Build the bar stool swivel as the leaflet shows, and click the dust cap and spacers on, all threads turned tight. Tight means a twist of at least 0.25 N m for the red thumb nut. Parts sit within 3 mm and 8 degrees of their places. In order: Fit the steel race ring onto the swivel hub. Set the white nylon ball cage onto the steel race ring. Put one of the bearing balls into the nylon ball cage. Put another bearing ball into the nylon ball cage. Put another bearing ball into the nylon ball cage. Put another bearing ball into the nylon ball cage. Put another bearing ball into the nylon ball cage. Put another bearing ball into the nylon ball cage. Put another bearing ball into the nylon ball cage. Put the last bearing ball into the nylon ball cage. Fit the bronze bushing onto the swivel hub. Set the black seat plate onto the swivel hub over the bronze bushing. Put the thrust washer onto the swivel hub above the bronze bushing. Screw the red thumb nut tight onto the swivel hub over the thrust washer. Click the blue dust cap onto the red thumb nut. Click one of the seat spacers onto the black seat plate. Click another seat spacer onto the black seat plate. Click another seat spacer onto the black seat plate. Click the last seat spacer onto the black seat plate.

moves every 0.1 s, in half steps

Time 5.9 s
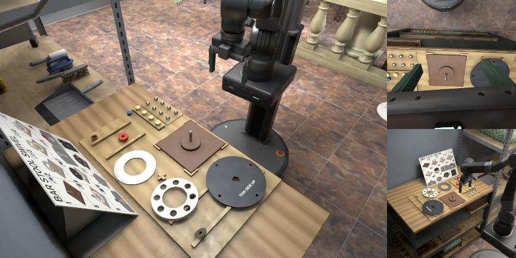C545 R527623430500600500580500440110e570521500

hold
R491494492500502500500
R476488479500504500500
R457480464500506500500
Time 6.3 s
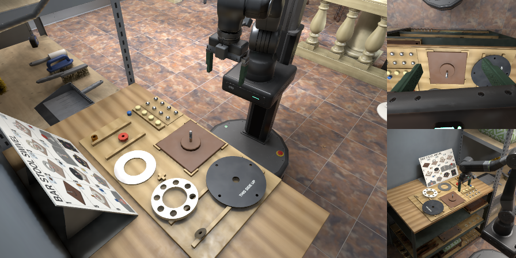C545 R523621427500600500579500439110e569521497

R445474454500508500500
R438472450500510500500
R436472449500512500500
R444474455500510500500
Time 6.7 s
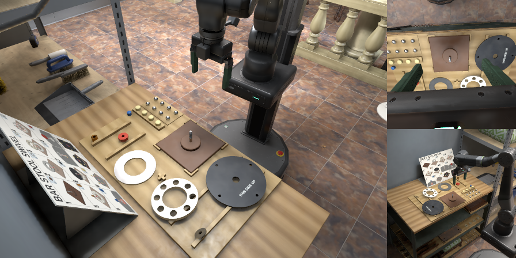C545 R512616417500600500575500433110e563524487

R456478463499508502500
R472484477
R488492493
hold
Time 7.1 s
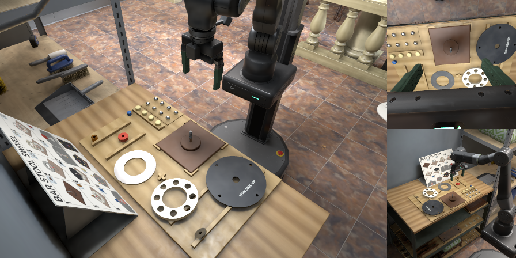C545 R505612411500600500572500431110e559526481

hold
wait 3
R503498503
hold
hold
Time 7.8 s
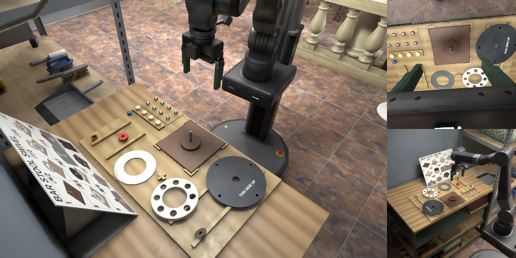C545 R505612412500600500572500431110e559525482

hold
B505502500
B517508500
B530515500
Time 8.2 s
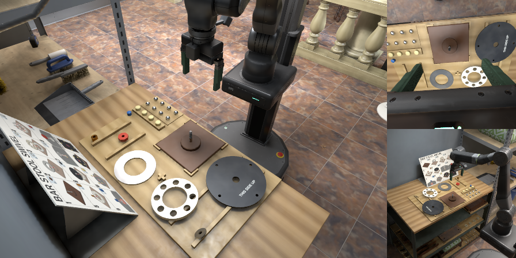C545 R504612408500600499572500431110e559525479

B537518500
B535516500
B523511500
hold
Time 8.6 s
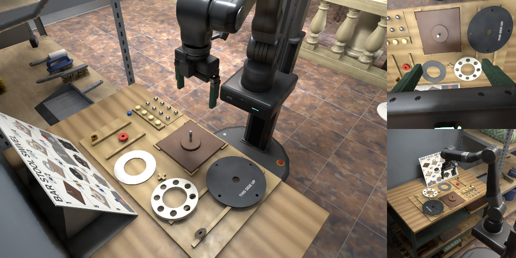C545 R501613392500600500572500431110e556525463

hold
hold
hold
hold
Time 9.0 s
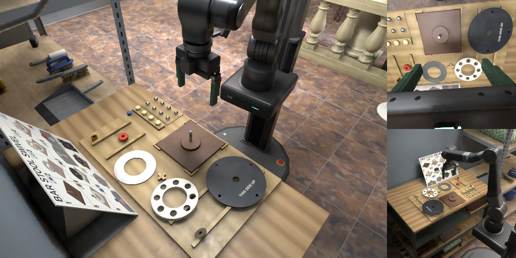C545 R502612394500600500572500431110e556525464

hold
hold
R488508495500500500460
R472522487500500500460
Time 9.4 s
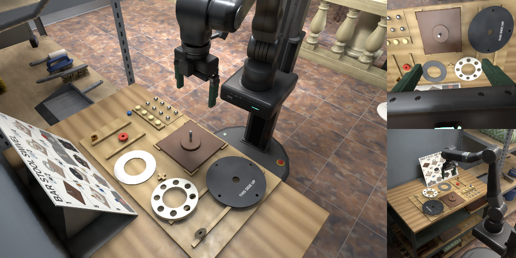C545 R500614393500600500572500431110e555526463

R453538476500500500460
R438550468500500500460
R430560465500500500469
R429566463
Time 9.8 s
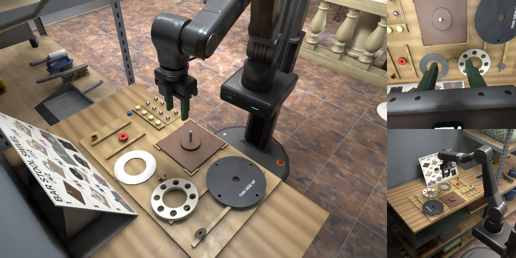C545 R486625385500600500572500431049e546532451

R430570465
R433574467
R438576468
R442580469
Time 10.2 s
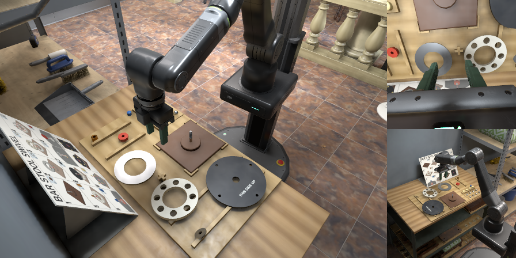C545 R472642378500600500572500431049e533543438

R447584473
R451588477497500500500
R463590482
R475588487
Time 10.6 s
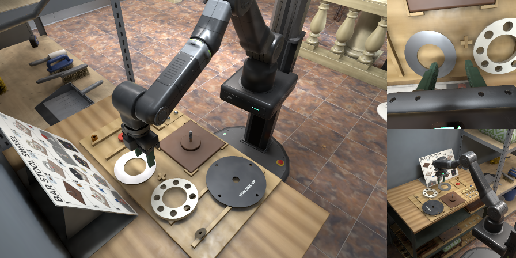C545 R462662373501600500572499431049e523557429

R485572493
R494550498
R500524500
R502506501
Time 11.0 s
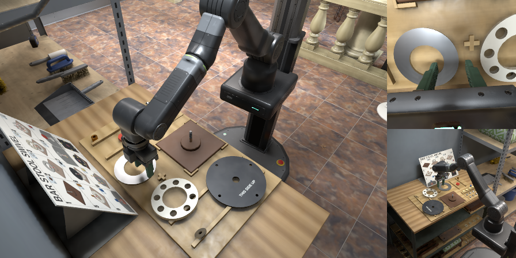C545 R461671372500600499572499431049e519563425

hold
hold
R500514500
R500530500
R500538500
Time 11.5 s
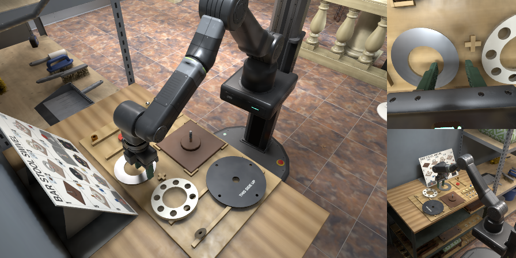C545 R460674372500600499572499431049e519565424

R499534502
R500518503
R502506501
hold
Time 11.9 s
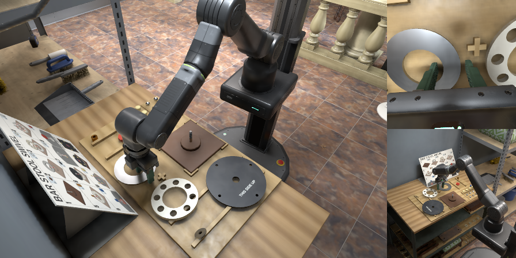C545 R460679372500600499572499431049e518567422

R502498501500500500460
R502498501500500500460
R502498501500500500460
hold
R502498501500500500467
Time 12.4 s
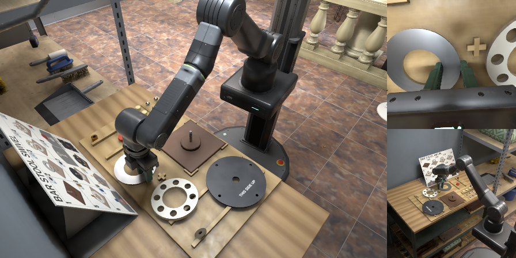C545 R460679372500600499572499431033e518567422

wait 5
R502484501
R503468503
R508448506
R521434512
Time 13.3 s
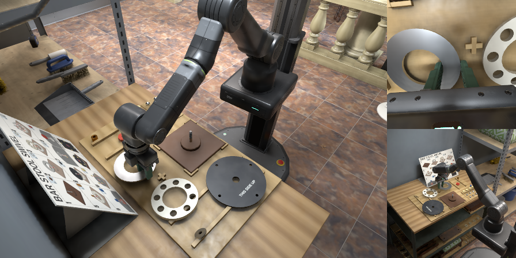C545 R461674372501600499572498431033e519564424

R545426525
R567428535
R580438544
R586450547
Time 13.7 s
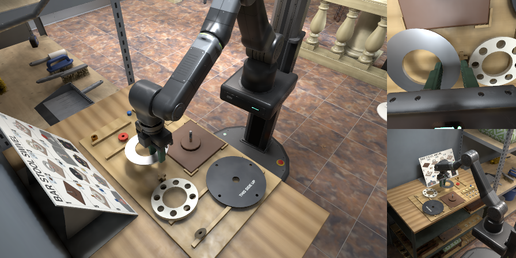C545 R474660379501600499572499431033e529549433

R592464549
R595476552
R595494552
R591514550
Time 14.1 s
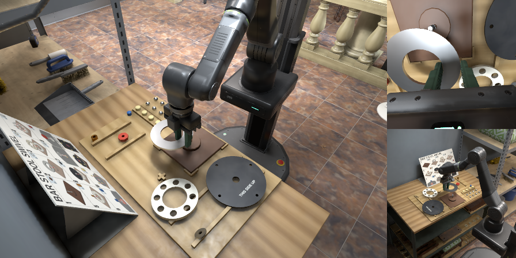C545 R491655388501600499572499431033e542538443

R575538542
R555556531
R533558517
R514546509503500503500
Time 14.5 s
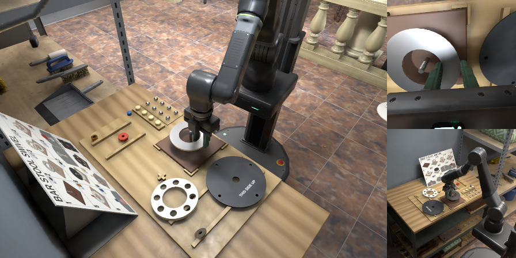C545 R506667396501600499572499431033e546537441

R503522505
hold
hold
hold
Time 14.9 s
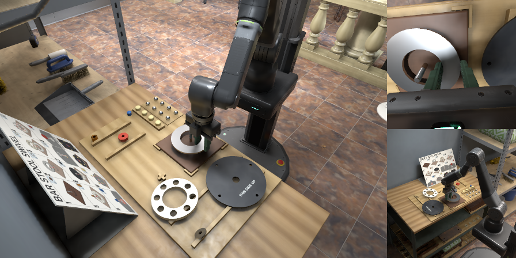C545 R507670396500600500572500431033e545539439

R500500500495500496500
R500504500491500492500
R499510502492500494500
R499512502
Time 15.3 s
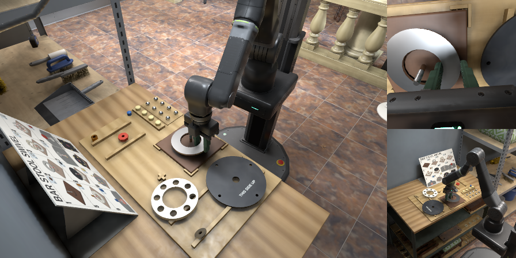C545 R507672396505600494572493431033e543539439

R500508503502500501500
hold
hold
hold
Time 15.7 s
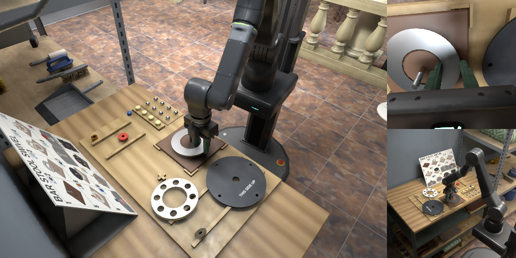C545 R507673396505600495572493431033e542540438

R500498503500500500510
R500498503500500500509
hold
hold
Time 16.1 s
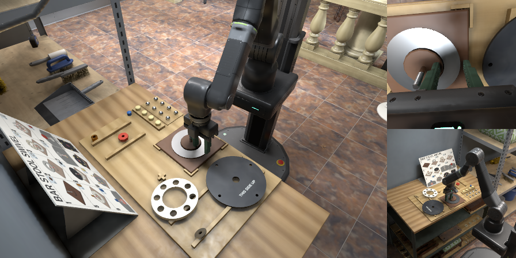C545 R507673396505600494572493431043e542540439

R502500501
hold
hold
hold
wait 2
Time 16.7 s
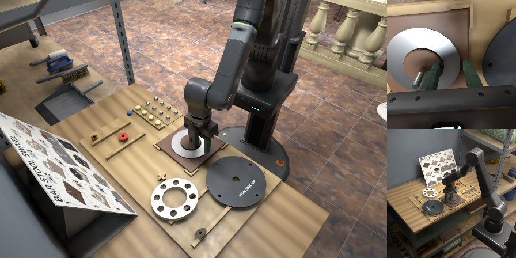C545 R507673396505600495572493431042e542540438

R500484497500500500508
R499470489
R495462469498500499500
R488464446
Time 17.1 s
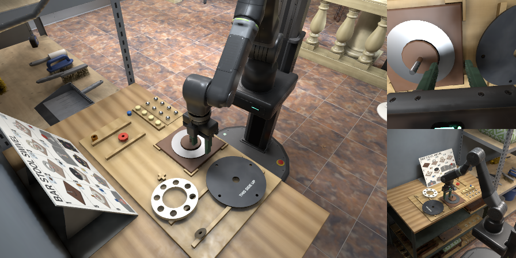C545 R506667391505600494572492431050e544539440

R482470422498500499500
R481474408
R480482402498500499500
R480486400
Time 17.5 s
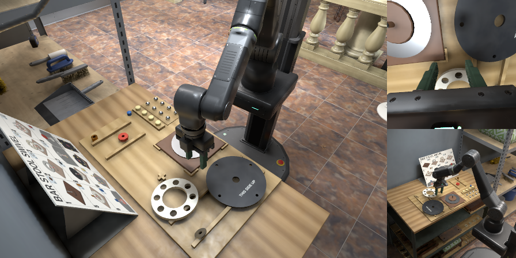C545 R501663371506600494572491431050e542544433

R477492400498500499500
R477498400
R481506405
R484512413497500497500
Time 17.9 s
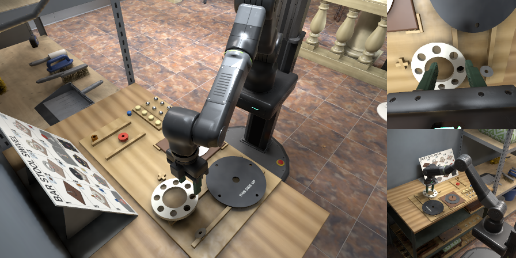C545 R497663352507600494572491431050e539556420

R488518437
R491520464
R496512486
hold
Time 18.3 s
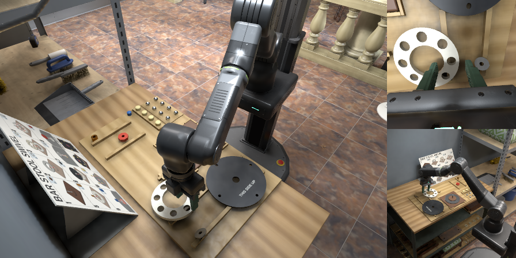C545 R495667342508599493572489431050e537564414

R499498502
hold
R500502503
R502516501
R501530498
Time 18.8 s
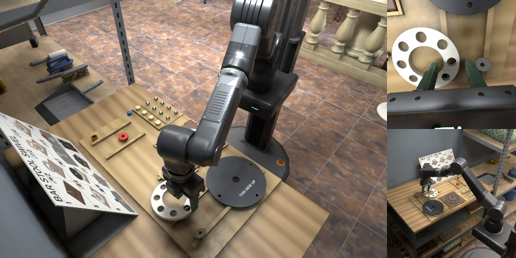C545 R495669342508599493572489431050e537565413

R503536497
R501532498
R502520501
hold
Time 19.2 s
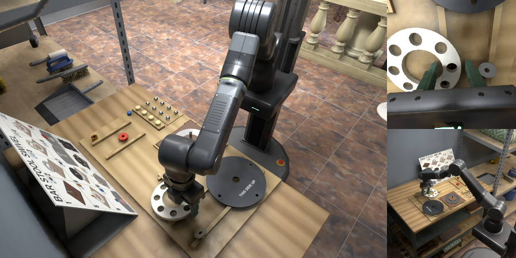C545 R495675341508599493572489431050e536568411

hold
R502496501499500502460
R500498500500500500460
R500498503500500500460
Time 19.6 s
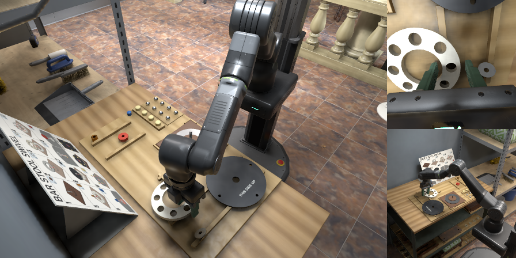C545 R495675341508599493572489431050e536568411

hold
R500498503500500500460
R500498500500500500490
R500498500500500500490
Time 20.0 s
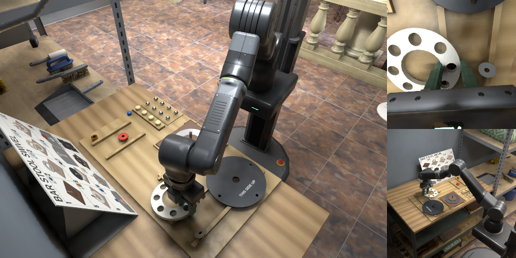C545 R495675341508599493572489431032e536568411

R500498503500500500490
R500498503
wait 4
R500486503
R502472504
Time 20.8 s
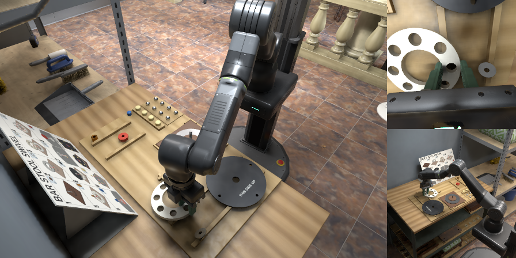C545 R495674341508599493572489431032e536568411

R504456514500500503500
R507444529503498503500
R510434556503498503500
R515436581503498503500
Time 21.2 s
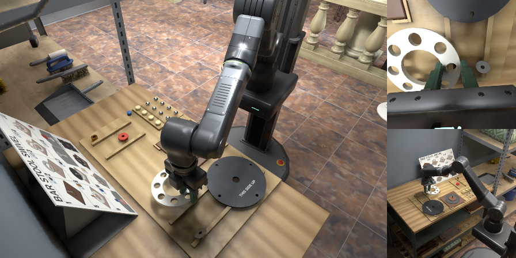C545 R497663348506600494573491432032e539558418

R520446598505500504500
R522458605505500504500
R523472609503498503500
R525484610503498503500
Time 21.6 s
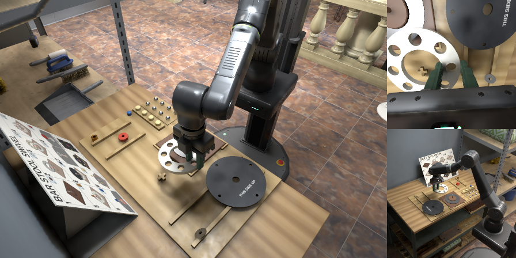C545 R501654369504600496574494432032e544543433

R523502609505500504500
R522520605505498504500
R519544589505498504500
R516562568505500504500
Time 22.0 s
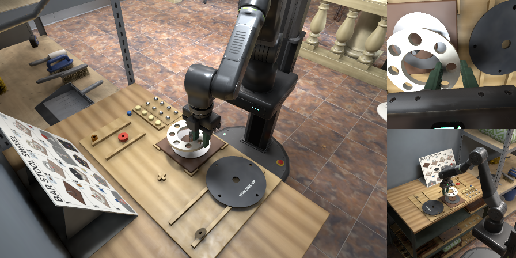C545 R506659391501600498574498433032e547536443

R509562539503500503500
R503548518
R502526507502500501500
R502508504
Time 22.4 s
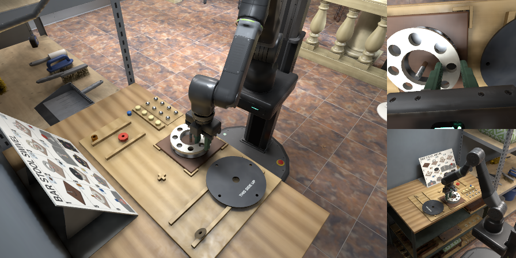C545 R507669396500600500574500433032e545538440

hold
hold
R500506500
R500516500
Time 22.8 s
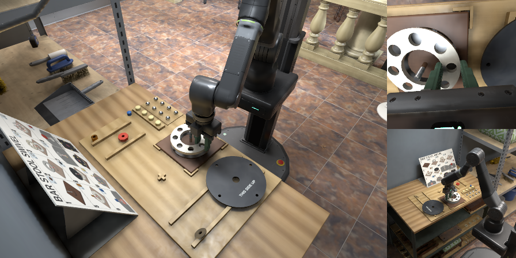C545 R507670396500600500574500433032e545539439

R500518500
R500514503
R500508503
hold
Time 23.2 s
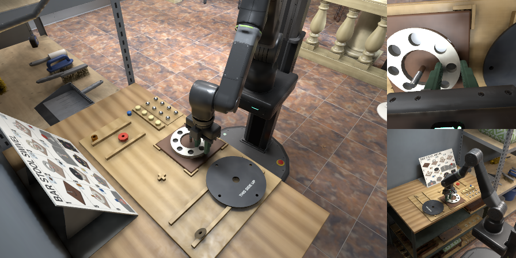C545 R507674396500600500574500433032e544540437

hold
hold
R502498501500500500510
hold
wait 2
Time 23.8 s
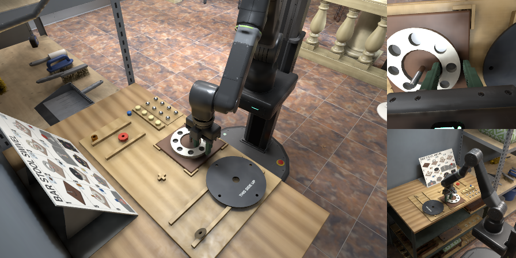C545 R507674396500600500574500433042e544540437

hold
hold
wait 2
R500482503500500500488
R502462507
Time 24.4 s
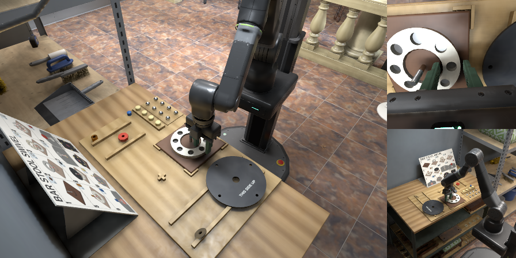C545 R507671396500600500574500433042e544540438

R509446523
R518440541
R524444565500502500500
R528458584
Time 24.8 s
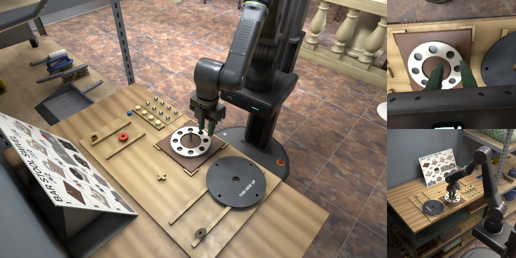C545 R511660407500600500574500432030e550532450

R524474596
R516488599
R497500600500502500500
R477508596
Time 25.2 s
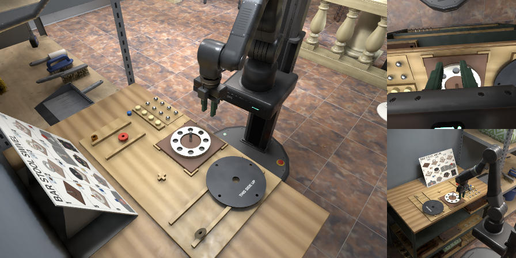C545 R513658426500600499573500432030e554526464

R452518585
R434526570
R420530555
R413532541502502501500
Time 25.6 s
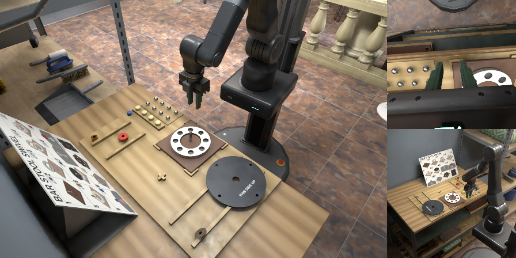C545 R500663441500600499573499432030e545527466

R412534530
R418536523
R440534515
R464528509502502501500
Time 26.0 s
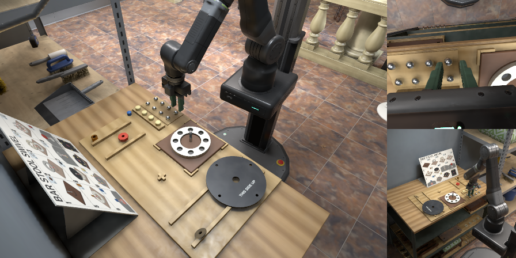C545 R483671447500600500572500431030e530533462

R483516504
hold
hold
hold
hold
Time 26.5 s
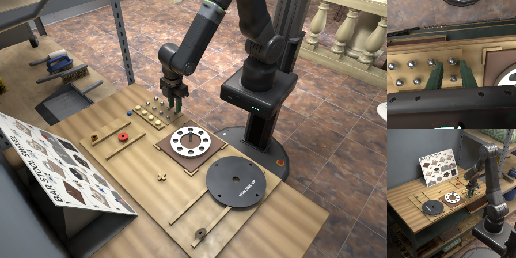C545 R481672447500600500572500431030e527535461

R503510500
R503520500
R503524500
R500522500
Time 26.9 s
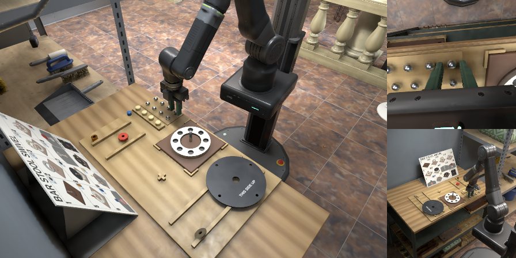C545 R481676447500600500572500431030e525537459

R502514501
hold
hold
R503498500500500500470
hold
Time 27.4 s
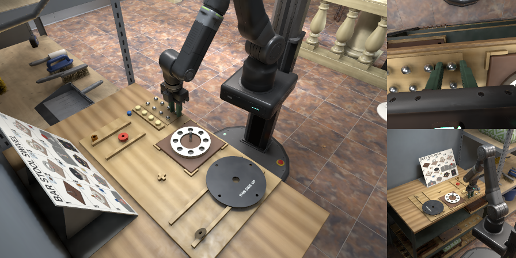C545 R481678447500600500572500431030e524538458

hold
hold
hold
hold
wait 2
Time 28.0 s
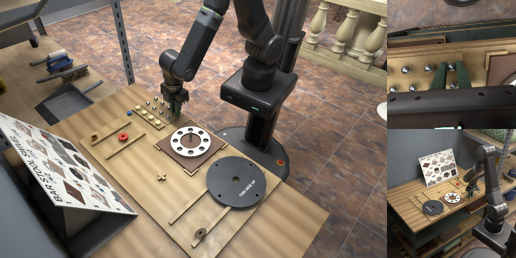C545 R481678447500600500572500431017e524538458

R502486501
R503474500
R511466493
R523464482
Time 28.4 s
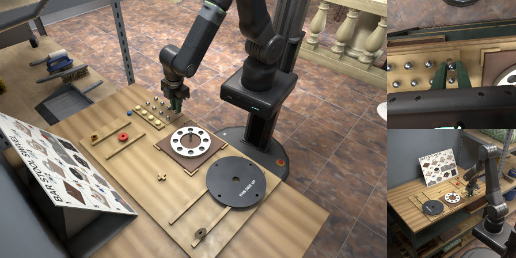C545 R483673446500600500572500431017e527535460

R542464465
R558466450
R564472436
R562478427498500499500
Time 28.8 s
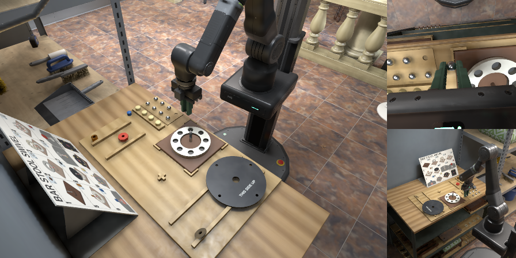C545 R493667436499600501572501430017e539531460

R556484419
R549488413
R540494409
R529500404
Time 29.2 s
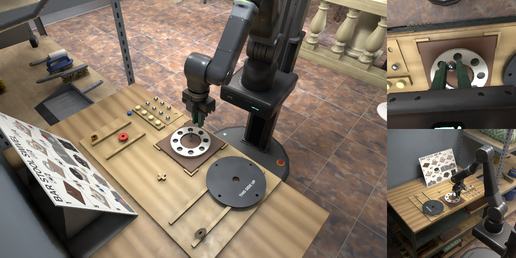C545 R504664415500600500572500431017e546531453

R520508405
R512516411
R507524433
R503530456
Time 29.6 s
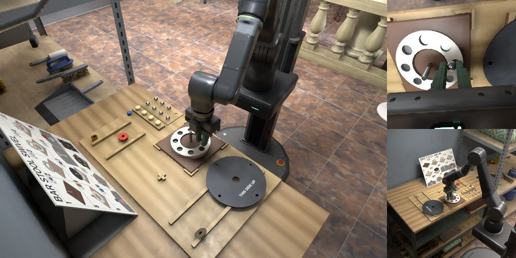C545 R507668397500600501572500430017e546537442

R501528480
R501522496
hold
R500502503500500500511
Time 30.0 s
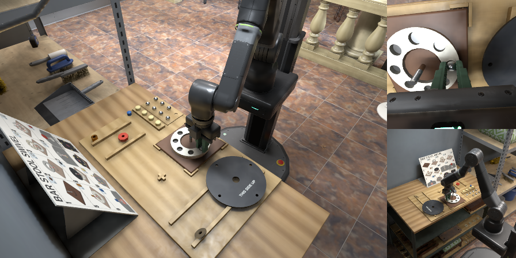C545 R507672396500600500572500431017e544540437

hold
hold
hold
hold
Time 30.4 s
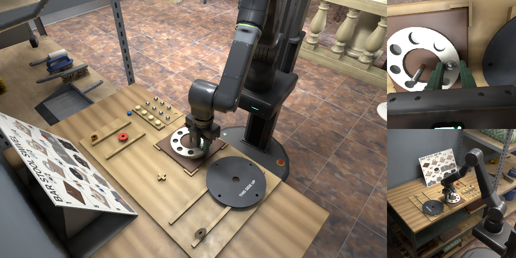C545 R507672396500600500572500431028e544540437

hold
hold
R500480503
R499460504499500502503
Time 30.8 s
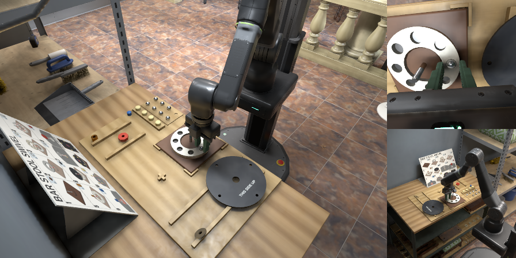C545 R507671396500600500572500431028e545539438

R491436514
R485422524500500500500
R471428541
R459446557500500500503
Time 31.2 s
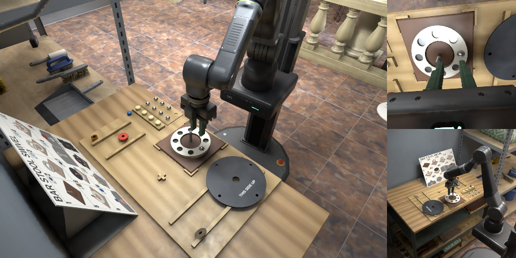C545 R502655402500600499572500431028e547532449

R447472573500500500503
R440494580500500500503
R439514582500500500503
R440528580
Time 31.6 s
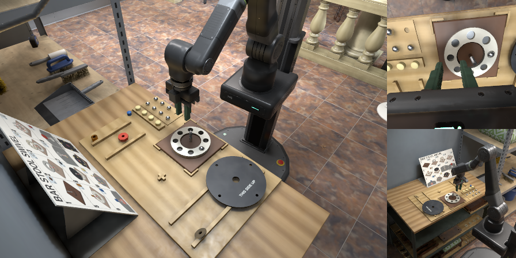C545 R489655419500600499572499431031e543530458

R444538579
R445544574502500501500
R450552568
R457556560
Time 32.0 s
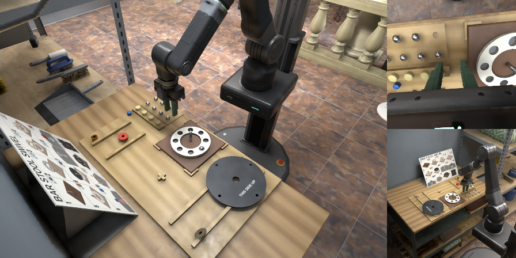C545 R477666435500600499572499431031e531534459

R470548542
R485536524
R495520509
hold
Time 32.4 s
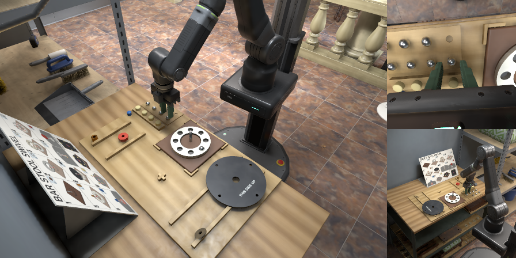C545 R474673439500600500572500431031e524538457

R502498501
hold
R502500501
R503508500
R503518500
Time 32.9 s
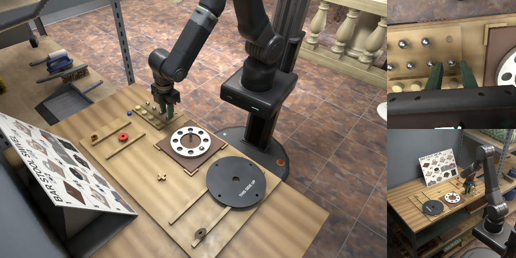C545 R474674439500600500572500431031e523538457

R503524500
R501522498
R500512500
R502504501
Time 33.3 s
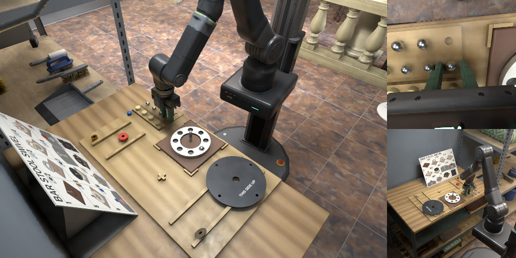C545 R474678439500600500572500431031e521541455

hold
hold
R502498501500500500469
hold
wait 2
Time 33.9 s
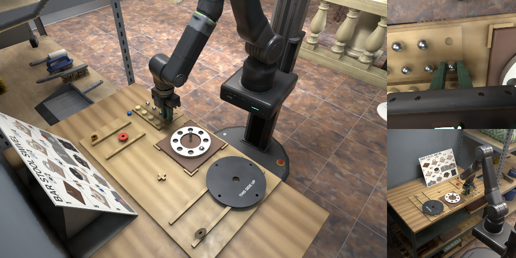C545 R474678439500600500572500431017e521541455

hold
hold
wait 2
R503486500
R504474498
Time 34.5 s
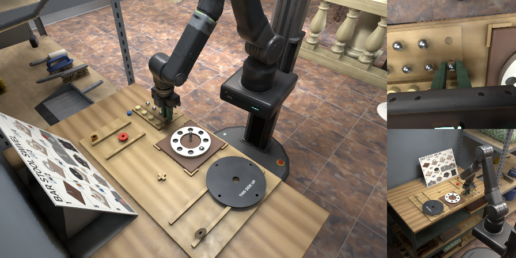C545 R474676439500600500572500431017e521540455

R512466492
R523464482
R541466464
R559470448
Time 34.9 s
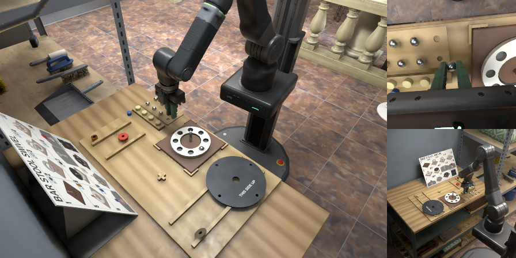C545 R480669433500600500572500431017e528536456

R572476440
R575482435
R577490434
R577496434
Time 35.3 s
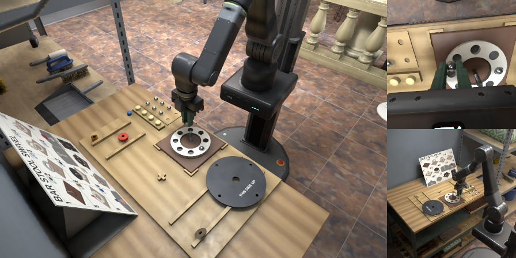C545 R494666421500600500572500431017e539533453

R574502434
R570508439
R554516454
R536522470
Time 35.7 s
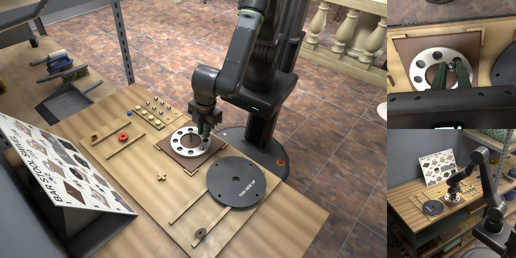C545 R509669407500600500572500431017e547534446

R517524486
R505520497
R502510501
R499502502500500500511
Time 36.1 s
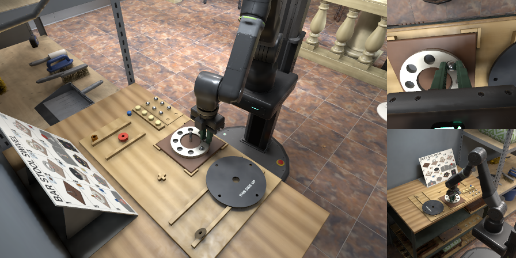C545 R511672406500600500572500431017e546536442

R500500503
hold
hold
hold
hold
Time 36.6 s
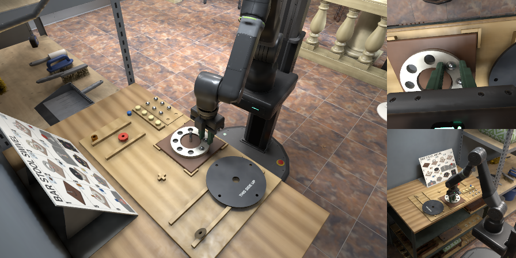C545 R511672406500600500572500431028e546537442

R499484504
R495470509500500500503
R483464523
R471468541
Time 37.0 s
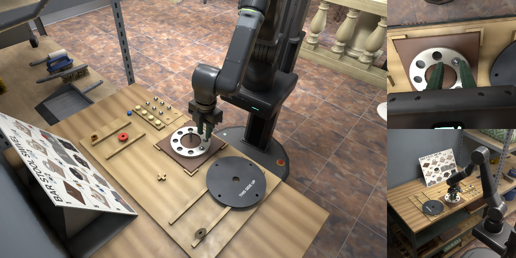C545 R508667409500600500572500431031e547534447

R457476560
R447482573
R441488579
R442496582
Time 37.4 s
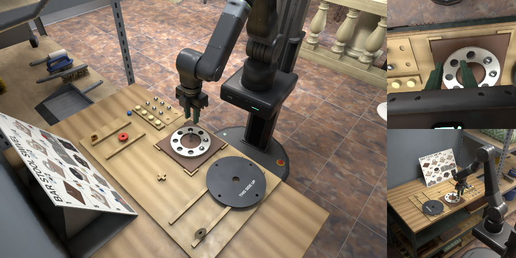C545 R496664424500600500572500431031e543531456

R443502580
R441504579
R441508579
R441514579
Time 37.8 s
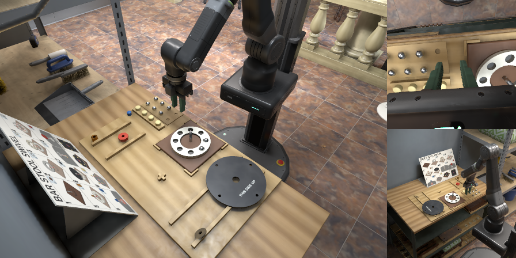C545 R483665442500600500572499431031e535531462

R447522573
R453526565
R467528545
R482526527
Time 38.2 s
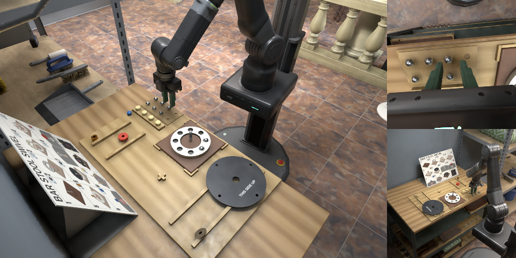C545 R474671454501600500572499431031e525535465

R494516510
hold
hold
hold
R502498501
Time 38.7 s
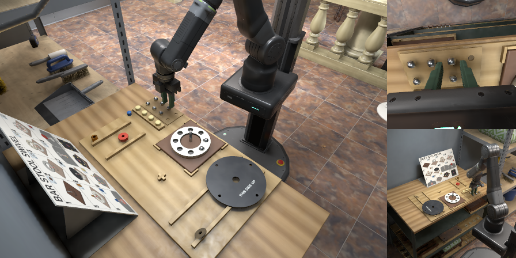C545 R474672454500600500572500431031e523536465

R502500501
R502510501
R503520500
R503524500
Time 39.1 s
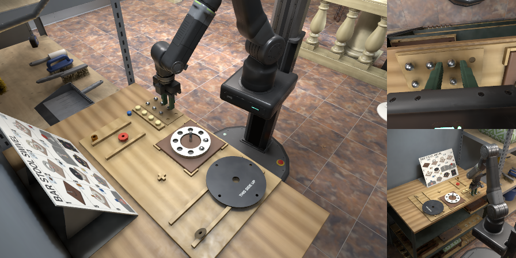C545 R474675454500600500572500431031e521537464

R503522500
R502512501
R502504501
hold
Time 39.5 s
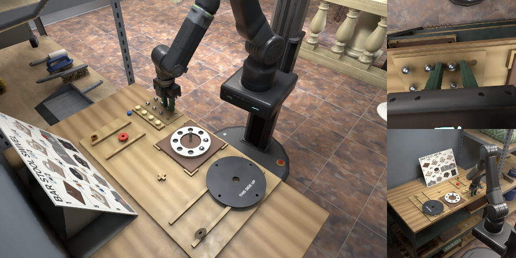C545 R474678454500600500572500431031e519539462

R503498500499500502469
hold
R502498501500500500500
hold
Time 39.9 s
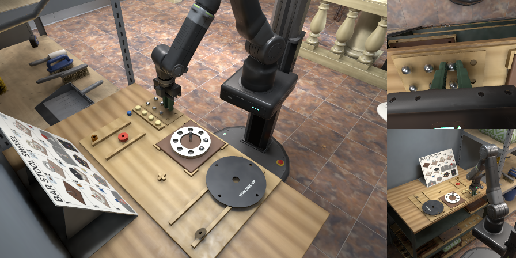C545 R474678454500600500572500431017e519539463

hold
hold
R503486500
R501474498
R502466488
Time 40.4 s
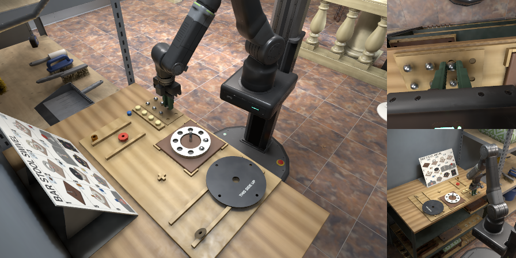C545 R474675454500600500572500431017e521537464

R502464473
R503466450
R504468427
R508474413
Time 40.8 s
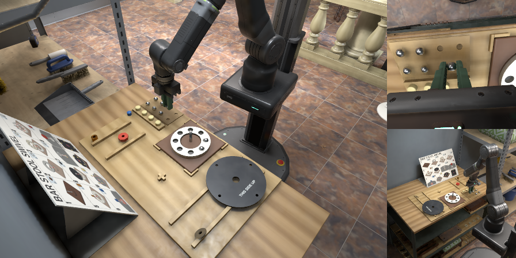C545 R474668444500600500572500431017e526535461

R513480407
R519484406
R525488406
R533492408
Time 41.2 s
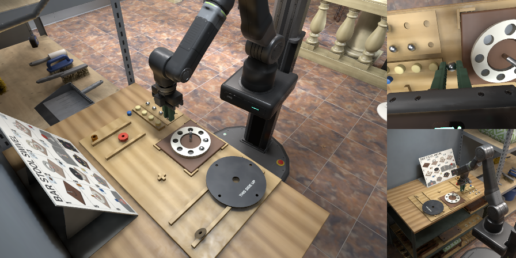C545 R477665426500600500572500431017e531536453

R541496411
R548498415
R553502419
R556510424
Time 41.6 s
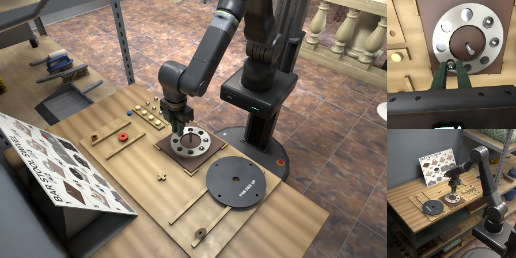C545 R486664406500600500572500431017e536538445

R555516431
R544522448
R530526468
R516524484
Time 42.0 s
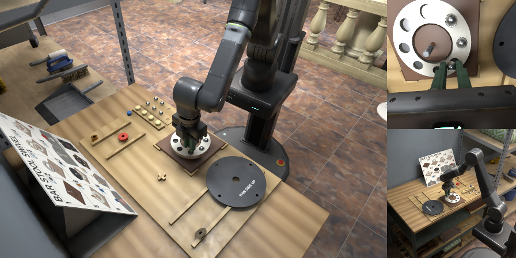C545 R497670393500600500572500431017e540542437

R505518497
R500512503
R500504503500500500511
hold
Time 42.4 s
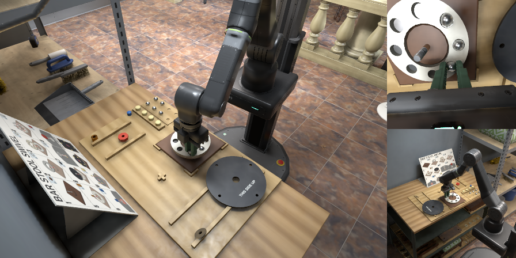C545 R497673392500600500572500431017e539543435

hold
hold
hold
hold
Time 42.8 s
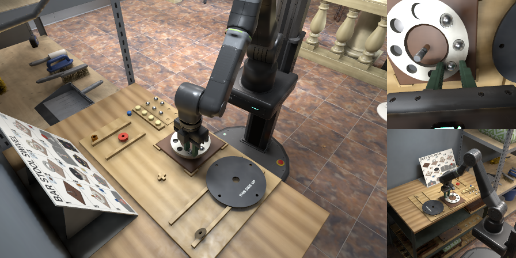C545 R497672392500600500572500431028e539543435

R497484503
R492468509
R481464526500500500503
R467468543
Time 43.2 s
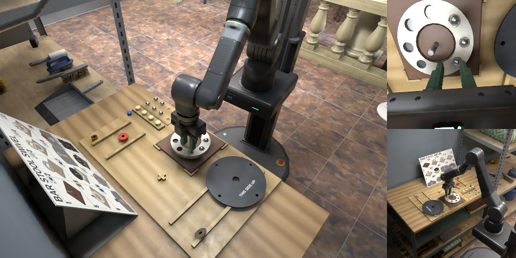C545 R495667394500600500572500431028e540541439

R453476559
R445482574
R443488583
R443494586
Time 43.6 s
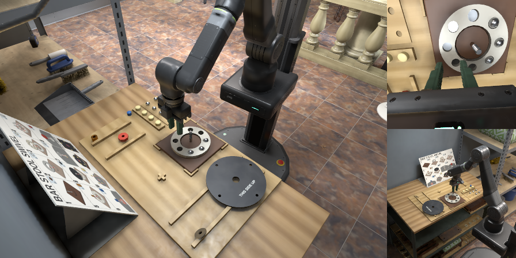C545 R482663411500600500572500431031e535537447

R446500588
R452506591
R457510592
R462514591
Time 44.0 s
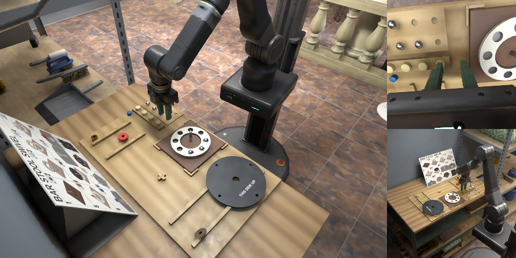C545 R473665428500600500572500431031e528537456

R468520588
R473526579
R481528557
R490526533
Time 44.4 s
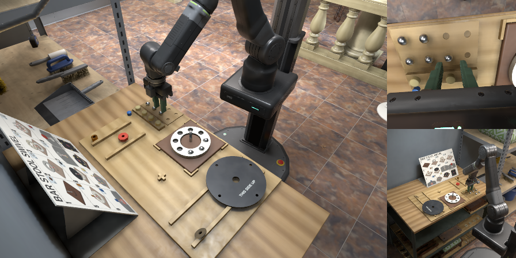C545 R466671445500600500572500431031e521538461

R498516514
hold
hold
hold
hold
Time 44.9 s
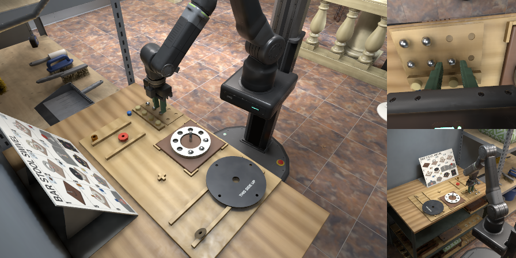C545 R466672446500600500572500431031e519539461

R502510501
R502520501
R502524501
R503522500
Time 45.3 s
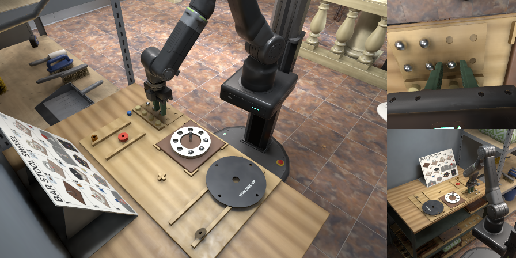C545 R466677446500600500572500431031e517541459

R503514500
hold
hold
R502498501499500502469
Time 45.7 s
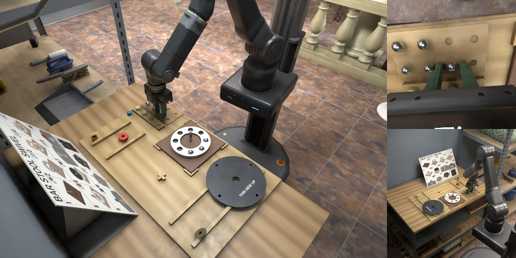C545 R466678446500600500572500431031e516542459

hold
hold
hold
hold
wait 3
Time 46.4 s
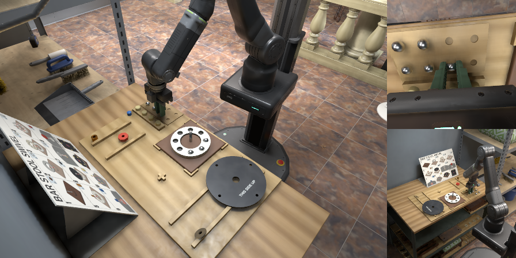C545 R466678446500600500572500431017e516542459

R503486500
R504474498
R512466492
R525464482
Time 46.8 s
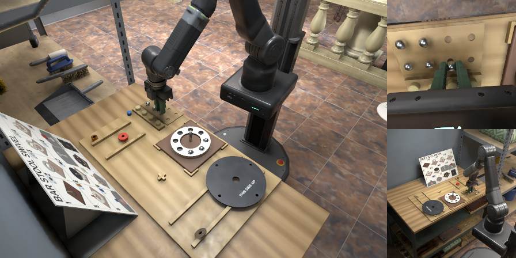C545 R466675446499600500572500431017e519539460

R547464466
R566468453
R578476445
R582482441
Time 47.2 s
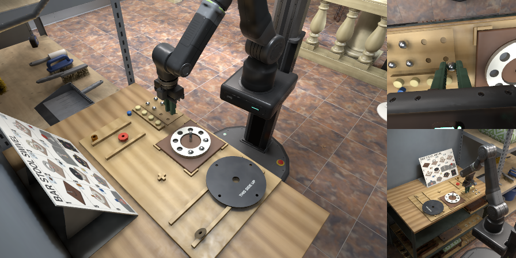C545 R479667436499600500572501431017e531534459

R583490436
R584496437
R583502439
R576508444
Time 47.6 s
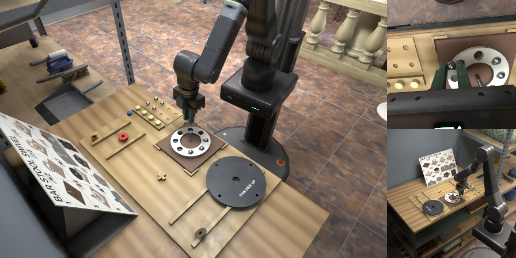C545 R497666422499600500572501431017e541532454

R559516455
R540524471
R519526487
R505520497
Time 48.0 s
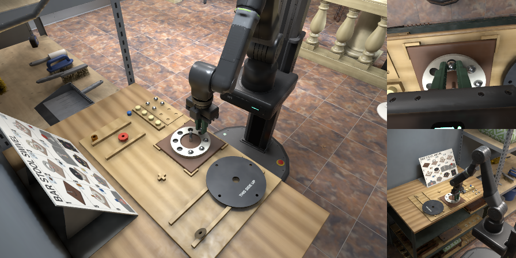C545 R506671415499600500572501431017e544534448

R502510501
R500502503500500500511
hold
hold
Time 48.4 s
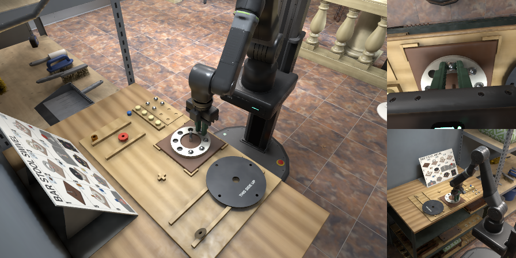C545 R506672415500600500572500431028e544535447

R502500501
hold
hold
hold
R499484504500500500503
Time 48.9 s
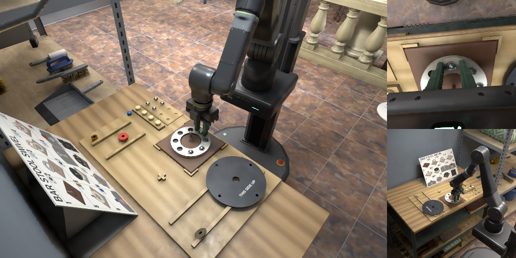C545 R506673415500600500572500431028e544535446

R494470508
R481464523
R469468540
R454476558
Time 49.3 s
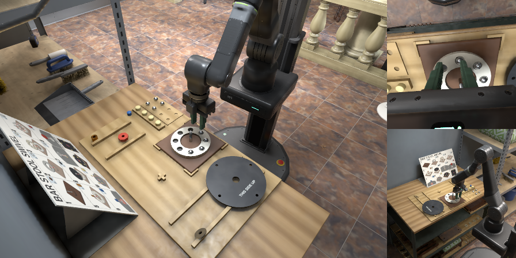C545 R502666420500600500572500431031e544532453

R442482569
R437490575
R436494576500500500500
R436500576
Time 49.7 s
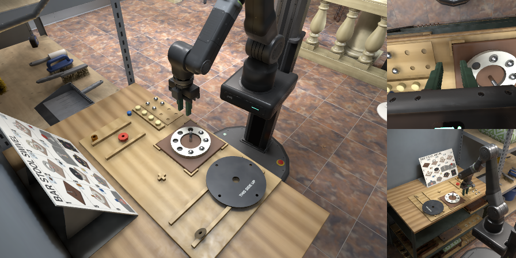C545 R489663435500600500572500431031e538531461

R437506575
R437510575
R435514574
R441522570
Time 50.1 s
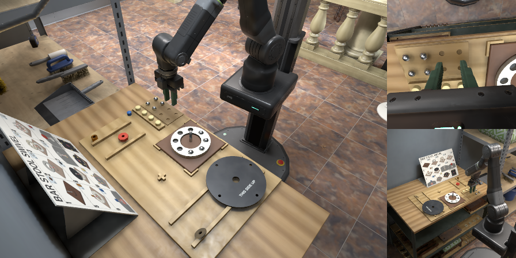C545 R475666451500600499572499431031e528533466

R448526561
R465528544
R479526524
R492516509
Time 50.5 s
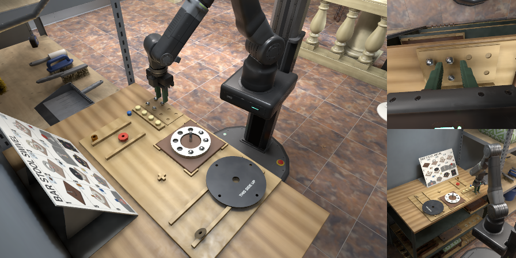C545 R467671461500600500572499431031e519537469

R500504503
hold
hold
hold
hold
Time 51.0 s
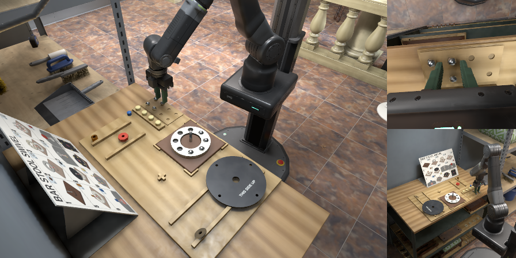C545 R466672462500600500572500431031e518537468

R503510500
R503520500
R501524498
R501522498
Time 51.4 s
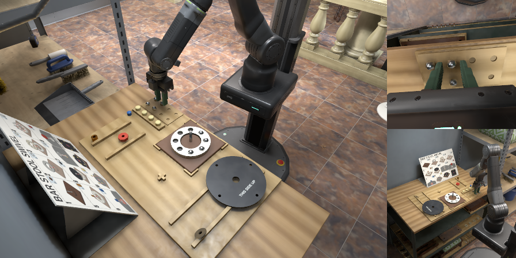C545 R466676461500600500572500431031e516539467

R503514500
hold
hold
R502498501500500500469
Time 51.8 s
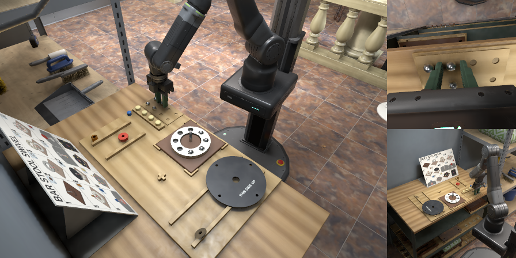C545 R466678461500600500572500431031e514540466

hold
hold
hold
hold
hold
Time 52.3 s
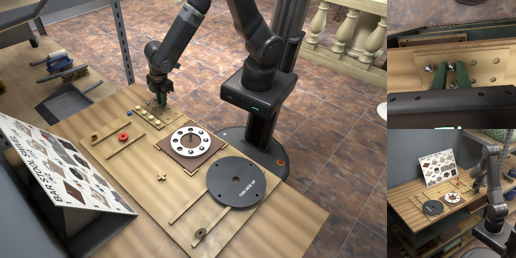C545 R466678461500600500572500431017e514540467

R503486500
R503474497
R505466488
R511462475
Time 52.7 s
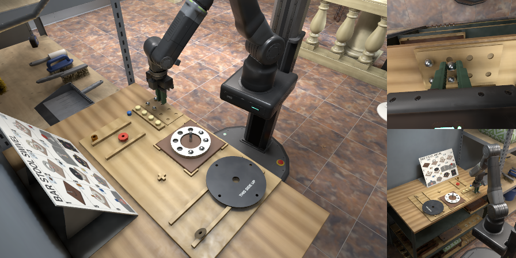C545 R467673460500600500572500431017e518538467

R519464453
R525466433
R528474417
R532478409
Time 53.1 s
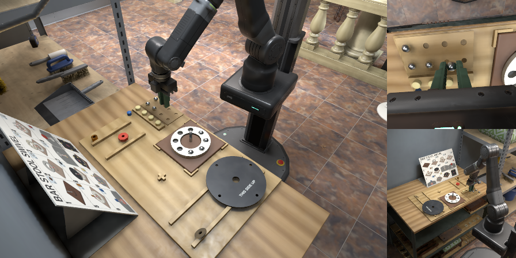C545 R471667447500600500572500431017e525535463

R532484406
R532488406
R532492406
R532496406
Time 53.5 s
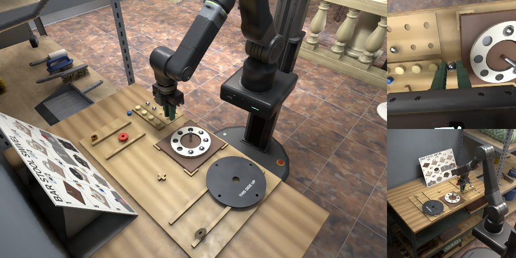C545 R478664424500600500572500431017e531536455

R532500406
R533504408
R532508409
R528514417
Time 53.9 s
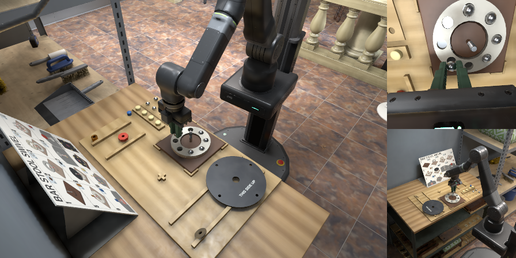C545 R485666403500600500572500431017e534539445

R522522437
R515528460
R508526481
R502520494
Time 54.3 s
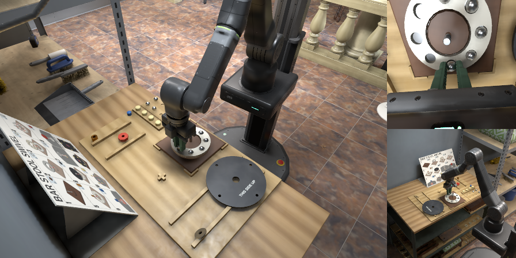C545 R488671396500600500572500431017e534544437

R500510500
R500502503500500500511
hold
hold
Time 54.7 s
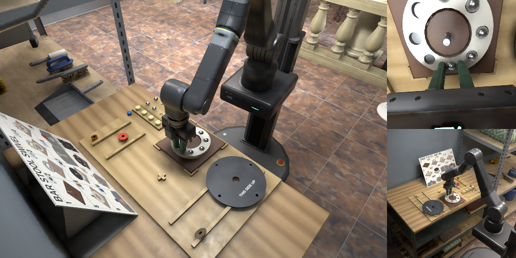C545 R488672396500600500572500431028e534544436

hold
hold
hold
hold
R500486506
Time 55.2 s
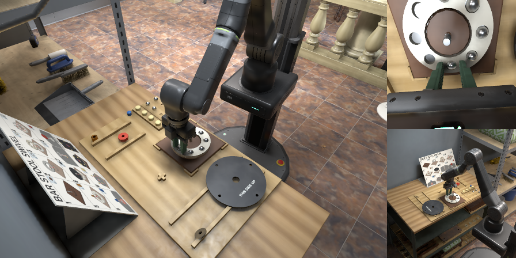C545 R488672396500600500572500431028e534544437

R495472512499500502503
R487468531
R475470552500500500500
R465476573
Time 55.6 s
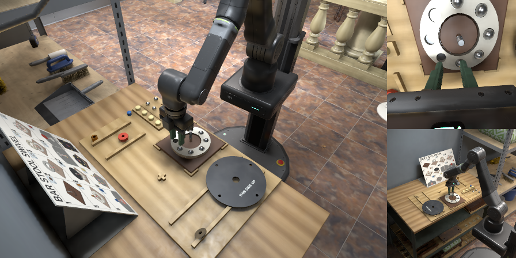C545 R485666402500600500572500431031e534540443

R459480586
R455486593
R454490595
R454496595
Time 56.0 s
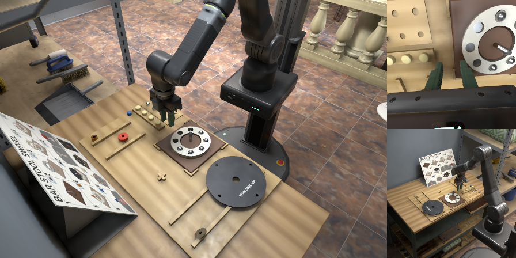C545 R475663421500600500572500431031e530537453

R455500593
R455506593
R457512592
R458522587
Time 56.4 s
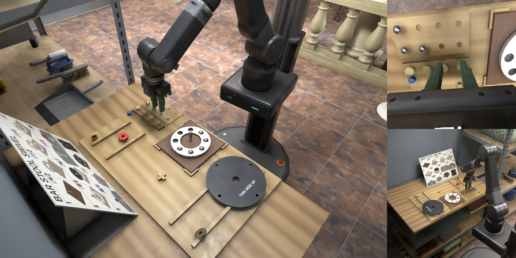C545 R465665441500600499572500431031e523537461

R464528577
R476532553
R488530529
R495518512
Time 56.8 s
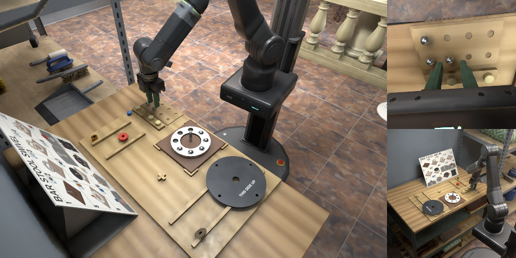C545 R459672453500600500572500431031e515540465

hold
hold
hold
hold
R503508500
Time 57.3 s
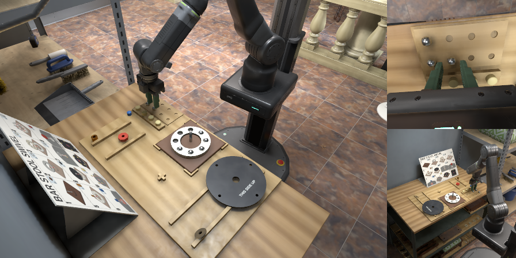C545 R459672454500600500572500431031e515541464

R503520500
R503524500
R502522501
R502514501
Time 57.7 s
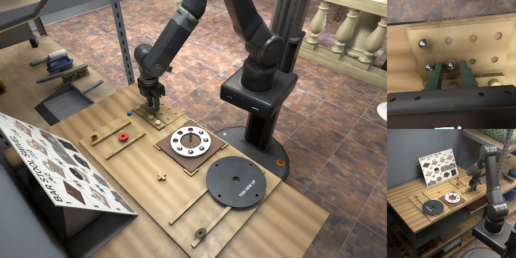C545 R459677453500600500572500431031e512543463

hold
hold
R503496500500500500469
hold
hold
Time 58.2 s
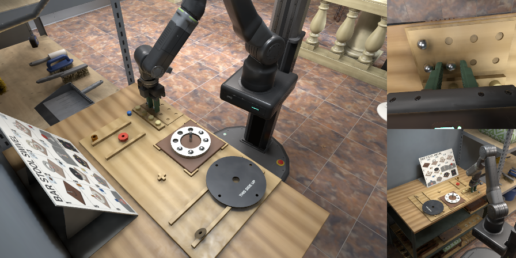C545 R459678453500600500572500431031e511544463

hold
hold
hold
hold
hold
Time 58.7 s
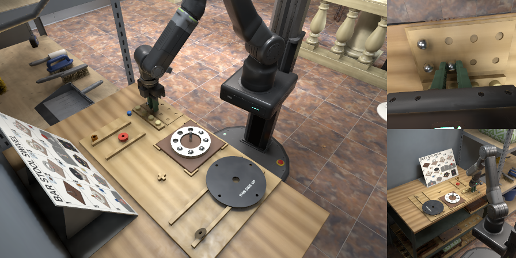C545 R459678453500600500572500431017e511544463

R502486501
R504474498
R512464492
R525464479
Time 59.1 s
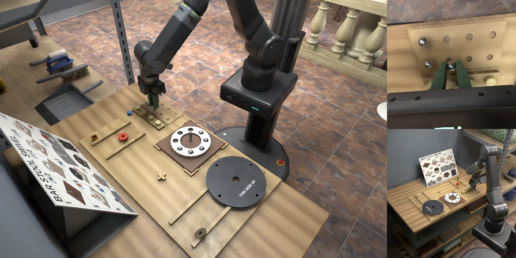C545 R460672452500600500572500431017e515541464

R545464462
R562470448
R574476437
R578482432
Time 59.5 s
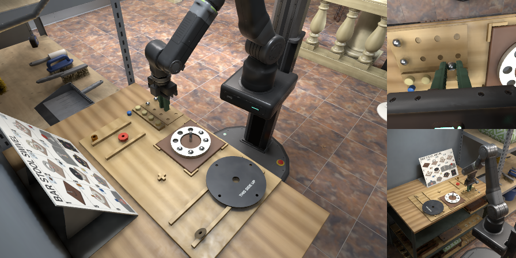C545 R473667440500600500572501431017e526536461

R579490431
R579496431
R578502432
R573508436
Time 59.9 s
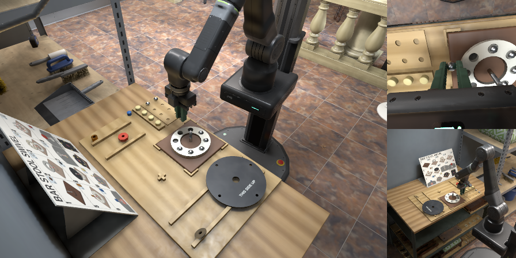C545 R490666425500600500572501431017e536533455

R557518451
R538524467
R519524484
R505520497
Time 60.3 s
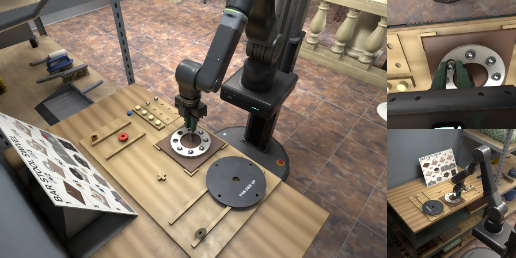C545 R497671419500600500572500431017e539535449

R500512503
R500502503500500500511
R502498501
hold
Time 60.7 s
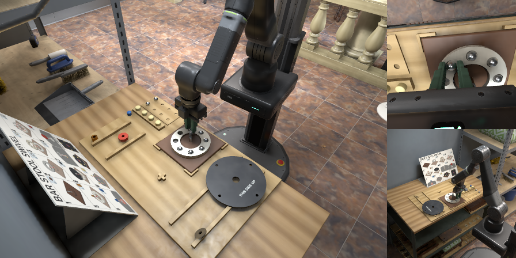C545 R497672419500600500572500431028e538536448

hold
hold
hold
R499484504
R494470510
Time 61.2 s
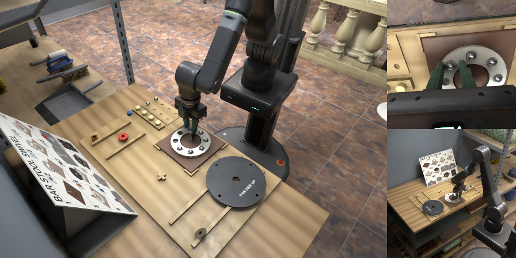C545 R497671419500600500572500431028e538536449

R484464526499500502503
R470468542
R454474561
R445482574
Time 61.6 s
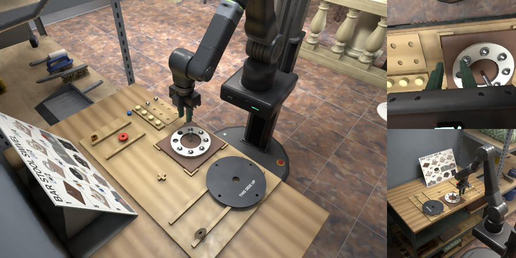C545 R490665427500600500572500431031e538532457

R441490579
R440496580500500500500
R440502583
R440504583
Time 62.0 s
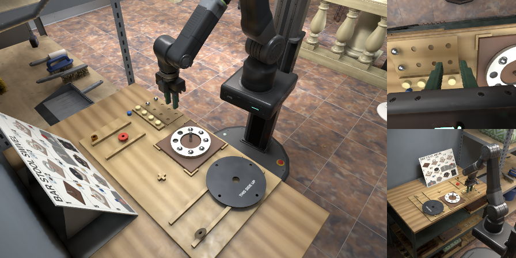C545 R479663442500600499572499431031e531532464

R440510580
R441514579
R445522574
R452526567
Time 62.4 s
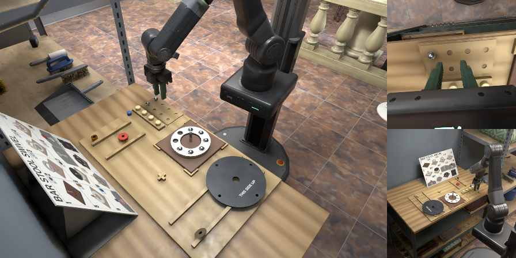C545 R464667462500600499572499431031e521535470

R467528548
R482526527
R494516510
hold
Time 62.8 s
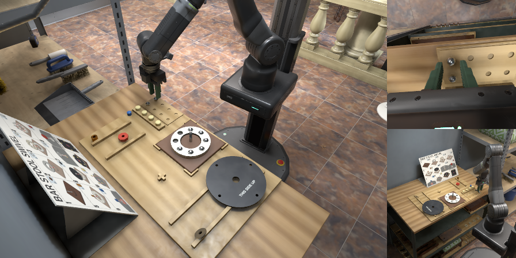C545 R459673469500600499572500431031e514539472

hold
hold
hold
hold
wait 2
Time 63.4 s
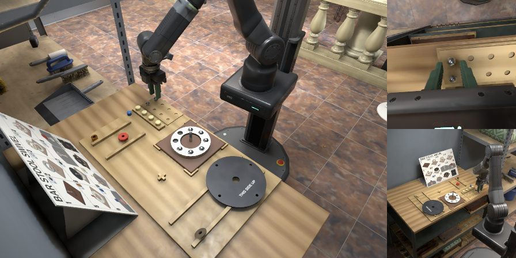C545 R459672469500600500572500431031e514539472

R503508500
R503518500
R501524498
R501522498
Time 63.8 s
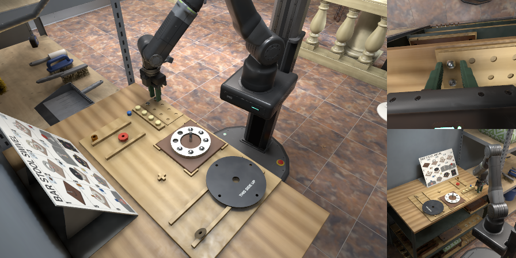C545 R459677469500600500572500431031e511541471

R503514500
hold
hold
R502498501500500500469
hold
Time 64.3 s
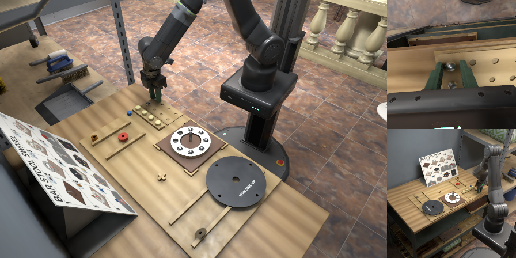C545 R459678469500600500572500431031e510542471

hold
hold
hold
hold
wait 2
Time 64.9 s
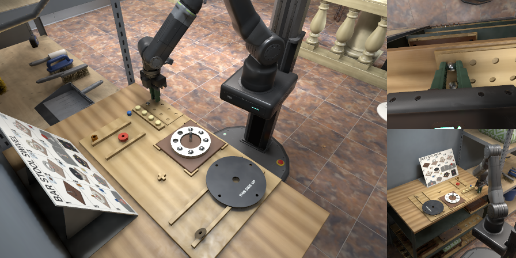C545 R459678469500600500572500431017e510542471

R503486500
R503472497
R507462485
R516460469
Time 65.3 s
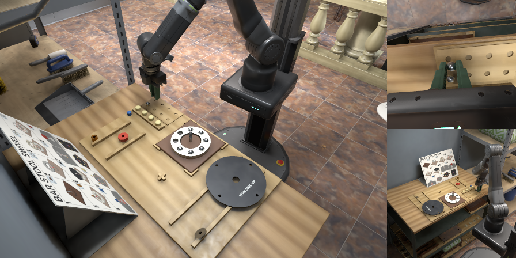C545 R459673467500600500572500431017e514539471

R526462441
R536466417
R540472403
R541480399
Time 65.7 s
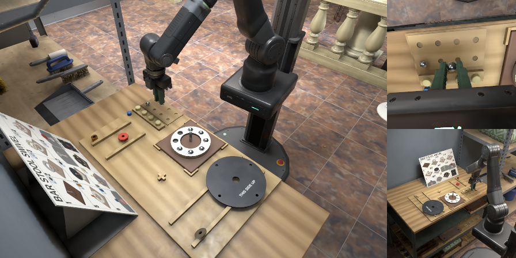C545 R467666448500600500572500431017e523536465

R541486396
R544490396
R544496396
R542500397
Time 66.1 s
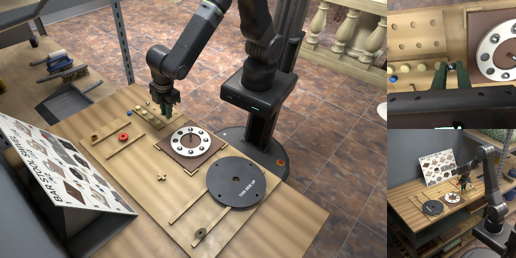C545 R476664425500600500572500431017e529536456

R541508399
R539514404
R532524425
R521530450
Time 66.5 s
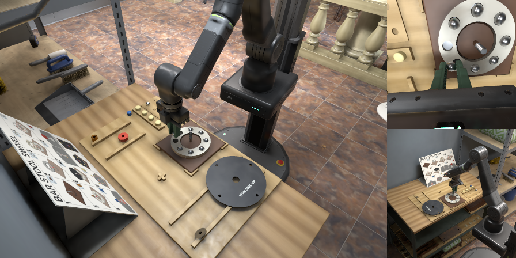C545 R483668407500600500572500431017e532540445

R511528475
R504520493
R502510501
R500504503500500500511
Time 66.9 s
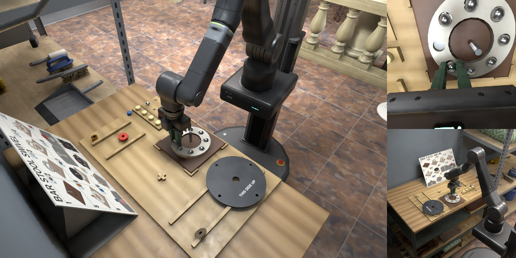C545 R484672405500600500572500431017e531543441

hold
hold
hold
hold
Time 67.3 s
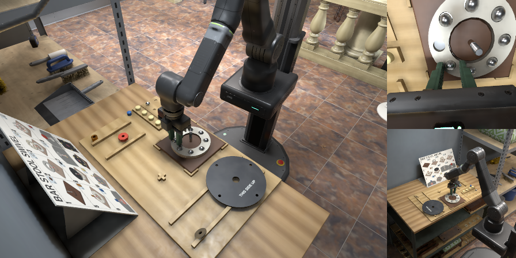C545 R484672405500600500572500431028e531543441

hold
hold
hold
R500498503
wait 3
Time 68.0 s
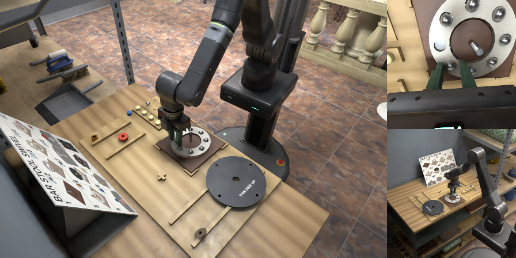C545 R483672405500600500572500431028e531543441

R500484506500500500503
R495470512
R485464530
R473466548
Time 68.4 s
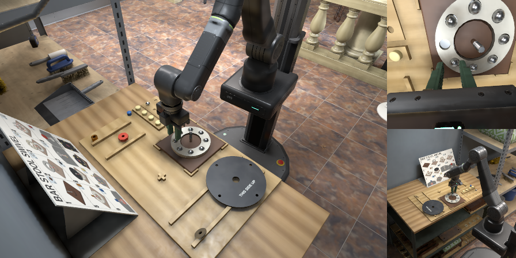C545 R483668407500600500572500431028e532540445

R462474567500500500503
R454482582
R451490589
R450494591
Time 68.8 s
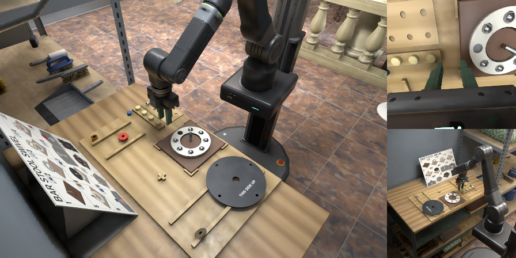C545 R472663424500600500572499431031e528537454

R450500591
R450504591
R451510589
R451514587
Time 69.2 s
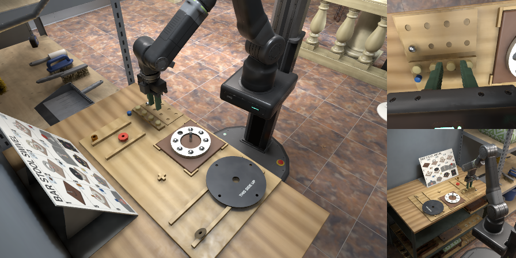C545 R461665444500600500572499431031e521538462

R453520583
R460526576
R472528552
R484528531
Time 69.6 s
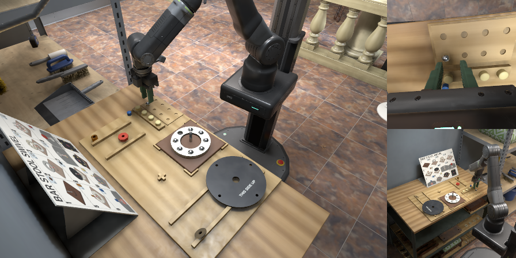C545 R452670459501600500572499431031e512541468

R494516513
hold
hold
hold
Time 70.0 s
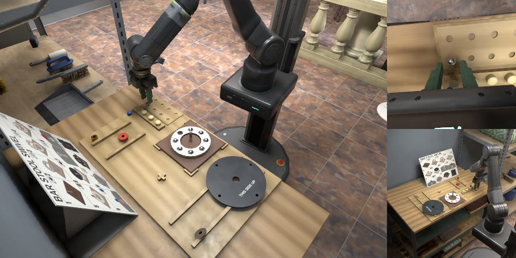C545 R451672461500600500572500431031e510543468

hold
hold
R504498498
hold
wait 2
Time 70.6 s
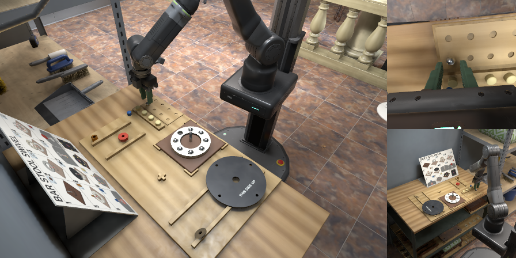C545 R451672461500600500572500431031e510543468

R502510501
R502520501
R502524501
R502522501
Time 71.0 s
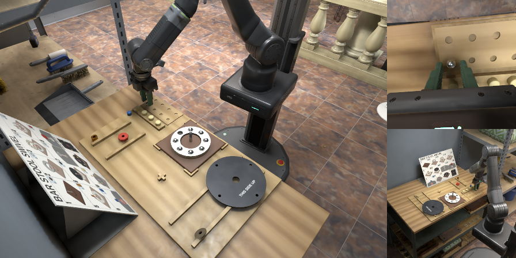C545 R451676461500600500572500431031e508544467

hold
R503502500
hold
R503498500500500500469
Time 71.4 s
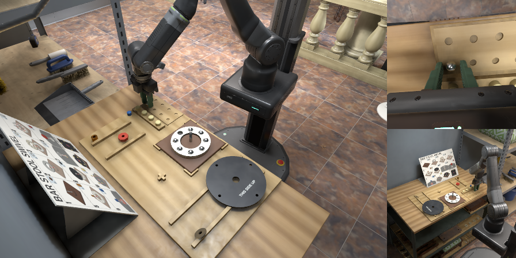C545 R451678461500600500572500431031e507545467

hold
hold
hold
hold
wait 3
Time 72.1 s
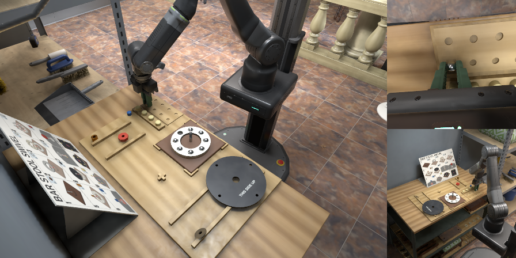C545 R451678461500600500572500431017e507545467

R502486501
R503474500
R511466491
R521464478
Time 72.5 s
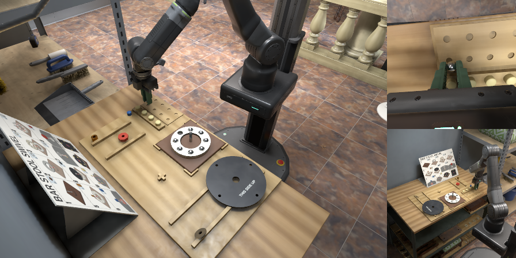C545 R452673459500600500572500431017e510543467

R535464459
R549468442
R558474431
R560480425
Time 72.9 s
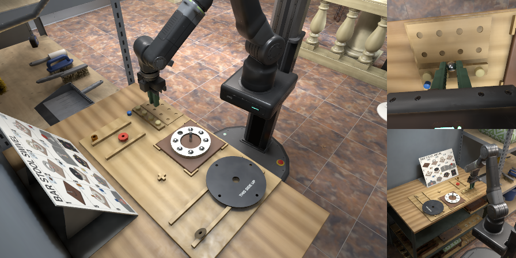C545 R462667446500600500572500431017e519538464

R563488422
R563490422
R564494424
R563500425
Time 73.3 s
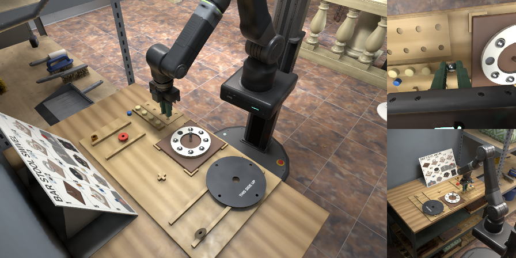C545 R476665429500600500572500431017e529536457

R560506425
R556512430
R545520446
R531526466
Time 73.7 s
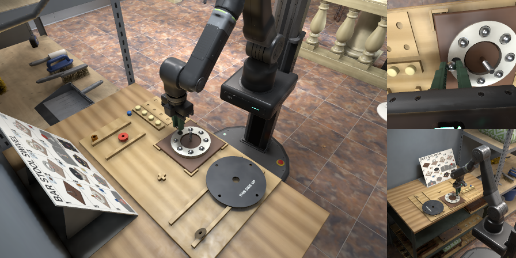C545 R486668417500600501572500431017e534537449

R514524486
R505520497
hold
R499502502499500502511
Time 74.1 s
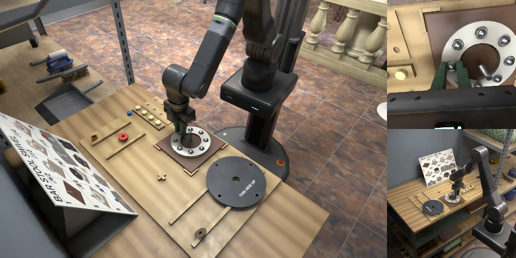C545 R488672415500600500572500431017e533539446

R500498503
hold
hold
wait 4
R499500502
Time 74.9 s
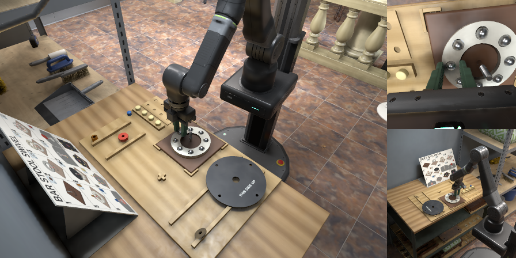C545 R487672415500600500572500431028e533539446

hold
hold
hold
R502486501500506500506
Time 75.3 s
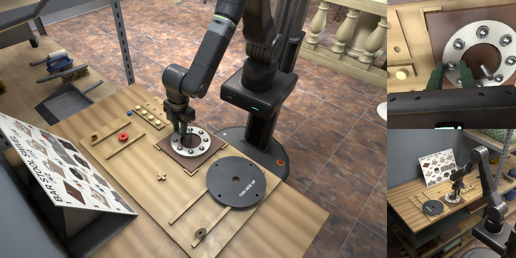C545 R487673415500600500572500431028e533539446

R494472500500516500500
R479462500500532500500
R457462501500544500500
R430466499500552500500
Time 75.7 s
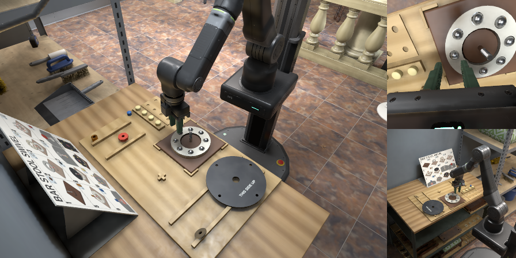C545 R482666415500600500555500417034e533537449

R409472496500554500500
R400482497500550500500
R399490499500544500500
R398496497500540500500
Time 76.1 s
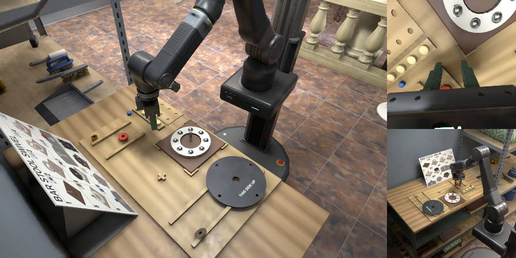C545 R461662414500600500521500402034e523543449

R398500497500540500500
R399504496500540503500
R400506497500540503500
R400508497500540500500
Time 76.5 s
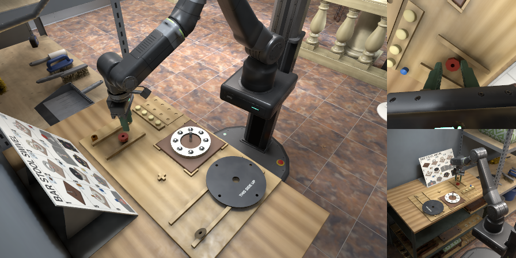C545 R439662413500600500491500400034e509553446

R400512497500540500500
R402518496499544502500
R405522498499548502500
R418528498500552503500
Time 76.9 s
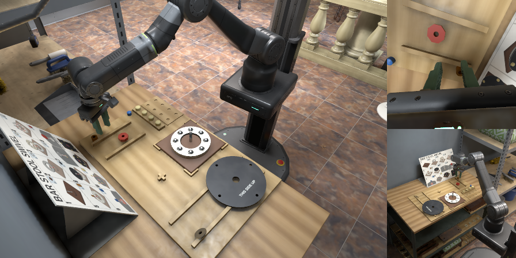C545 R417666412501600500458500409034e495569444

R437530497500552503500
R463524497499542502500
R484516500499528502500
R497506500500514500500
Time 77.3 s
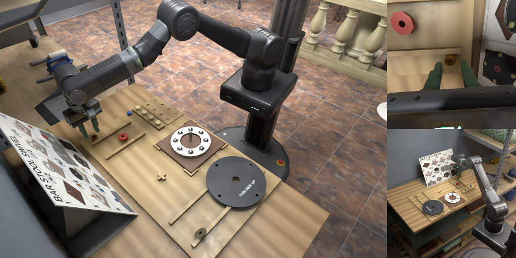C545 R407672412500600500432500427034e489580443

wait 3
R503498500
hold
R506498500
hold
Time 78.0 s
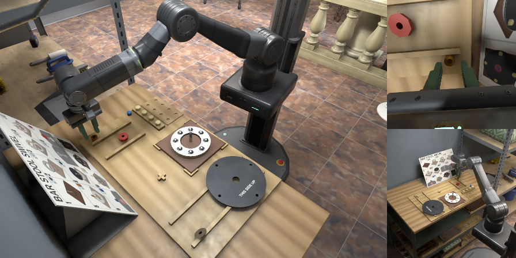C545 R407672412501600500431500428034e488581443

hold
hold
R503508503
R503518505
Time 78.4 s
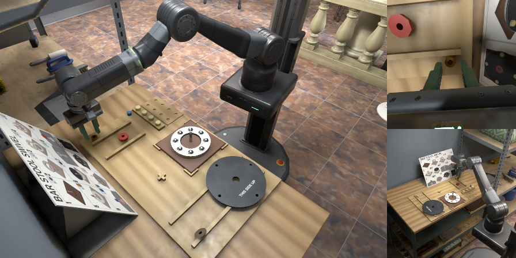C545 R408674412501600500431500428034e488581443

R505526504
R503524503
R503514500
hold
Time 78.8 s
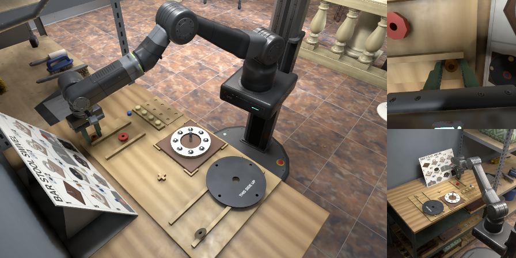C545 R408678412501600500431500428034e488583442

hold
R503496500500500503466
hold
hold
hold
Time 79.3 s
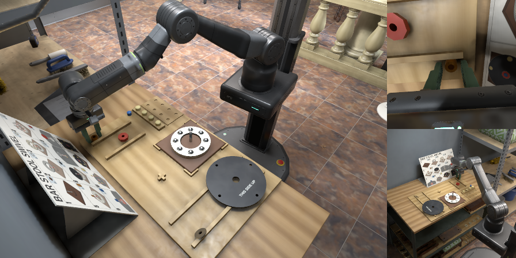C545 R408678412499600500431500428033e488582442

hold
hold
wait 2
R503484503
R504470501
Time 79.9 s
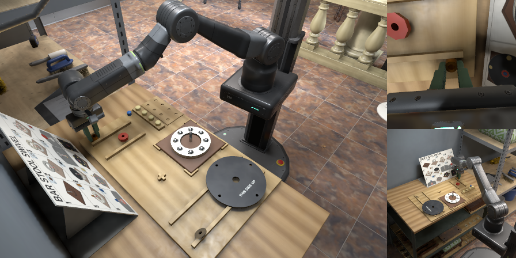C545 R408677412500600500431500428019e488581443

R516454500
R534448497
R561444496
R583446494
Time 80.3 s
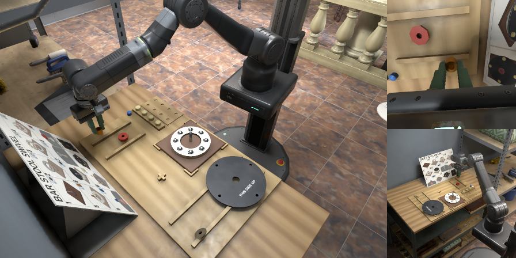C545 R417666412499600500431499428019e494571444

R600452493
R609462492
R611470492
R610472493
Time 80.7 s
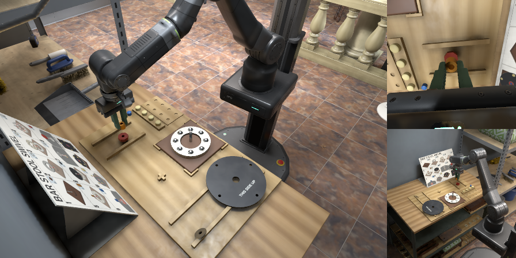C545 R440658410499600500431499428019e510553446

R610476493
R613480493
R614484492
R613486493
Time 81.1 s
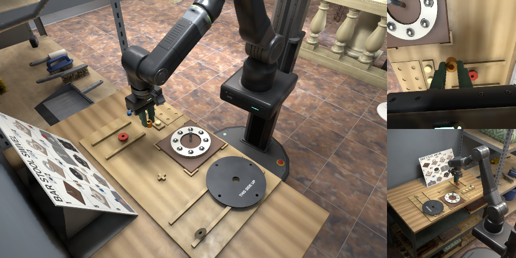C545 R464654408499600500431499428019e525541448

R613490493
R611494492
R609500492
R602506494
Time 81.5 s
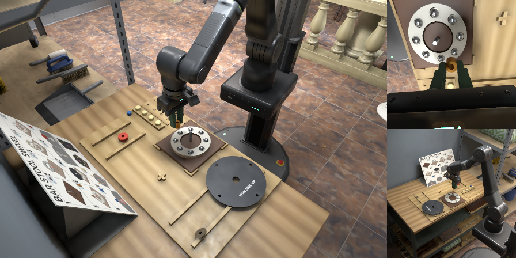C545 R485654407499600500431499428019e539534451

R576514496
R547520497
R521514500
hold
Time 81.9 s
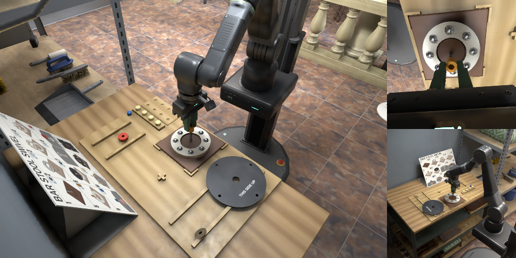C545 R497657406499600500431500428019e544533451

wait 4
R500500503
R499500504
hold
hold
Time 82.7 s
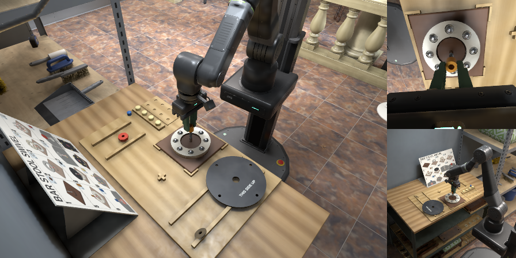C545 R496657406499600500431500428019e544533451

hold
R502504501
R502510501
R500514500
R500512500
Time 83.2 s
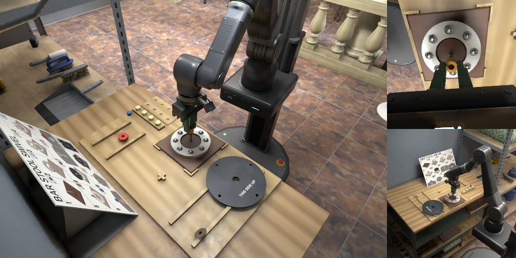C545 R496659406499600500431500428019e543534449

R502506501
hold
hold
hold
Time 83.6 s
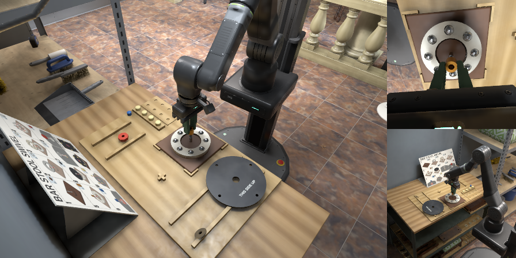C545 R496660406499600500431500428019e543534449

R500514503
R500530503
R502534501
R502528501
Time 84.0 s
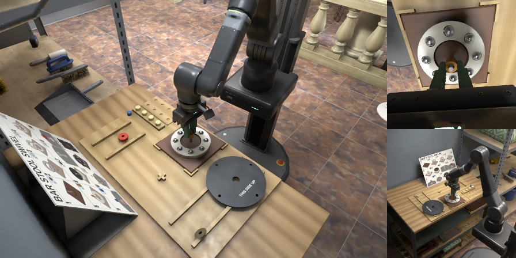C545 R496666406499600500431500428019e541536446

R502516501
hold
hold
hold
R500506503
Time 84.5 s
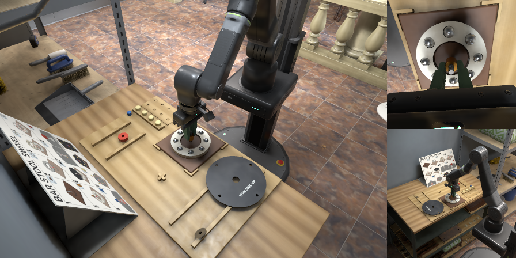C545 R496668406499600500431500428019e540537445

R500516503
R502518501
R502514501
R502508501
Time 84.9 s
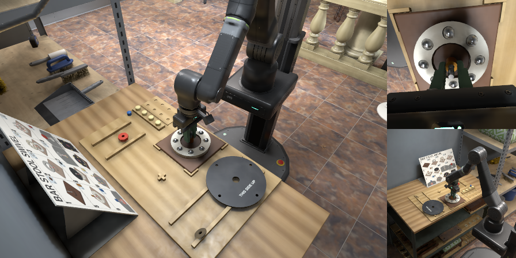C545 R496671406499600500431500428019e539539442

hold
hold
R502498501500500500512
hold
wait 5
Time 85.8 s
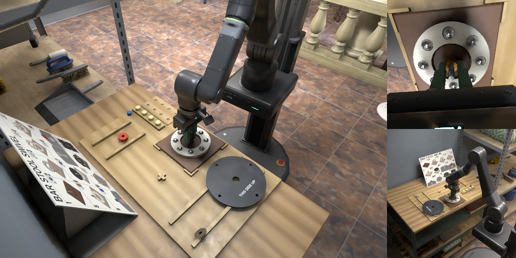C545 R496672406499600500431500428027e539539442

hold
hold
R500490503
R502478501500500500540
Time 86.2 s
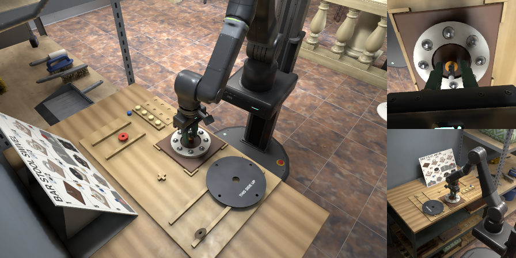C545 R496671406500600500431500428031e539539443

R503458500499490502540
R508442494500476503540
R518426481503460505524
R534424466505450507500
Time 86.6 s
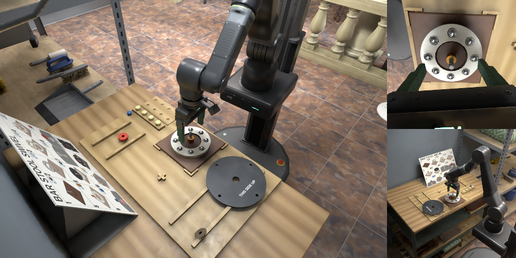C545 R498659404497600501444499417096e545533449

R551438449503446505500
R561460437503444505500
R568482429502446507500
R570498426502450507500
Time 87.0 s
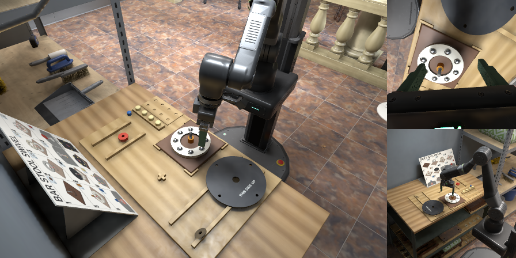C545 R509650393493600501477500403096e554531449

R570512426500454506500
R570522426499454504500
R571532429499454504500
R566536430498454506500
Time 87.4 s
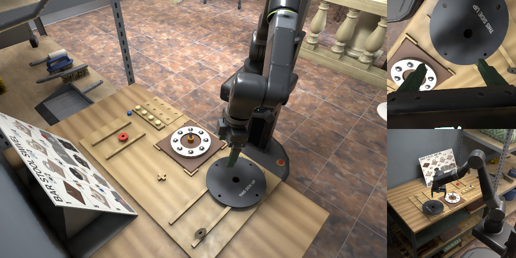C545 R524654377488599499513500401096e561535439

R564544434498452506500
R563548435495448506500
R552550444495446506500
R540548458496446505500
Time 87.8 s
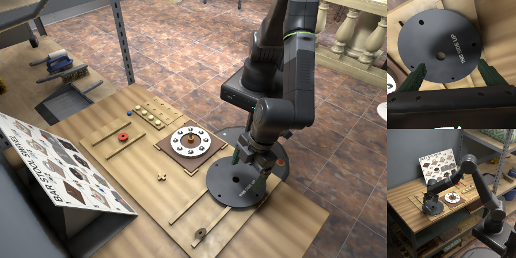C545 R539665360485598491553500415096e567542428

R523536475495456503500
R510522488496470502500
R503508500497486500500
R500502503
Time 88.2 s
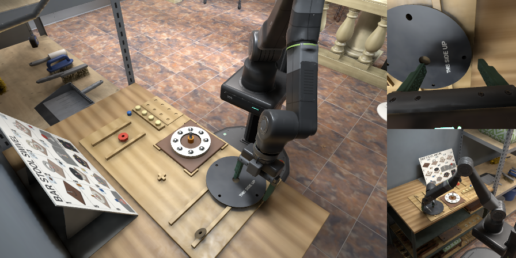C545 R542671356486598485572500430096e569545425

hold
R499498502500500500500
hold
R500500503
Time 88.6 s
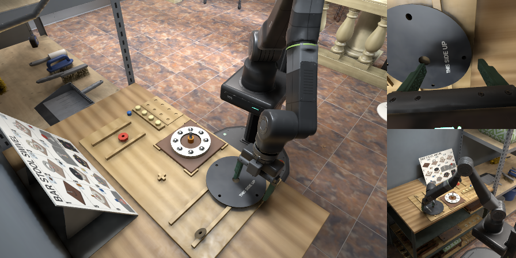C545 R542671356486598485572500431096e569545424

R500510503
R499520502
R497520503
R497512503
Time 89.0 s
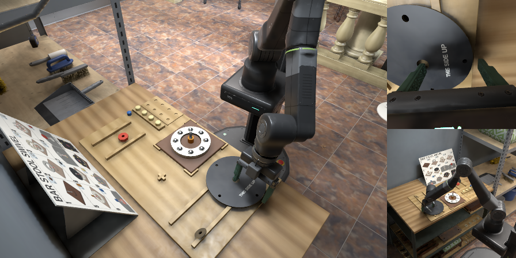C545 R542675356486598485572500431096e569547422

R500506503
hold
R503500505
R504500508
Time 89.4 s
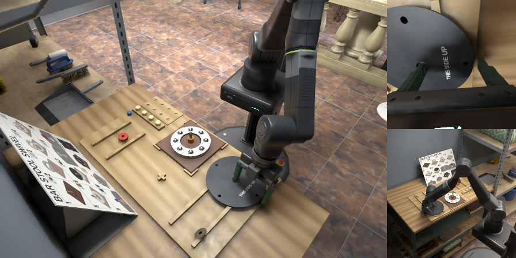C545 R542676357486598485572500431096e569548422

R502500507507500495500
R502500504512500489500
R500500503513500488500
R502500504513500488500
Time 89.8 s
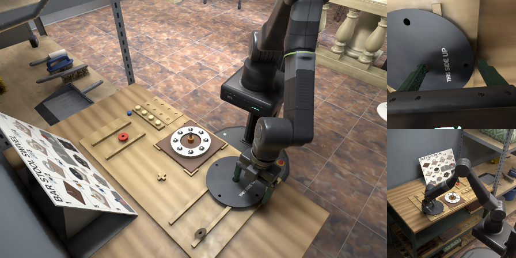C545 R543676357491599490572500431096e567549421

R502500504513500488500
R500500503513500488500
R500500503508500491500
R502502501
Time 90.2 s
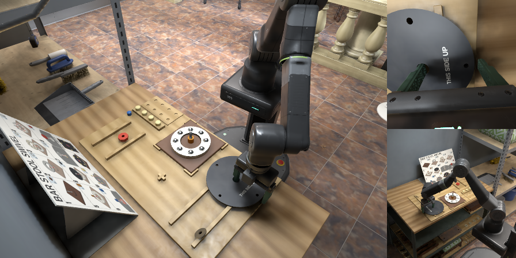C545 R543677357500600500572500431096e565551418

hold
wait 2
R500500503500500500460
R500498503500500500460
R500498503500500500460
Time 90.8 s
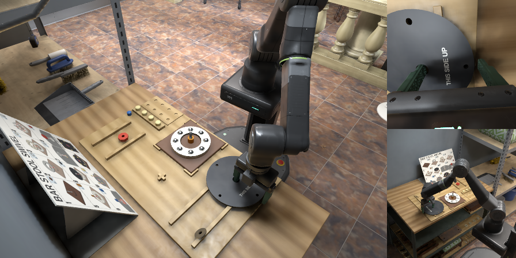C545 R543677357500600501572500431091e565551418

hold
R499498502500502500490
R499498502500502500490
R500498503500500500490
R500498503
hold
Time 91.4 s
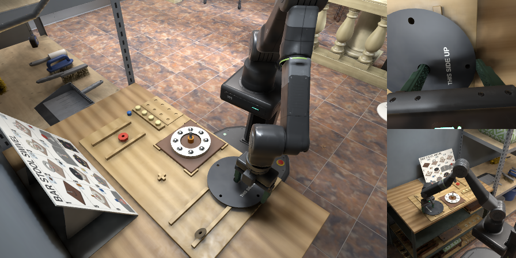C545 R543677357500600501572501431088e565552418

hold
hold
hold
R497498503
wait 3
R506484500
R514468496
R534452487499500502500
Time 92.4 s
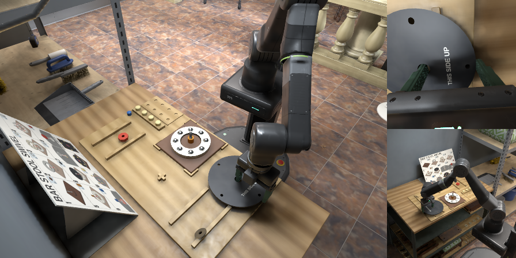C545 R544675357500600500572500430088e565550419

R553442477
R570442470
R579448465
R585458462
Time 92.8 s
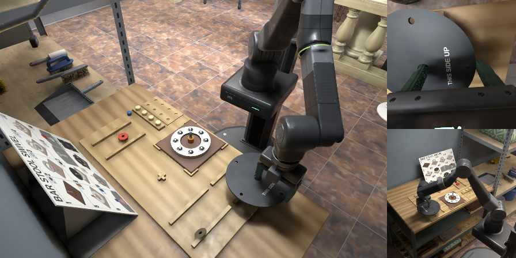C545 R559663350500600500572500430088e573547422

R587466459
R589480460
R589496460
R583520463
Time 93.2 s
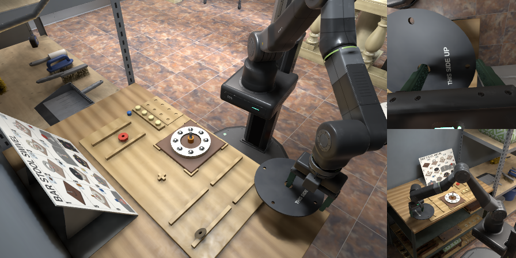C545 R578660341500600500572500430088e583551419

R574540468
R553560477
R534572487
R517564496
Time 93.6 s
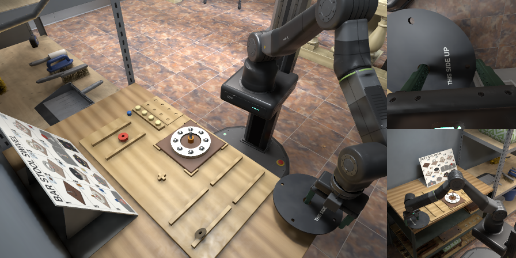C545 R591672335500600500572500431088e590561412

R504546501502500501500
R500520503
hold
hold
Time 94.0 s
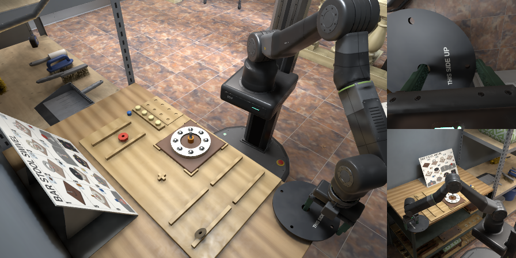C545 R592679335500600500572500431088e591564409

hold
R497504503
R497510503
R499514504502498501500
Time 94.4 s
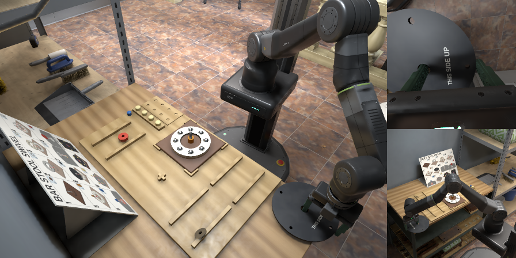C545 R591681335500600500572500431088e591565408

R500510503
R500504503
hold
hold
R500498503499500502510
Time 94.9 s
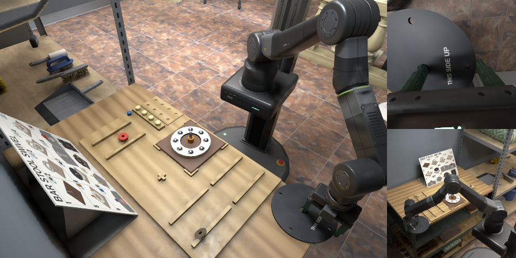C545 R592683335500600501573500431088e591566407

R502498501499500502504
R502498501500500500500
hold
R499490502
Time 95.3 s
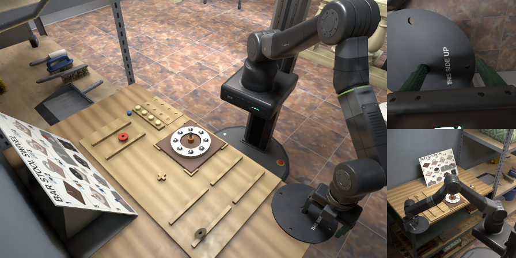C545 R592683335500600500573500431092e592567407

R500480503
R500472503
R500472503
R499482502
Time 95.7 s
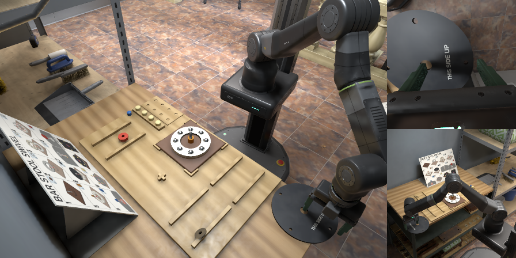C545 R592678335500600500573501431092e591564409

hold
hold
R500498503
R500494506500498503500
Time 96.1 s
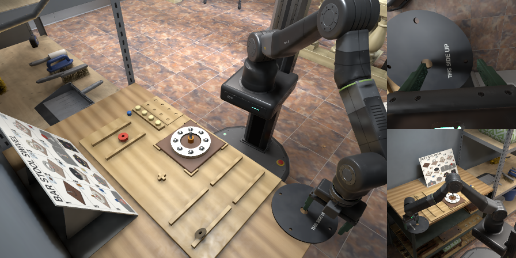C545 R592678335499600500573501431092e591564409

R509486518508492512500
R521476531516484524460
R530474541522476536460
R535476548525470545460
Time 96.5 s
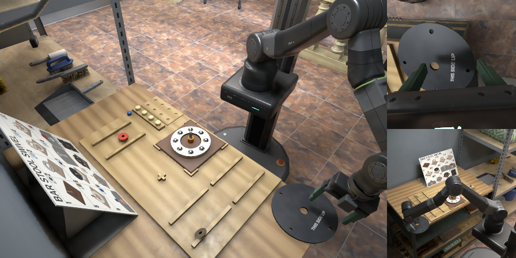C545 R596674340482598510578520441092e598564411

R540486552527464554500
R543496552528460563500
R542508546526458569460
R537518537522456571466
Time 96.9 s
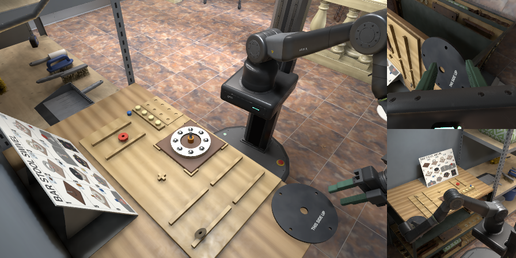C545 R606673351433572515568569476052e617574412

R528524526517456569500
R521528518513458566500
R511528509507460560500
R503524503503462555500
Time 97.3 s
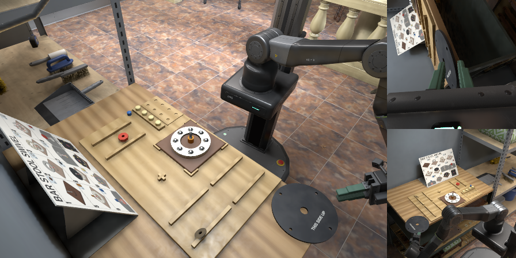C545 R610679354406532493532595498022e634592413

R495518496500466547500
R491514492498470540500
R488508493496474533500
R488506493497478526500
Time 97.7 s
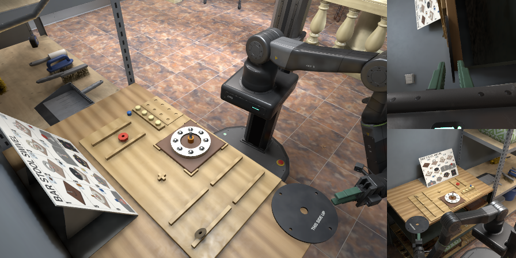C545 R609682352404504472504600500022e637604412

R491502495498488514500
R496500499499496504500
hold
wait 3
R497498500
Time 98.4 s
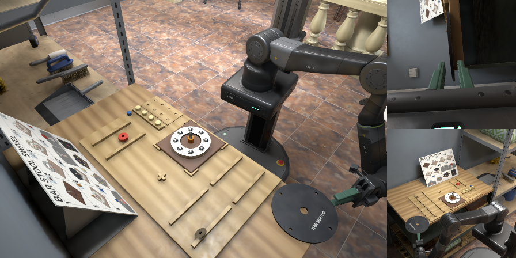C545 R608682352405500469500600500022e637606411

R496498499
hold
hold
hold
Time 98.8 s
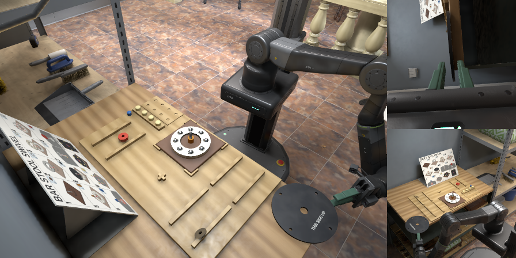C545 R607682351405500469500600500022e637606411

R484500497
R470500493
R464500490
R467498490
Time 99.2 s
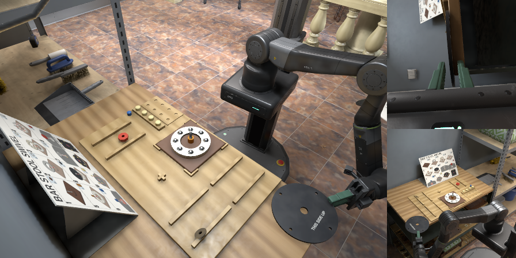C545 R602682350405500469500600500022e634605409

R478498495
hold
hold
R500498503500500500478
hold
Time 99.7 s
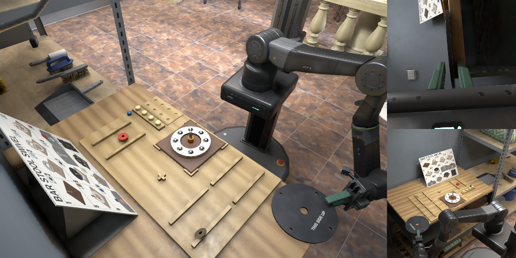C545 R600682349405500469500600500022e632604408

hold
hold
hold
hold
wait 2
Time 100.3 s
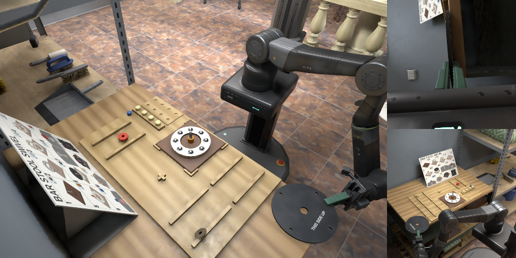C545 R600682349405500469500600500006e632604408

R497478503
R491456508
R473434519
R455424535498500506500
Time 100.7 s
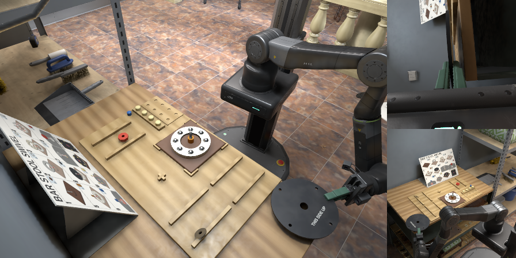C545 R598677350405502469502600500006e630595409

R436426548
R424440556
R416452563
R415460564
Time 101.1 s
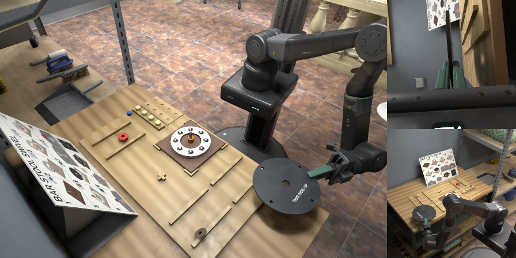C545 R582662362405501468501600500006e622578413

R412466564
R411472566
R409476567
R411478566
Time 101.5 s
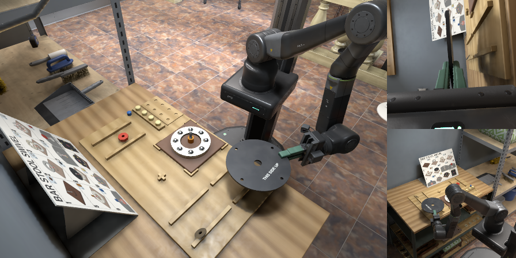C545 R562656376405500468501600500006e611568414

R411482566
R409486567
R408488569499502504500
R408492569
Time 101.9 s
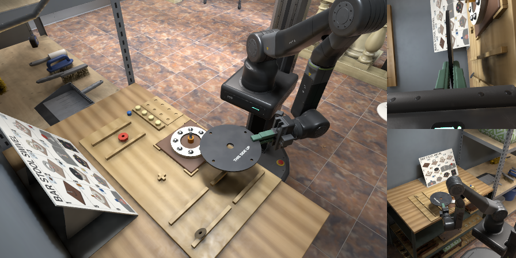C545 R543654390405500468500600500006e597563411

R409496567
R409500567
R412506567499504504500
R419512562
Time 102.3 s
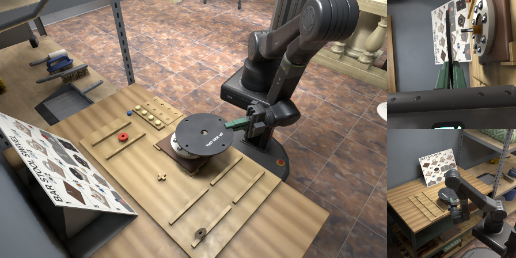C545 R523654404405499469499600500006e576566405

R440518546
R461520530
R483510514
R495500506
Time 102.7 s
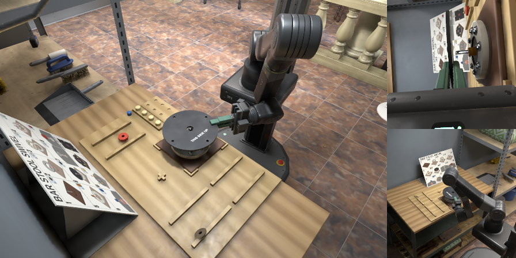C545 R514658411405499470499600500006e561573401

hold
hold
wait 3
R502496501
hold
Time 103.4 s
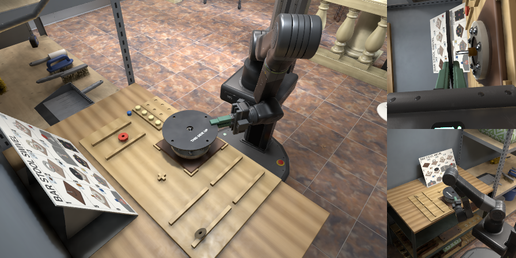C545 R514658411405499470499600500006e561573401

hold
hold
R500512503500500500500
R497526503501500496500
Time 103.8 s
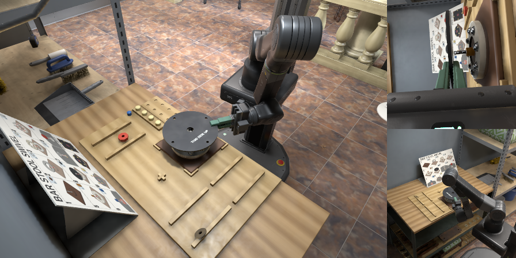C545 R514661411405501470501600501006e561574401

R497532503501500493500
R497528503501500493500
R499518502
R499508502
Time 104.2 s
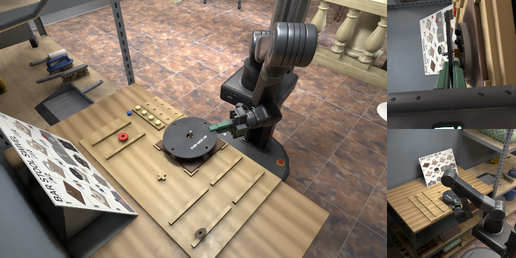C545 R514666411405507470506600502006e559577399

R500504503
R500502503
R503500503
R505498504
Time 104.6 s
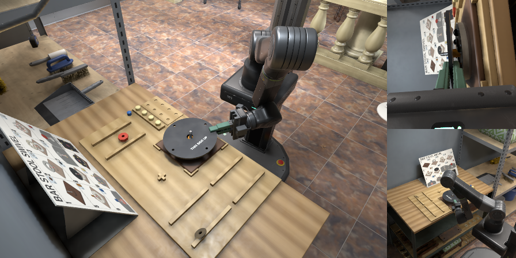C545 R514667411405506470506600501006e559579398

R507498504
R506498505
R505502504499500504500
R502504504498500509500
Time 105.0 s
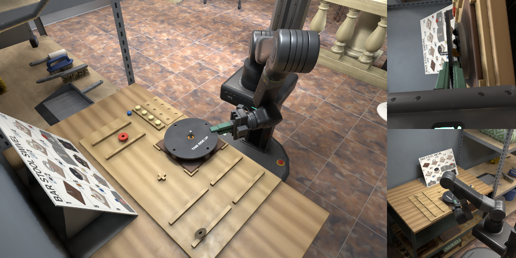C545 R515668411405504470504600501006e561581397

R500506503497500510500
R500506503498500509500
R499504502496500507500
R499500502498500506500
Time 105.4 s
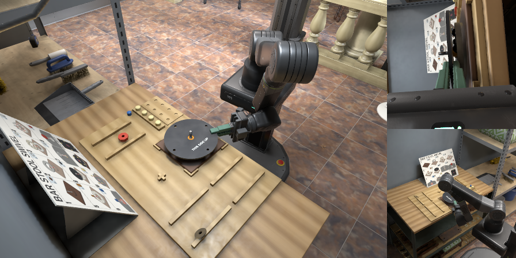C545 R515670411405500469500600500006e561587394

R499498502
hold
hold
R499498502500500500512
hold
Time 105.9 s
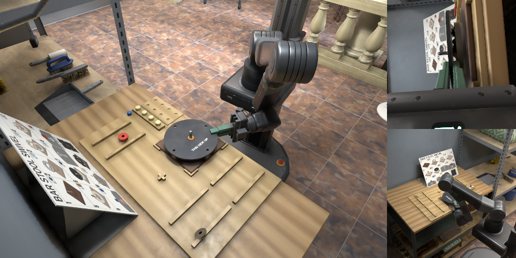C545 R514670411405501470501600500007e561587395

R500498503
hold
R506500505499500502500
R519500508
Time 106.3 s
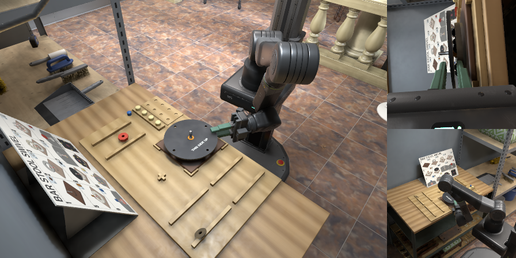C545 R515670412405500470500600500018e562587394

R531498513
R538498514
R532494514497504500500
R519486511494512500500
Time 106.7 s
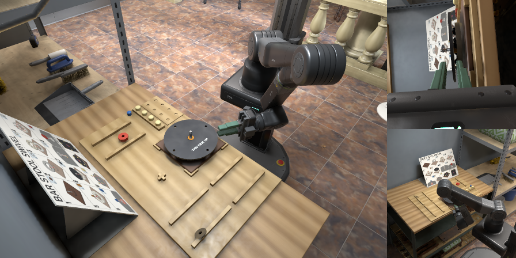C545 R522669414404499471499600499018e576588394

R509478508489518501500
R505476507486522501500
R505474507484526500500
R505472507483530499500
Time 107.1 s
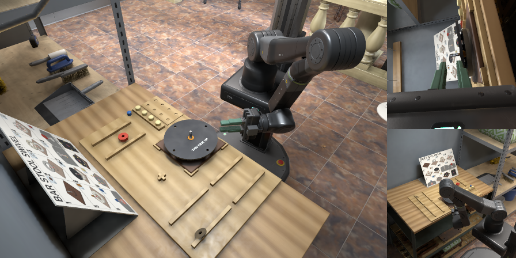C545 R524664415401497489498599488018e586580398

R505472504479532498530
R503470503476538498500
R500470497471544497500
R496472492467548493500
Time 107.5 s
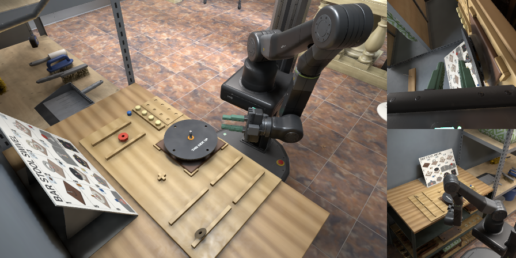C545 R524658415402500519494595470036e588569405

R494476485462550492500
R494480479459552489500
R489486473456552487500
R486490467455550485500
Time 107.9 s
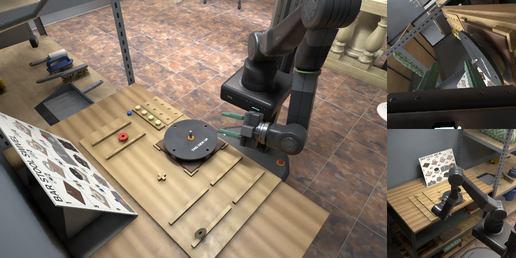C545 R523654410414517549487585449048e580559411

R484496460453550484500
R483502452450550482500
R481508442444552479500
R479514435438554477500
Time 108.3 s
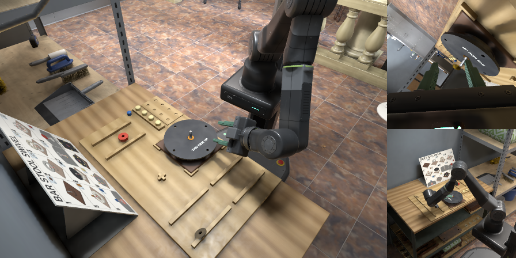C545 R519655397446554565471560426048e568554415

R478520427430556475500
R479520422424556472500
R480518421421552473500
R481516424424546475500
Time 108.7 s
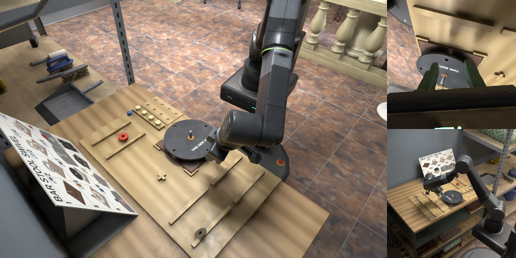C545 R514660380483591537446523419048e556549422

R482512425430540478500
R481510426437534481500
R483510431449524480500
R483510436464512478500
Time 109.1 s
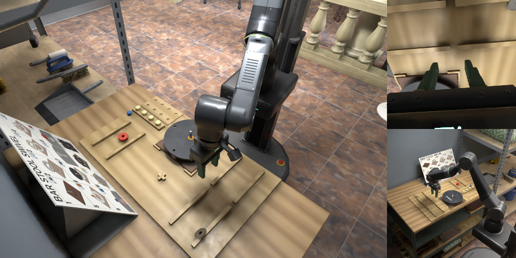C545 R510662364503600498430500428048e549546427

R485510437474502475500
R486510436478498476500
R487508434478498476500
R484508432477500475500
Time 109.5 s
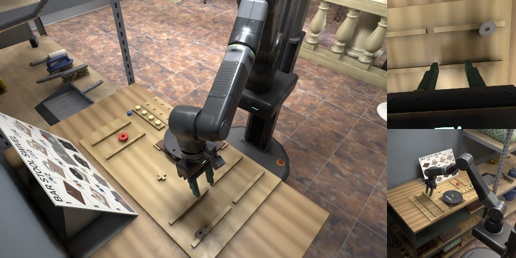C545 R507664349521596481431501428048e540553423

R482510428477500475500
R482512425477500475500
R484516429477500475500
R486522436475500477500
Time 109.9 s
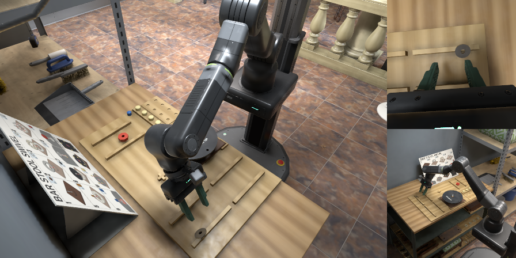C545 R503667333538586465431501428048e531564416

R489526451478500479500
R496528471483500480500
R500520487486500486500
R501508498
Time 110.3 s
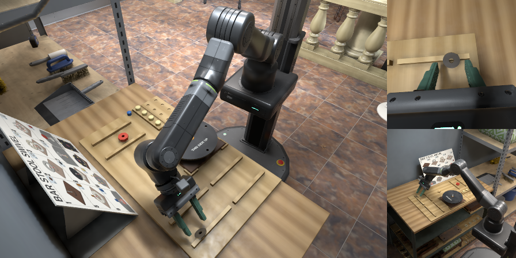C545 R502672327547577456431501427048e524574413

R500500503
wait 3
R502498501
hold
R502500501
hold
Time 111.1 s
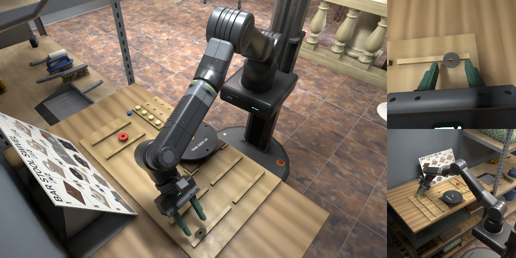C545 R502673327548576456431501428048e523575413

hold
hold
R507506498
R512514492
R515520489
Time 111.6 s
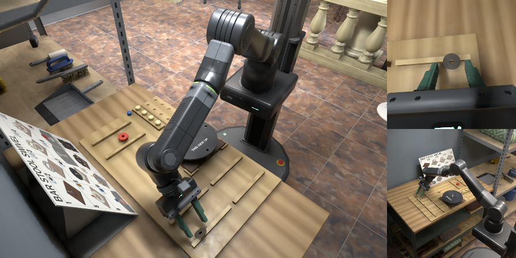C545 R503674326548576456431501428048e524576412

R515518489
R511510493
hold
hold
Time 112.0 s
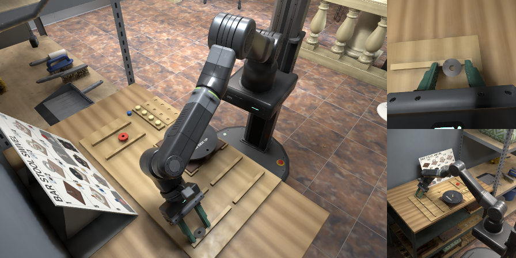C545 R505677324547576456431501428048e524577411

R502500501498500499460
R502500501498500499460
R502498501500500500460
hold
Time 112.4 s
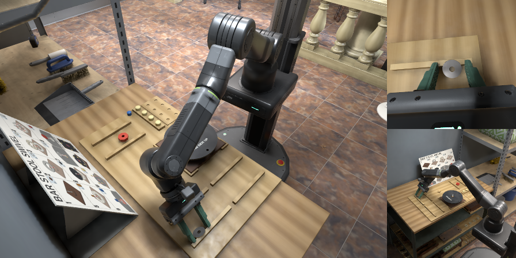C545 R505677324548576455431501428040e524577411

R502498501500500500460
hold
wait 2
R502488501
R500476503502498501500
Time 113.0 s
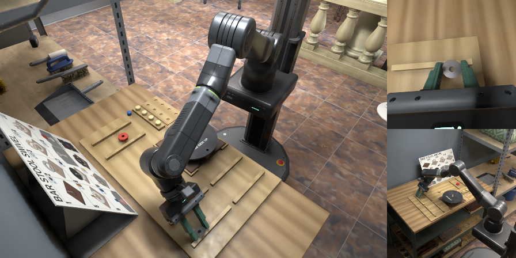C545 R505676324548576455431501428034e524577411

R501464511503484505500
R501460527506468508500
R499454554508454512500
R497450581508446515500
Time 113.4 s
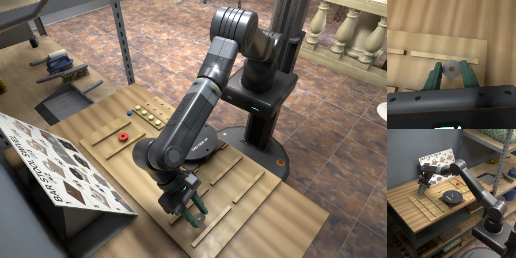C545 R505668330551580469448500415034e525574412

R496452604507446516500
R494460613507448516500
R494468615506452515500
R494474615504454514500
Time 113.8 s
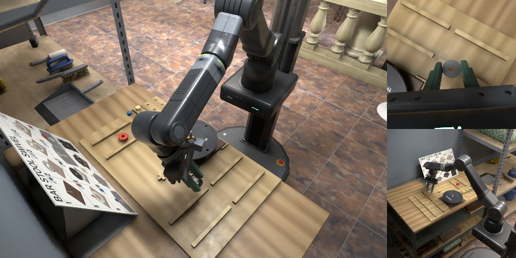C545 R504660352548587491483500401034e528562420

R493478617502456513500
R492480619501456514500
R490484617500456516500
R490490617498454514500
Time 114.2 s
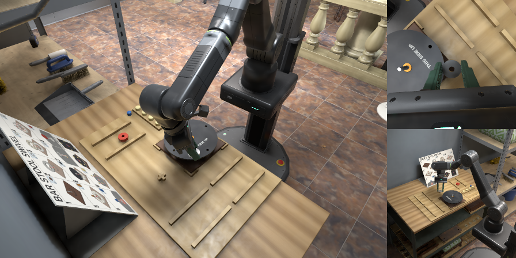C545 R501655380538592507520500402034e532550430

R490496617497450516500
R490500614494446516500
R490508599491444516500
R491516579491444516500
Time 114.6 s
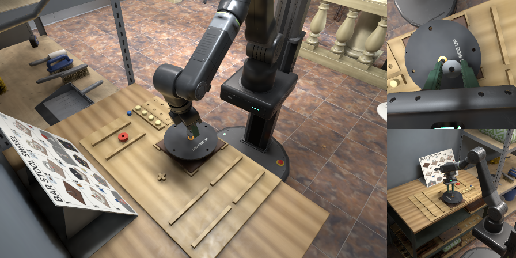C545 R499656402522596514556499417034e537540441

R494518547491454514500
R498516521492468509500
R499510507496484505500
hold
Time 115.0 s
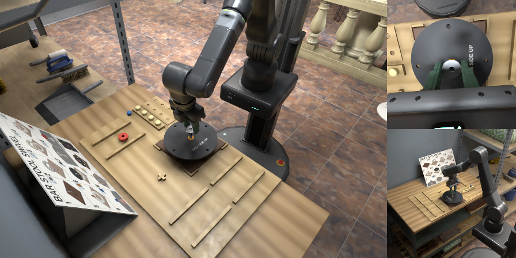C545 R498659407514598514572500430034e539538444

hold
R502504504499500502500
R500512503
R502514501
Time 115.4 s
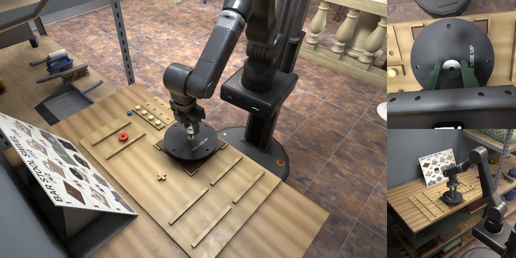C545 R498661407513598514572500431034e539538444

R502512501
R502506501
hold
hold
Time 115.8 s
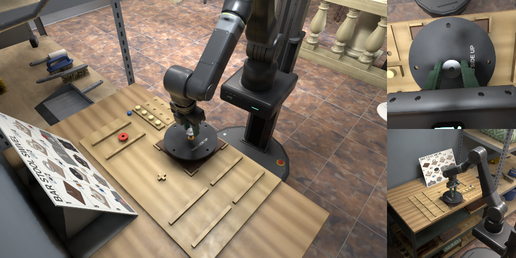C545 R498662407513598513572500431034e538539443

R500514503
R500526503
R502528501
R502522501
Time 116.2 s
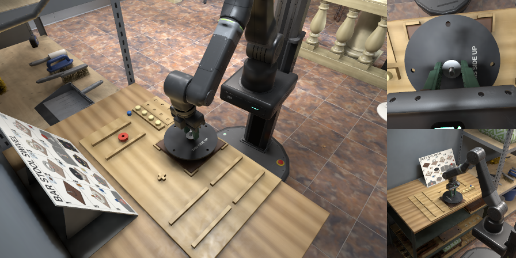C545 R498667407513598514572500430034e537540441

R502514501
hold
hold
R502498501500500500512
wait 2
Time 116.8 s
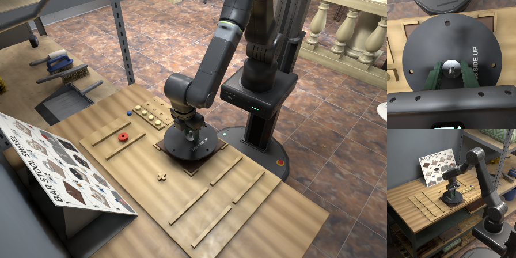C545 R498669407513598514572500430034e536541440

hold
hold
hold
R499496502499498502504
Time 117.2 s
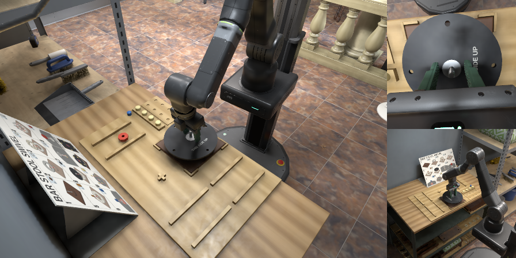C545 R498669407513598514572500430046e536541440

R499482502499492502500
R496462502499484502500
R482446503497468503500
R464438506495452503500
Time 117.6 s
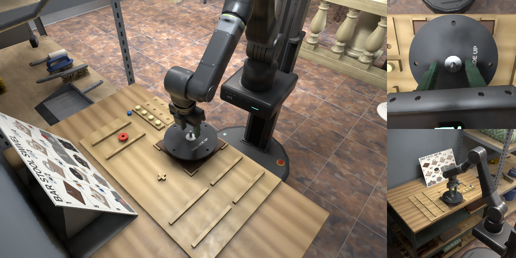C545 R496662407510599514581500441050e539538443

R437446510495442503500
R417462511495438503500
R403482512494438500500
R397498513494442500500
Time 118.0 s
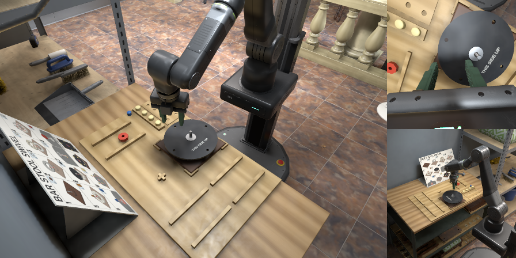C545 R482653408503599512597500476050e534538447

R397510513493446502500
R400520513493446502500
R402528511494446500500
R403534510494446500500
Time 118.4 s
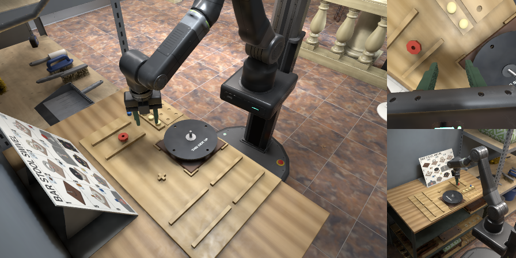C545 R457657411499600508597499522050e522545446

R407542511493444499500
R414546512494442498500
R431548510494440498500
R451544506494444498500
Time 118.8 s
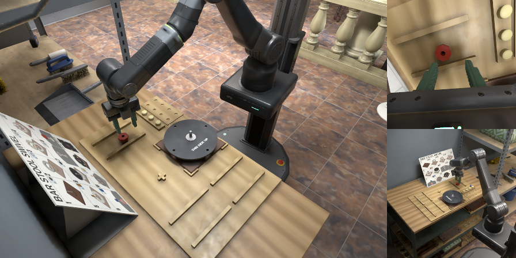C545 R439667413499600503579499561050e508555445

R475534502496456499500
R489522501498470499500
R500508500498484499500
hold
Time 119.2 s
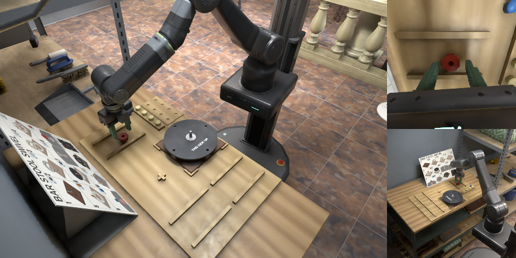C545 R435673414500600500562499578050e503560444

hold
R502498501
R502500501
R500510500
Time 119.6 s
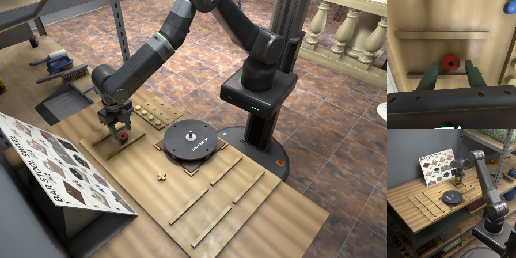C545 R435673414500600500562500578050e503560444

R501520498500502500500
R503524500500504500500
R503522500499504502500
R503512500
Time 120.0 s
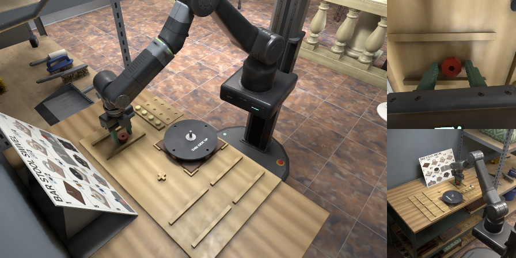C545 R434678413500600500564500577050e502562443

hold
hold
R502498501500500500460
R502498501500500500460
R502498501500500500460
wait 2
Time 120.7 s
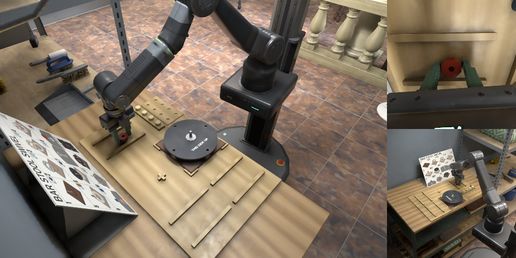C545 R434678413500600500564500577034e502563443

R503498500500500500465
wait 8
R503498500
hold
hold
hold
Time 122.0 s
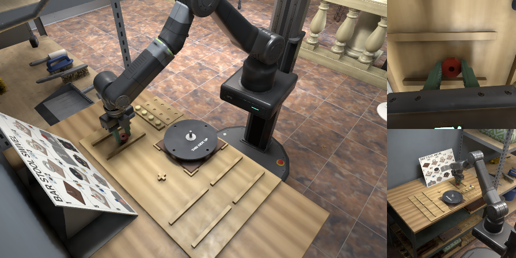C545 R435678413500600500564500577034e502563443

R503484500
R503470500502498501500
R508460499502486501500
R520458498500470500500
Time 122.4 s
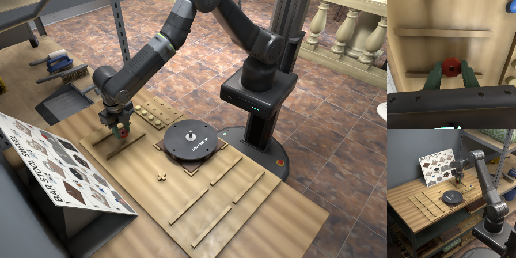C545 R436672413500600500558500582034e504560444

R544448495500454500500
R569444493500444500500
R587446490500444500500
R598456489501448498500
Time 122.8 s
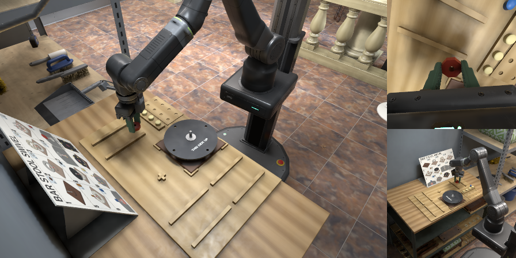C545 R451661411499600500522500598034e515549446

R603464487501452498500
R603470487498452499500
R604476488498452499500
R606480490501452498500
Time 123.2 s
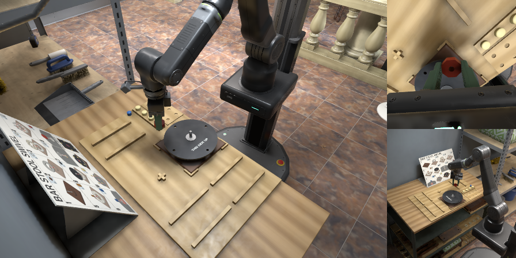C545 R473656408500600500485500599034e530539449

R607486488501450498500
R604494488500446500500
R587504490498444499500
R569510493500444497500
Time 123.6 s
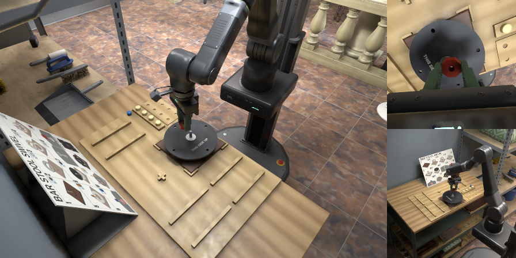C545 R493655406500600500447500585034e542533451

R541514495501456498500
R518512500500470500500
R504508501498484499500
R502502501
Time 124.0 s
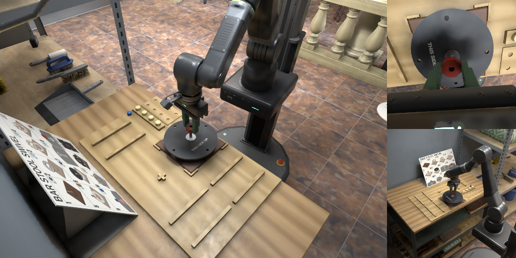C545 R497658405501600500431500573034e544533450

hold
hold
R500504503
R499512502
R499514502
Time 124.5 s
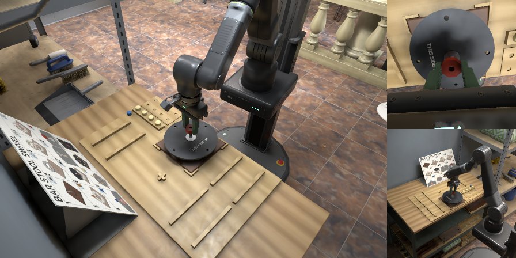C545 R497660405501600500431500573034e543534449

R499512502
R502506501
hold
hold
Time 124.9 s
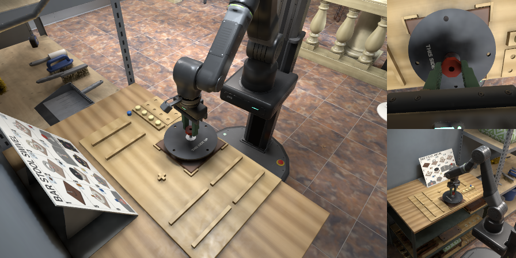C545 R497661405501600500431500573034e543534448

R500508503
R500520503
R502522501
R502516501
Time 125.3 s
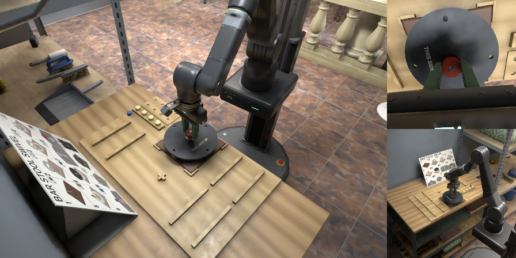C545 R497665405501600500431500573034e541536446

R502508501
R502502501
hold
hold
R502500501500542500500
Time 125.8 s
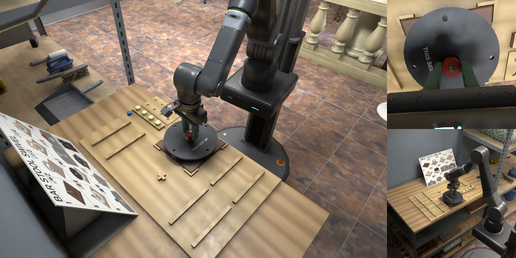C545 R497665405501600500434500575034e541536446

R502500501502586501500
R502500501502604501500
R502500501502604501500
R502500501502604501500
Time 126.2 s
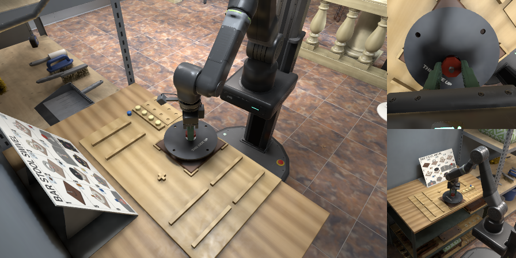C545 R497665406501600500504500600034e541536446

R502500501502604501500
R502500501502604501500
R503500500503604500500
R503500500503604500500
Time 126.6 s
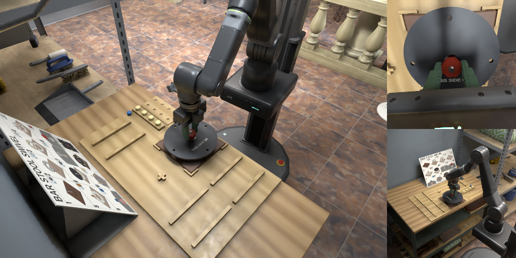C545 R497665406500600500573500568034e541536446

R501500498503604500500
R501500498503604500500
R501500498503604500500
R501500498501604498500
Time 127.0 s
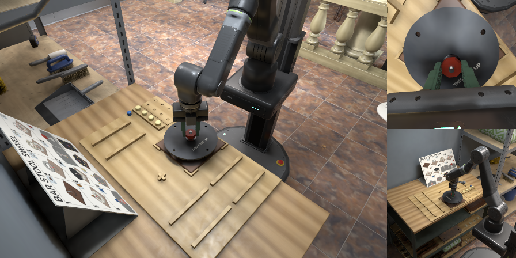C545 R497665406500600500600500498034e541536446

R501500498500604500500
R501500498500604500500
R500500500500604500500
R498500499500604500500
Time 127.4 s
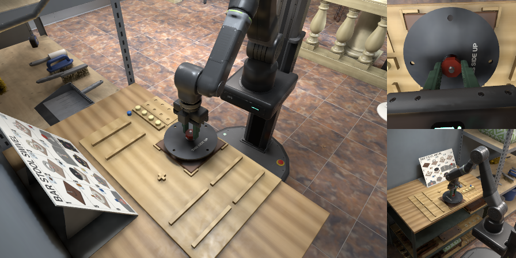C545 R497665406500600500570500428034e541536446

R498500499500604500500
R498500499500602500500
R498500499500602500500
R498500499501604498500
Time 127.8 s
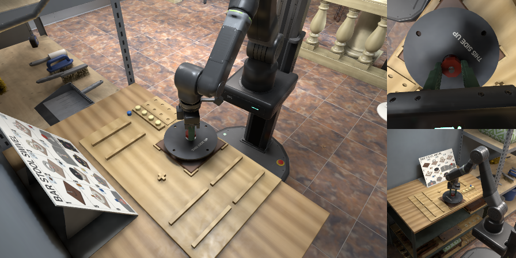C545 R497665405500600500500500400034e541536446

R500500500501604498500
R499500502502604501500
R499500502502604501500
R499500502502604501500
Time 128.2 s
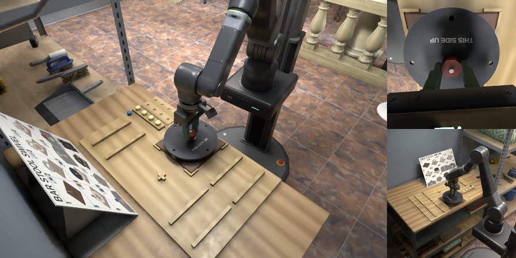C545 R497665405500600500430500429034e541536446

R499500502503604500500
R499500502503604500500
R499500502503604500500
R500500503503604500500
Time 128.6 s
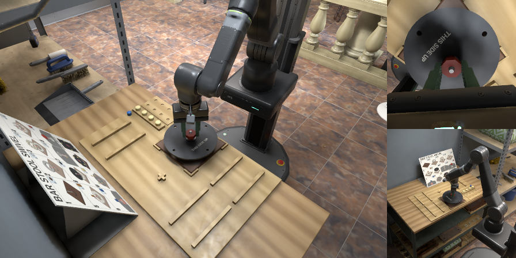C545 R497666405500600500400500498034e541536446

R500500503503596500500
R500500503501560498500
R500500503501522498500
hold
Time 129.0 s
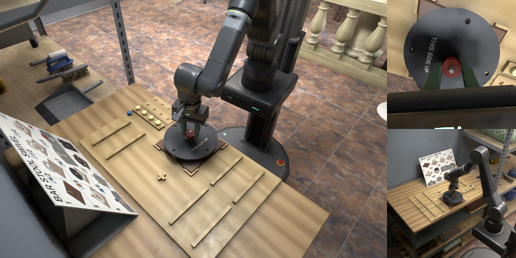C545 R497666405500600500406500534034e541536446

hold
R502500501501500498512
hold
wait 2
R500500503500492500500
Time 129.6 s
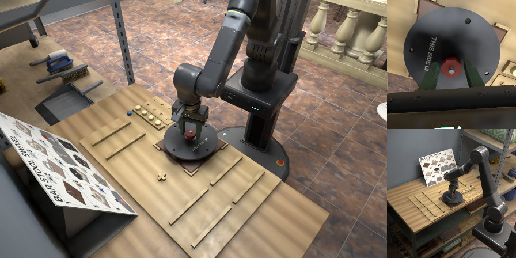C545 R497666405501600500406501534046e541536445

R500498503500456500500
R502498501500418500500
R502498501500400500500
R502500501500396500500
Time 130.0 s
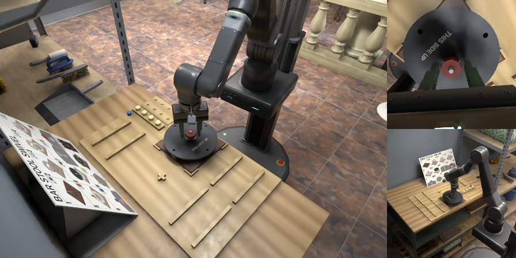C545 R497666405500600501401500484046e541536445

R502498501500394500500
R502498501498394499500
R502498501498396499500
R500500503500396500500
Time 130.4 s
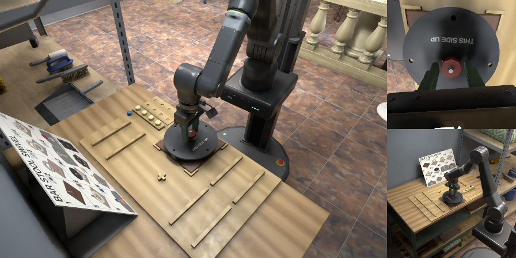C545 R497666405500600500441501419046e541536445

R500500503500394500500
R502498501498394499500
R502498501498396499500
R502498501500396500500
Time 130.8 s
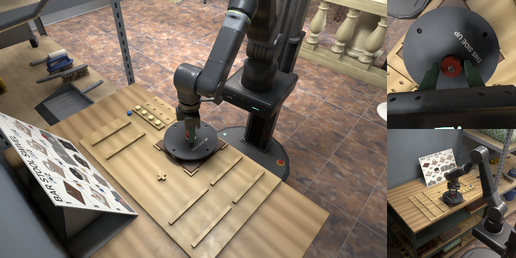C545 R497666405501600500525500403046e541536445

R502498501500396500500
R502498501500396500500
R500500503500394500500
R500500503500394500500
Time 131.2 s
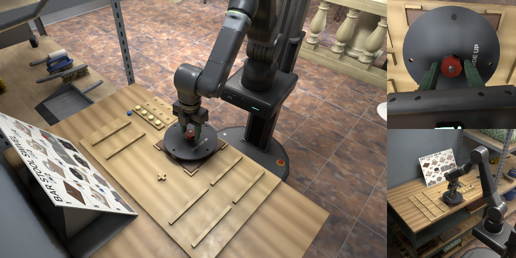C545 R497666405500600501587500450046e541536445

R502498501498396499500
R502498501498396499500
R502498501500394500500
R502498501500394500500
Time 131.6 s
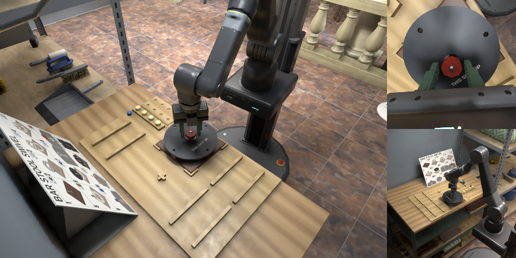C545 R497666405501600501599499516046e541536445

R502498501500396500500
R500500503500396500500
R500500503498396499500
R502498501498396499500
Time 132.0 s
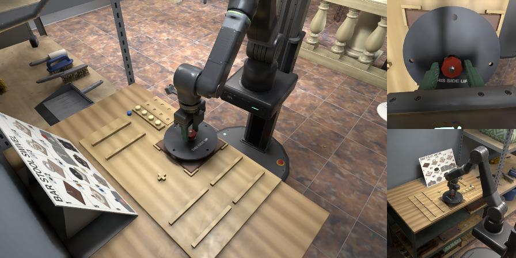C545 R497666405501600501551499586046e541536445

R502498501500394500500
R502498501500394500500
R502500501498396499500
R502498501498402499500
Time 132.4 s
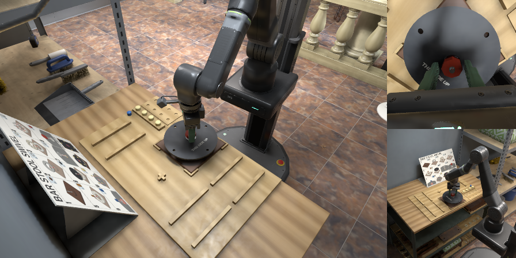C545 R497666405501600501475499597046e541536445

R500498503500438500500
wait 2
R502500501500500500460
R502498501500500500460
R502498501499500502460
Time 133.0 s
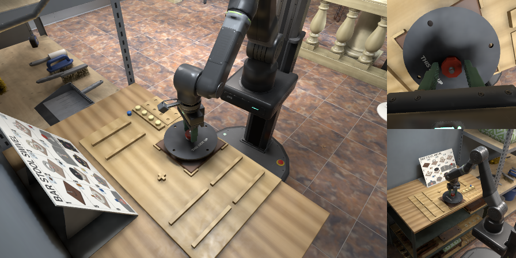C545 R497666405501600501458499591046e541537445

hold
hold
R500498500500500500490
R500498500500508500490
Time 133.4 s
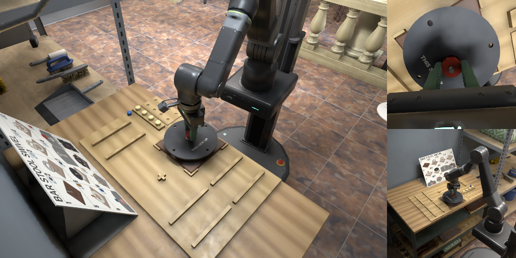C545 R497666405500600501458499591034e541536445

R500498500500544500490
R500498500500582500500
R500498500500602500500
R500498500500606500500
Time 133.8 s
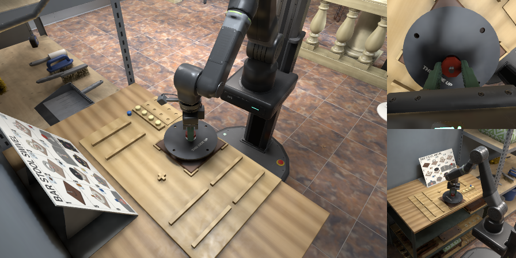C545 R497666406500600501507499600034e541536445

R500498500500606500500
R500500500500606500500
R500500500502606501500
R500500500502606501500
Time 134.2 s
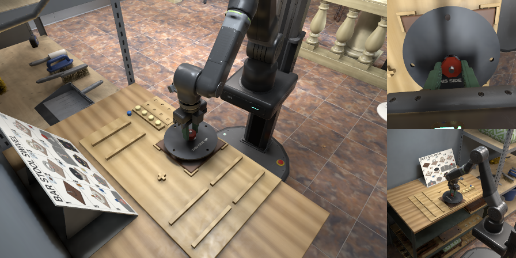C545 R497666406501600500569499573034e541536445

R500500500502606501500
R500500500502606501500
R500500500502608501500
R500500500502608501500
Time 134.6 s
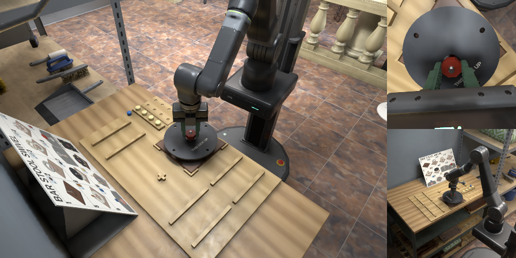C545 R497666406501600500600499503034e541536445

R500500500503606500500
R500500500503606500500
R500498500502606501500
R500498500502606501500
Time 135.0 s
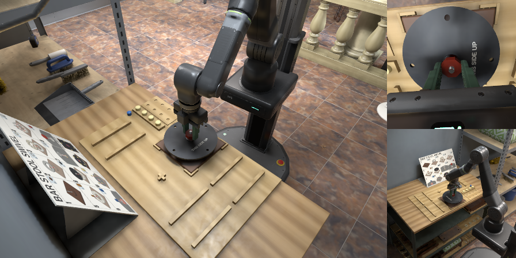C545 R497666406501600500572500431034e541536445

R500498500502606501500
R500498500502606501500
R500498500503606500500
R500498500503606500500
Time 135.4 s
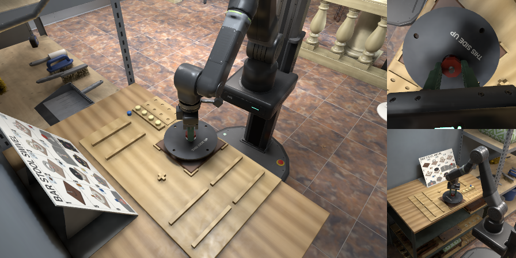C545 R497666405500600500503500400034e541536445

R500498500503606500500
R500498500503606500500
R500498500503606500500
R500498500503606500500
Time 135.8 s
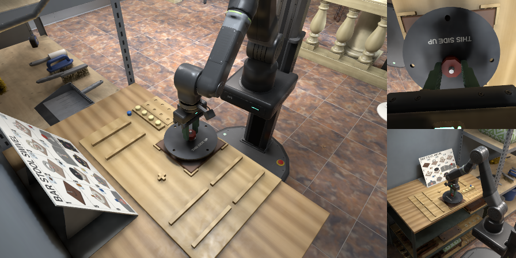C545 R497666405500600500425500434034e541536445

R500498500503606500500
R500498500503606500500
R500498500503608500500
R500498500503600500500
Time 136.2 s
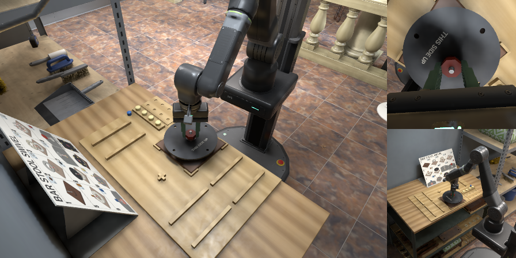C545 R497666405500600500400500507034e541536445

R502498501501562498500
R502498501501524498500
hold
hold
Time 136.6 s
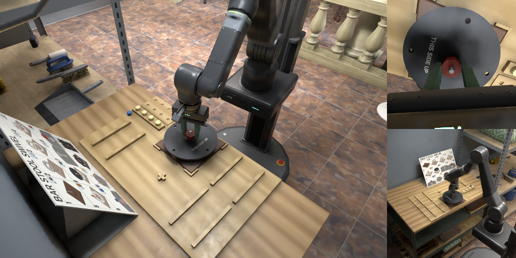C545 R497666405500600500406500535034e541536445

R500498500501500498512
hold
hold
hold
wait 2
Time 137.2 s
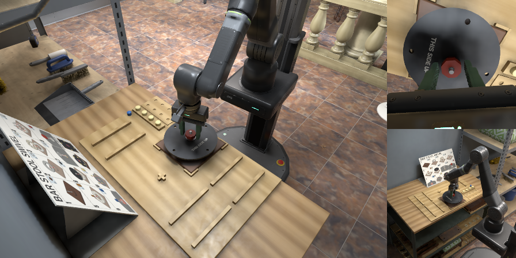C545 R497666405501600501406500535046e541537445

R502500504500492500500
R502500504500456500500
R502498501500418500500
R502498501498400499500
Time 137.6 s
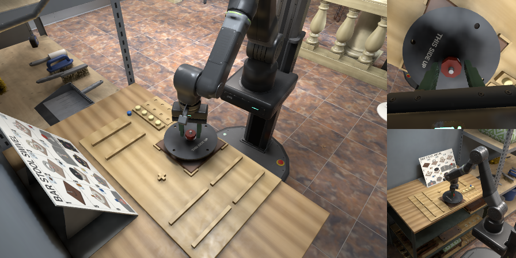C545 R497666405501600501401500513046e541537445

R502498501498396499500
R502498501500394500500
R502498501500394500500
R502500501498396499500
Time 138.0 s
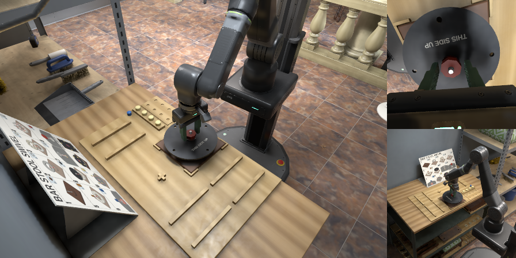C545 R497666405500600501427501432046e541537445

R500500503498396499500
R500498503498394499500
R502498501500394500500
R502498501500396500500
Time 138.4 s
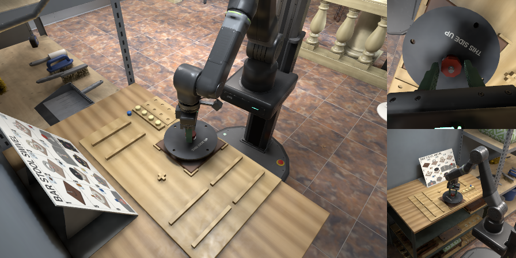C545 R497666405500600501497501400046e541537445

R502500501500396500500
R500498503498396499500
R502498501498394499500
R502498501500394500500
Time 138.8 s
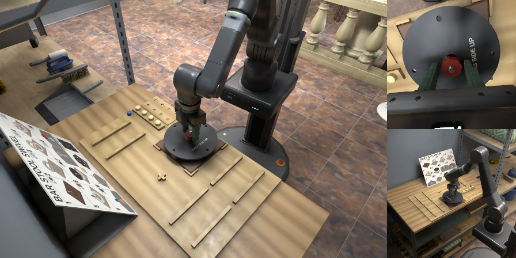C545 R497666405501600500568500427046e541536445

R502498501500396500500
R502500501500396500500
R500498503498396499500
R500498503498394499500
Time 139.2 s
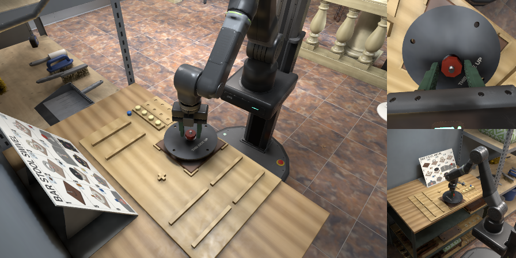C545 R497666405501600501600499496046e541537445

R502498501500394500500
R502500501500396500500
R502500501500396500500
R500498503498396499500
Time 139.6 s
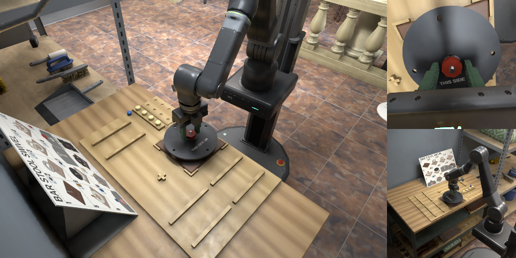C545 R497666405501600501573499568046e541537445

R502498501498394499500
R502498501498394499500
R502498501500396500500
R500498503499396502500
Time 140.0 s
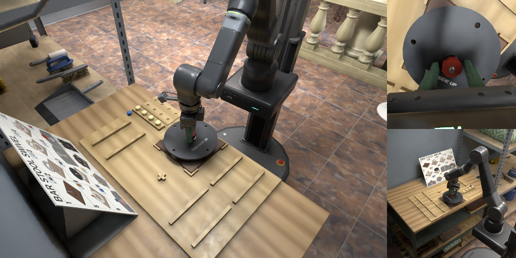C545 R497666405501600501504499600046e541537445

R502498501497402500500
R502498501498438499500
R502500501500478500500
hold
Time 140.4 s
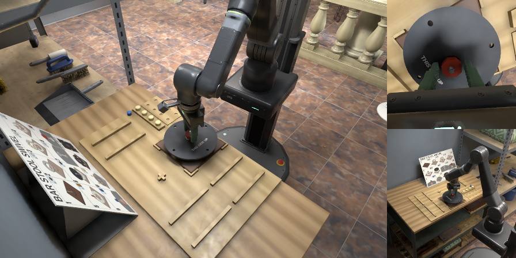C545 R497666405501600500458500591046e541536445

R502498501500500500460
R502498501500500500460
R500498503500500500460
hold
hold
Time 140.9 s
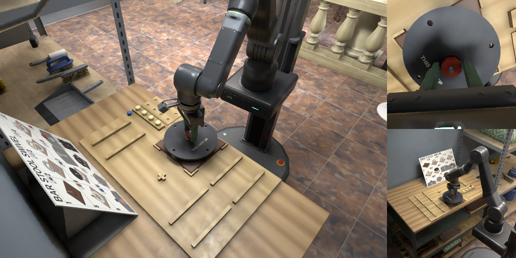C545 R497666405501600501458500591035e541536445

R500498500500500500465
R500498500500508500500
R502500501500544500500
R502500501500584500500
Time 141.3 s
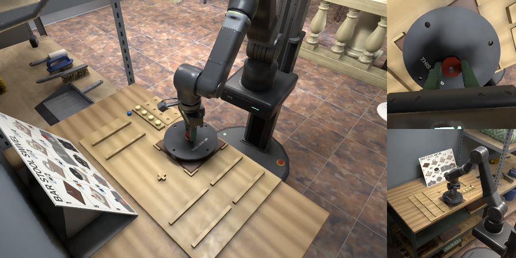C545 R497666405501600501470500595034e541537445

R502500501502602501500
R500500500502604501500
R500500500502604501500
R500500500502604501500
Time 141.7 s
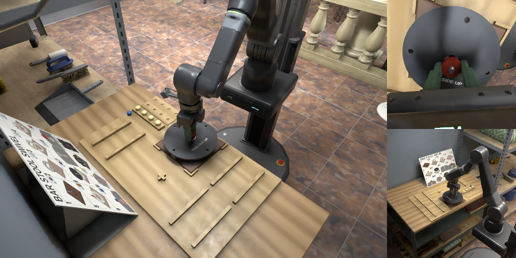C545 R497666406501600500545499589034e541537445

R500500500502606501500
R500500500502606501500
R500500500502604501500
R500500500503604500500
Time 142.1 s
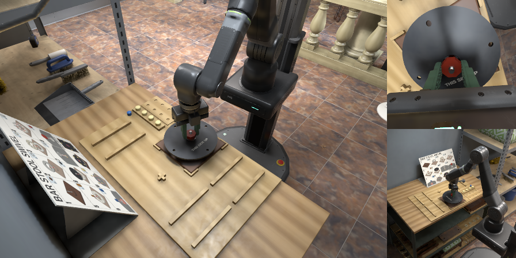C545 R497666406501600500592500540034e541536445

R500500500503604500500
R500500500503606500500
R500500500503606500500
R500500500503604500500
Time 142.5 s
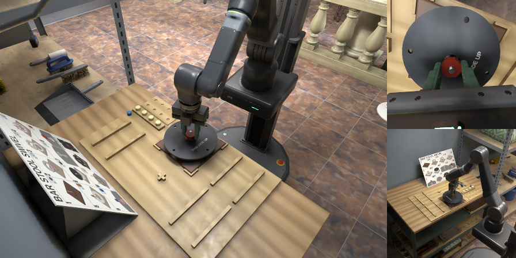C545 R497666406500600500589500455034e541536445

R500500500503604500500
R500500500502604501500
R500500500502606501500
R500500500502606501500
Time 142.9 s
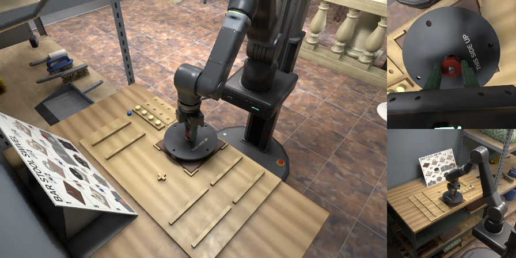C545 R497666405501600500531500405034e541536445

R500500500502604501500
R500500500502604501500
R500500500503606500500
R500500500503606500500
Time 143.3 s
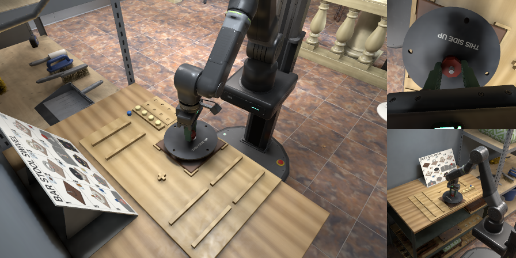C545 R497666405500600500455500411034e541537445

R500500500503604500500
R500500500503604500500
R500500500503604500500
R500500500503606500500
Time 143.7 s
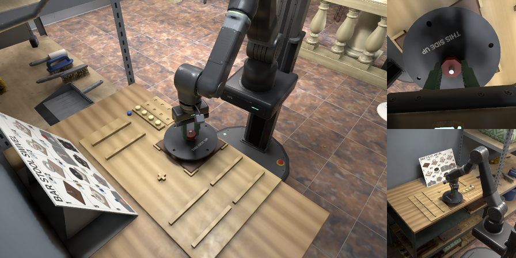C545 R497666405500600500409500459034e541536445

R500500500503606500500
R502500501503598500500
R502498501501560498500
R502498501501522498500
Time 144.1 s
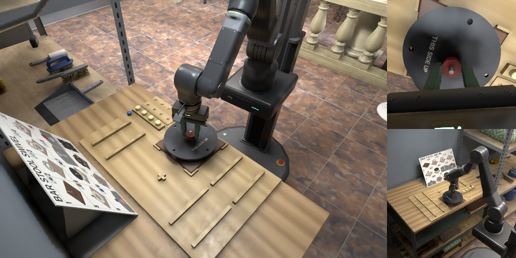C545 R497666405500600500405500532034e541536445

hold
hold
R502498501501500498512
hold
hold
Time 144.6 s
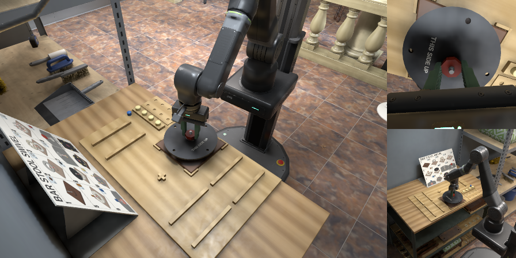C545 R497666405500600500406500534035e541536445

hold
R500500503500492500500
R500500503500456500500
R502498501500418500500
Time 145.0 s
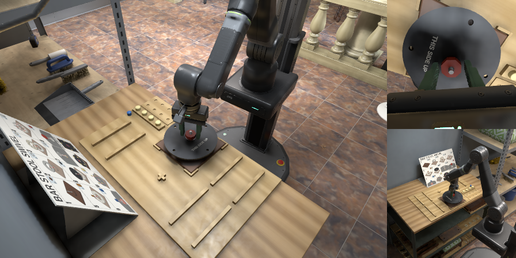C545 R497666405500600500404500528046e541537445

R502498501500400500500
R502498501500396500500
R502500501498394499500
R502500501498394499500
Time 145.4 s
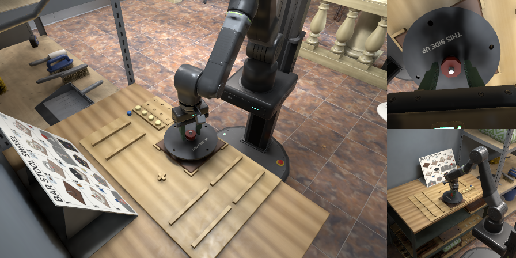C545 R497666405500600500415501447046e541537445

R500498503500396500500
R500498503500396500500
R502498501500394500500
R502498501498394499500
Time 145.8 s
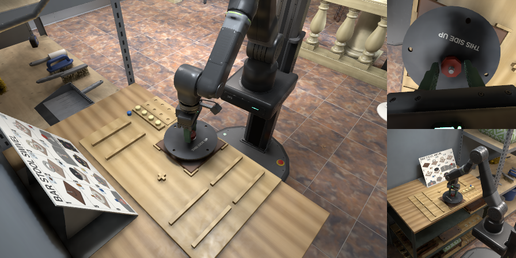C545 R497666405500600501477501403046e541537445

R502498501498396499500
R500498503500396500500
R502500501500394500500
R502500501500394500500
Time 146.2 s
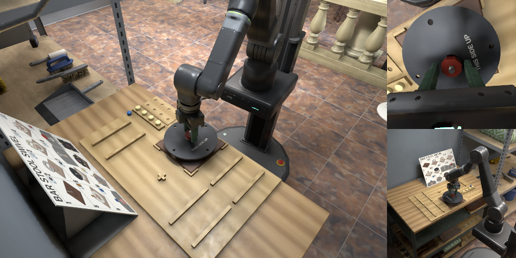C545 R497666405500600500553500415046e541537445

R502498501500396500500
R502498501500396500500
R502498501500396500500
R500500503498396499500
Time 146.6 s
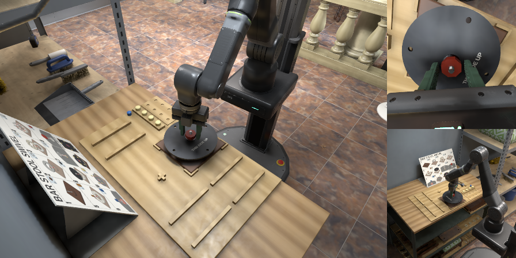C545 R497666405500600501595500468046e541537445

R500498503498394499500
R502498501500394500500
R502498501500396500500
R502500501500396500500
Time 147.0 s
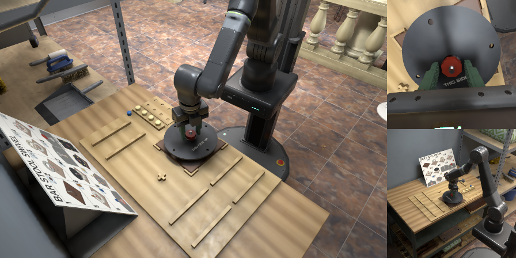C545 R497666405500600501590499544046e541537445

R502498501500394500500
R502498501500402500500
R500498503498440499500
R500500503498478499500
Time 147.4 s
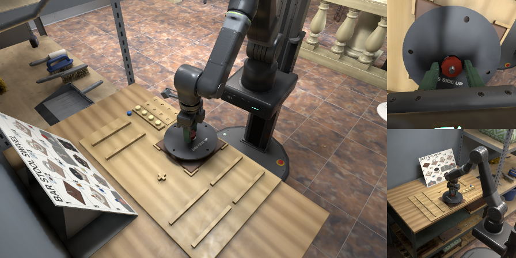C545 R497666405500600501538499593046e541537445

hold
R502498501500500500460
R502498501500500500460
R502498501499500502460
hold
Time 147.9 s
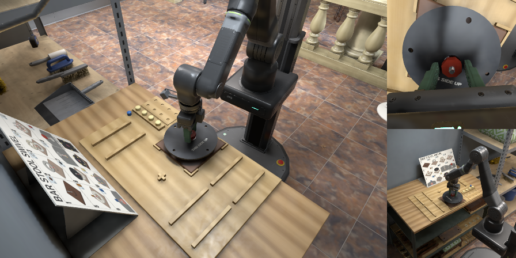C545 R497666405501600500534499594046e541537445

hold
R500498500500500500490
R500498500500508500490
R500498500500544500490
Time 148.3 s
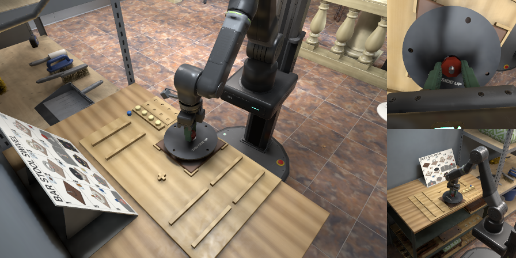C545 R497666405500600500536500593034e541537445

R500498500502584501500
R500498500502602501500
R500498500502606501500
R500498500502606501500
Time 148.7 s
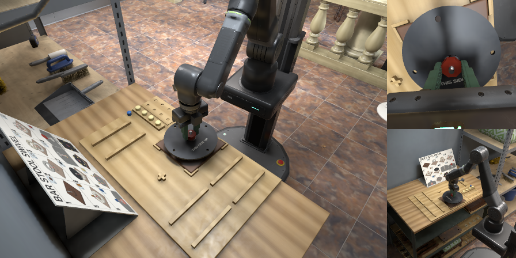C545 R497666405500600500587500550034e541537445

R500498500503606500500
R500498500503606500500
R500498500502606501500
R500498500502606501500
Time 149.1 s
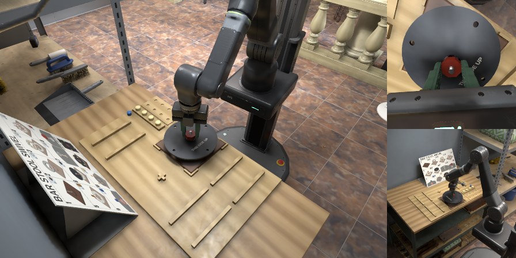C545 R497667405500600500597500474034e541537445

R500498500502606501500
R500498500502608501500
R500498500502608501500
R500498500502606501500
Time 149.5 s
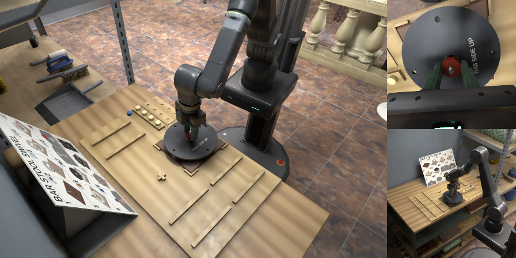C545 R497667405500600500550500413034e541537445

R500498500503606500500
R500498500503606500500
R500498500502606501500
R500498500502606501500
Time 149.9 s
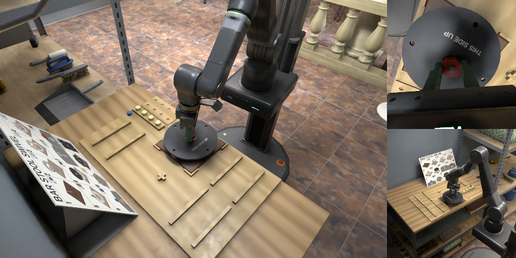C545 R497667405501600500474500403034e541537445

R500498500502606501500
R500498500503606500500
R500498500503608500500
R500498500503608500500
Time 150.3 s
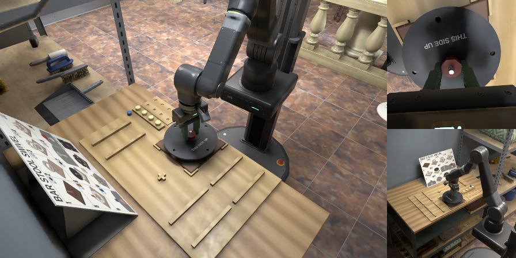C545 R497667405500600500413500450034e541537445

R500498500503606500500
R500498500503606500500
R500498500503600500500
R500498500501562498500
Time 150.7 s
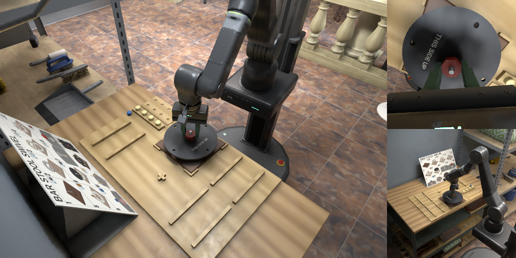C545 R497667405500600500403500524034e541537445

R500498500501524498500
hold
hold
R500498500501500498512
hold
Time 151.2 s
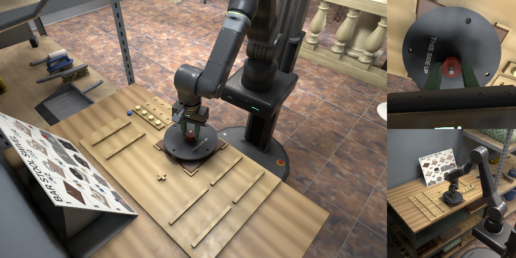C545 R497667405500600500406500534034e541537445

hold
hold
R503500503500492500500
R503500503500456500500
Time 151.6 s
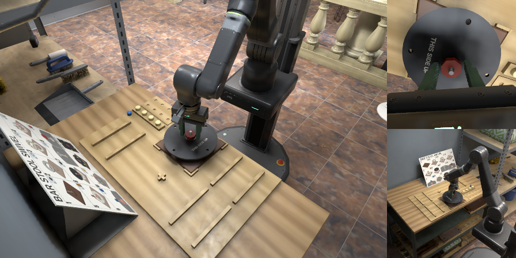C545 R497667405501600500405500532046e541537445

R502498501500418500500
R500498503500400500500
R500498503498396499500
R502498501498394499500
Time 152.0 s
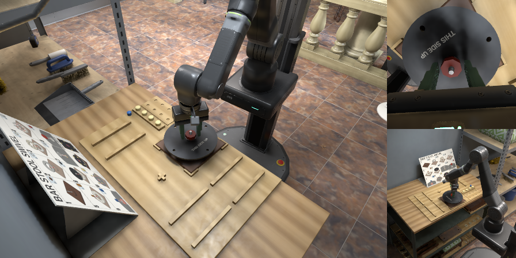C545 R497667405501600501406501465046e541537445

R502498501500394500500
R502498501500396500500
R502498501498396499500
R502500501498394499500
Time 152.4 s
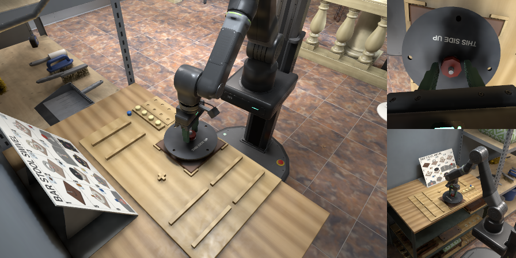C545 R497667405500600501459501409046e541537445

R500500503500394500500
R500498503500396500500
R502498501500396500500
R502498501498396499500
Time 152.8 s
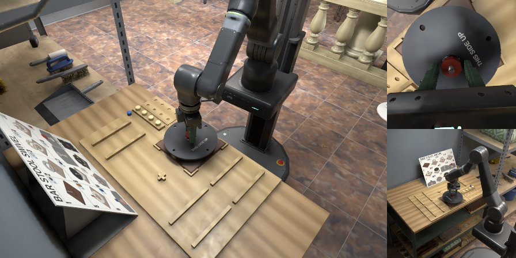C545 R497667405500600501535500406046e541537445

R502500501498394499500
R500498503500394500500
R502498501500396500500
R502498501500396500500
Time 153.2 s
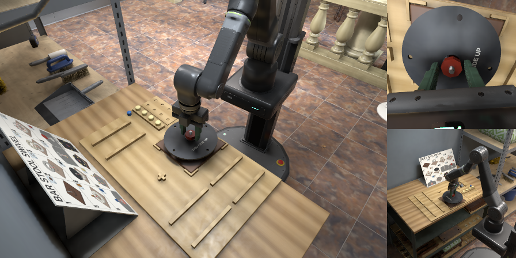C545 R497667405501600501591500459046e541537445

R502500501500396500500
R502498501500394500500
R502498501498394499500
R500498503498396499500
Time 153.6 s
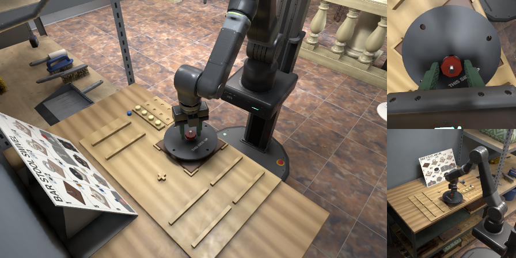C545 R497667405501600501593499536046e541537445

R500500503500396500500
R502498501500394500500
R502498501498402499500
R502498501498440499500
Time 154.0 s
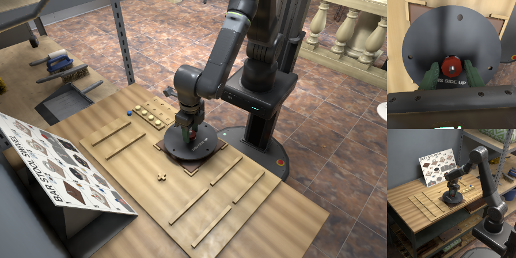C545 R497667405501600501543499590046e540537445

R500498503500478500500
hold
R502500501499500502460
R502500501499500502460
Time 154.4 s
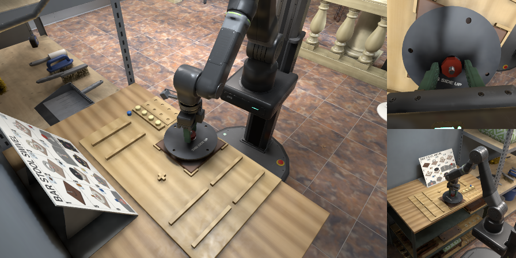C545 R497667405501600501534499594046e541537445

R502498501500500500460
hold
R500498500500502500465
hold
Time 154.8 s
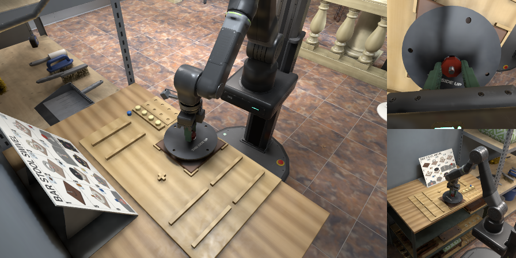C545 R497667405500600501534499594034e541537445

R500498500500506500500
R500498500500540500500
R500498500500578500500
R500498500500596500500
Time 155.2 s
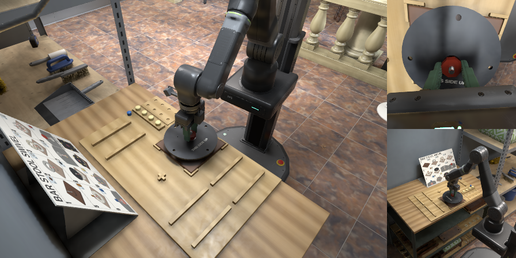C545 R497667405501600500559499580034e541537445

R500498500502598501500
R500498500502600501500
R500498500502600501500
R500498500502600501500
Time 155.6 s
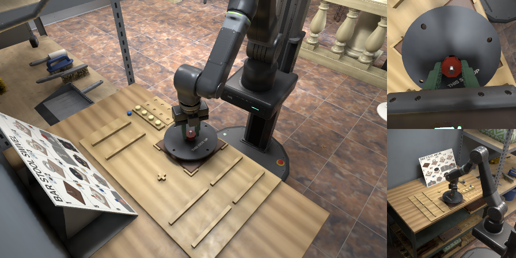C545 R497667405501600500598499520034e540537445

R500498500502598501500
R500498500502598501500
R500498500502600501500
R500498500502600501500
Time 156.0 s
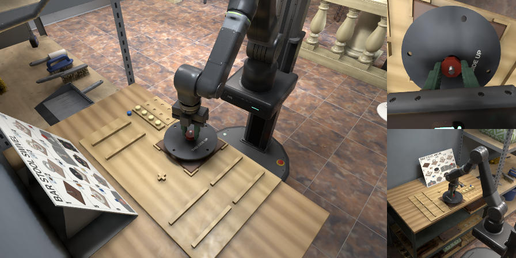C545 R497667405501600500586500450034e541537445

R500498500502600501500
R500498500502600501500
R500498500503600500500
R500498500503598500500
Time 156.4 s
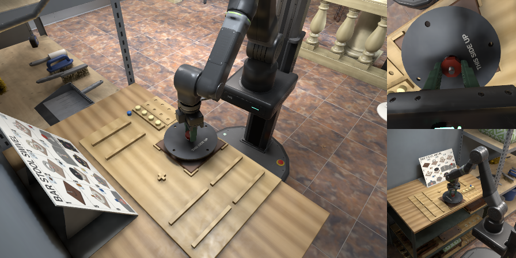C545 R497667405501600500530500405034e540537445

R500498500502598501500
R500498500502600501500
R500498500502594501500
R500498500503558500500
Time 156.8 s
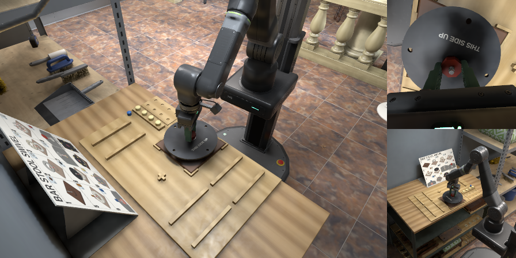C545 R497667405501600499461500408034e540537445

R500498500503524500500
hold
hold
R500498500502504501514
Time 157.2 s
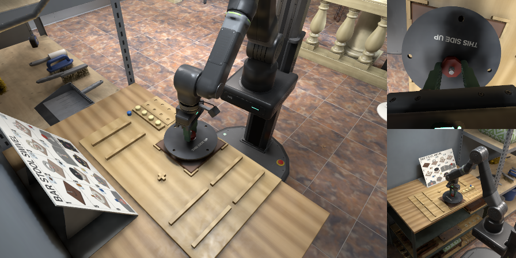C545 R497667405501600500453500412034e540537445

hold
hold
hold
hold
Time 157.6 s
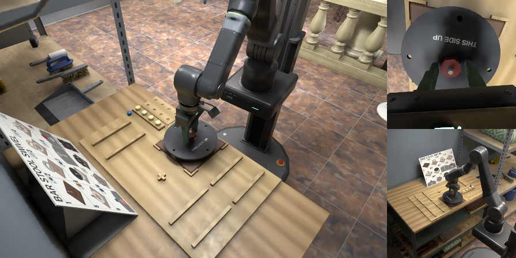C545 R497667405500600501452501412048e541537445

R503490503
R502476504500498500482
R495458506500488500500
R487444510500474500500
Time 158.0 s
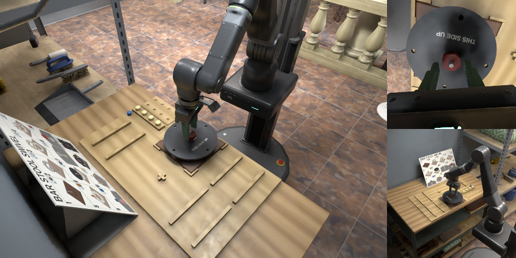C545 R496660406500600501458501409034e542535448

R468438523500462500500
R447444539500456500500
R426460550500456500500
R417478558500458500500
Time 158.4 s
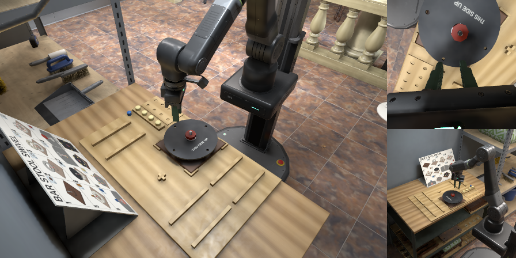C545 R483650414500600500488500401030e541532456

R413496560500460500500
R413508560500460500500
R413516560500462500500
R413522560502464501500
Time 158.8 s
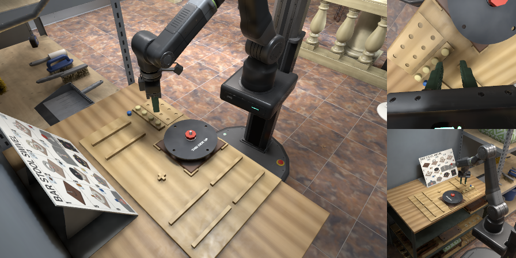C545 R466652426501600500514500401030e530535459

R414528558500464503500
R418534557499464502500
R420540555499464502500
R422546555502460501500
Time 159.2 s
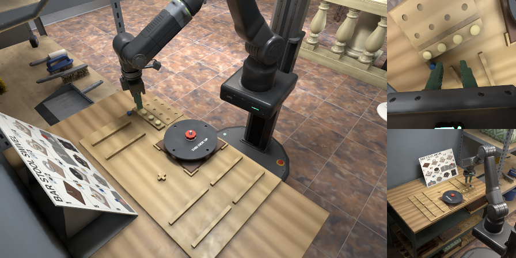C545 R446661439500600500543500410030e516542460

R430552549502456501500
R441554542499454502500
R461546527499460502500
R483532514502470501500
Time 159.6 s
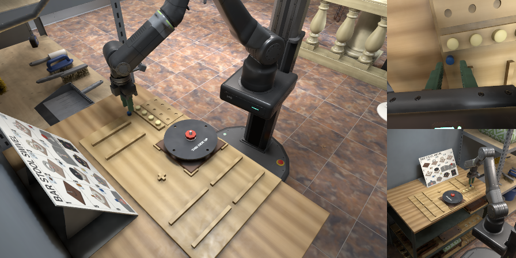C545 R434672447500600500569499427030e503551461

R497514503502484501500
hold
hold
R502510501
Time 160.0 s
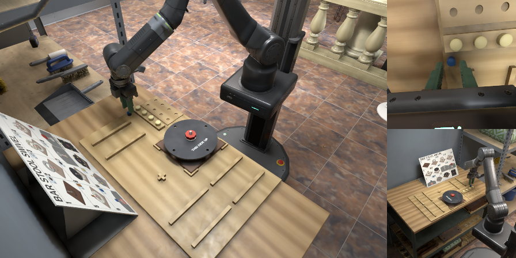C545 R434673447500600500572500430030e501552461

R502520501
R502524501
R503522500
R503514500
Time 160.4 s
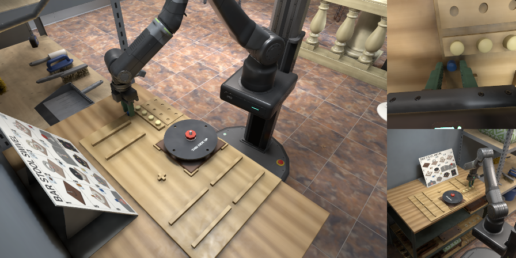C545 R434679447500600500572500430030e499555460

hold
hold
R502498501499500502470
hold
hold
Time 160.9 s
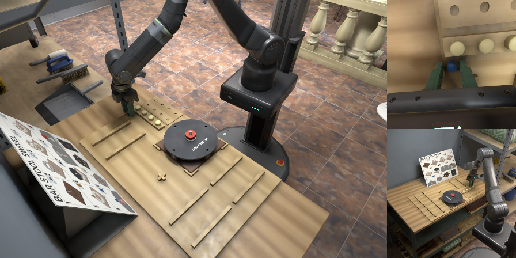C545 R434679447500600500572500430030e499555460

hold
hold
hold
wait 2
R503484500
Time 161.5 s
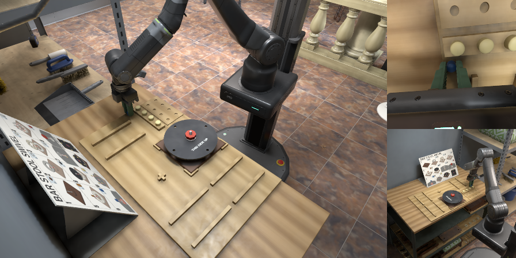C545 R434679447500600500572500430016e499555460

R504468498
R514454493
R527448484
R550444469
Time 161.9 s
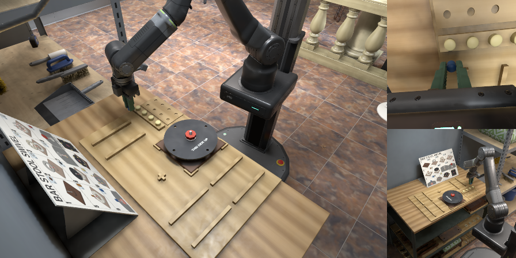C545 R436670446499600500572500430016e504550461

R571446456
R584452447
R589460444
R592468441
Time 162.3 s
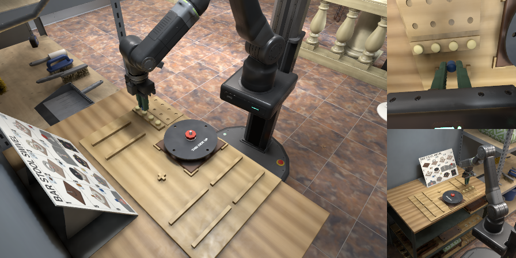C545 R455659433499600500572501430016e519540459

R593474440
R593478440
R593480440
R594486441
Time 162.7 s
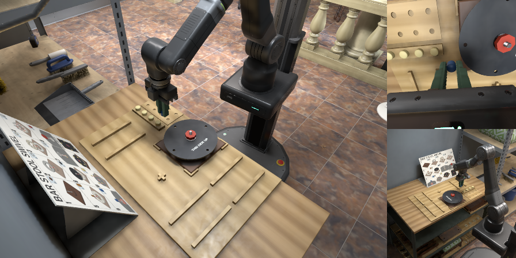C545 R473655421499600500572501430016e532534456

R594492441
R590498443
R584506447
R562514461
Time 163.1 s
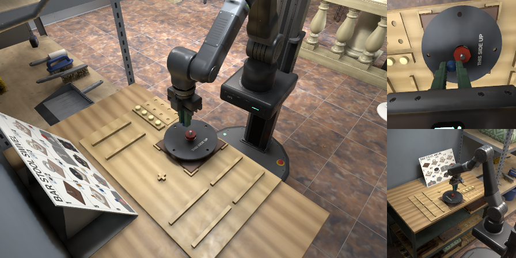C545 R494656408499600500572501430016e543532453

R539520475
R519514490
hold
hold
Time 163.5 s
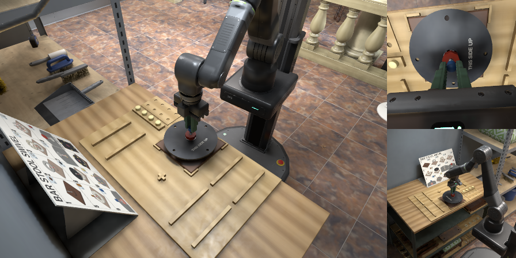C545 R497658405500600500572500430016e544533450

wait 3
R500500503
hold
R500500503
hold
hold
R500506500
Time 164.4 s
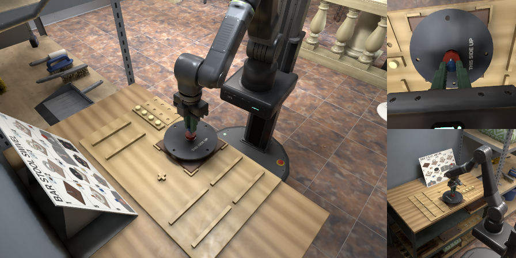C545 R497658406500600500572500430016e544533450

R500512500
R502514501
R500510503
R502506501
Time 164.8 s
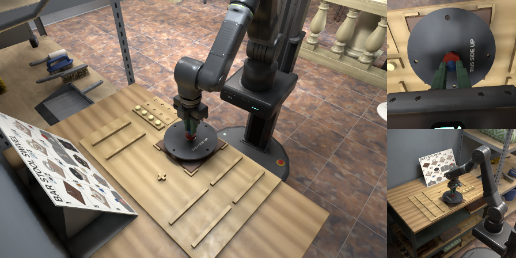C545 R497661406500600500572500430016e543534448

hold
hold
hold
R500506503
R500514503
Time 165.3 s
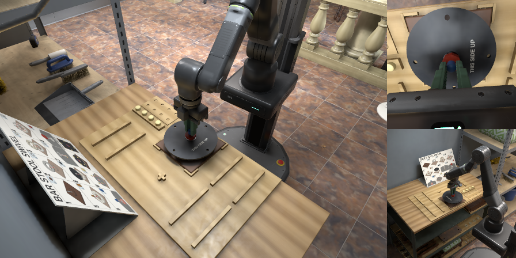C545 R497662405500600499572500430016e543534448

R502518501
R500524503
hold
hold
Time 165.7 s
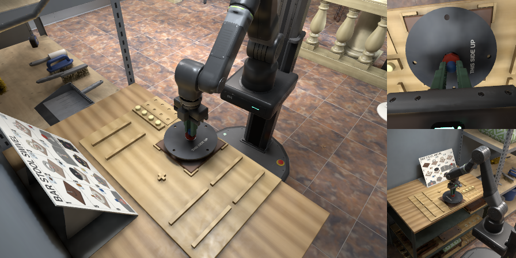C545 R497663405499600499572500430017e542535447

hold
R500508503
R500496503
R500494503
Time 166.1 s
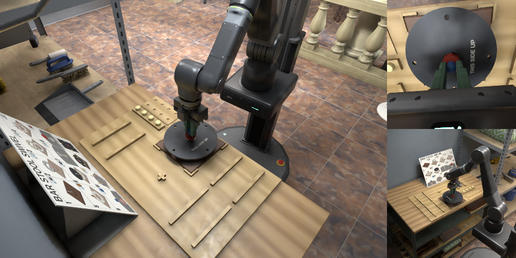C545 R497663405500600499572500430016e542535448

hold
hold
R500494503500500500511
hold
hold
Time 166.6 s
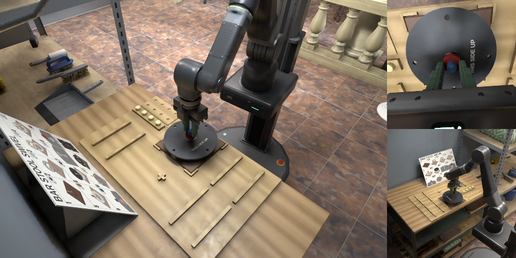C545 R497662406500600499572499430027e542535448

hold
R502496501
R502488501
R497472503499506502505
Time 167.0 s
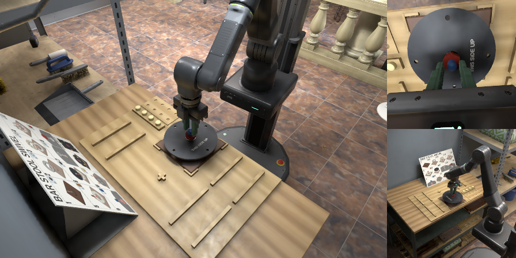C545 R497660406500600500571500430033e543534449

R494456508499514502500
R479452519500524500500
R462462533501530498500
R443484546500534500500
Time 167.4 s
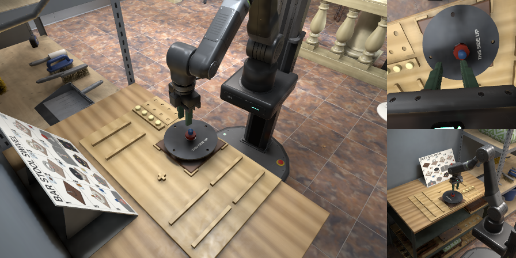C545 R491652411500600499557500418032e544531455

R430506556500534500500
R424526562500534500500
R424540562502534501500
R431550557502534501500
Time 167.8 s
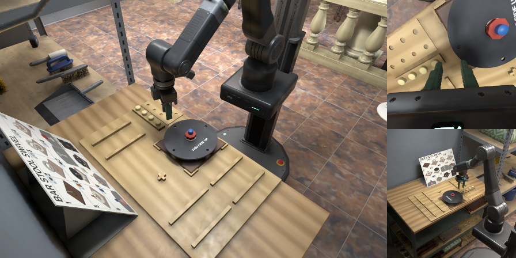C545 R474658423500600500534500406032e534534456

R437560549500534500500
R455558538500532500500
R473548522500528500500
R488530511500518503500
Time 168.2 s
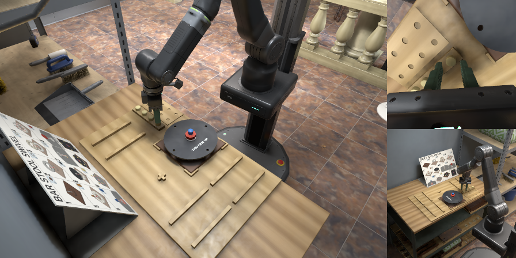C545 R465670430500600500512500401032e522541454

R498512506502508501500
hold
R503498500
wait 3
R503498500
hold
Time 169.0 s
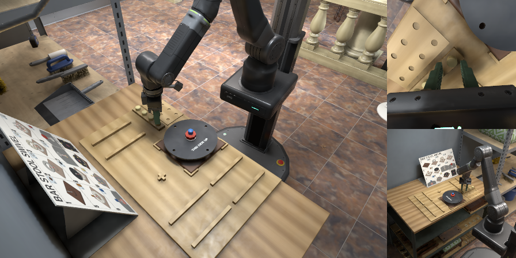C545 R465671430500600500510500401032e521541453

hold
hold
R503508500
R503520500
R503524500
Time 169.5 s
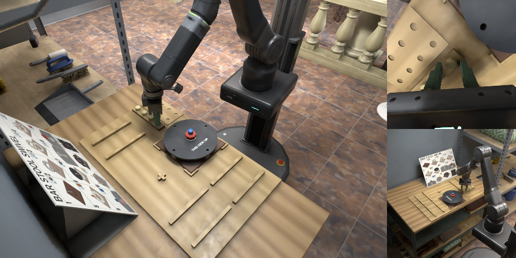C545 R465674430500600500511500401032e520543453

R502522501
R502512501499500502500
R502504501
hold
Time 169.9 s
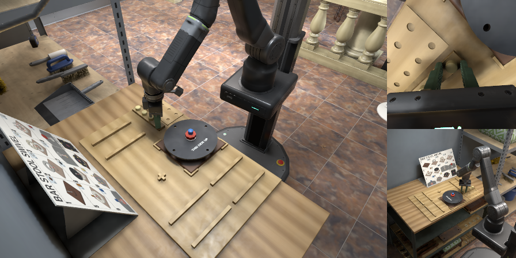C545 R465676430499600500511500401032e518544451

hold
R502498501500500500467
hold
hold
hold
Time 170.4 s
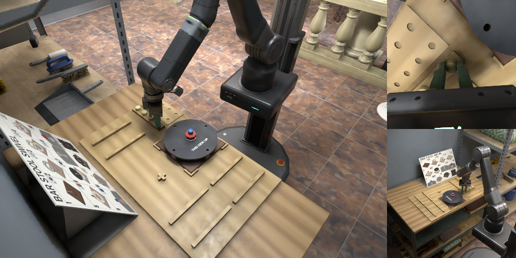C545 R465676430500600500511500401020e518544451

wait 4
R503490500
R503478500500498500500
R508460494500490500500
R519444487500482500500
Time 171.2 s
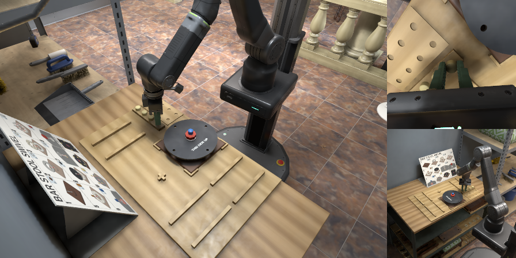C545 R466672430500600500514500401020e521542453

R539436470500476500500
R560438454500472500500
R573448441500472500500
R580460436500474500500
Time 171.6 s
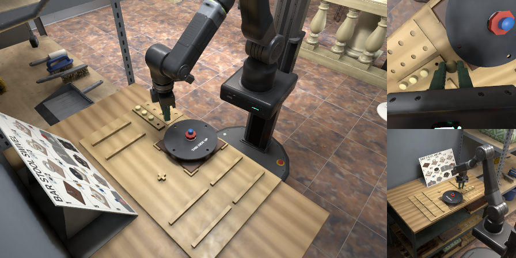C545 R477659420499600500533500405020e533535455

R582470433500474500500
R584478432498476499500
R584488432498476499500
R584496432500474500500
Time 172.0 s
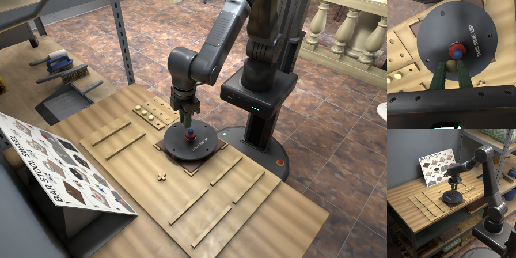C545 R495654405499600500550500413020e544532452

R581508435500472500500
R573518441498470499500
R553526459498470499500
R529528478498476499500
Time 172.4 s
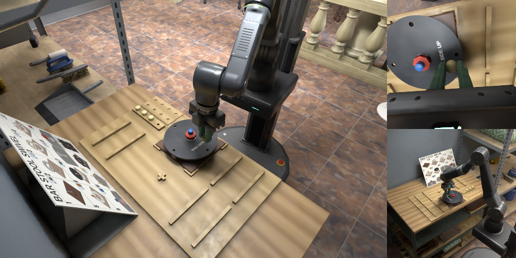C545 R509657394499600500566501424020e550534445

R512518492498486499500
hold
hold
hold
R500500503
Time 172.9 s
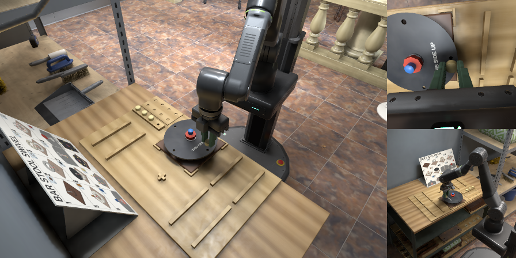C545 R511660391500600499572500431020e550535443

hold
R500506503
R500518503
R500526503
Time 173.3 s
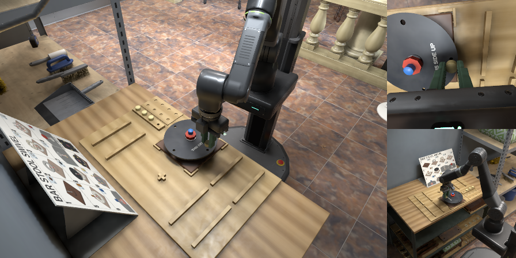C545 R511662392500600499572500431020e550536442

R500526500
R502522501
R500518503
R500510503
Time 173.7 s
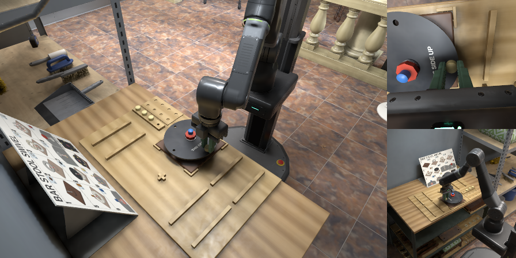C545 R511668392500600499572500431020e548538439

hold
hold
hold
hold
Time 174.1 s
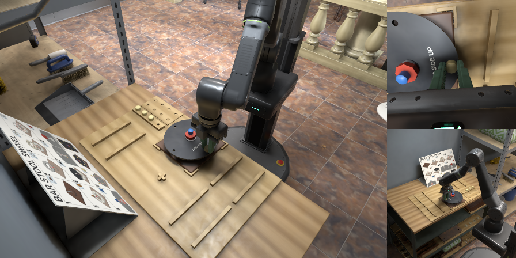C545 R511668392500600499572500431020e548538439

R502506501
R502514501
R500518503
R500522503
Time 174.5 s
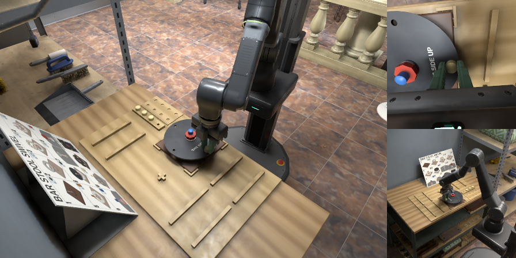C545 R511669392499600499572500431020e548538438

R500524503
hold
hold
R502514504
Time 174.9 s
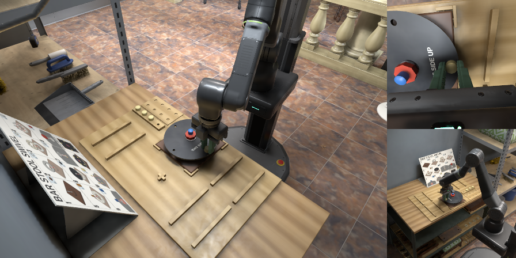C545 R511669391499600499572500431020e548539438

R502506504
R500498503
R502490501
R500490503502500501500
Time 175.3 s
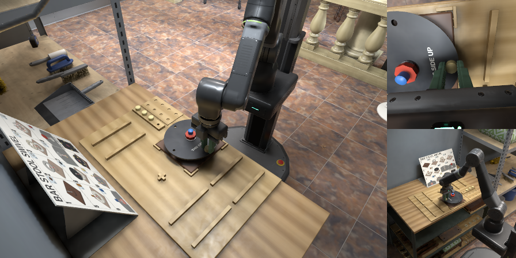C545 R511668392500600499572499431020e548538439

R500492503
hold
hold
hold
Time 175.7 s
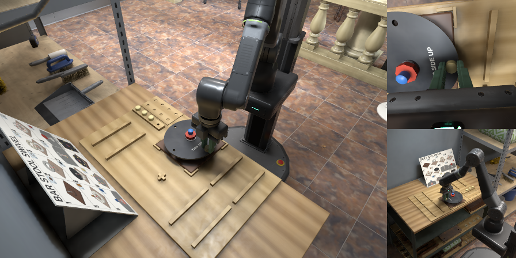C545 R511668392500600499572500431020e548538439

R500494503502500501512
hold
hold
hold
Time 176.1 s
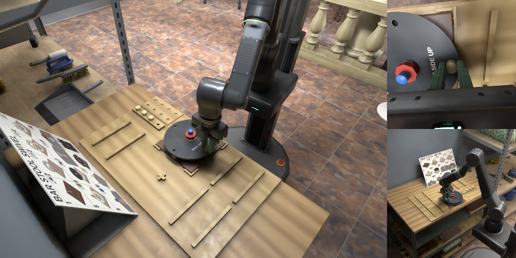C545 R511668392500600500572500431023e548538439

hold
R502500501500500500500
R500496500
R499488502
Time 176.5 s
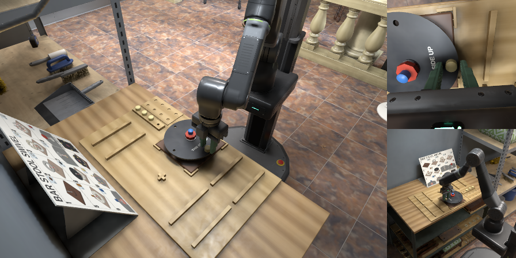C545 R512667392499600500572500431032e549538439

R496474507
R490458512
R471452525
R450458544
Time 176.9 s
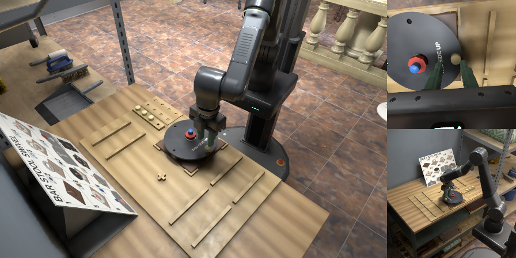C545 R510661393499600500572500431032e549534445

R434470560
R425482567
R419494571
R418502569
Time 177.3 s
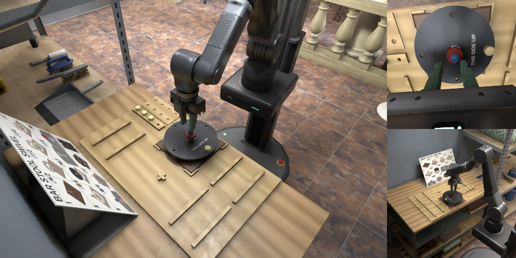C545 R492655408500600499572500431032e543532452

R419510571
R419516571
R421520569
R422526568
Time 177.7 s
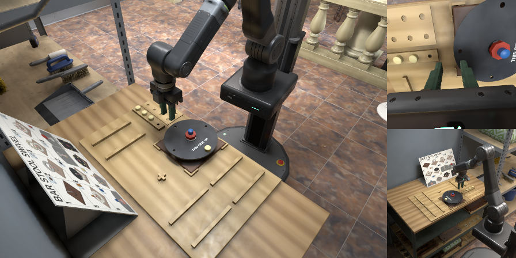C545 R475659423500600499572500431032e532535456

R426532566
R432540563
R446542549
R467540530
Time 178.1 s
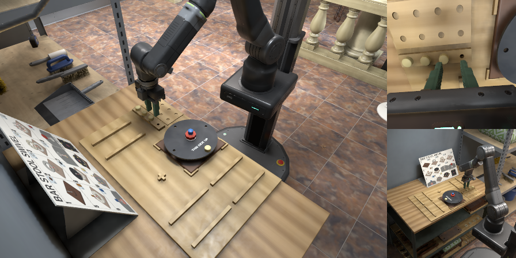C545 R460667436500600499572500431032e519540458

R486526514
R495510506
hold
R503498500
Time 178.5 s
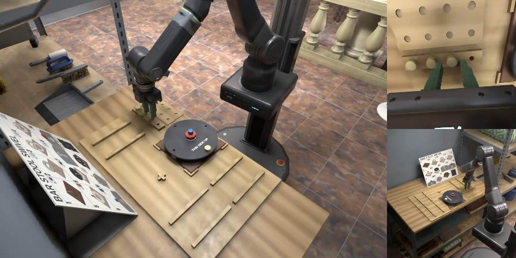C545 R457671438500600500572500431032e516543457

hold
hold
R502510501
R502520501
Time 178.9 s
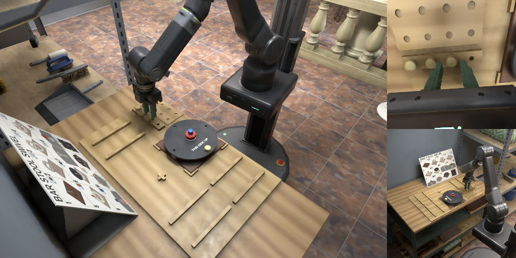C545 R458671437499600500572500431032e516543457

R502524501
R503520500
R504512501
R502504501500500500500
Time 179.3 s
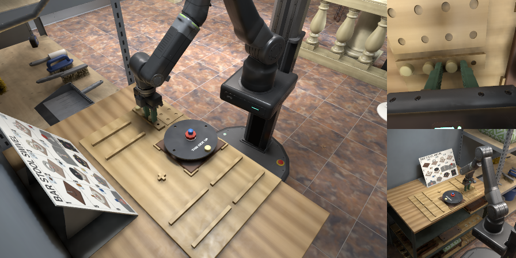C545 R458676437500600500572500431032e513545455

hold
hold
R503498500500500500468
hold
hold
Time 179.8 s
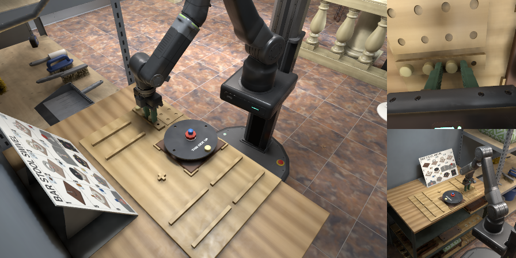C545 R458676437500600500572500431029e513545455

hold
hold
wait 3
R502490501
R503478500
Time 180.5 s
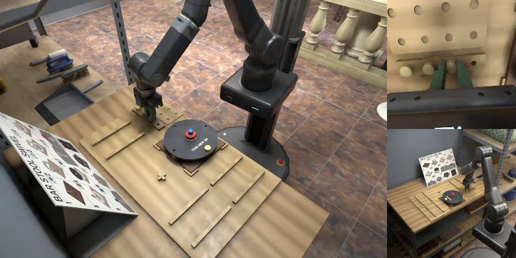C545 R458676438500600500572500431020e514545455

R507462488
R518452473
R531448448
R543450427
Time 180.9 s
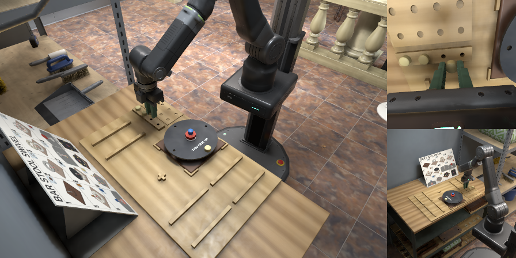C545 R460668433500600500572500430020e520541456

R551458412
R555466407
R553474406
R555482407
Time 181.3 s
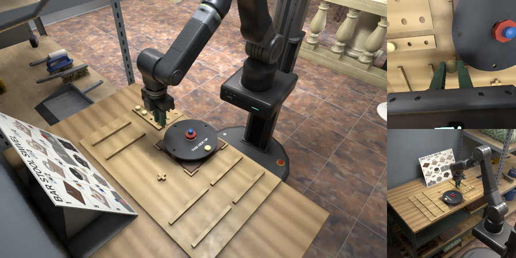C545 R470659414499600500572501431020e530539450

R555490407
R549498413
R537510434
R525518461
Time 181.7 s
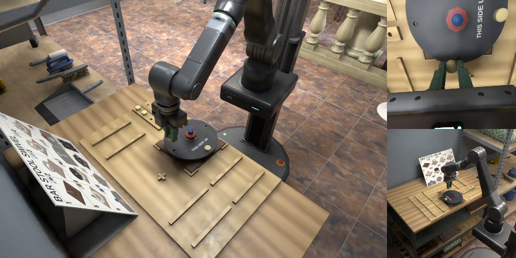C545 R482659393500600500572501430020e535541441

R511514483
hold
hold
hold
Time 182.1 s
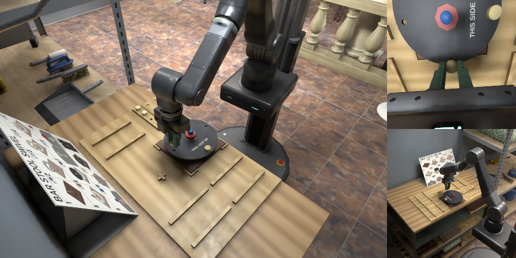C545 R483661391500600500572500431020e535542439

hold
hold
hold
R500498503
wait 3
R502512501
R502524501
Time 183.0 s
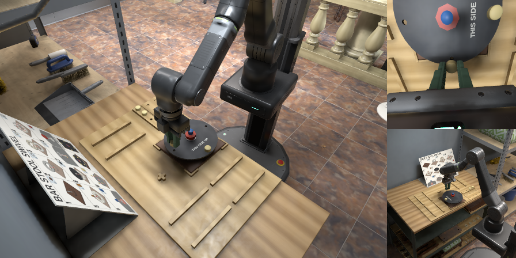C545 R483661391500600500572500431020e535542439

R500528500
R500524500
R502520501
R502516501
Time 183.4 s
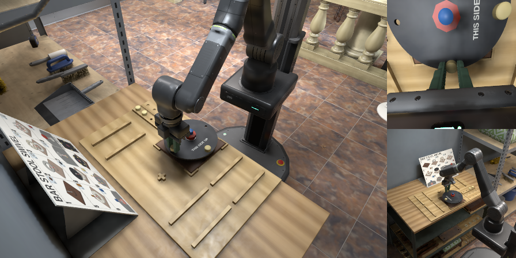C545 R483667391500600500572500431020e533545437

hold
hold
R502500501
hold
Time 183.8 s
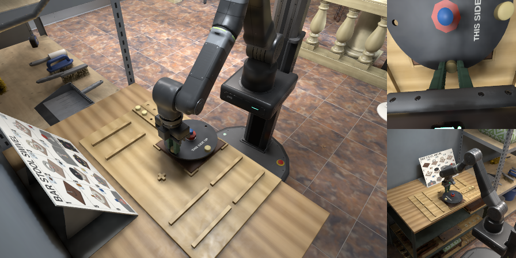C545 R483668391500600500572500431020e533545436

hold
R502506501
R502514501
R500518503
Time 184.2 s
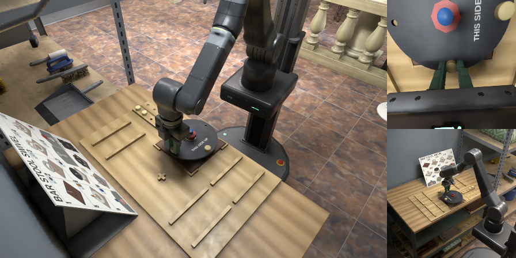C545 R483668391500600500572500431020e533545436

R500524503
hold
R502524501
hold
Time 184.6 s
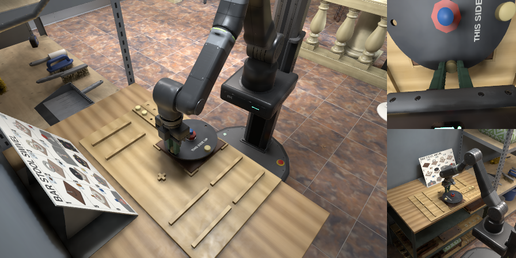C545 R483669391499600499572500431020e532546436

hold
R502514501
R502506501
R502498501
R502490501
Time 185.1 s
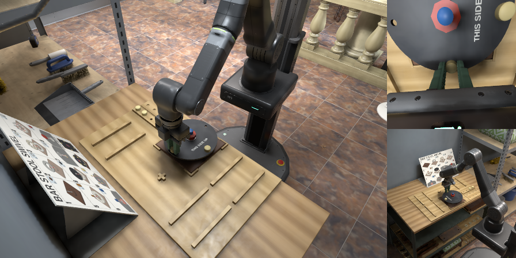C545 R483669391499600500572500431020e533546436

hold
hold
R502494504
hold
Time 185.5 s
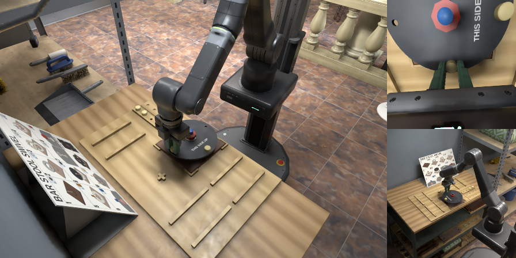C545 R483668391500600500572500431020e533545436

hold
R502494501500500500512
hold
hold
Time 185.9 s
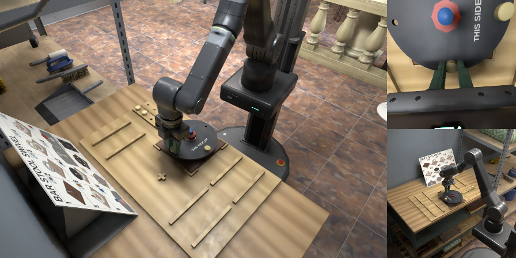C545 R483668391499600499572500430030e533545436

hold
hold
R502494501
R499484504
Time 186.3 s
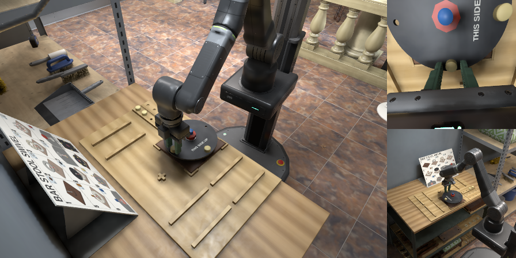C545 R483667391500600500572500430032e533545437

R493474515
R484472531
R470474554
R457482573
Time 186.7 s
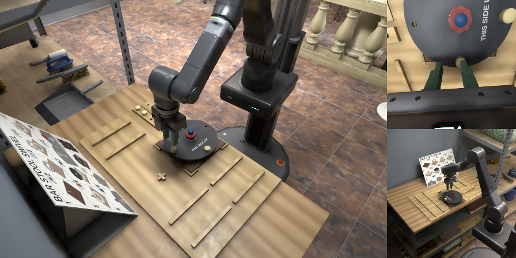C545 R479662397500600500572500430032e533541442

R446490588
R443494593
R444500594
R444506594
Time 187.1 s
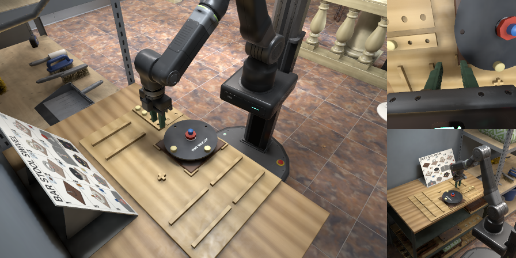C545 R467661417500600499572500430032e527539451

R444510591
R445516590
R449524588
R454530579
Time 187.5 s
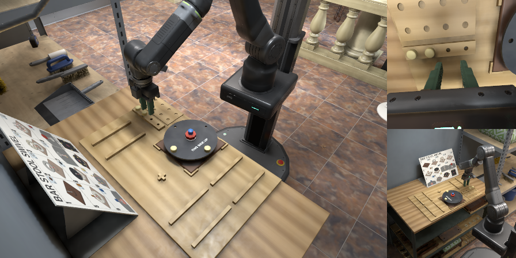C545 R455664436500600499572499430032e518541459

R468534557
R481532531
R494518513
hold
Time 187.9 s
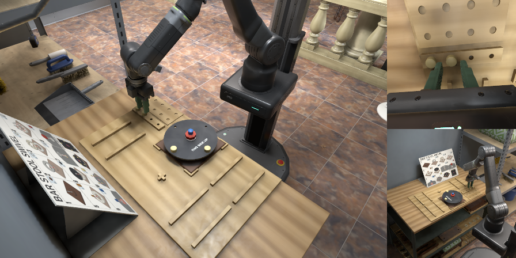C545 R450671445500600499572500431032e511544461

hold
hold
R503500500
hold
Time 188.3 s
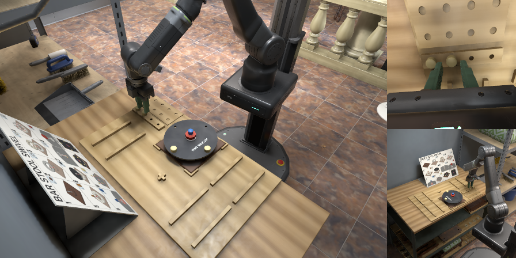C545 R450671445500600500572500430032e511544460

R503504500
R502514501
R502522501
R502524501
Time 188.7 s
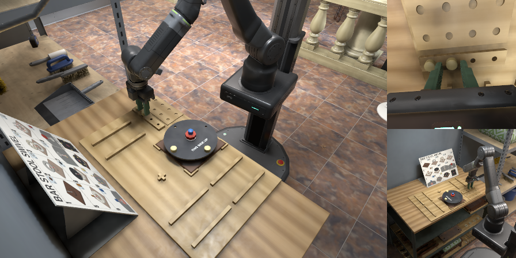C545 R450674445500600500572500430032e510546460

R504516501
hold
R503500500
R502500501501500498468
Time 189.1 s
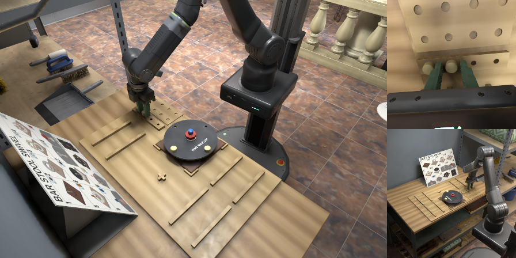C545 R450676445500600500572500430032e509547459

hold
hold
R503496500
hold
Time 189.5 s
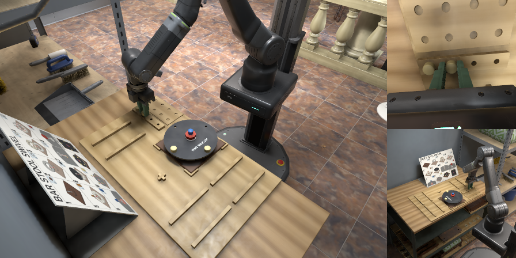C545 R450676445500600500572500430020e509547459

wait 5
R503498500
hold
hold
hold
R503490500
R504480498
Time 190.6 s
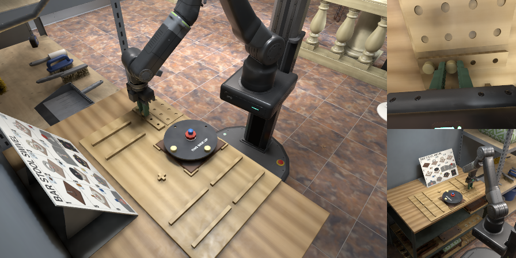C545 R450675445500600500572500430020e509547459

R511466496
R525456492
R547450482
R566452475
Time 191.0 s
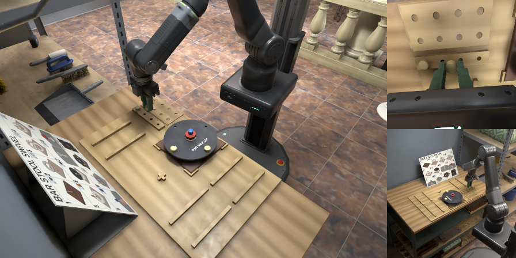C545 R457666442500600500572500430020e516541460

R581460469
R588466467
R591472464
R592476465
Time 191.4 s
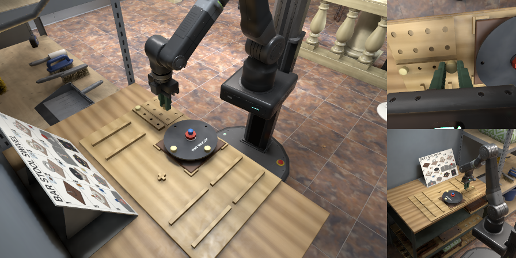C545 R476659434500600500572500430020e531533461

R592482465
R592486465
R592490462
R592494462
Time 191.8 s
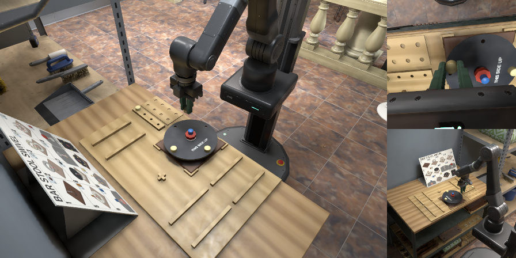C545 R496656426500600500572500430020e544529462

R588502467
R580510471
R558516478
R533520489
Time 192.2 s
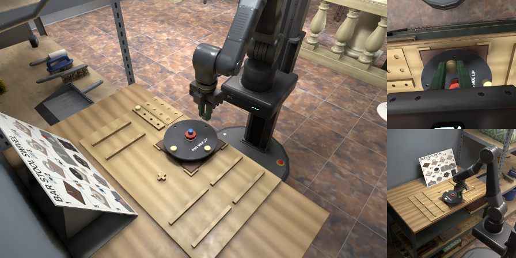C545 R510659420500600500572500430020e551527460

R514514496
hold
hold
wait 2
R500500500
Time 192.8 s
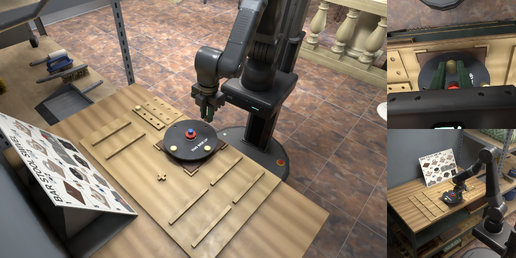C545 R511660420500600500572500430020e551528459

R499500502
R499500502
hold
hold
R500512500
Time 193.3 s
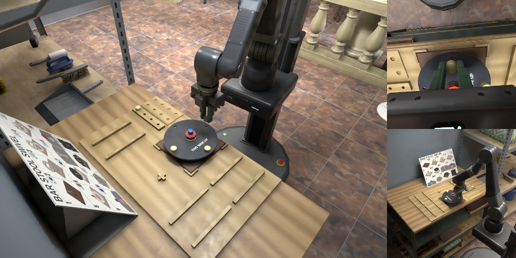C545 R511661420500600500572500430020e551528458

R500524500
R500530500
R502526501
R502520501
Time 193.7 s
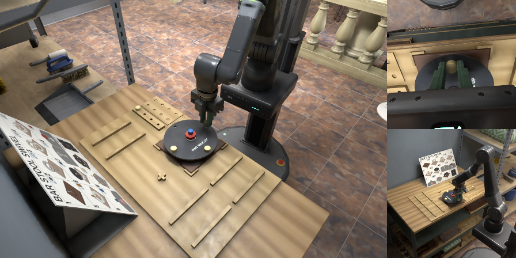C545 R511666420500600500572500430020e549530454

R502514501
R502508501
hold
hold
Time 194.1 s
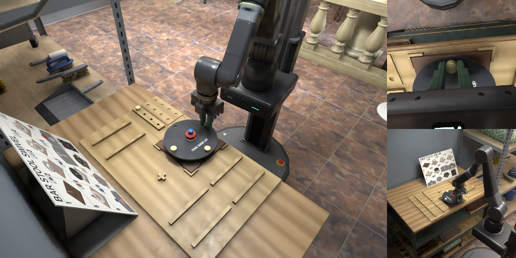C545 R511668420500600500572500430020e548531452

hold
R500506500
R499512502
R500516503
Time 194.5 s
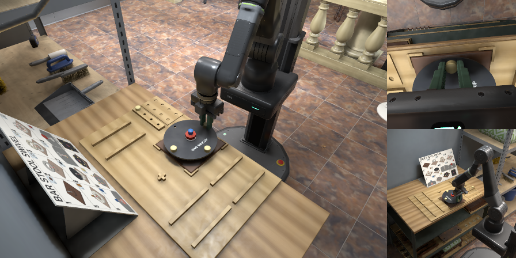C545 R511669420500600500572500431020e547531452

R500522503501500498500
R500524503
hold
hold
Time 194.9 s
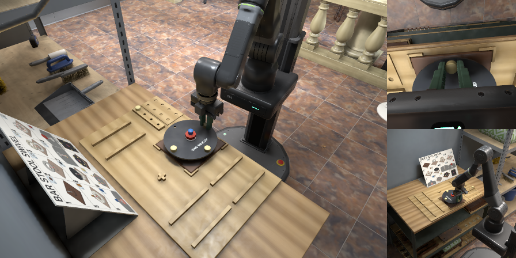C545 R511669420501600500572500431020e547532451

hold
R502512501
R502504501
R500498503
R500492503
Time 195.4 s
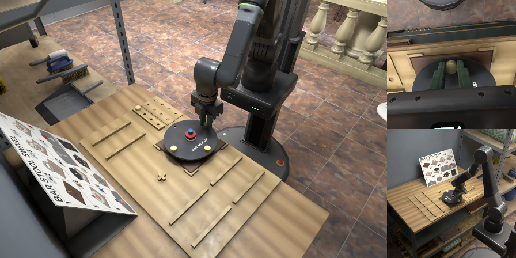C545 R511669420501600501572500431020e547532451

R502490501
hold
hold
hold
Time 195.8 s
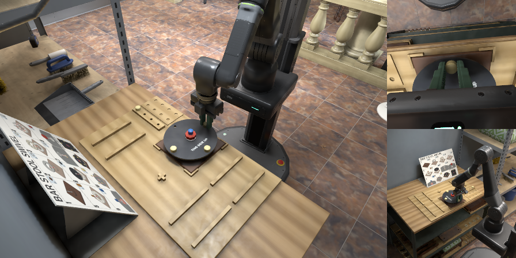C545 R511668420501600501572500430020e547531452

R500494500499500502512
hold
hold
hold
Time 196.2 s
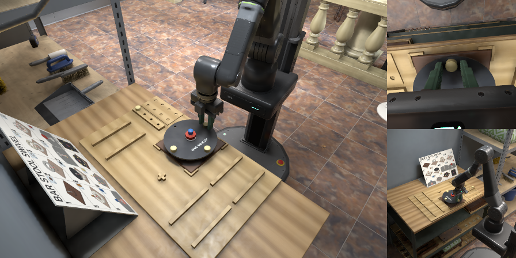C545 R511668419501600501572500430032e548531452

R502496504
R500490503
R493480505
R481472510
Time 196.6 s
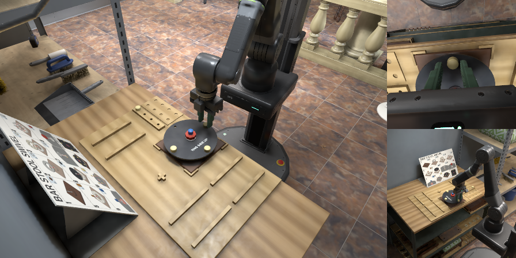C545 R510665420500600500572500431032e548530454

R459472521
R433476533
R413482541
R403490547
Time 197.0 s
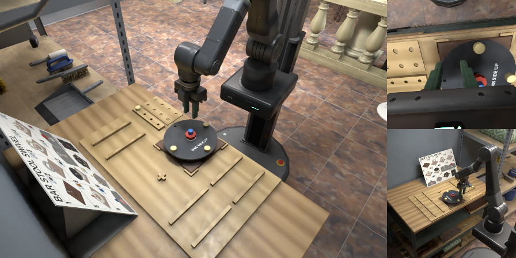C545 R497660426501600500572500430032e544529459

R402496548
R402500548
R400502547
R400506547
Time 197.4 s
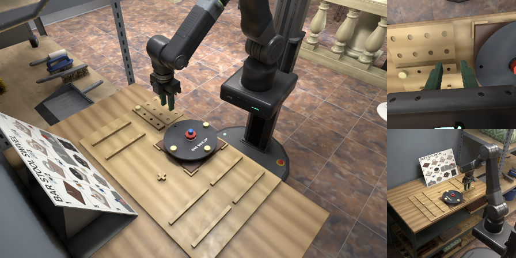C545 R472660438501600500572499430032e531533461

R402510545
R403514547
R406520546
R411528543500500503500
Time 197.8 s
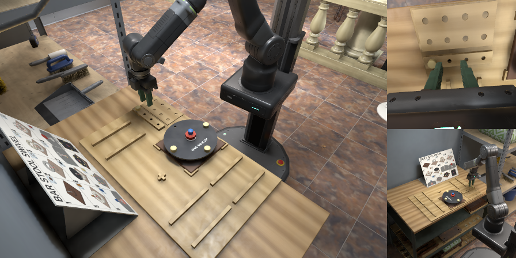C545 R451664447501600500572499430032e517540463

R429532534
R455534522
R480524512
R495510503
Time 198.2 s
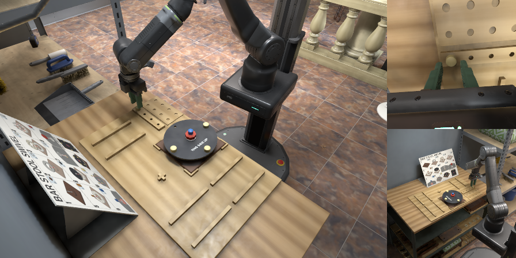C545 R442671452500600500572500431032e507546464

hold
hold
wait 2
R506498500
hold
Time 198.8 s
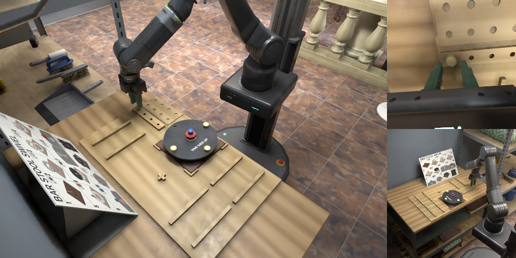C545 R442671452500600500572500430032e507547464

hold
hold
R502508501
R503520503
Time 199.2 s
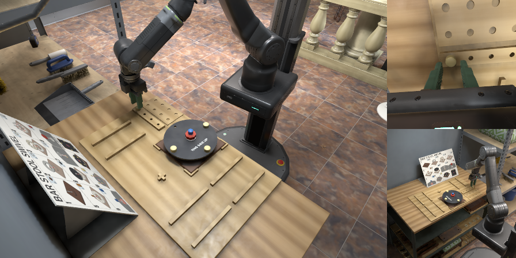C545 R442671452500600500572500430032e507547463

R503524503
R502520501
R503512503
hold
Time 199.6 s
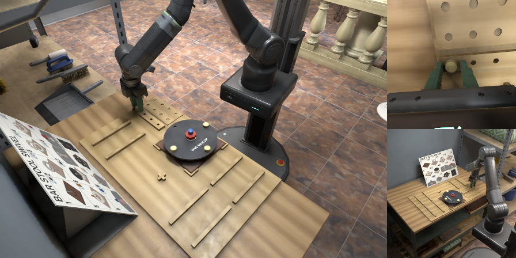C545 R442676452500600500572500430032e504549463

hold
R503498500500500500468
hold
hold
hold
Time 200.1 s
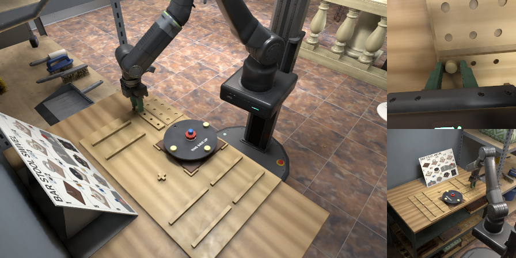C545 R443676452500600500572500430021e504549463

hold
hold
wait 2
R502488501
R504478498
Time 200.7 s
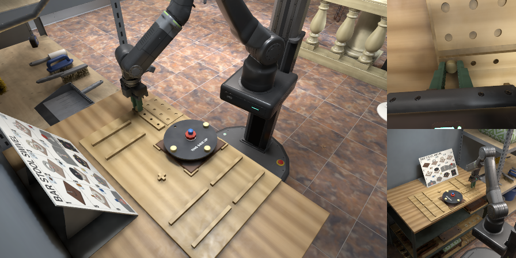C545 R443676452500600500572500430020e505549463

R512464492
R525452482
R547446463
R566450446
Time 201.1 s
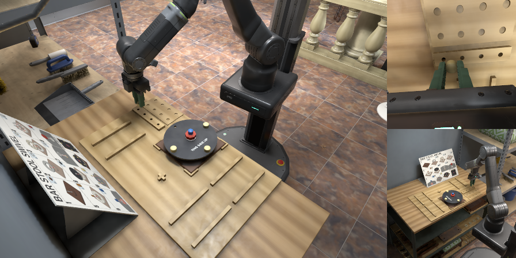C545 R448666448500600500572500430020e512543463

R578458438
R583466436
R585474433
R585480433
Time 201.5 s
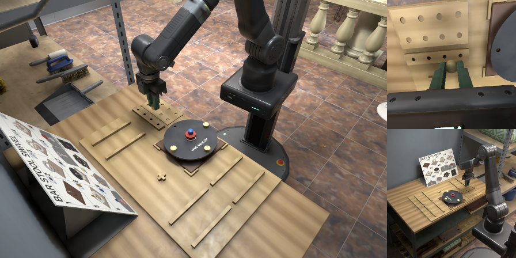C545 R465659434500600501572501430020e526536460

R584490435
R577498440
R559508455
R538516474
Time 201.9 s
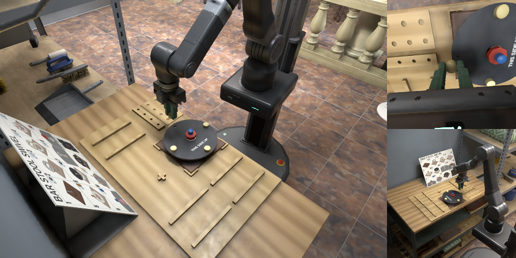C545 R481659421500600501572501431020e535534455

R517514489
R505504497
hold
hold
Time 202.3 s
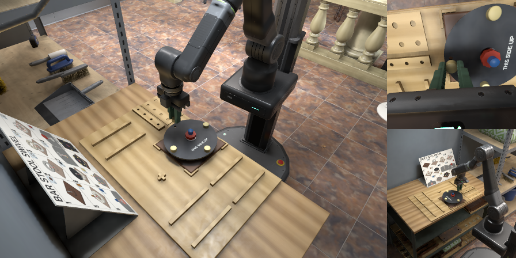C545 R483660419500600500572500430020e536534454

hold
hold
hold
R500500503
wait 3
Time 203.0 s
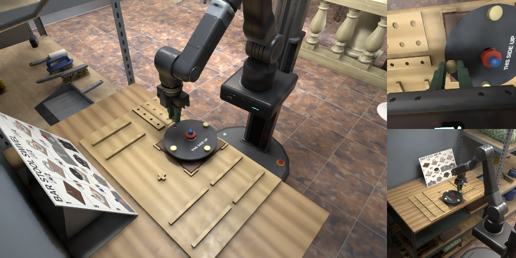C545 R483661419500600500572500430020e535534454

R502512501
R502524501
R502528501
R502524501
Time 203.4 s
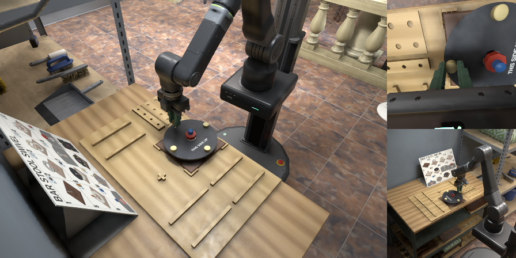C545 R483666420500600501572500430020e533536452

R502520501
R502514501
R502506501
hold
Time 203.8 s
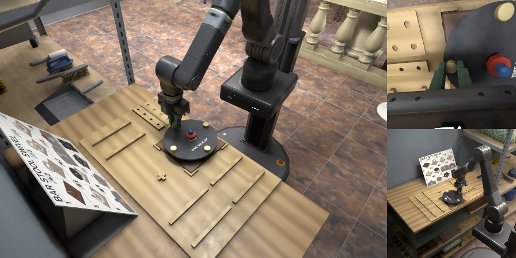C545 R483668420500600500572500430020e532537450

hold
R500506500
R500514500
R502518501
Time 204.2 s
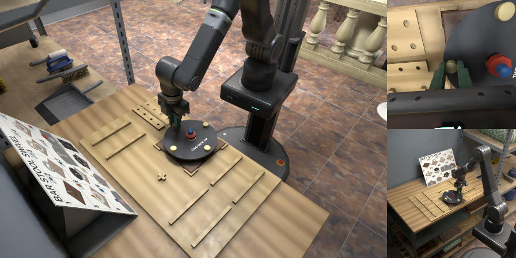C545 R482669419500600500572500431020e531538450

R502522501
hold
R502522501
hold
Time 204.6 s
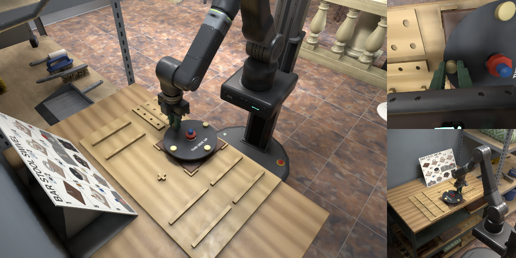C545 R482669419500600500572500431020e531538449

hold
R502514501
R503506503
R502498501
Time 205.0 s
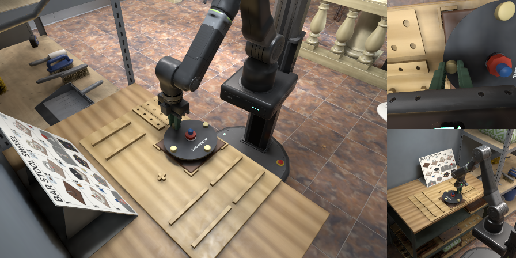C545 R482669419500600500572500431020e531538450

R502490501
R502490501
hold
hold
R502494501498498499512
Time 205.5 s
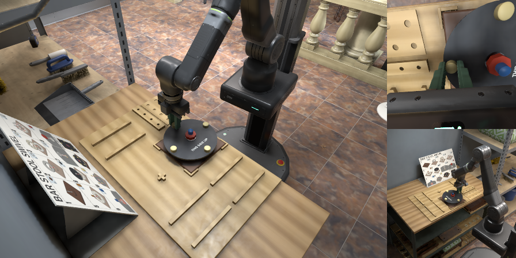C545 R482668419500600501572501431020e532537450

hold
hold
hold
hold
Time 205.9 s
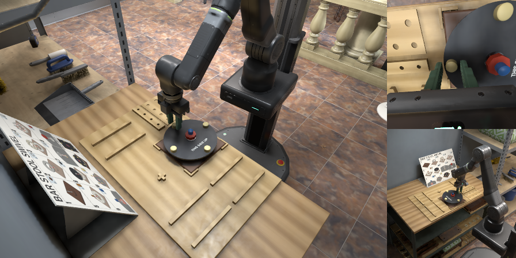C545 R482667419500600500572500431032e532537450

hold
R502496501
R502488501
R504474501500500500540
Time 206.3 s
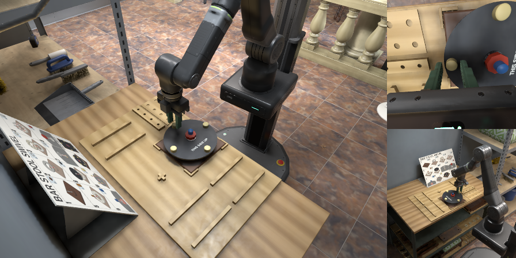C545 R482666419500600500572500431042e533537451

R508460499500500500540
R515444494500500500527
R527430489
R541422485
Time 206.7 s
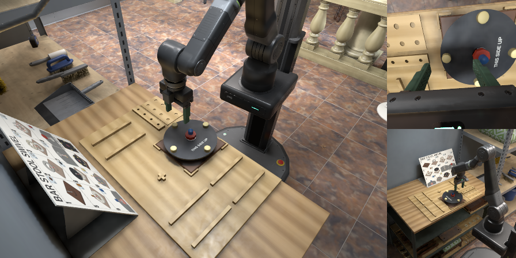C545 R487653417500600500572500431080e540532457

R551424480
R555432478
R556442477
R550458482
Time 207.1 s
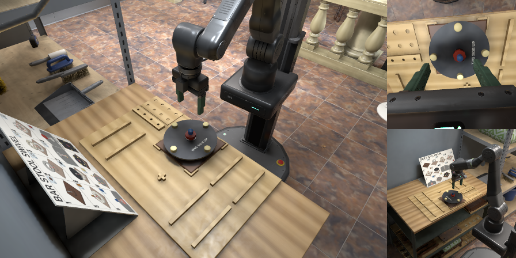C545 R498639413500600500572500431080e551526464

R538478485
R523494491
hold
R503500500
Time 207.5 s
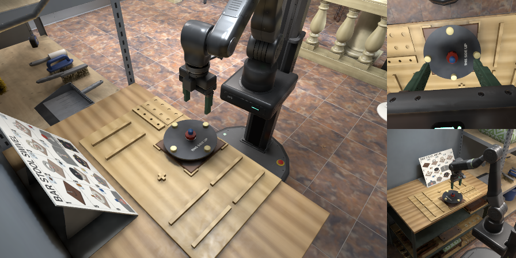C545 R502637411500600500572500431080e554525466

hold
hold
hold
hold
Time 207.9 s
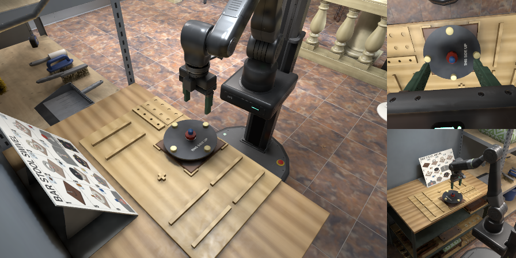C545 R502637411500600500572500431080e554525465

hold
hold
hold
hold
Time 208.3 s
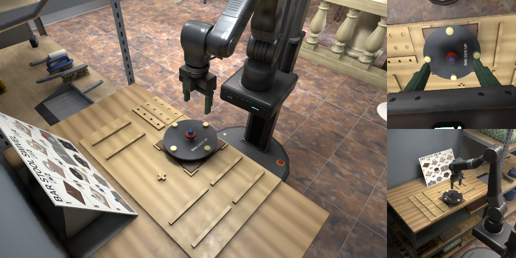C545 R502637411500600500572500431080e554525465

done
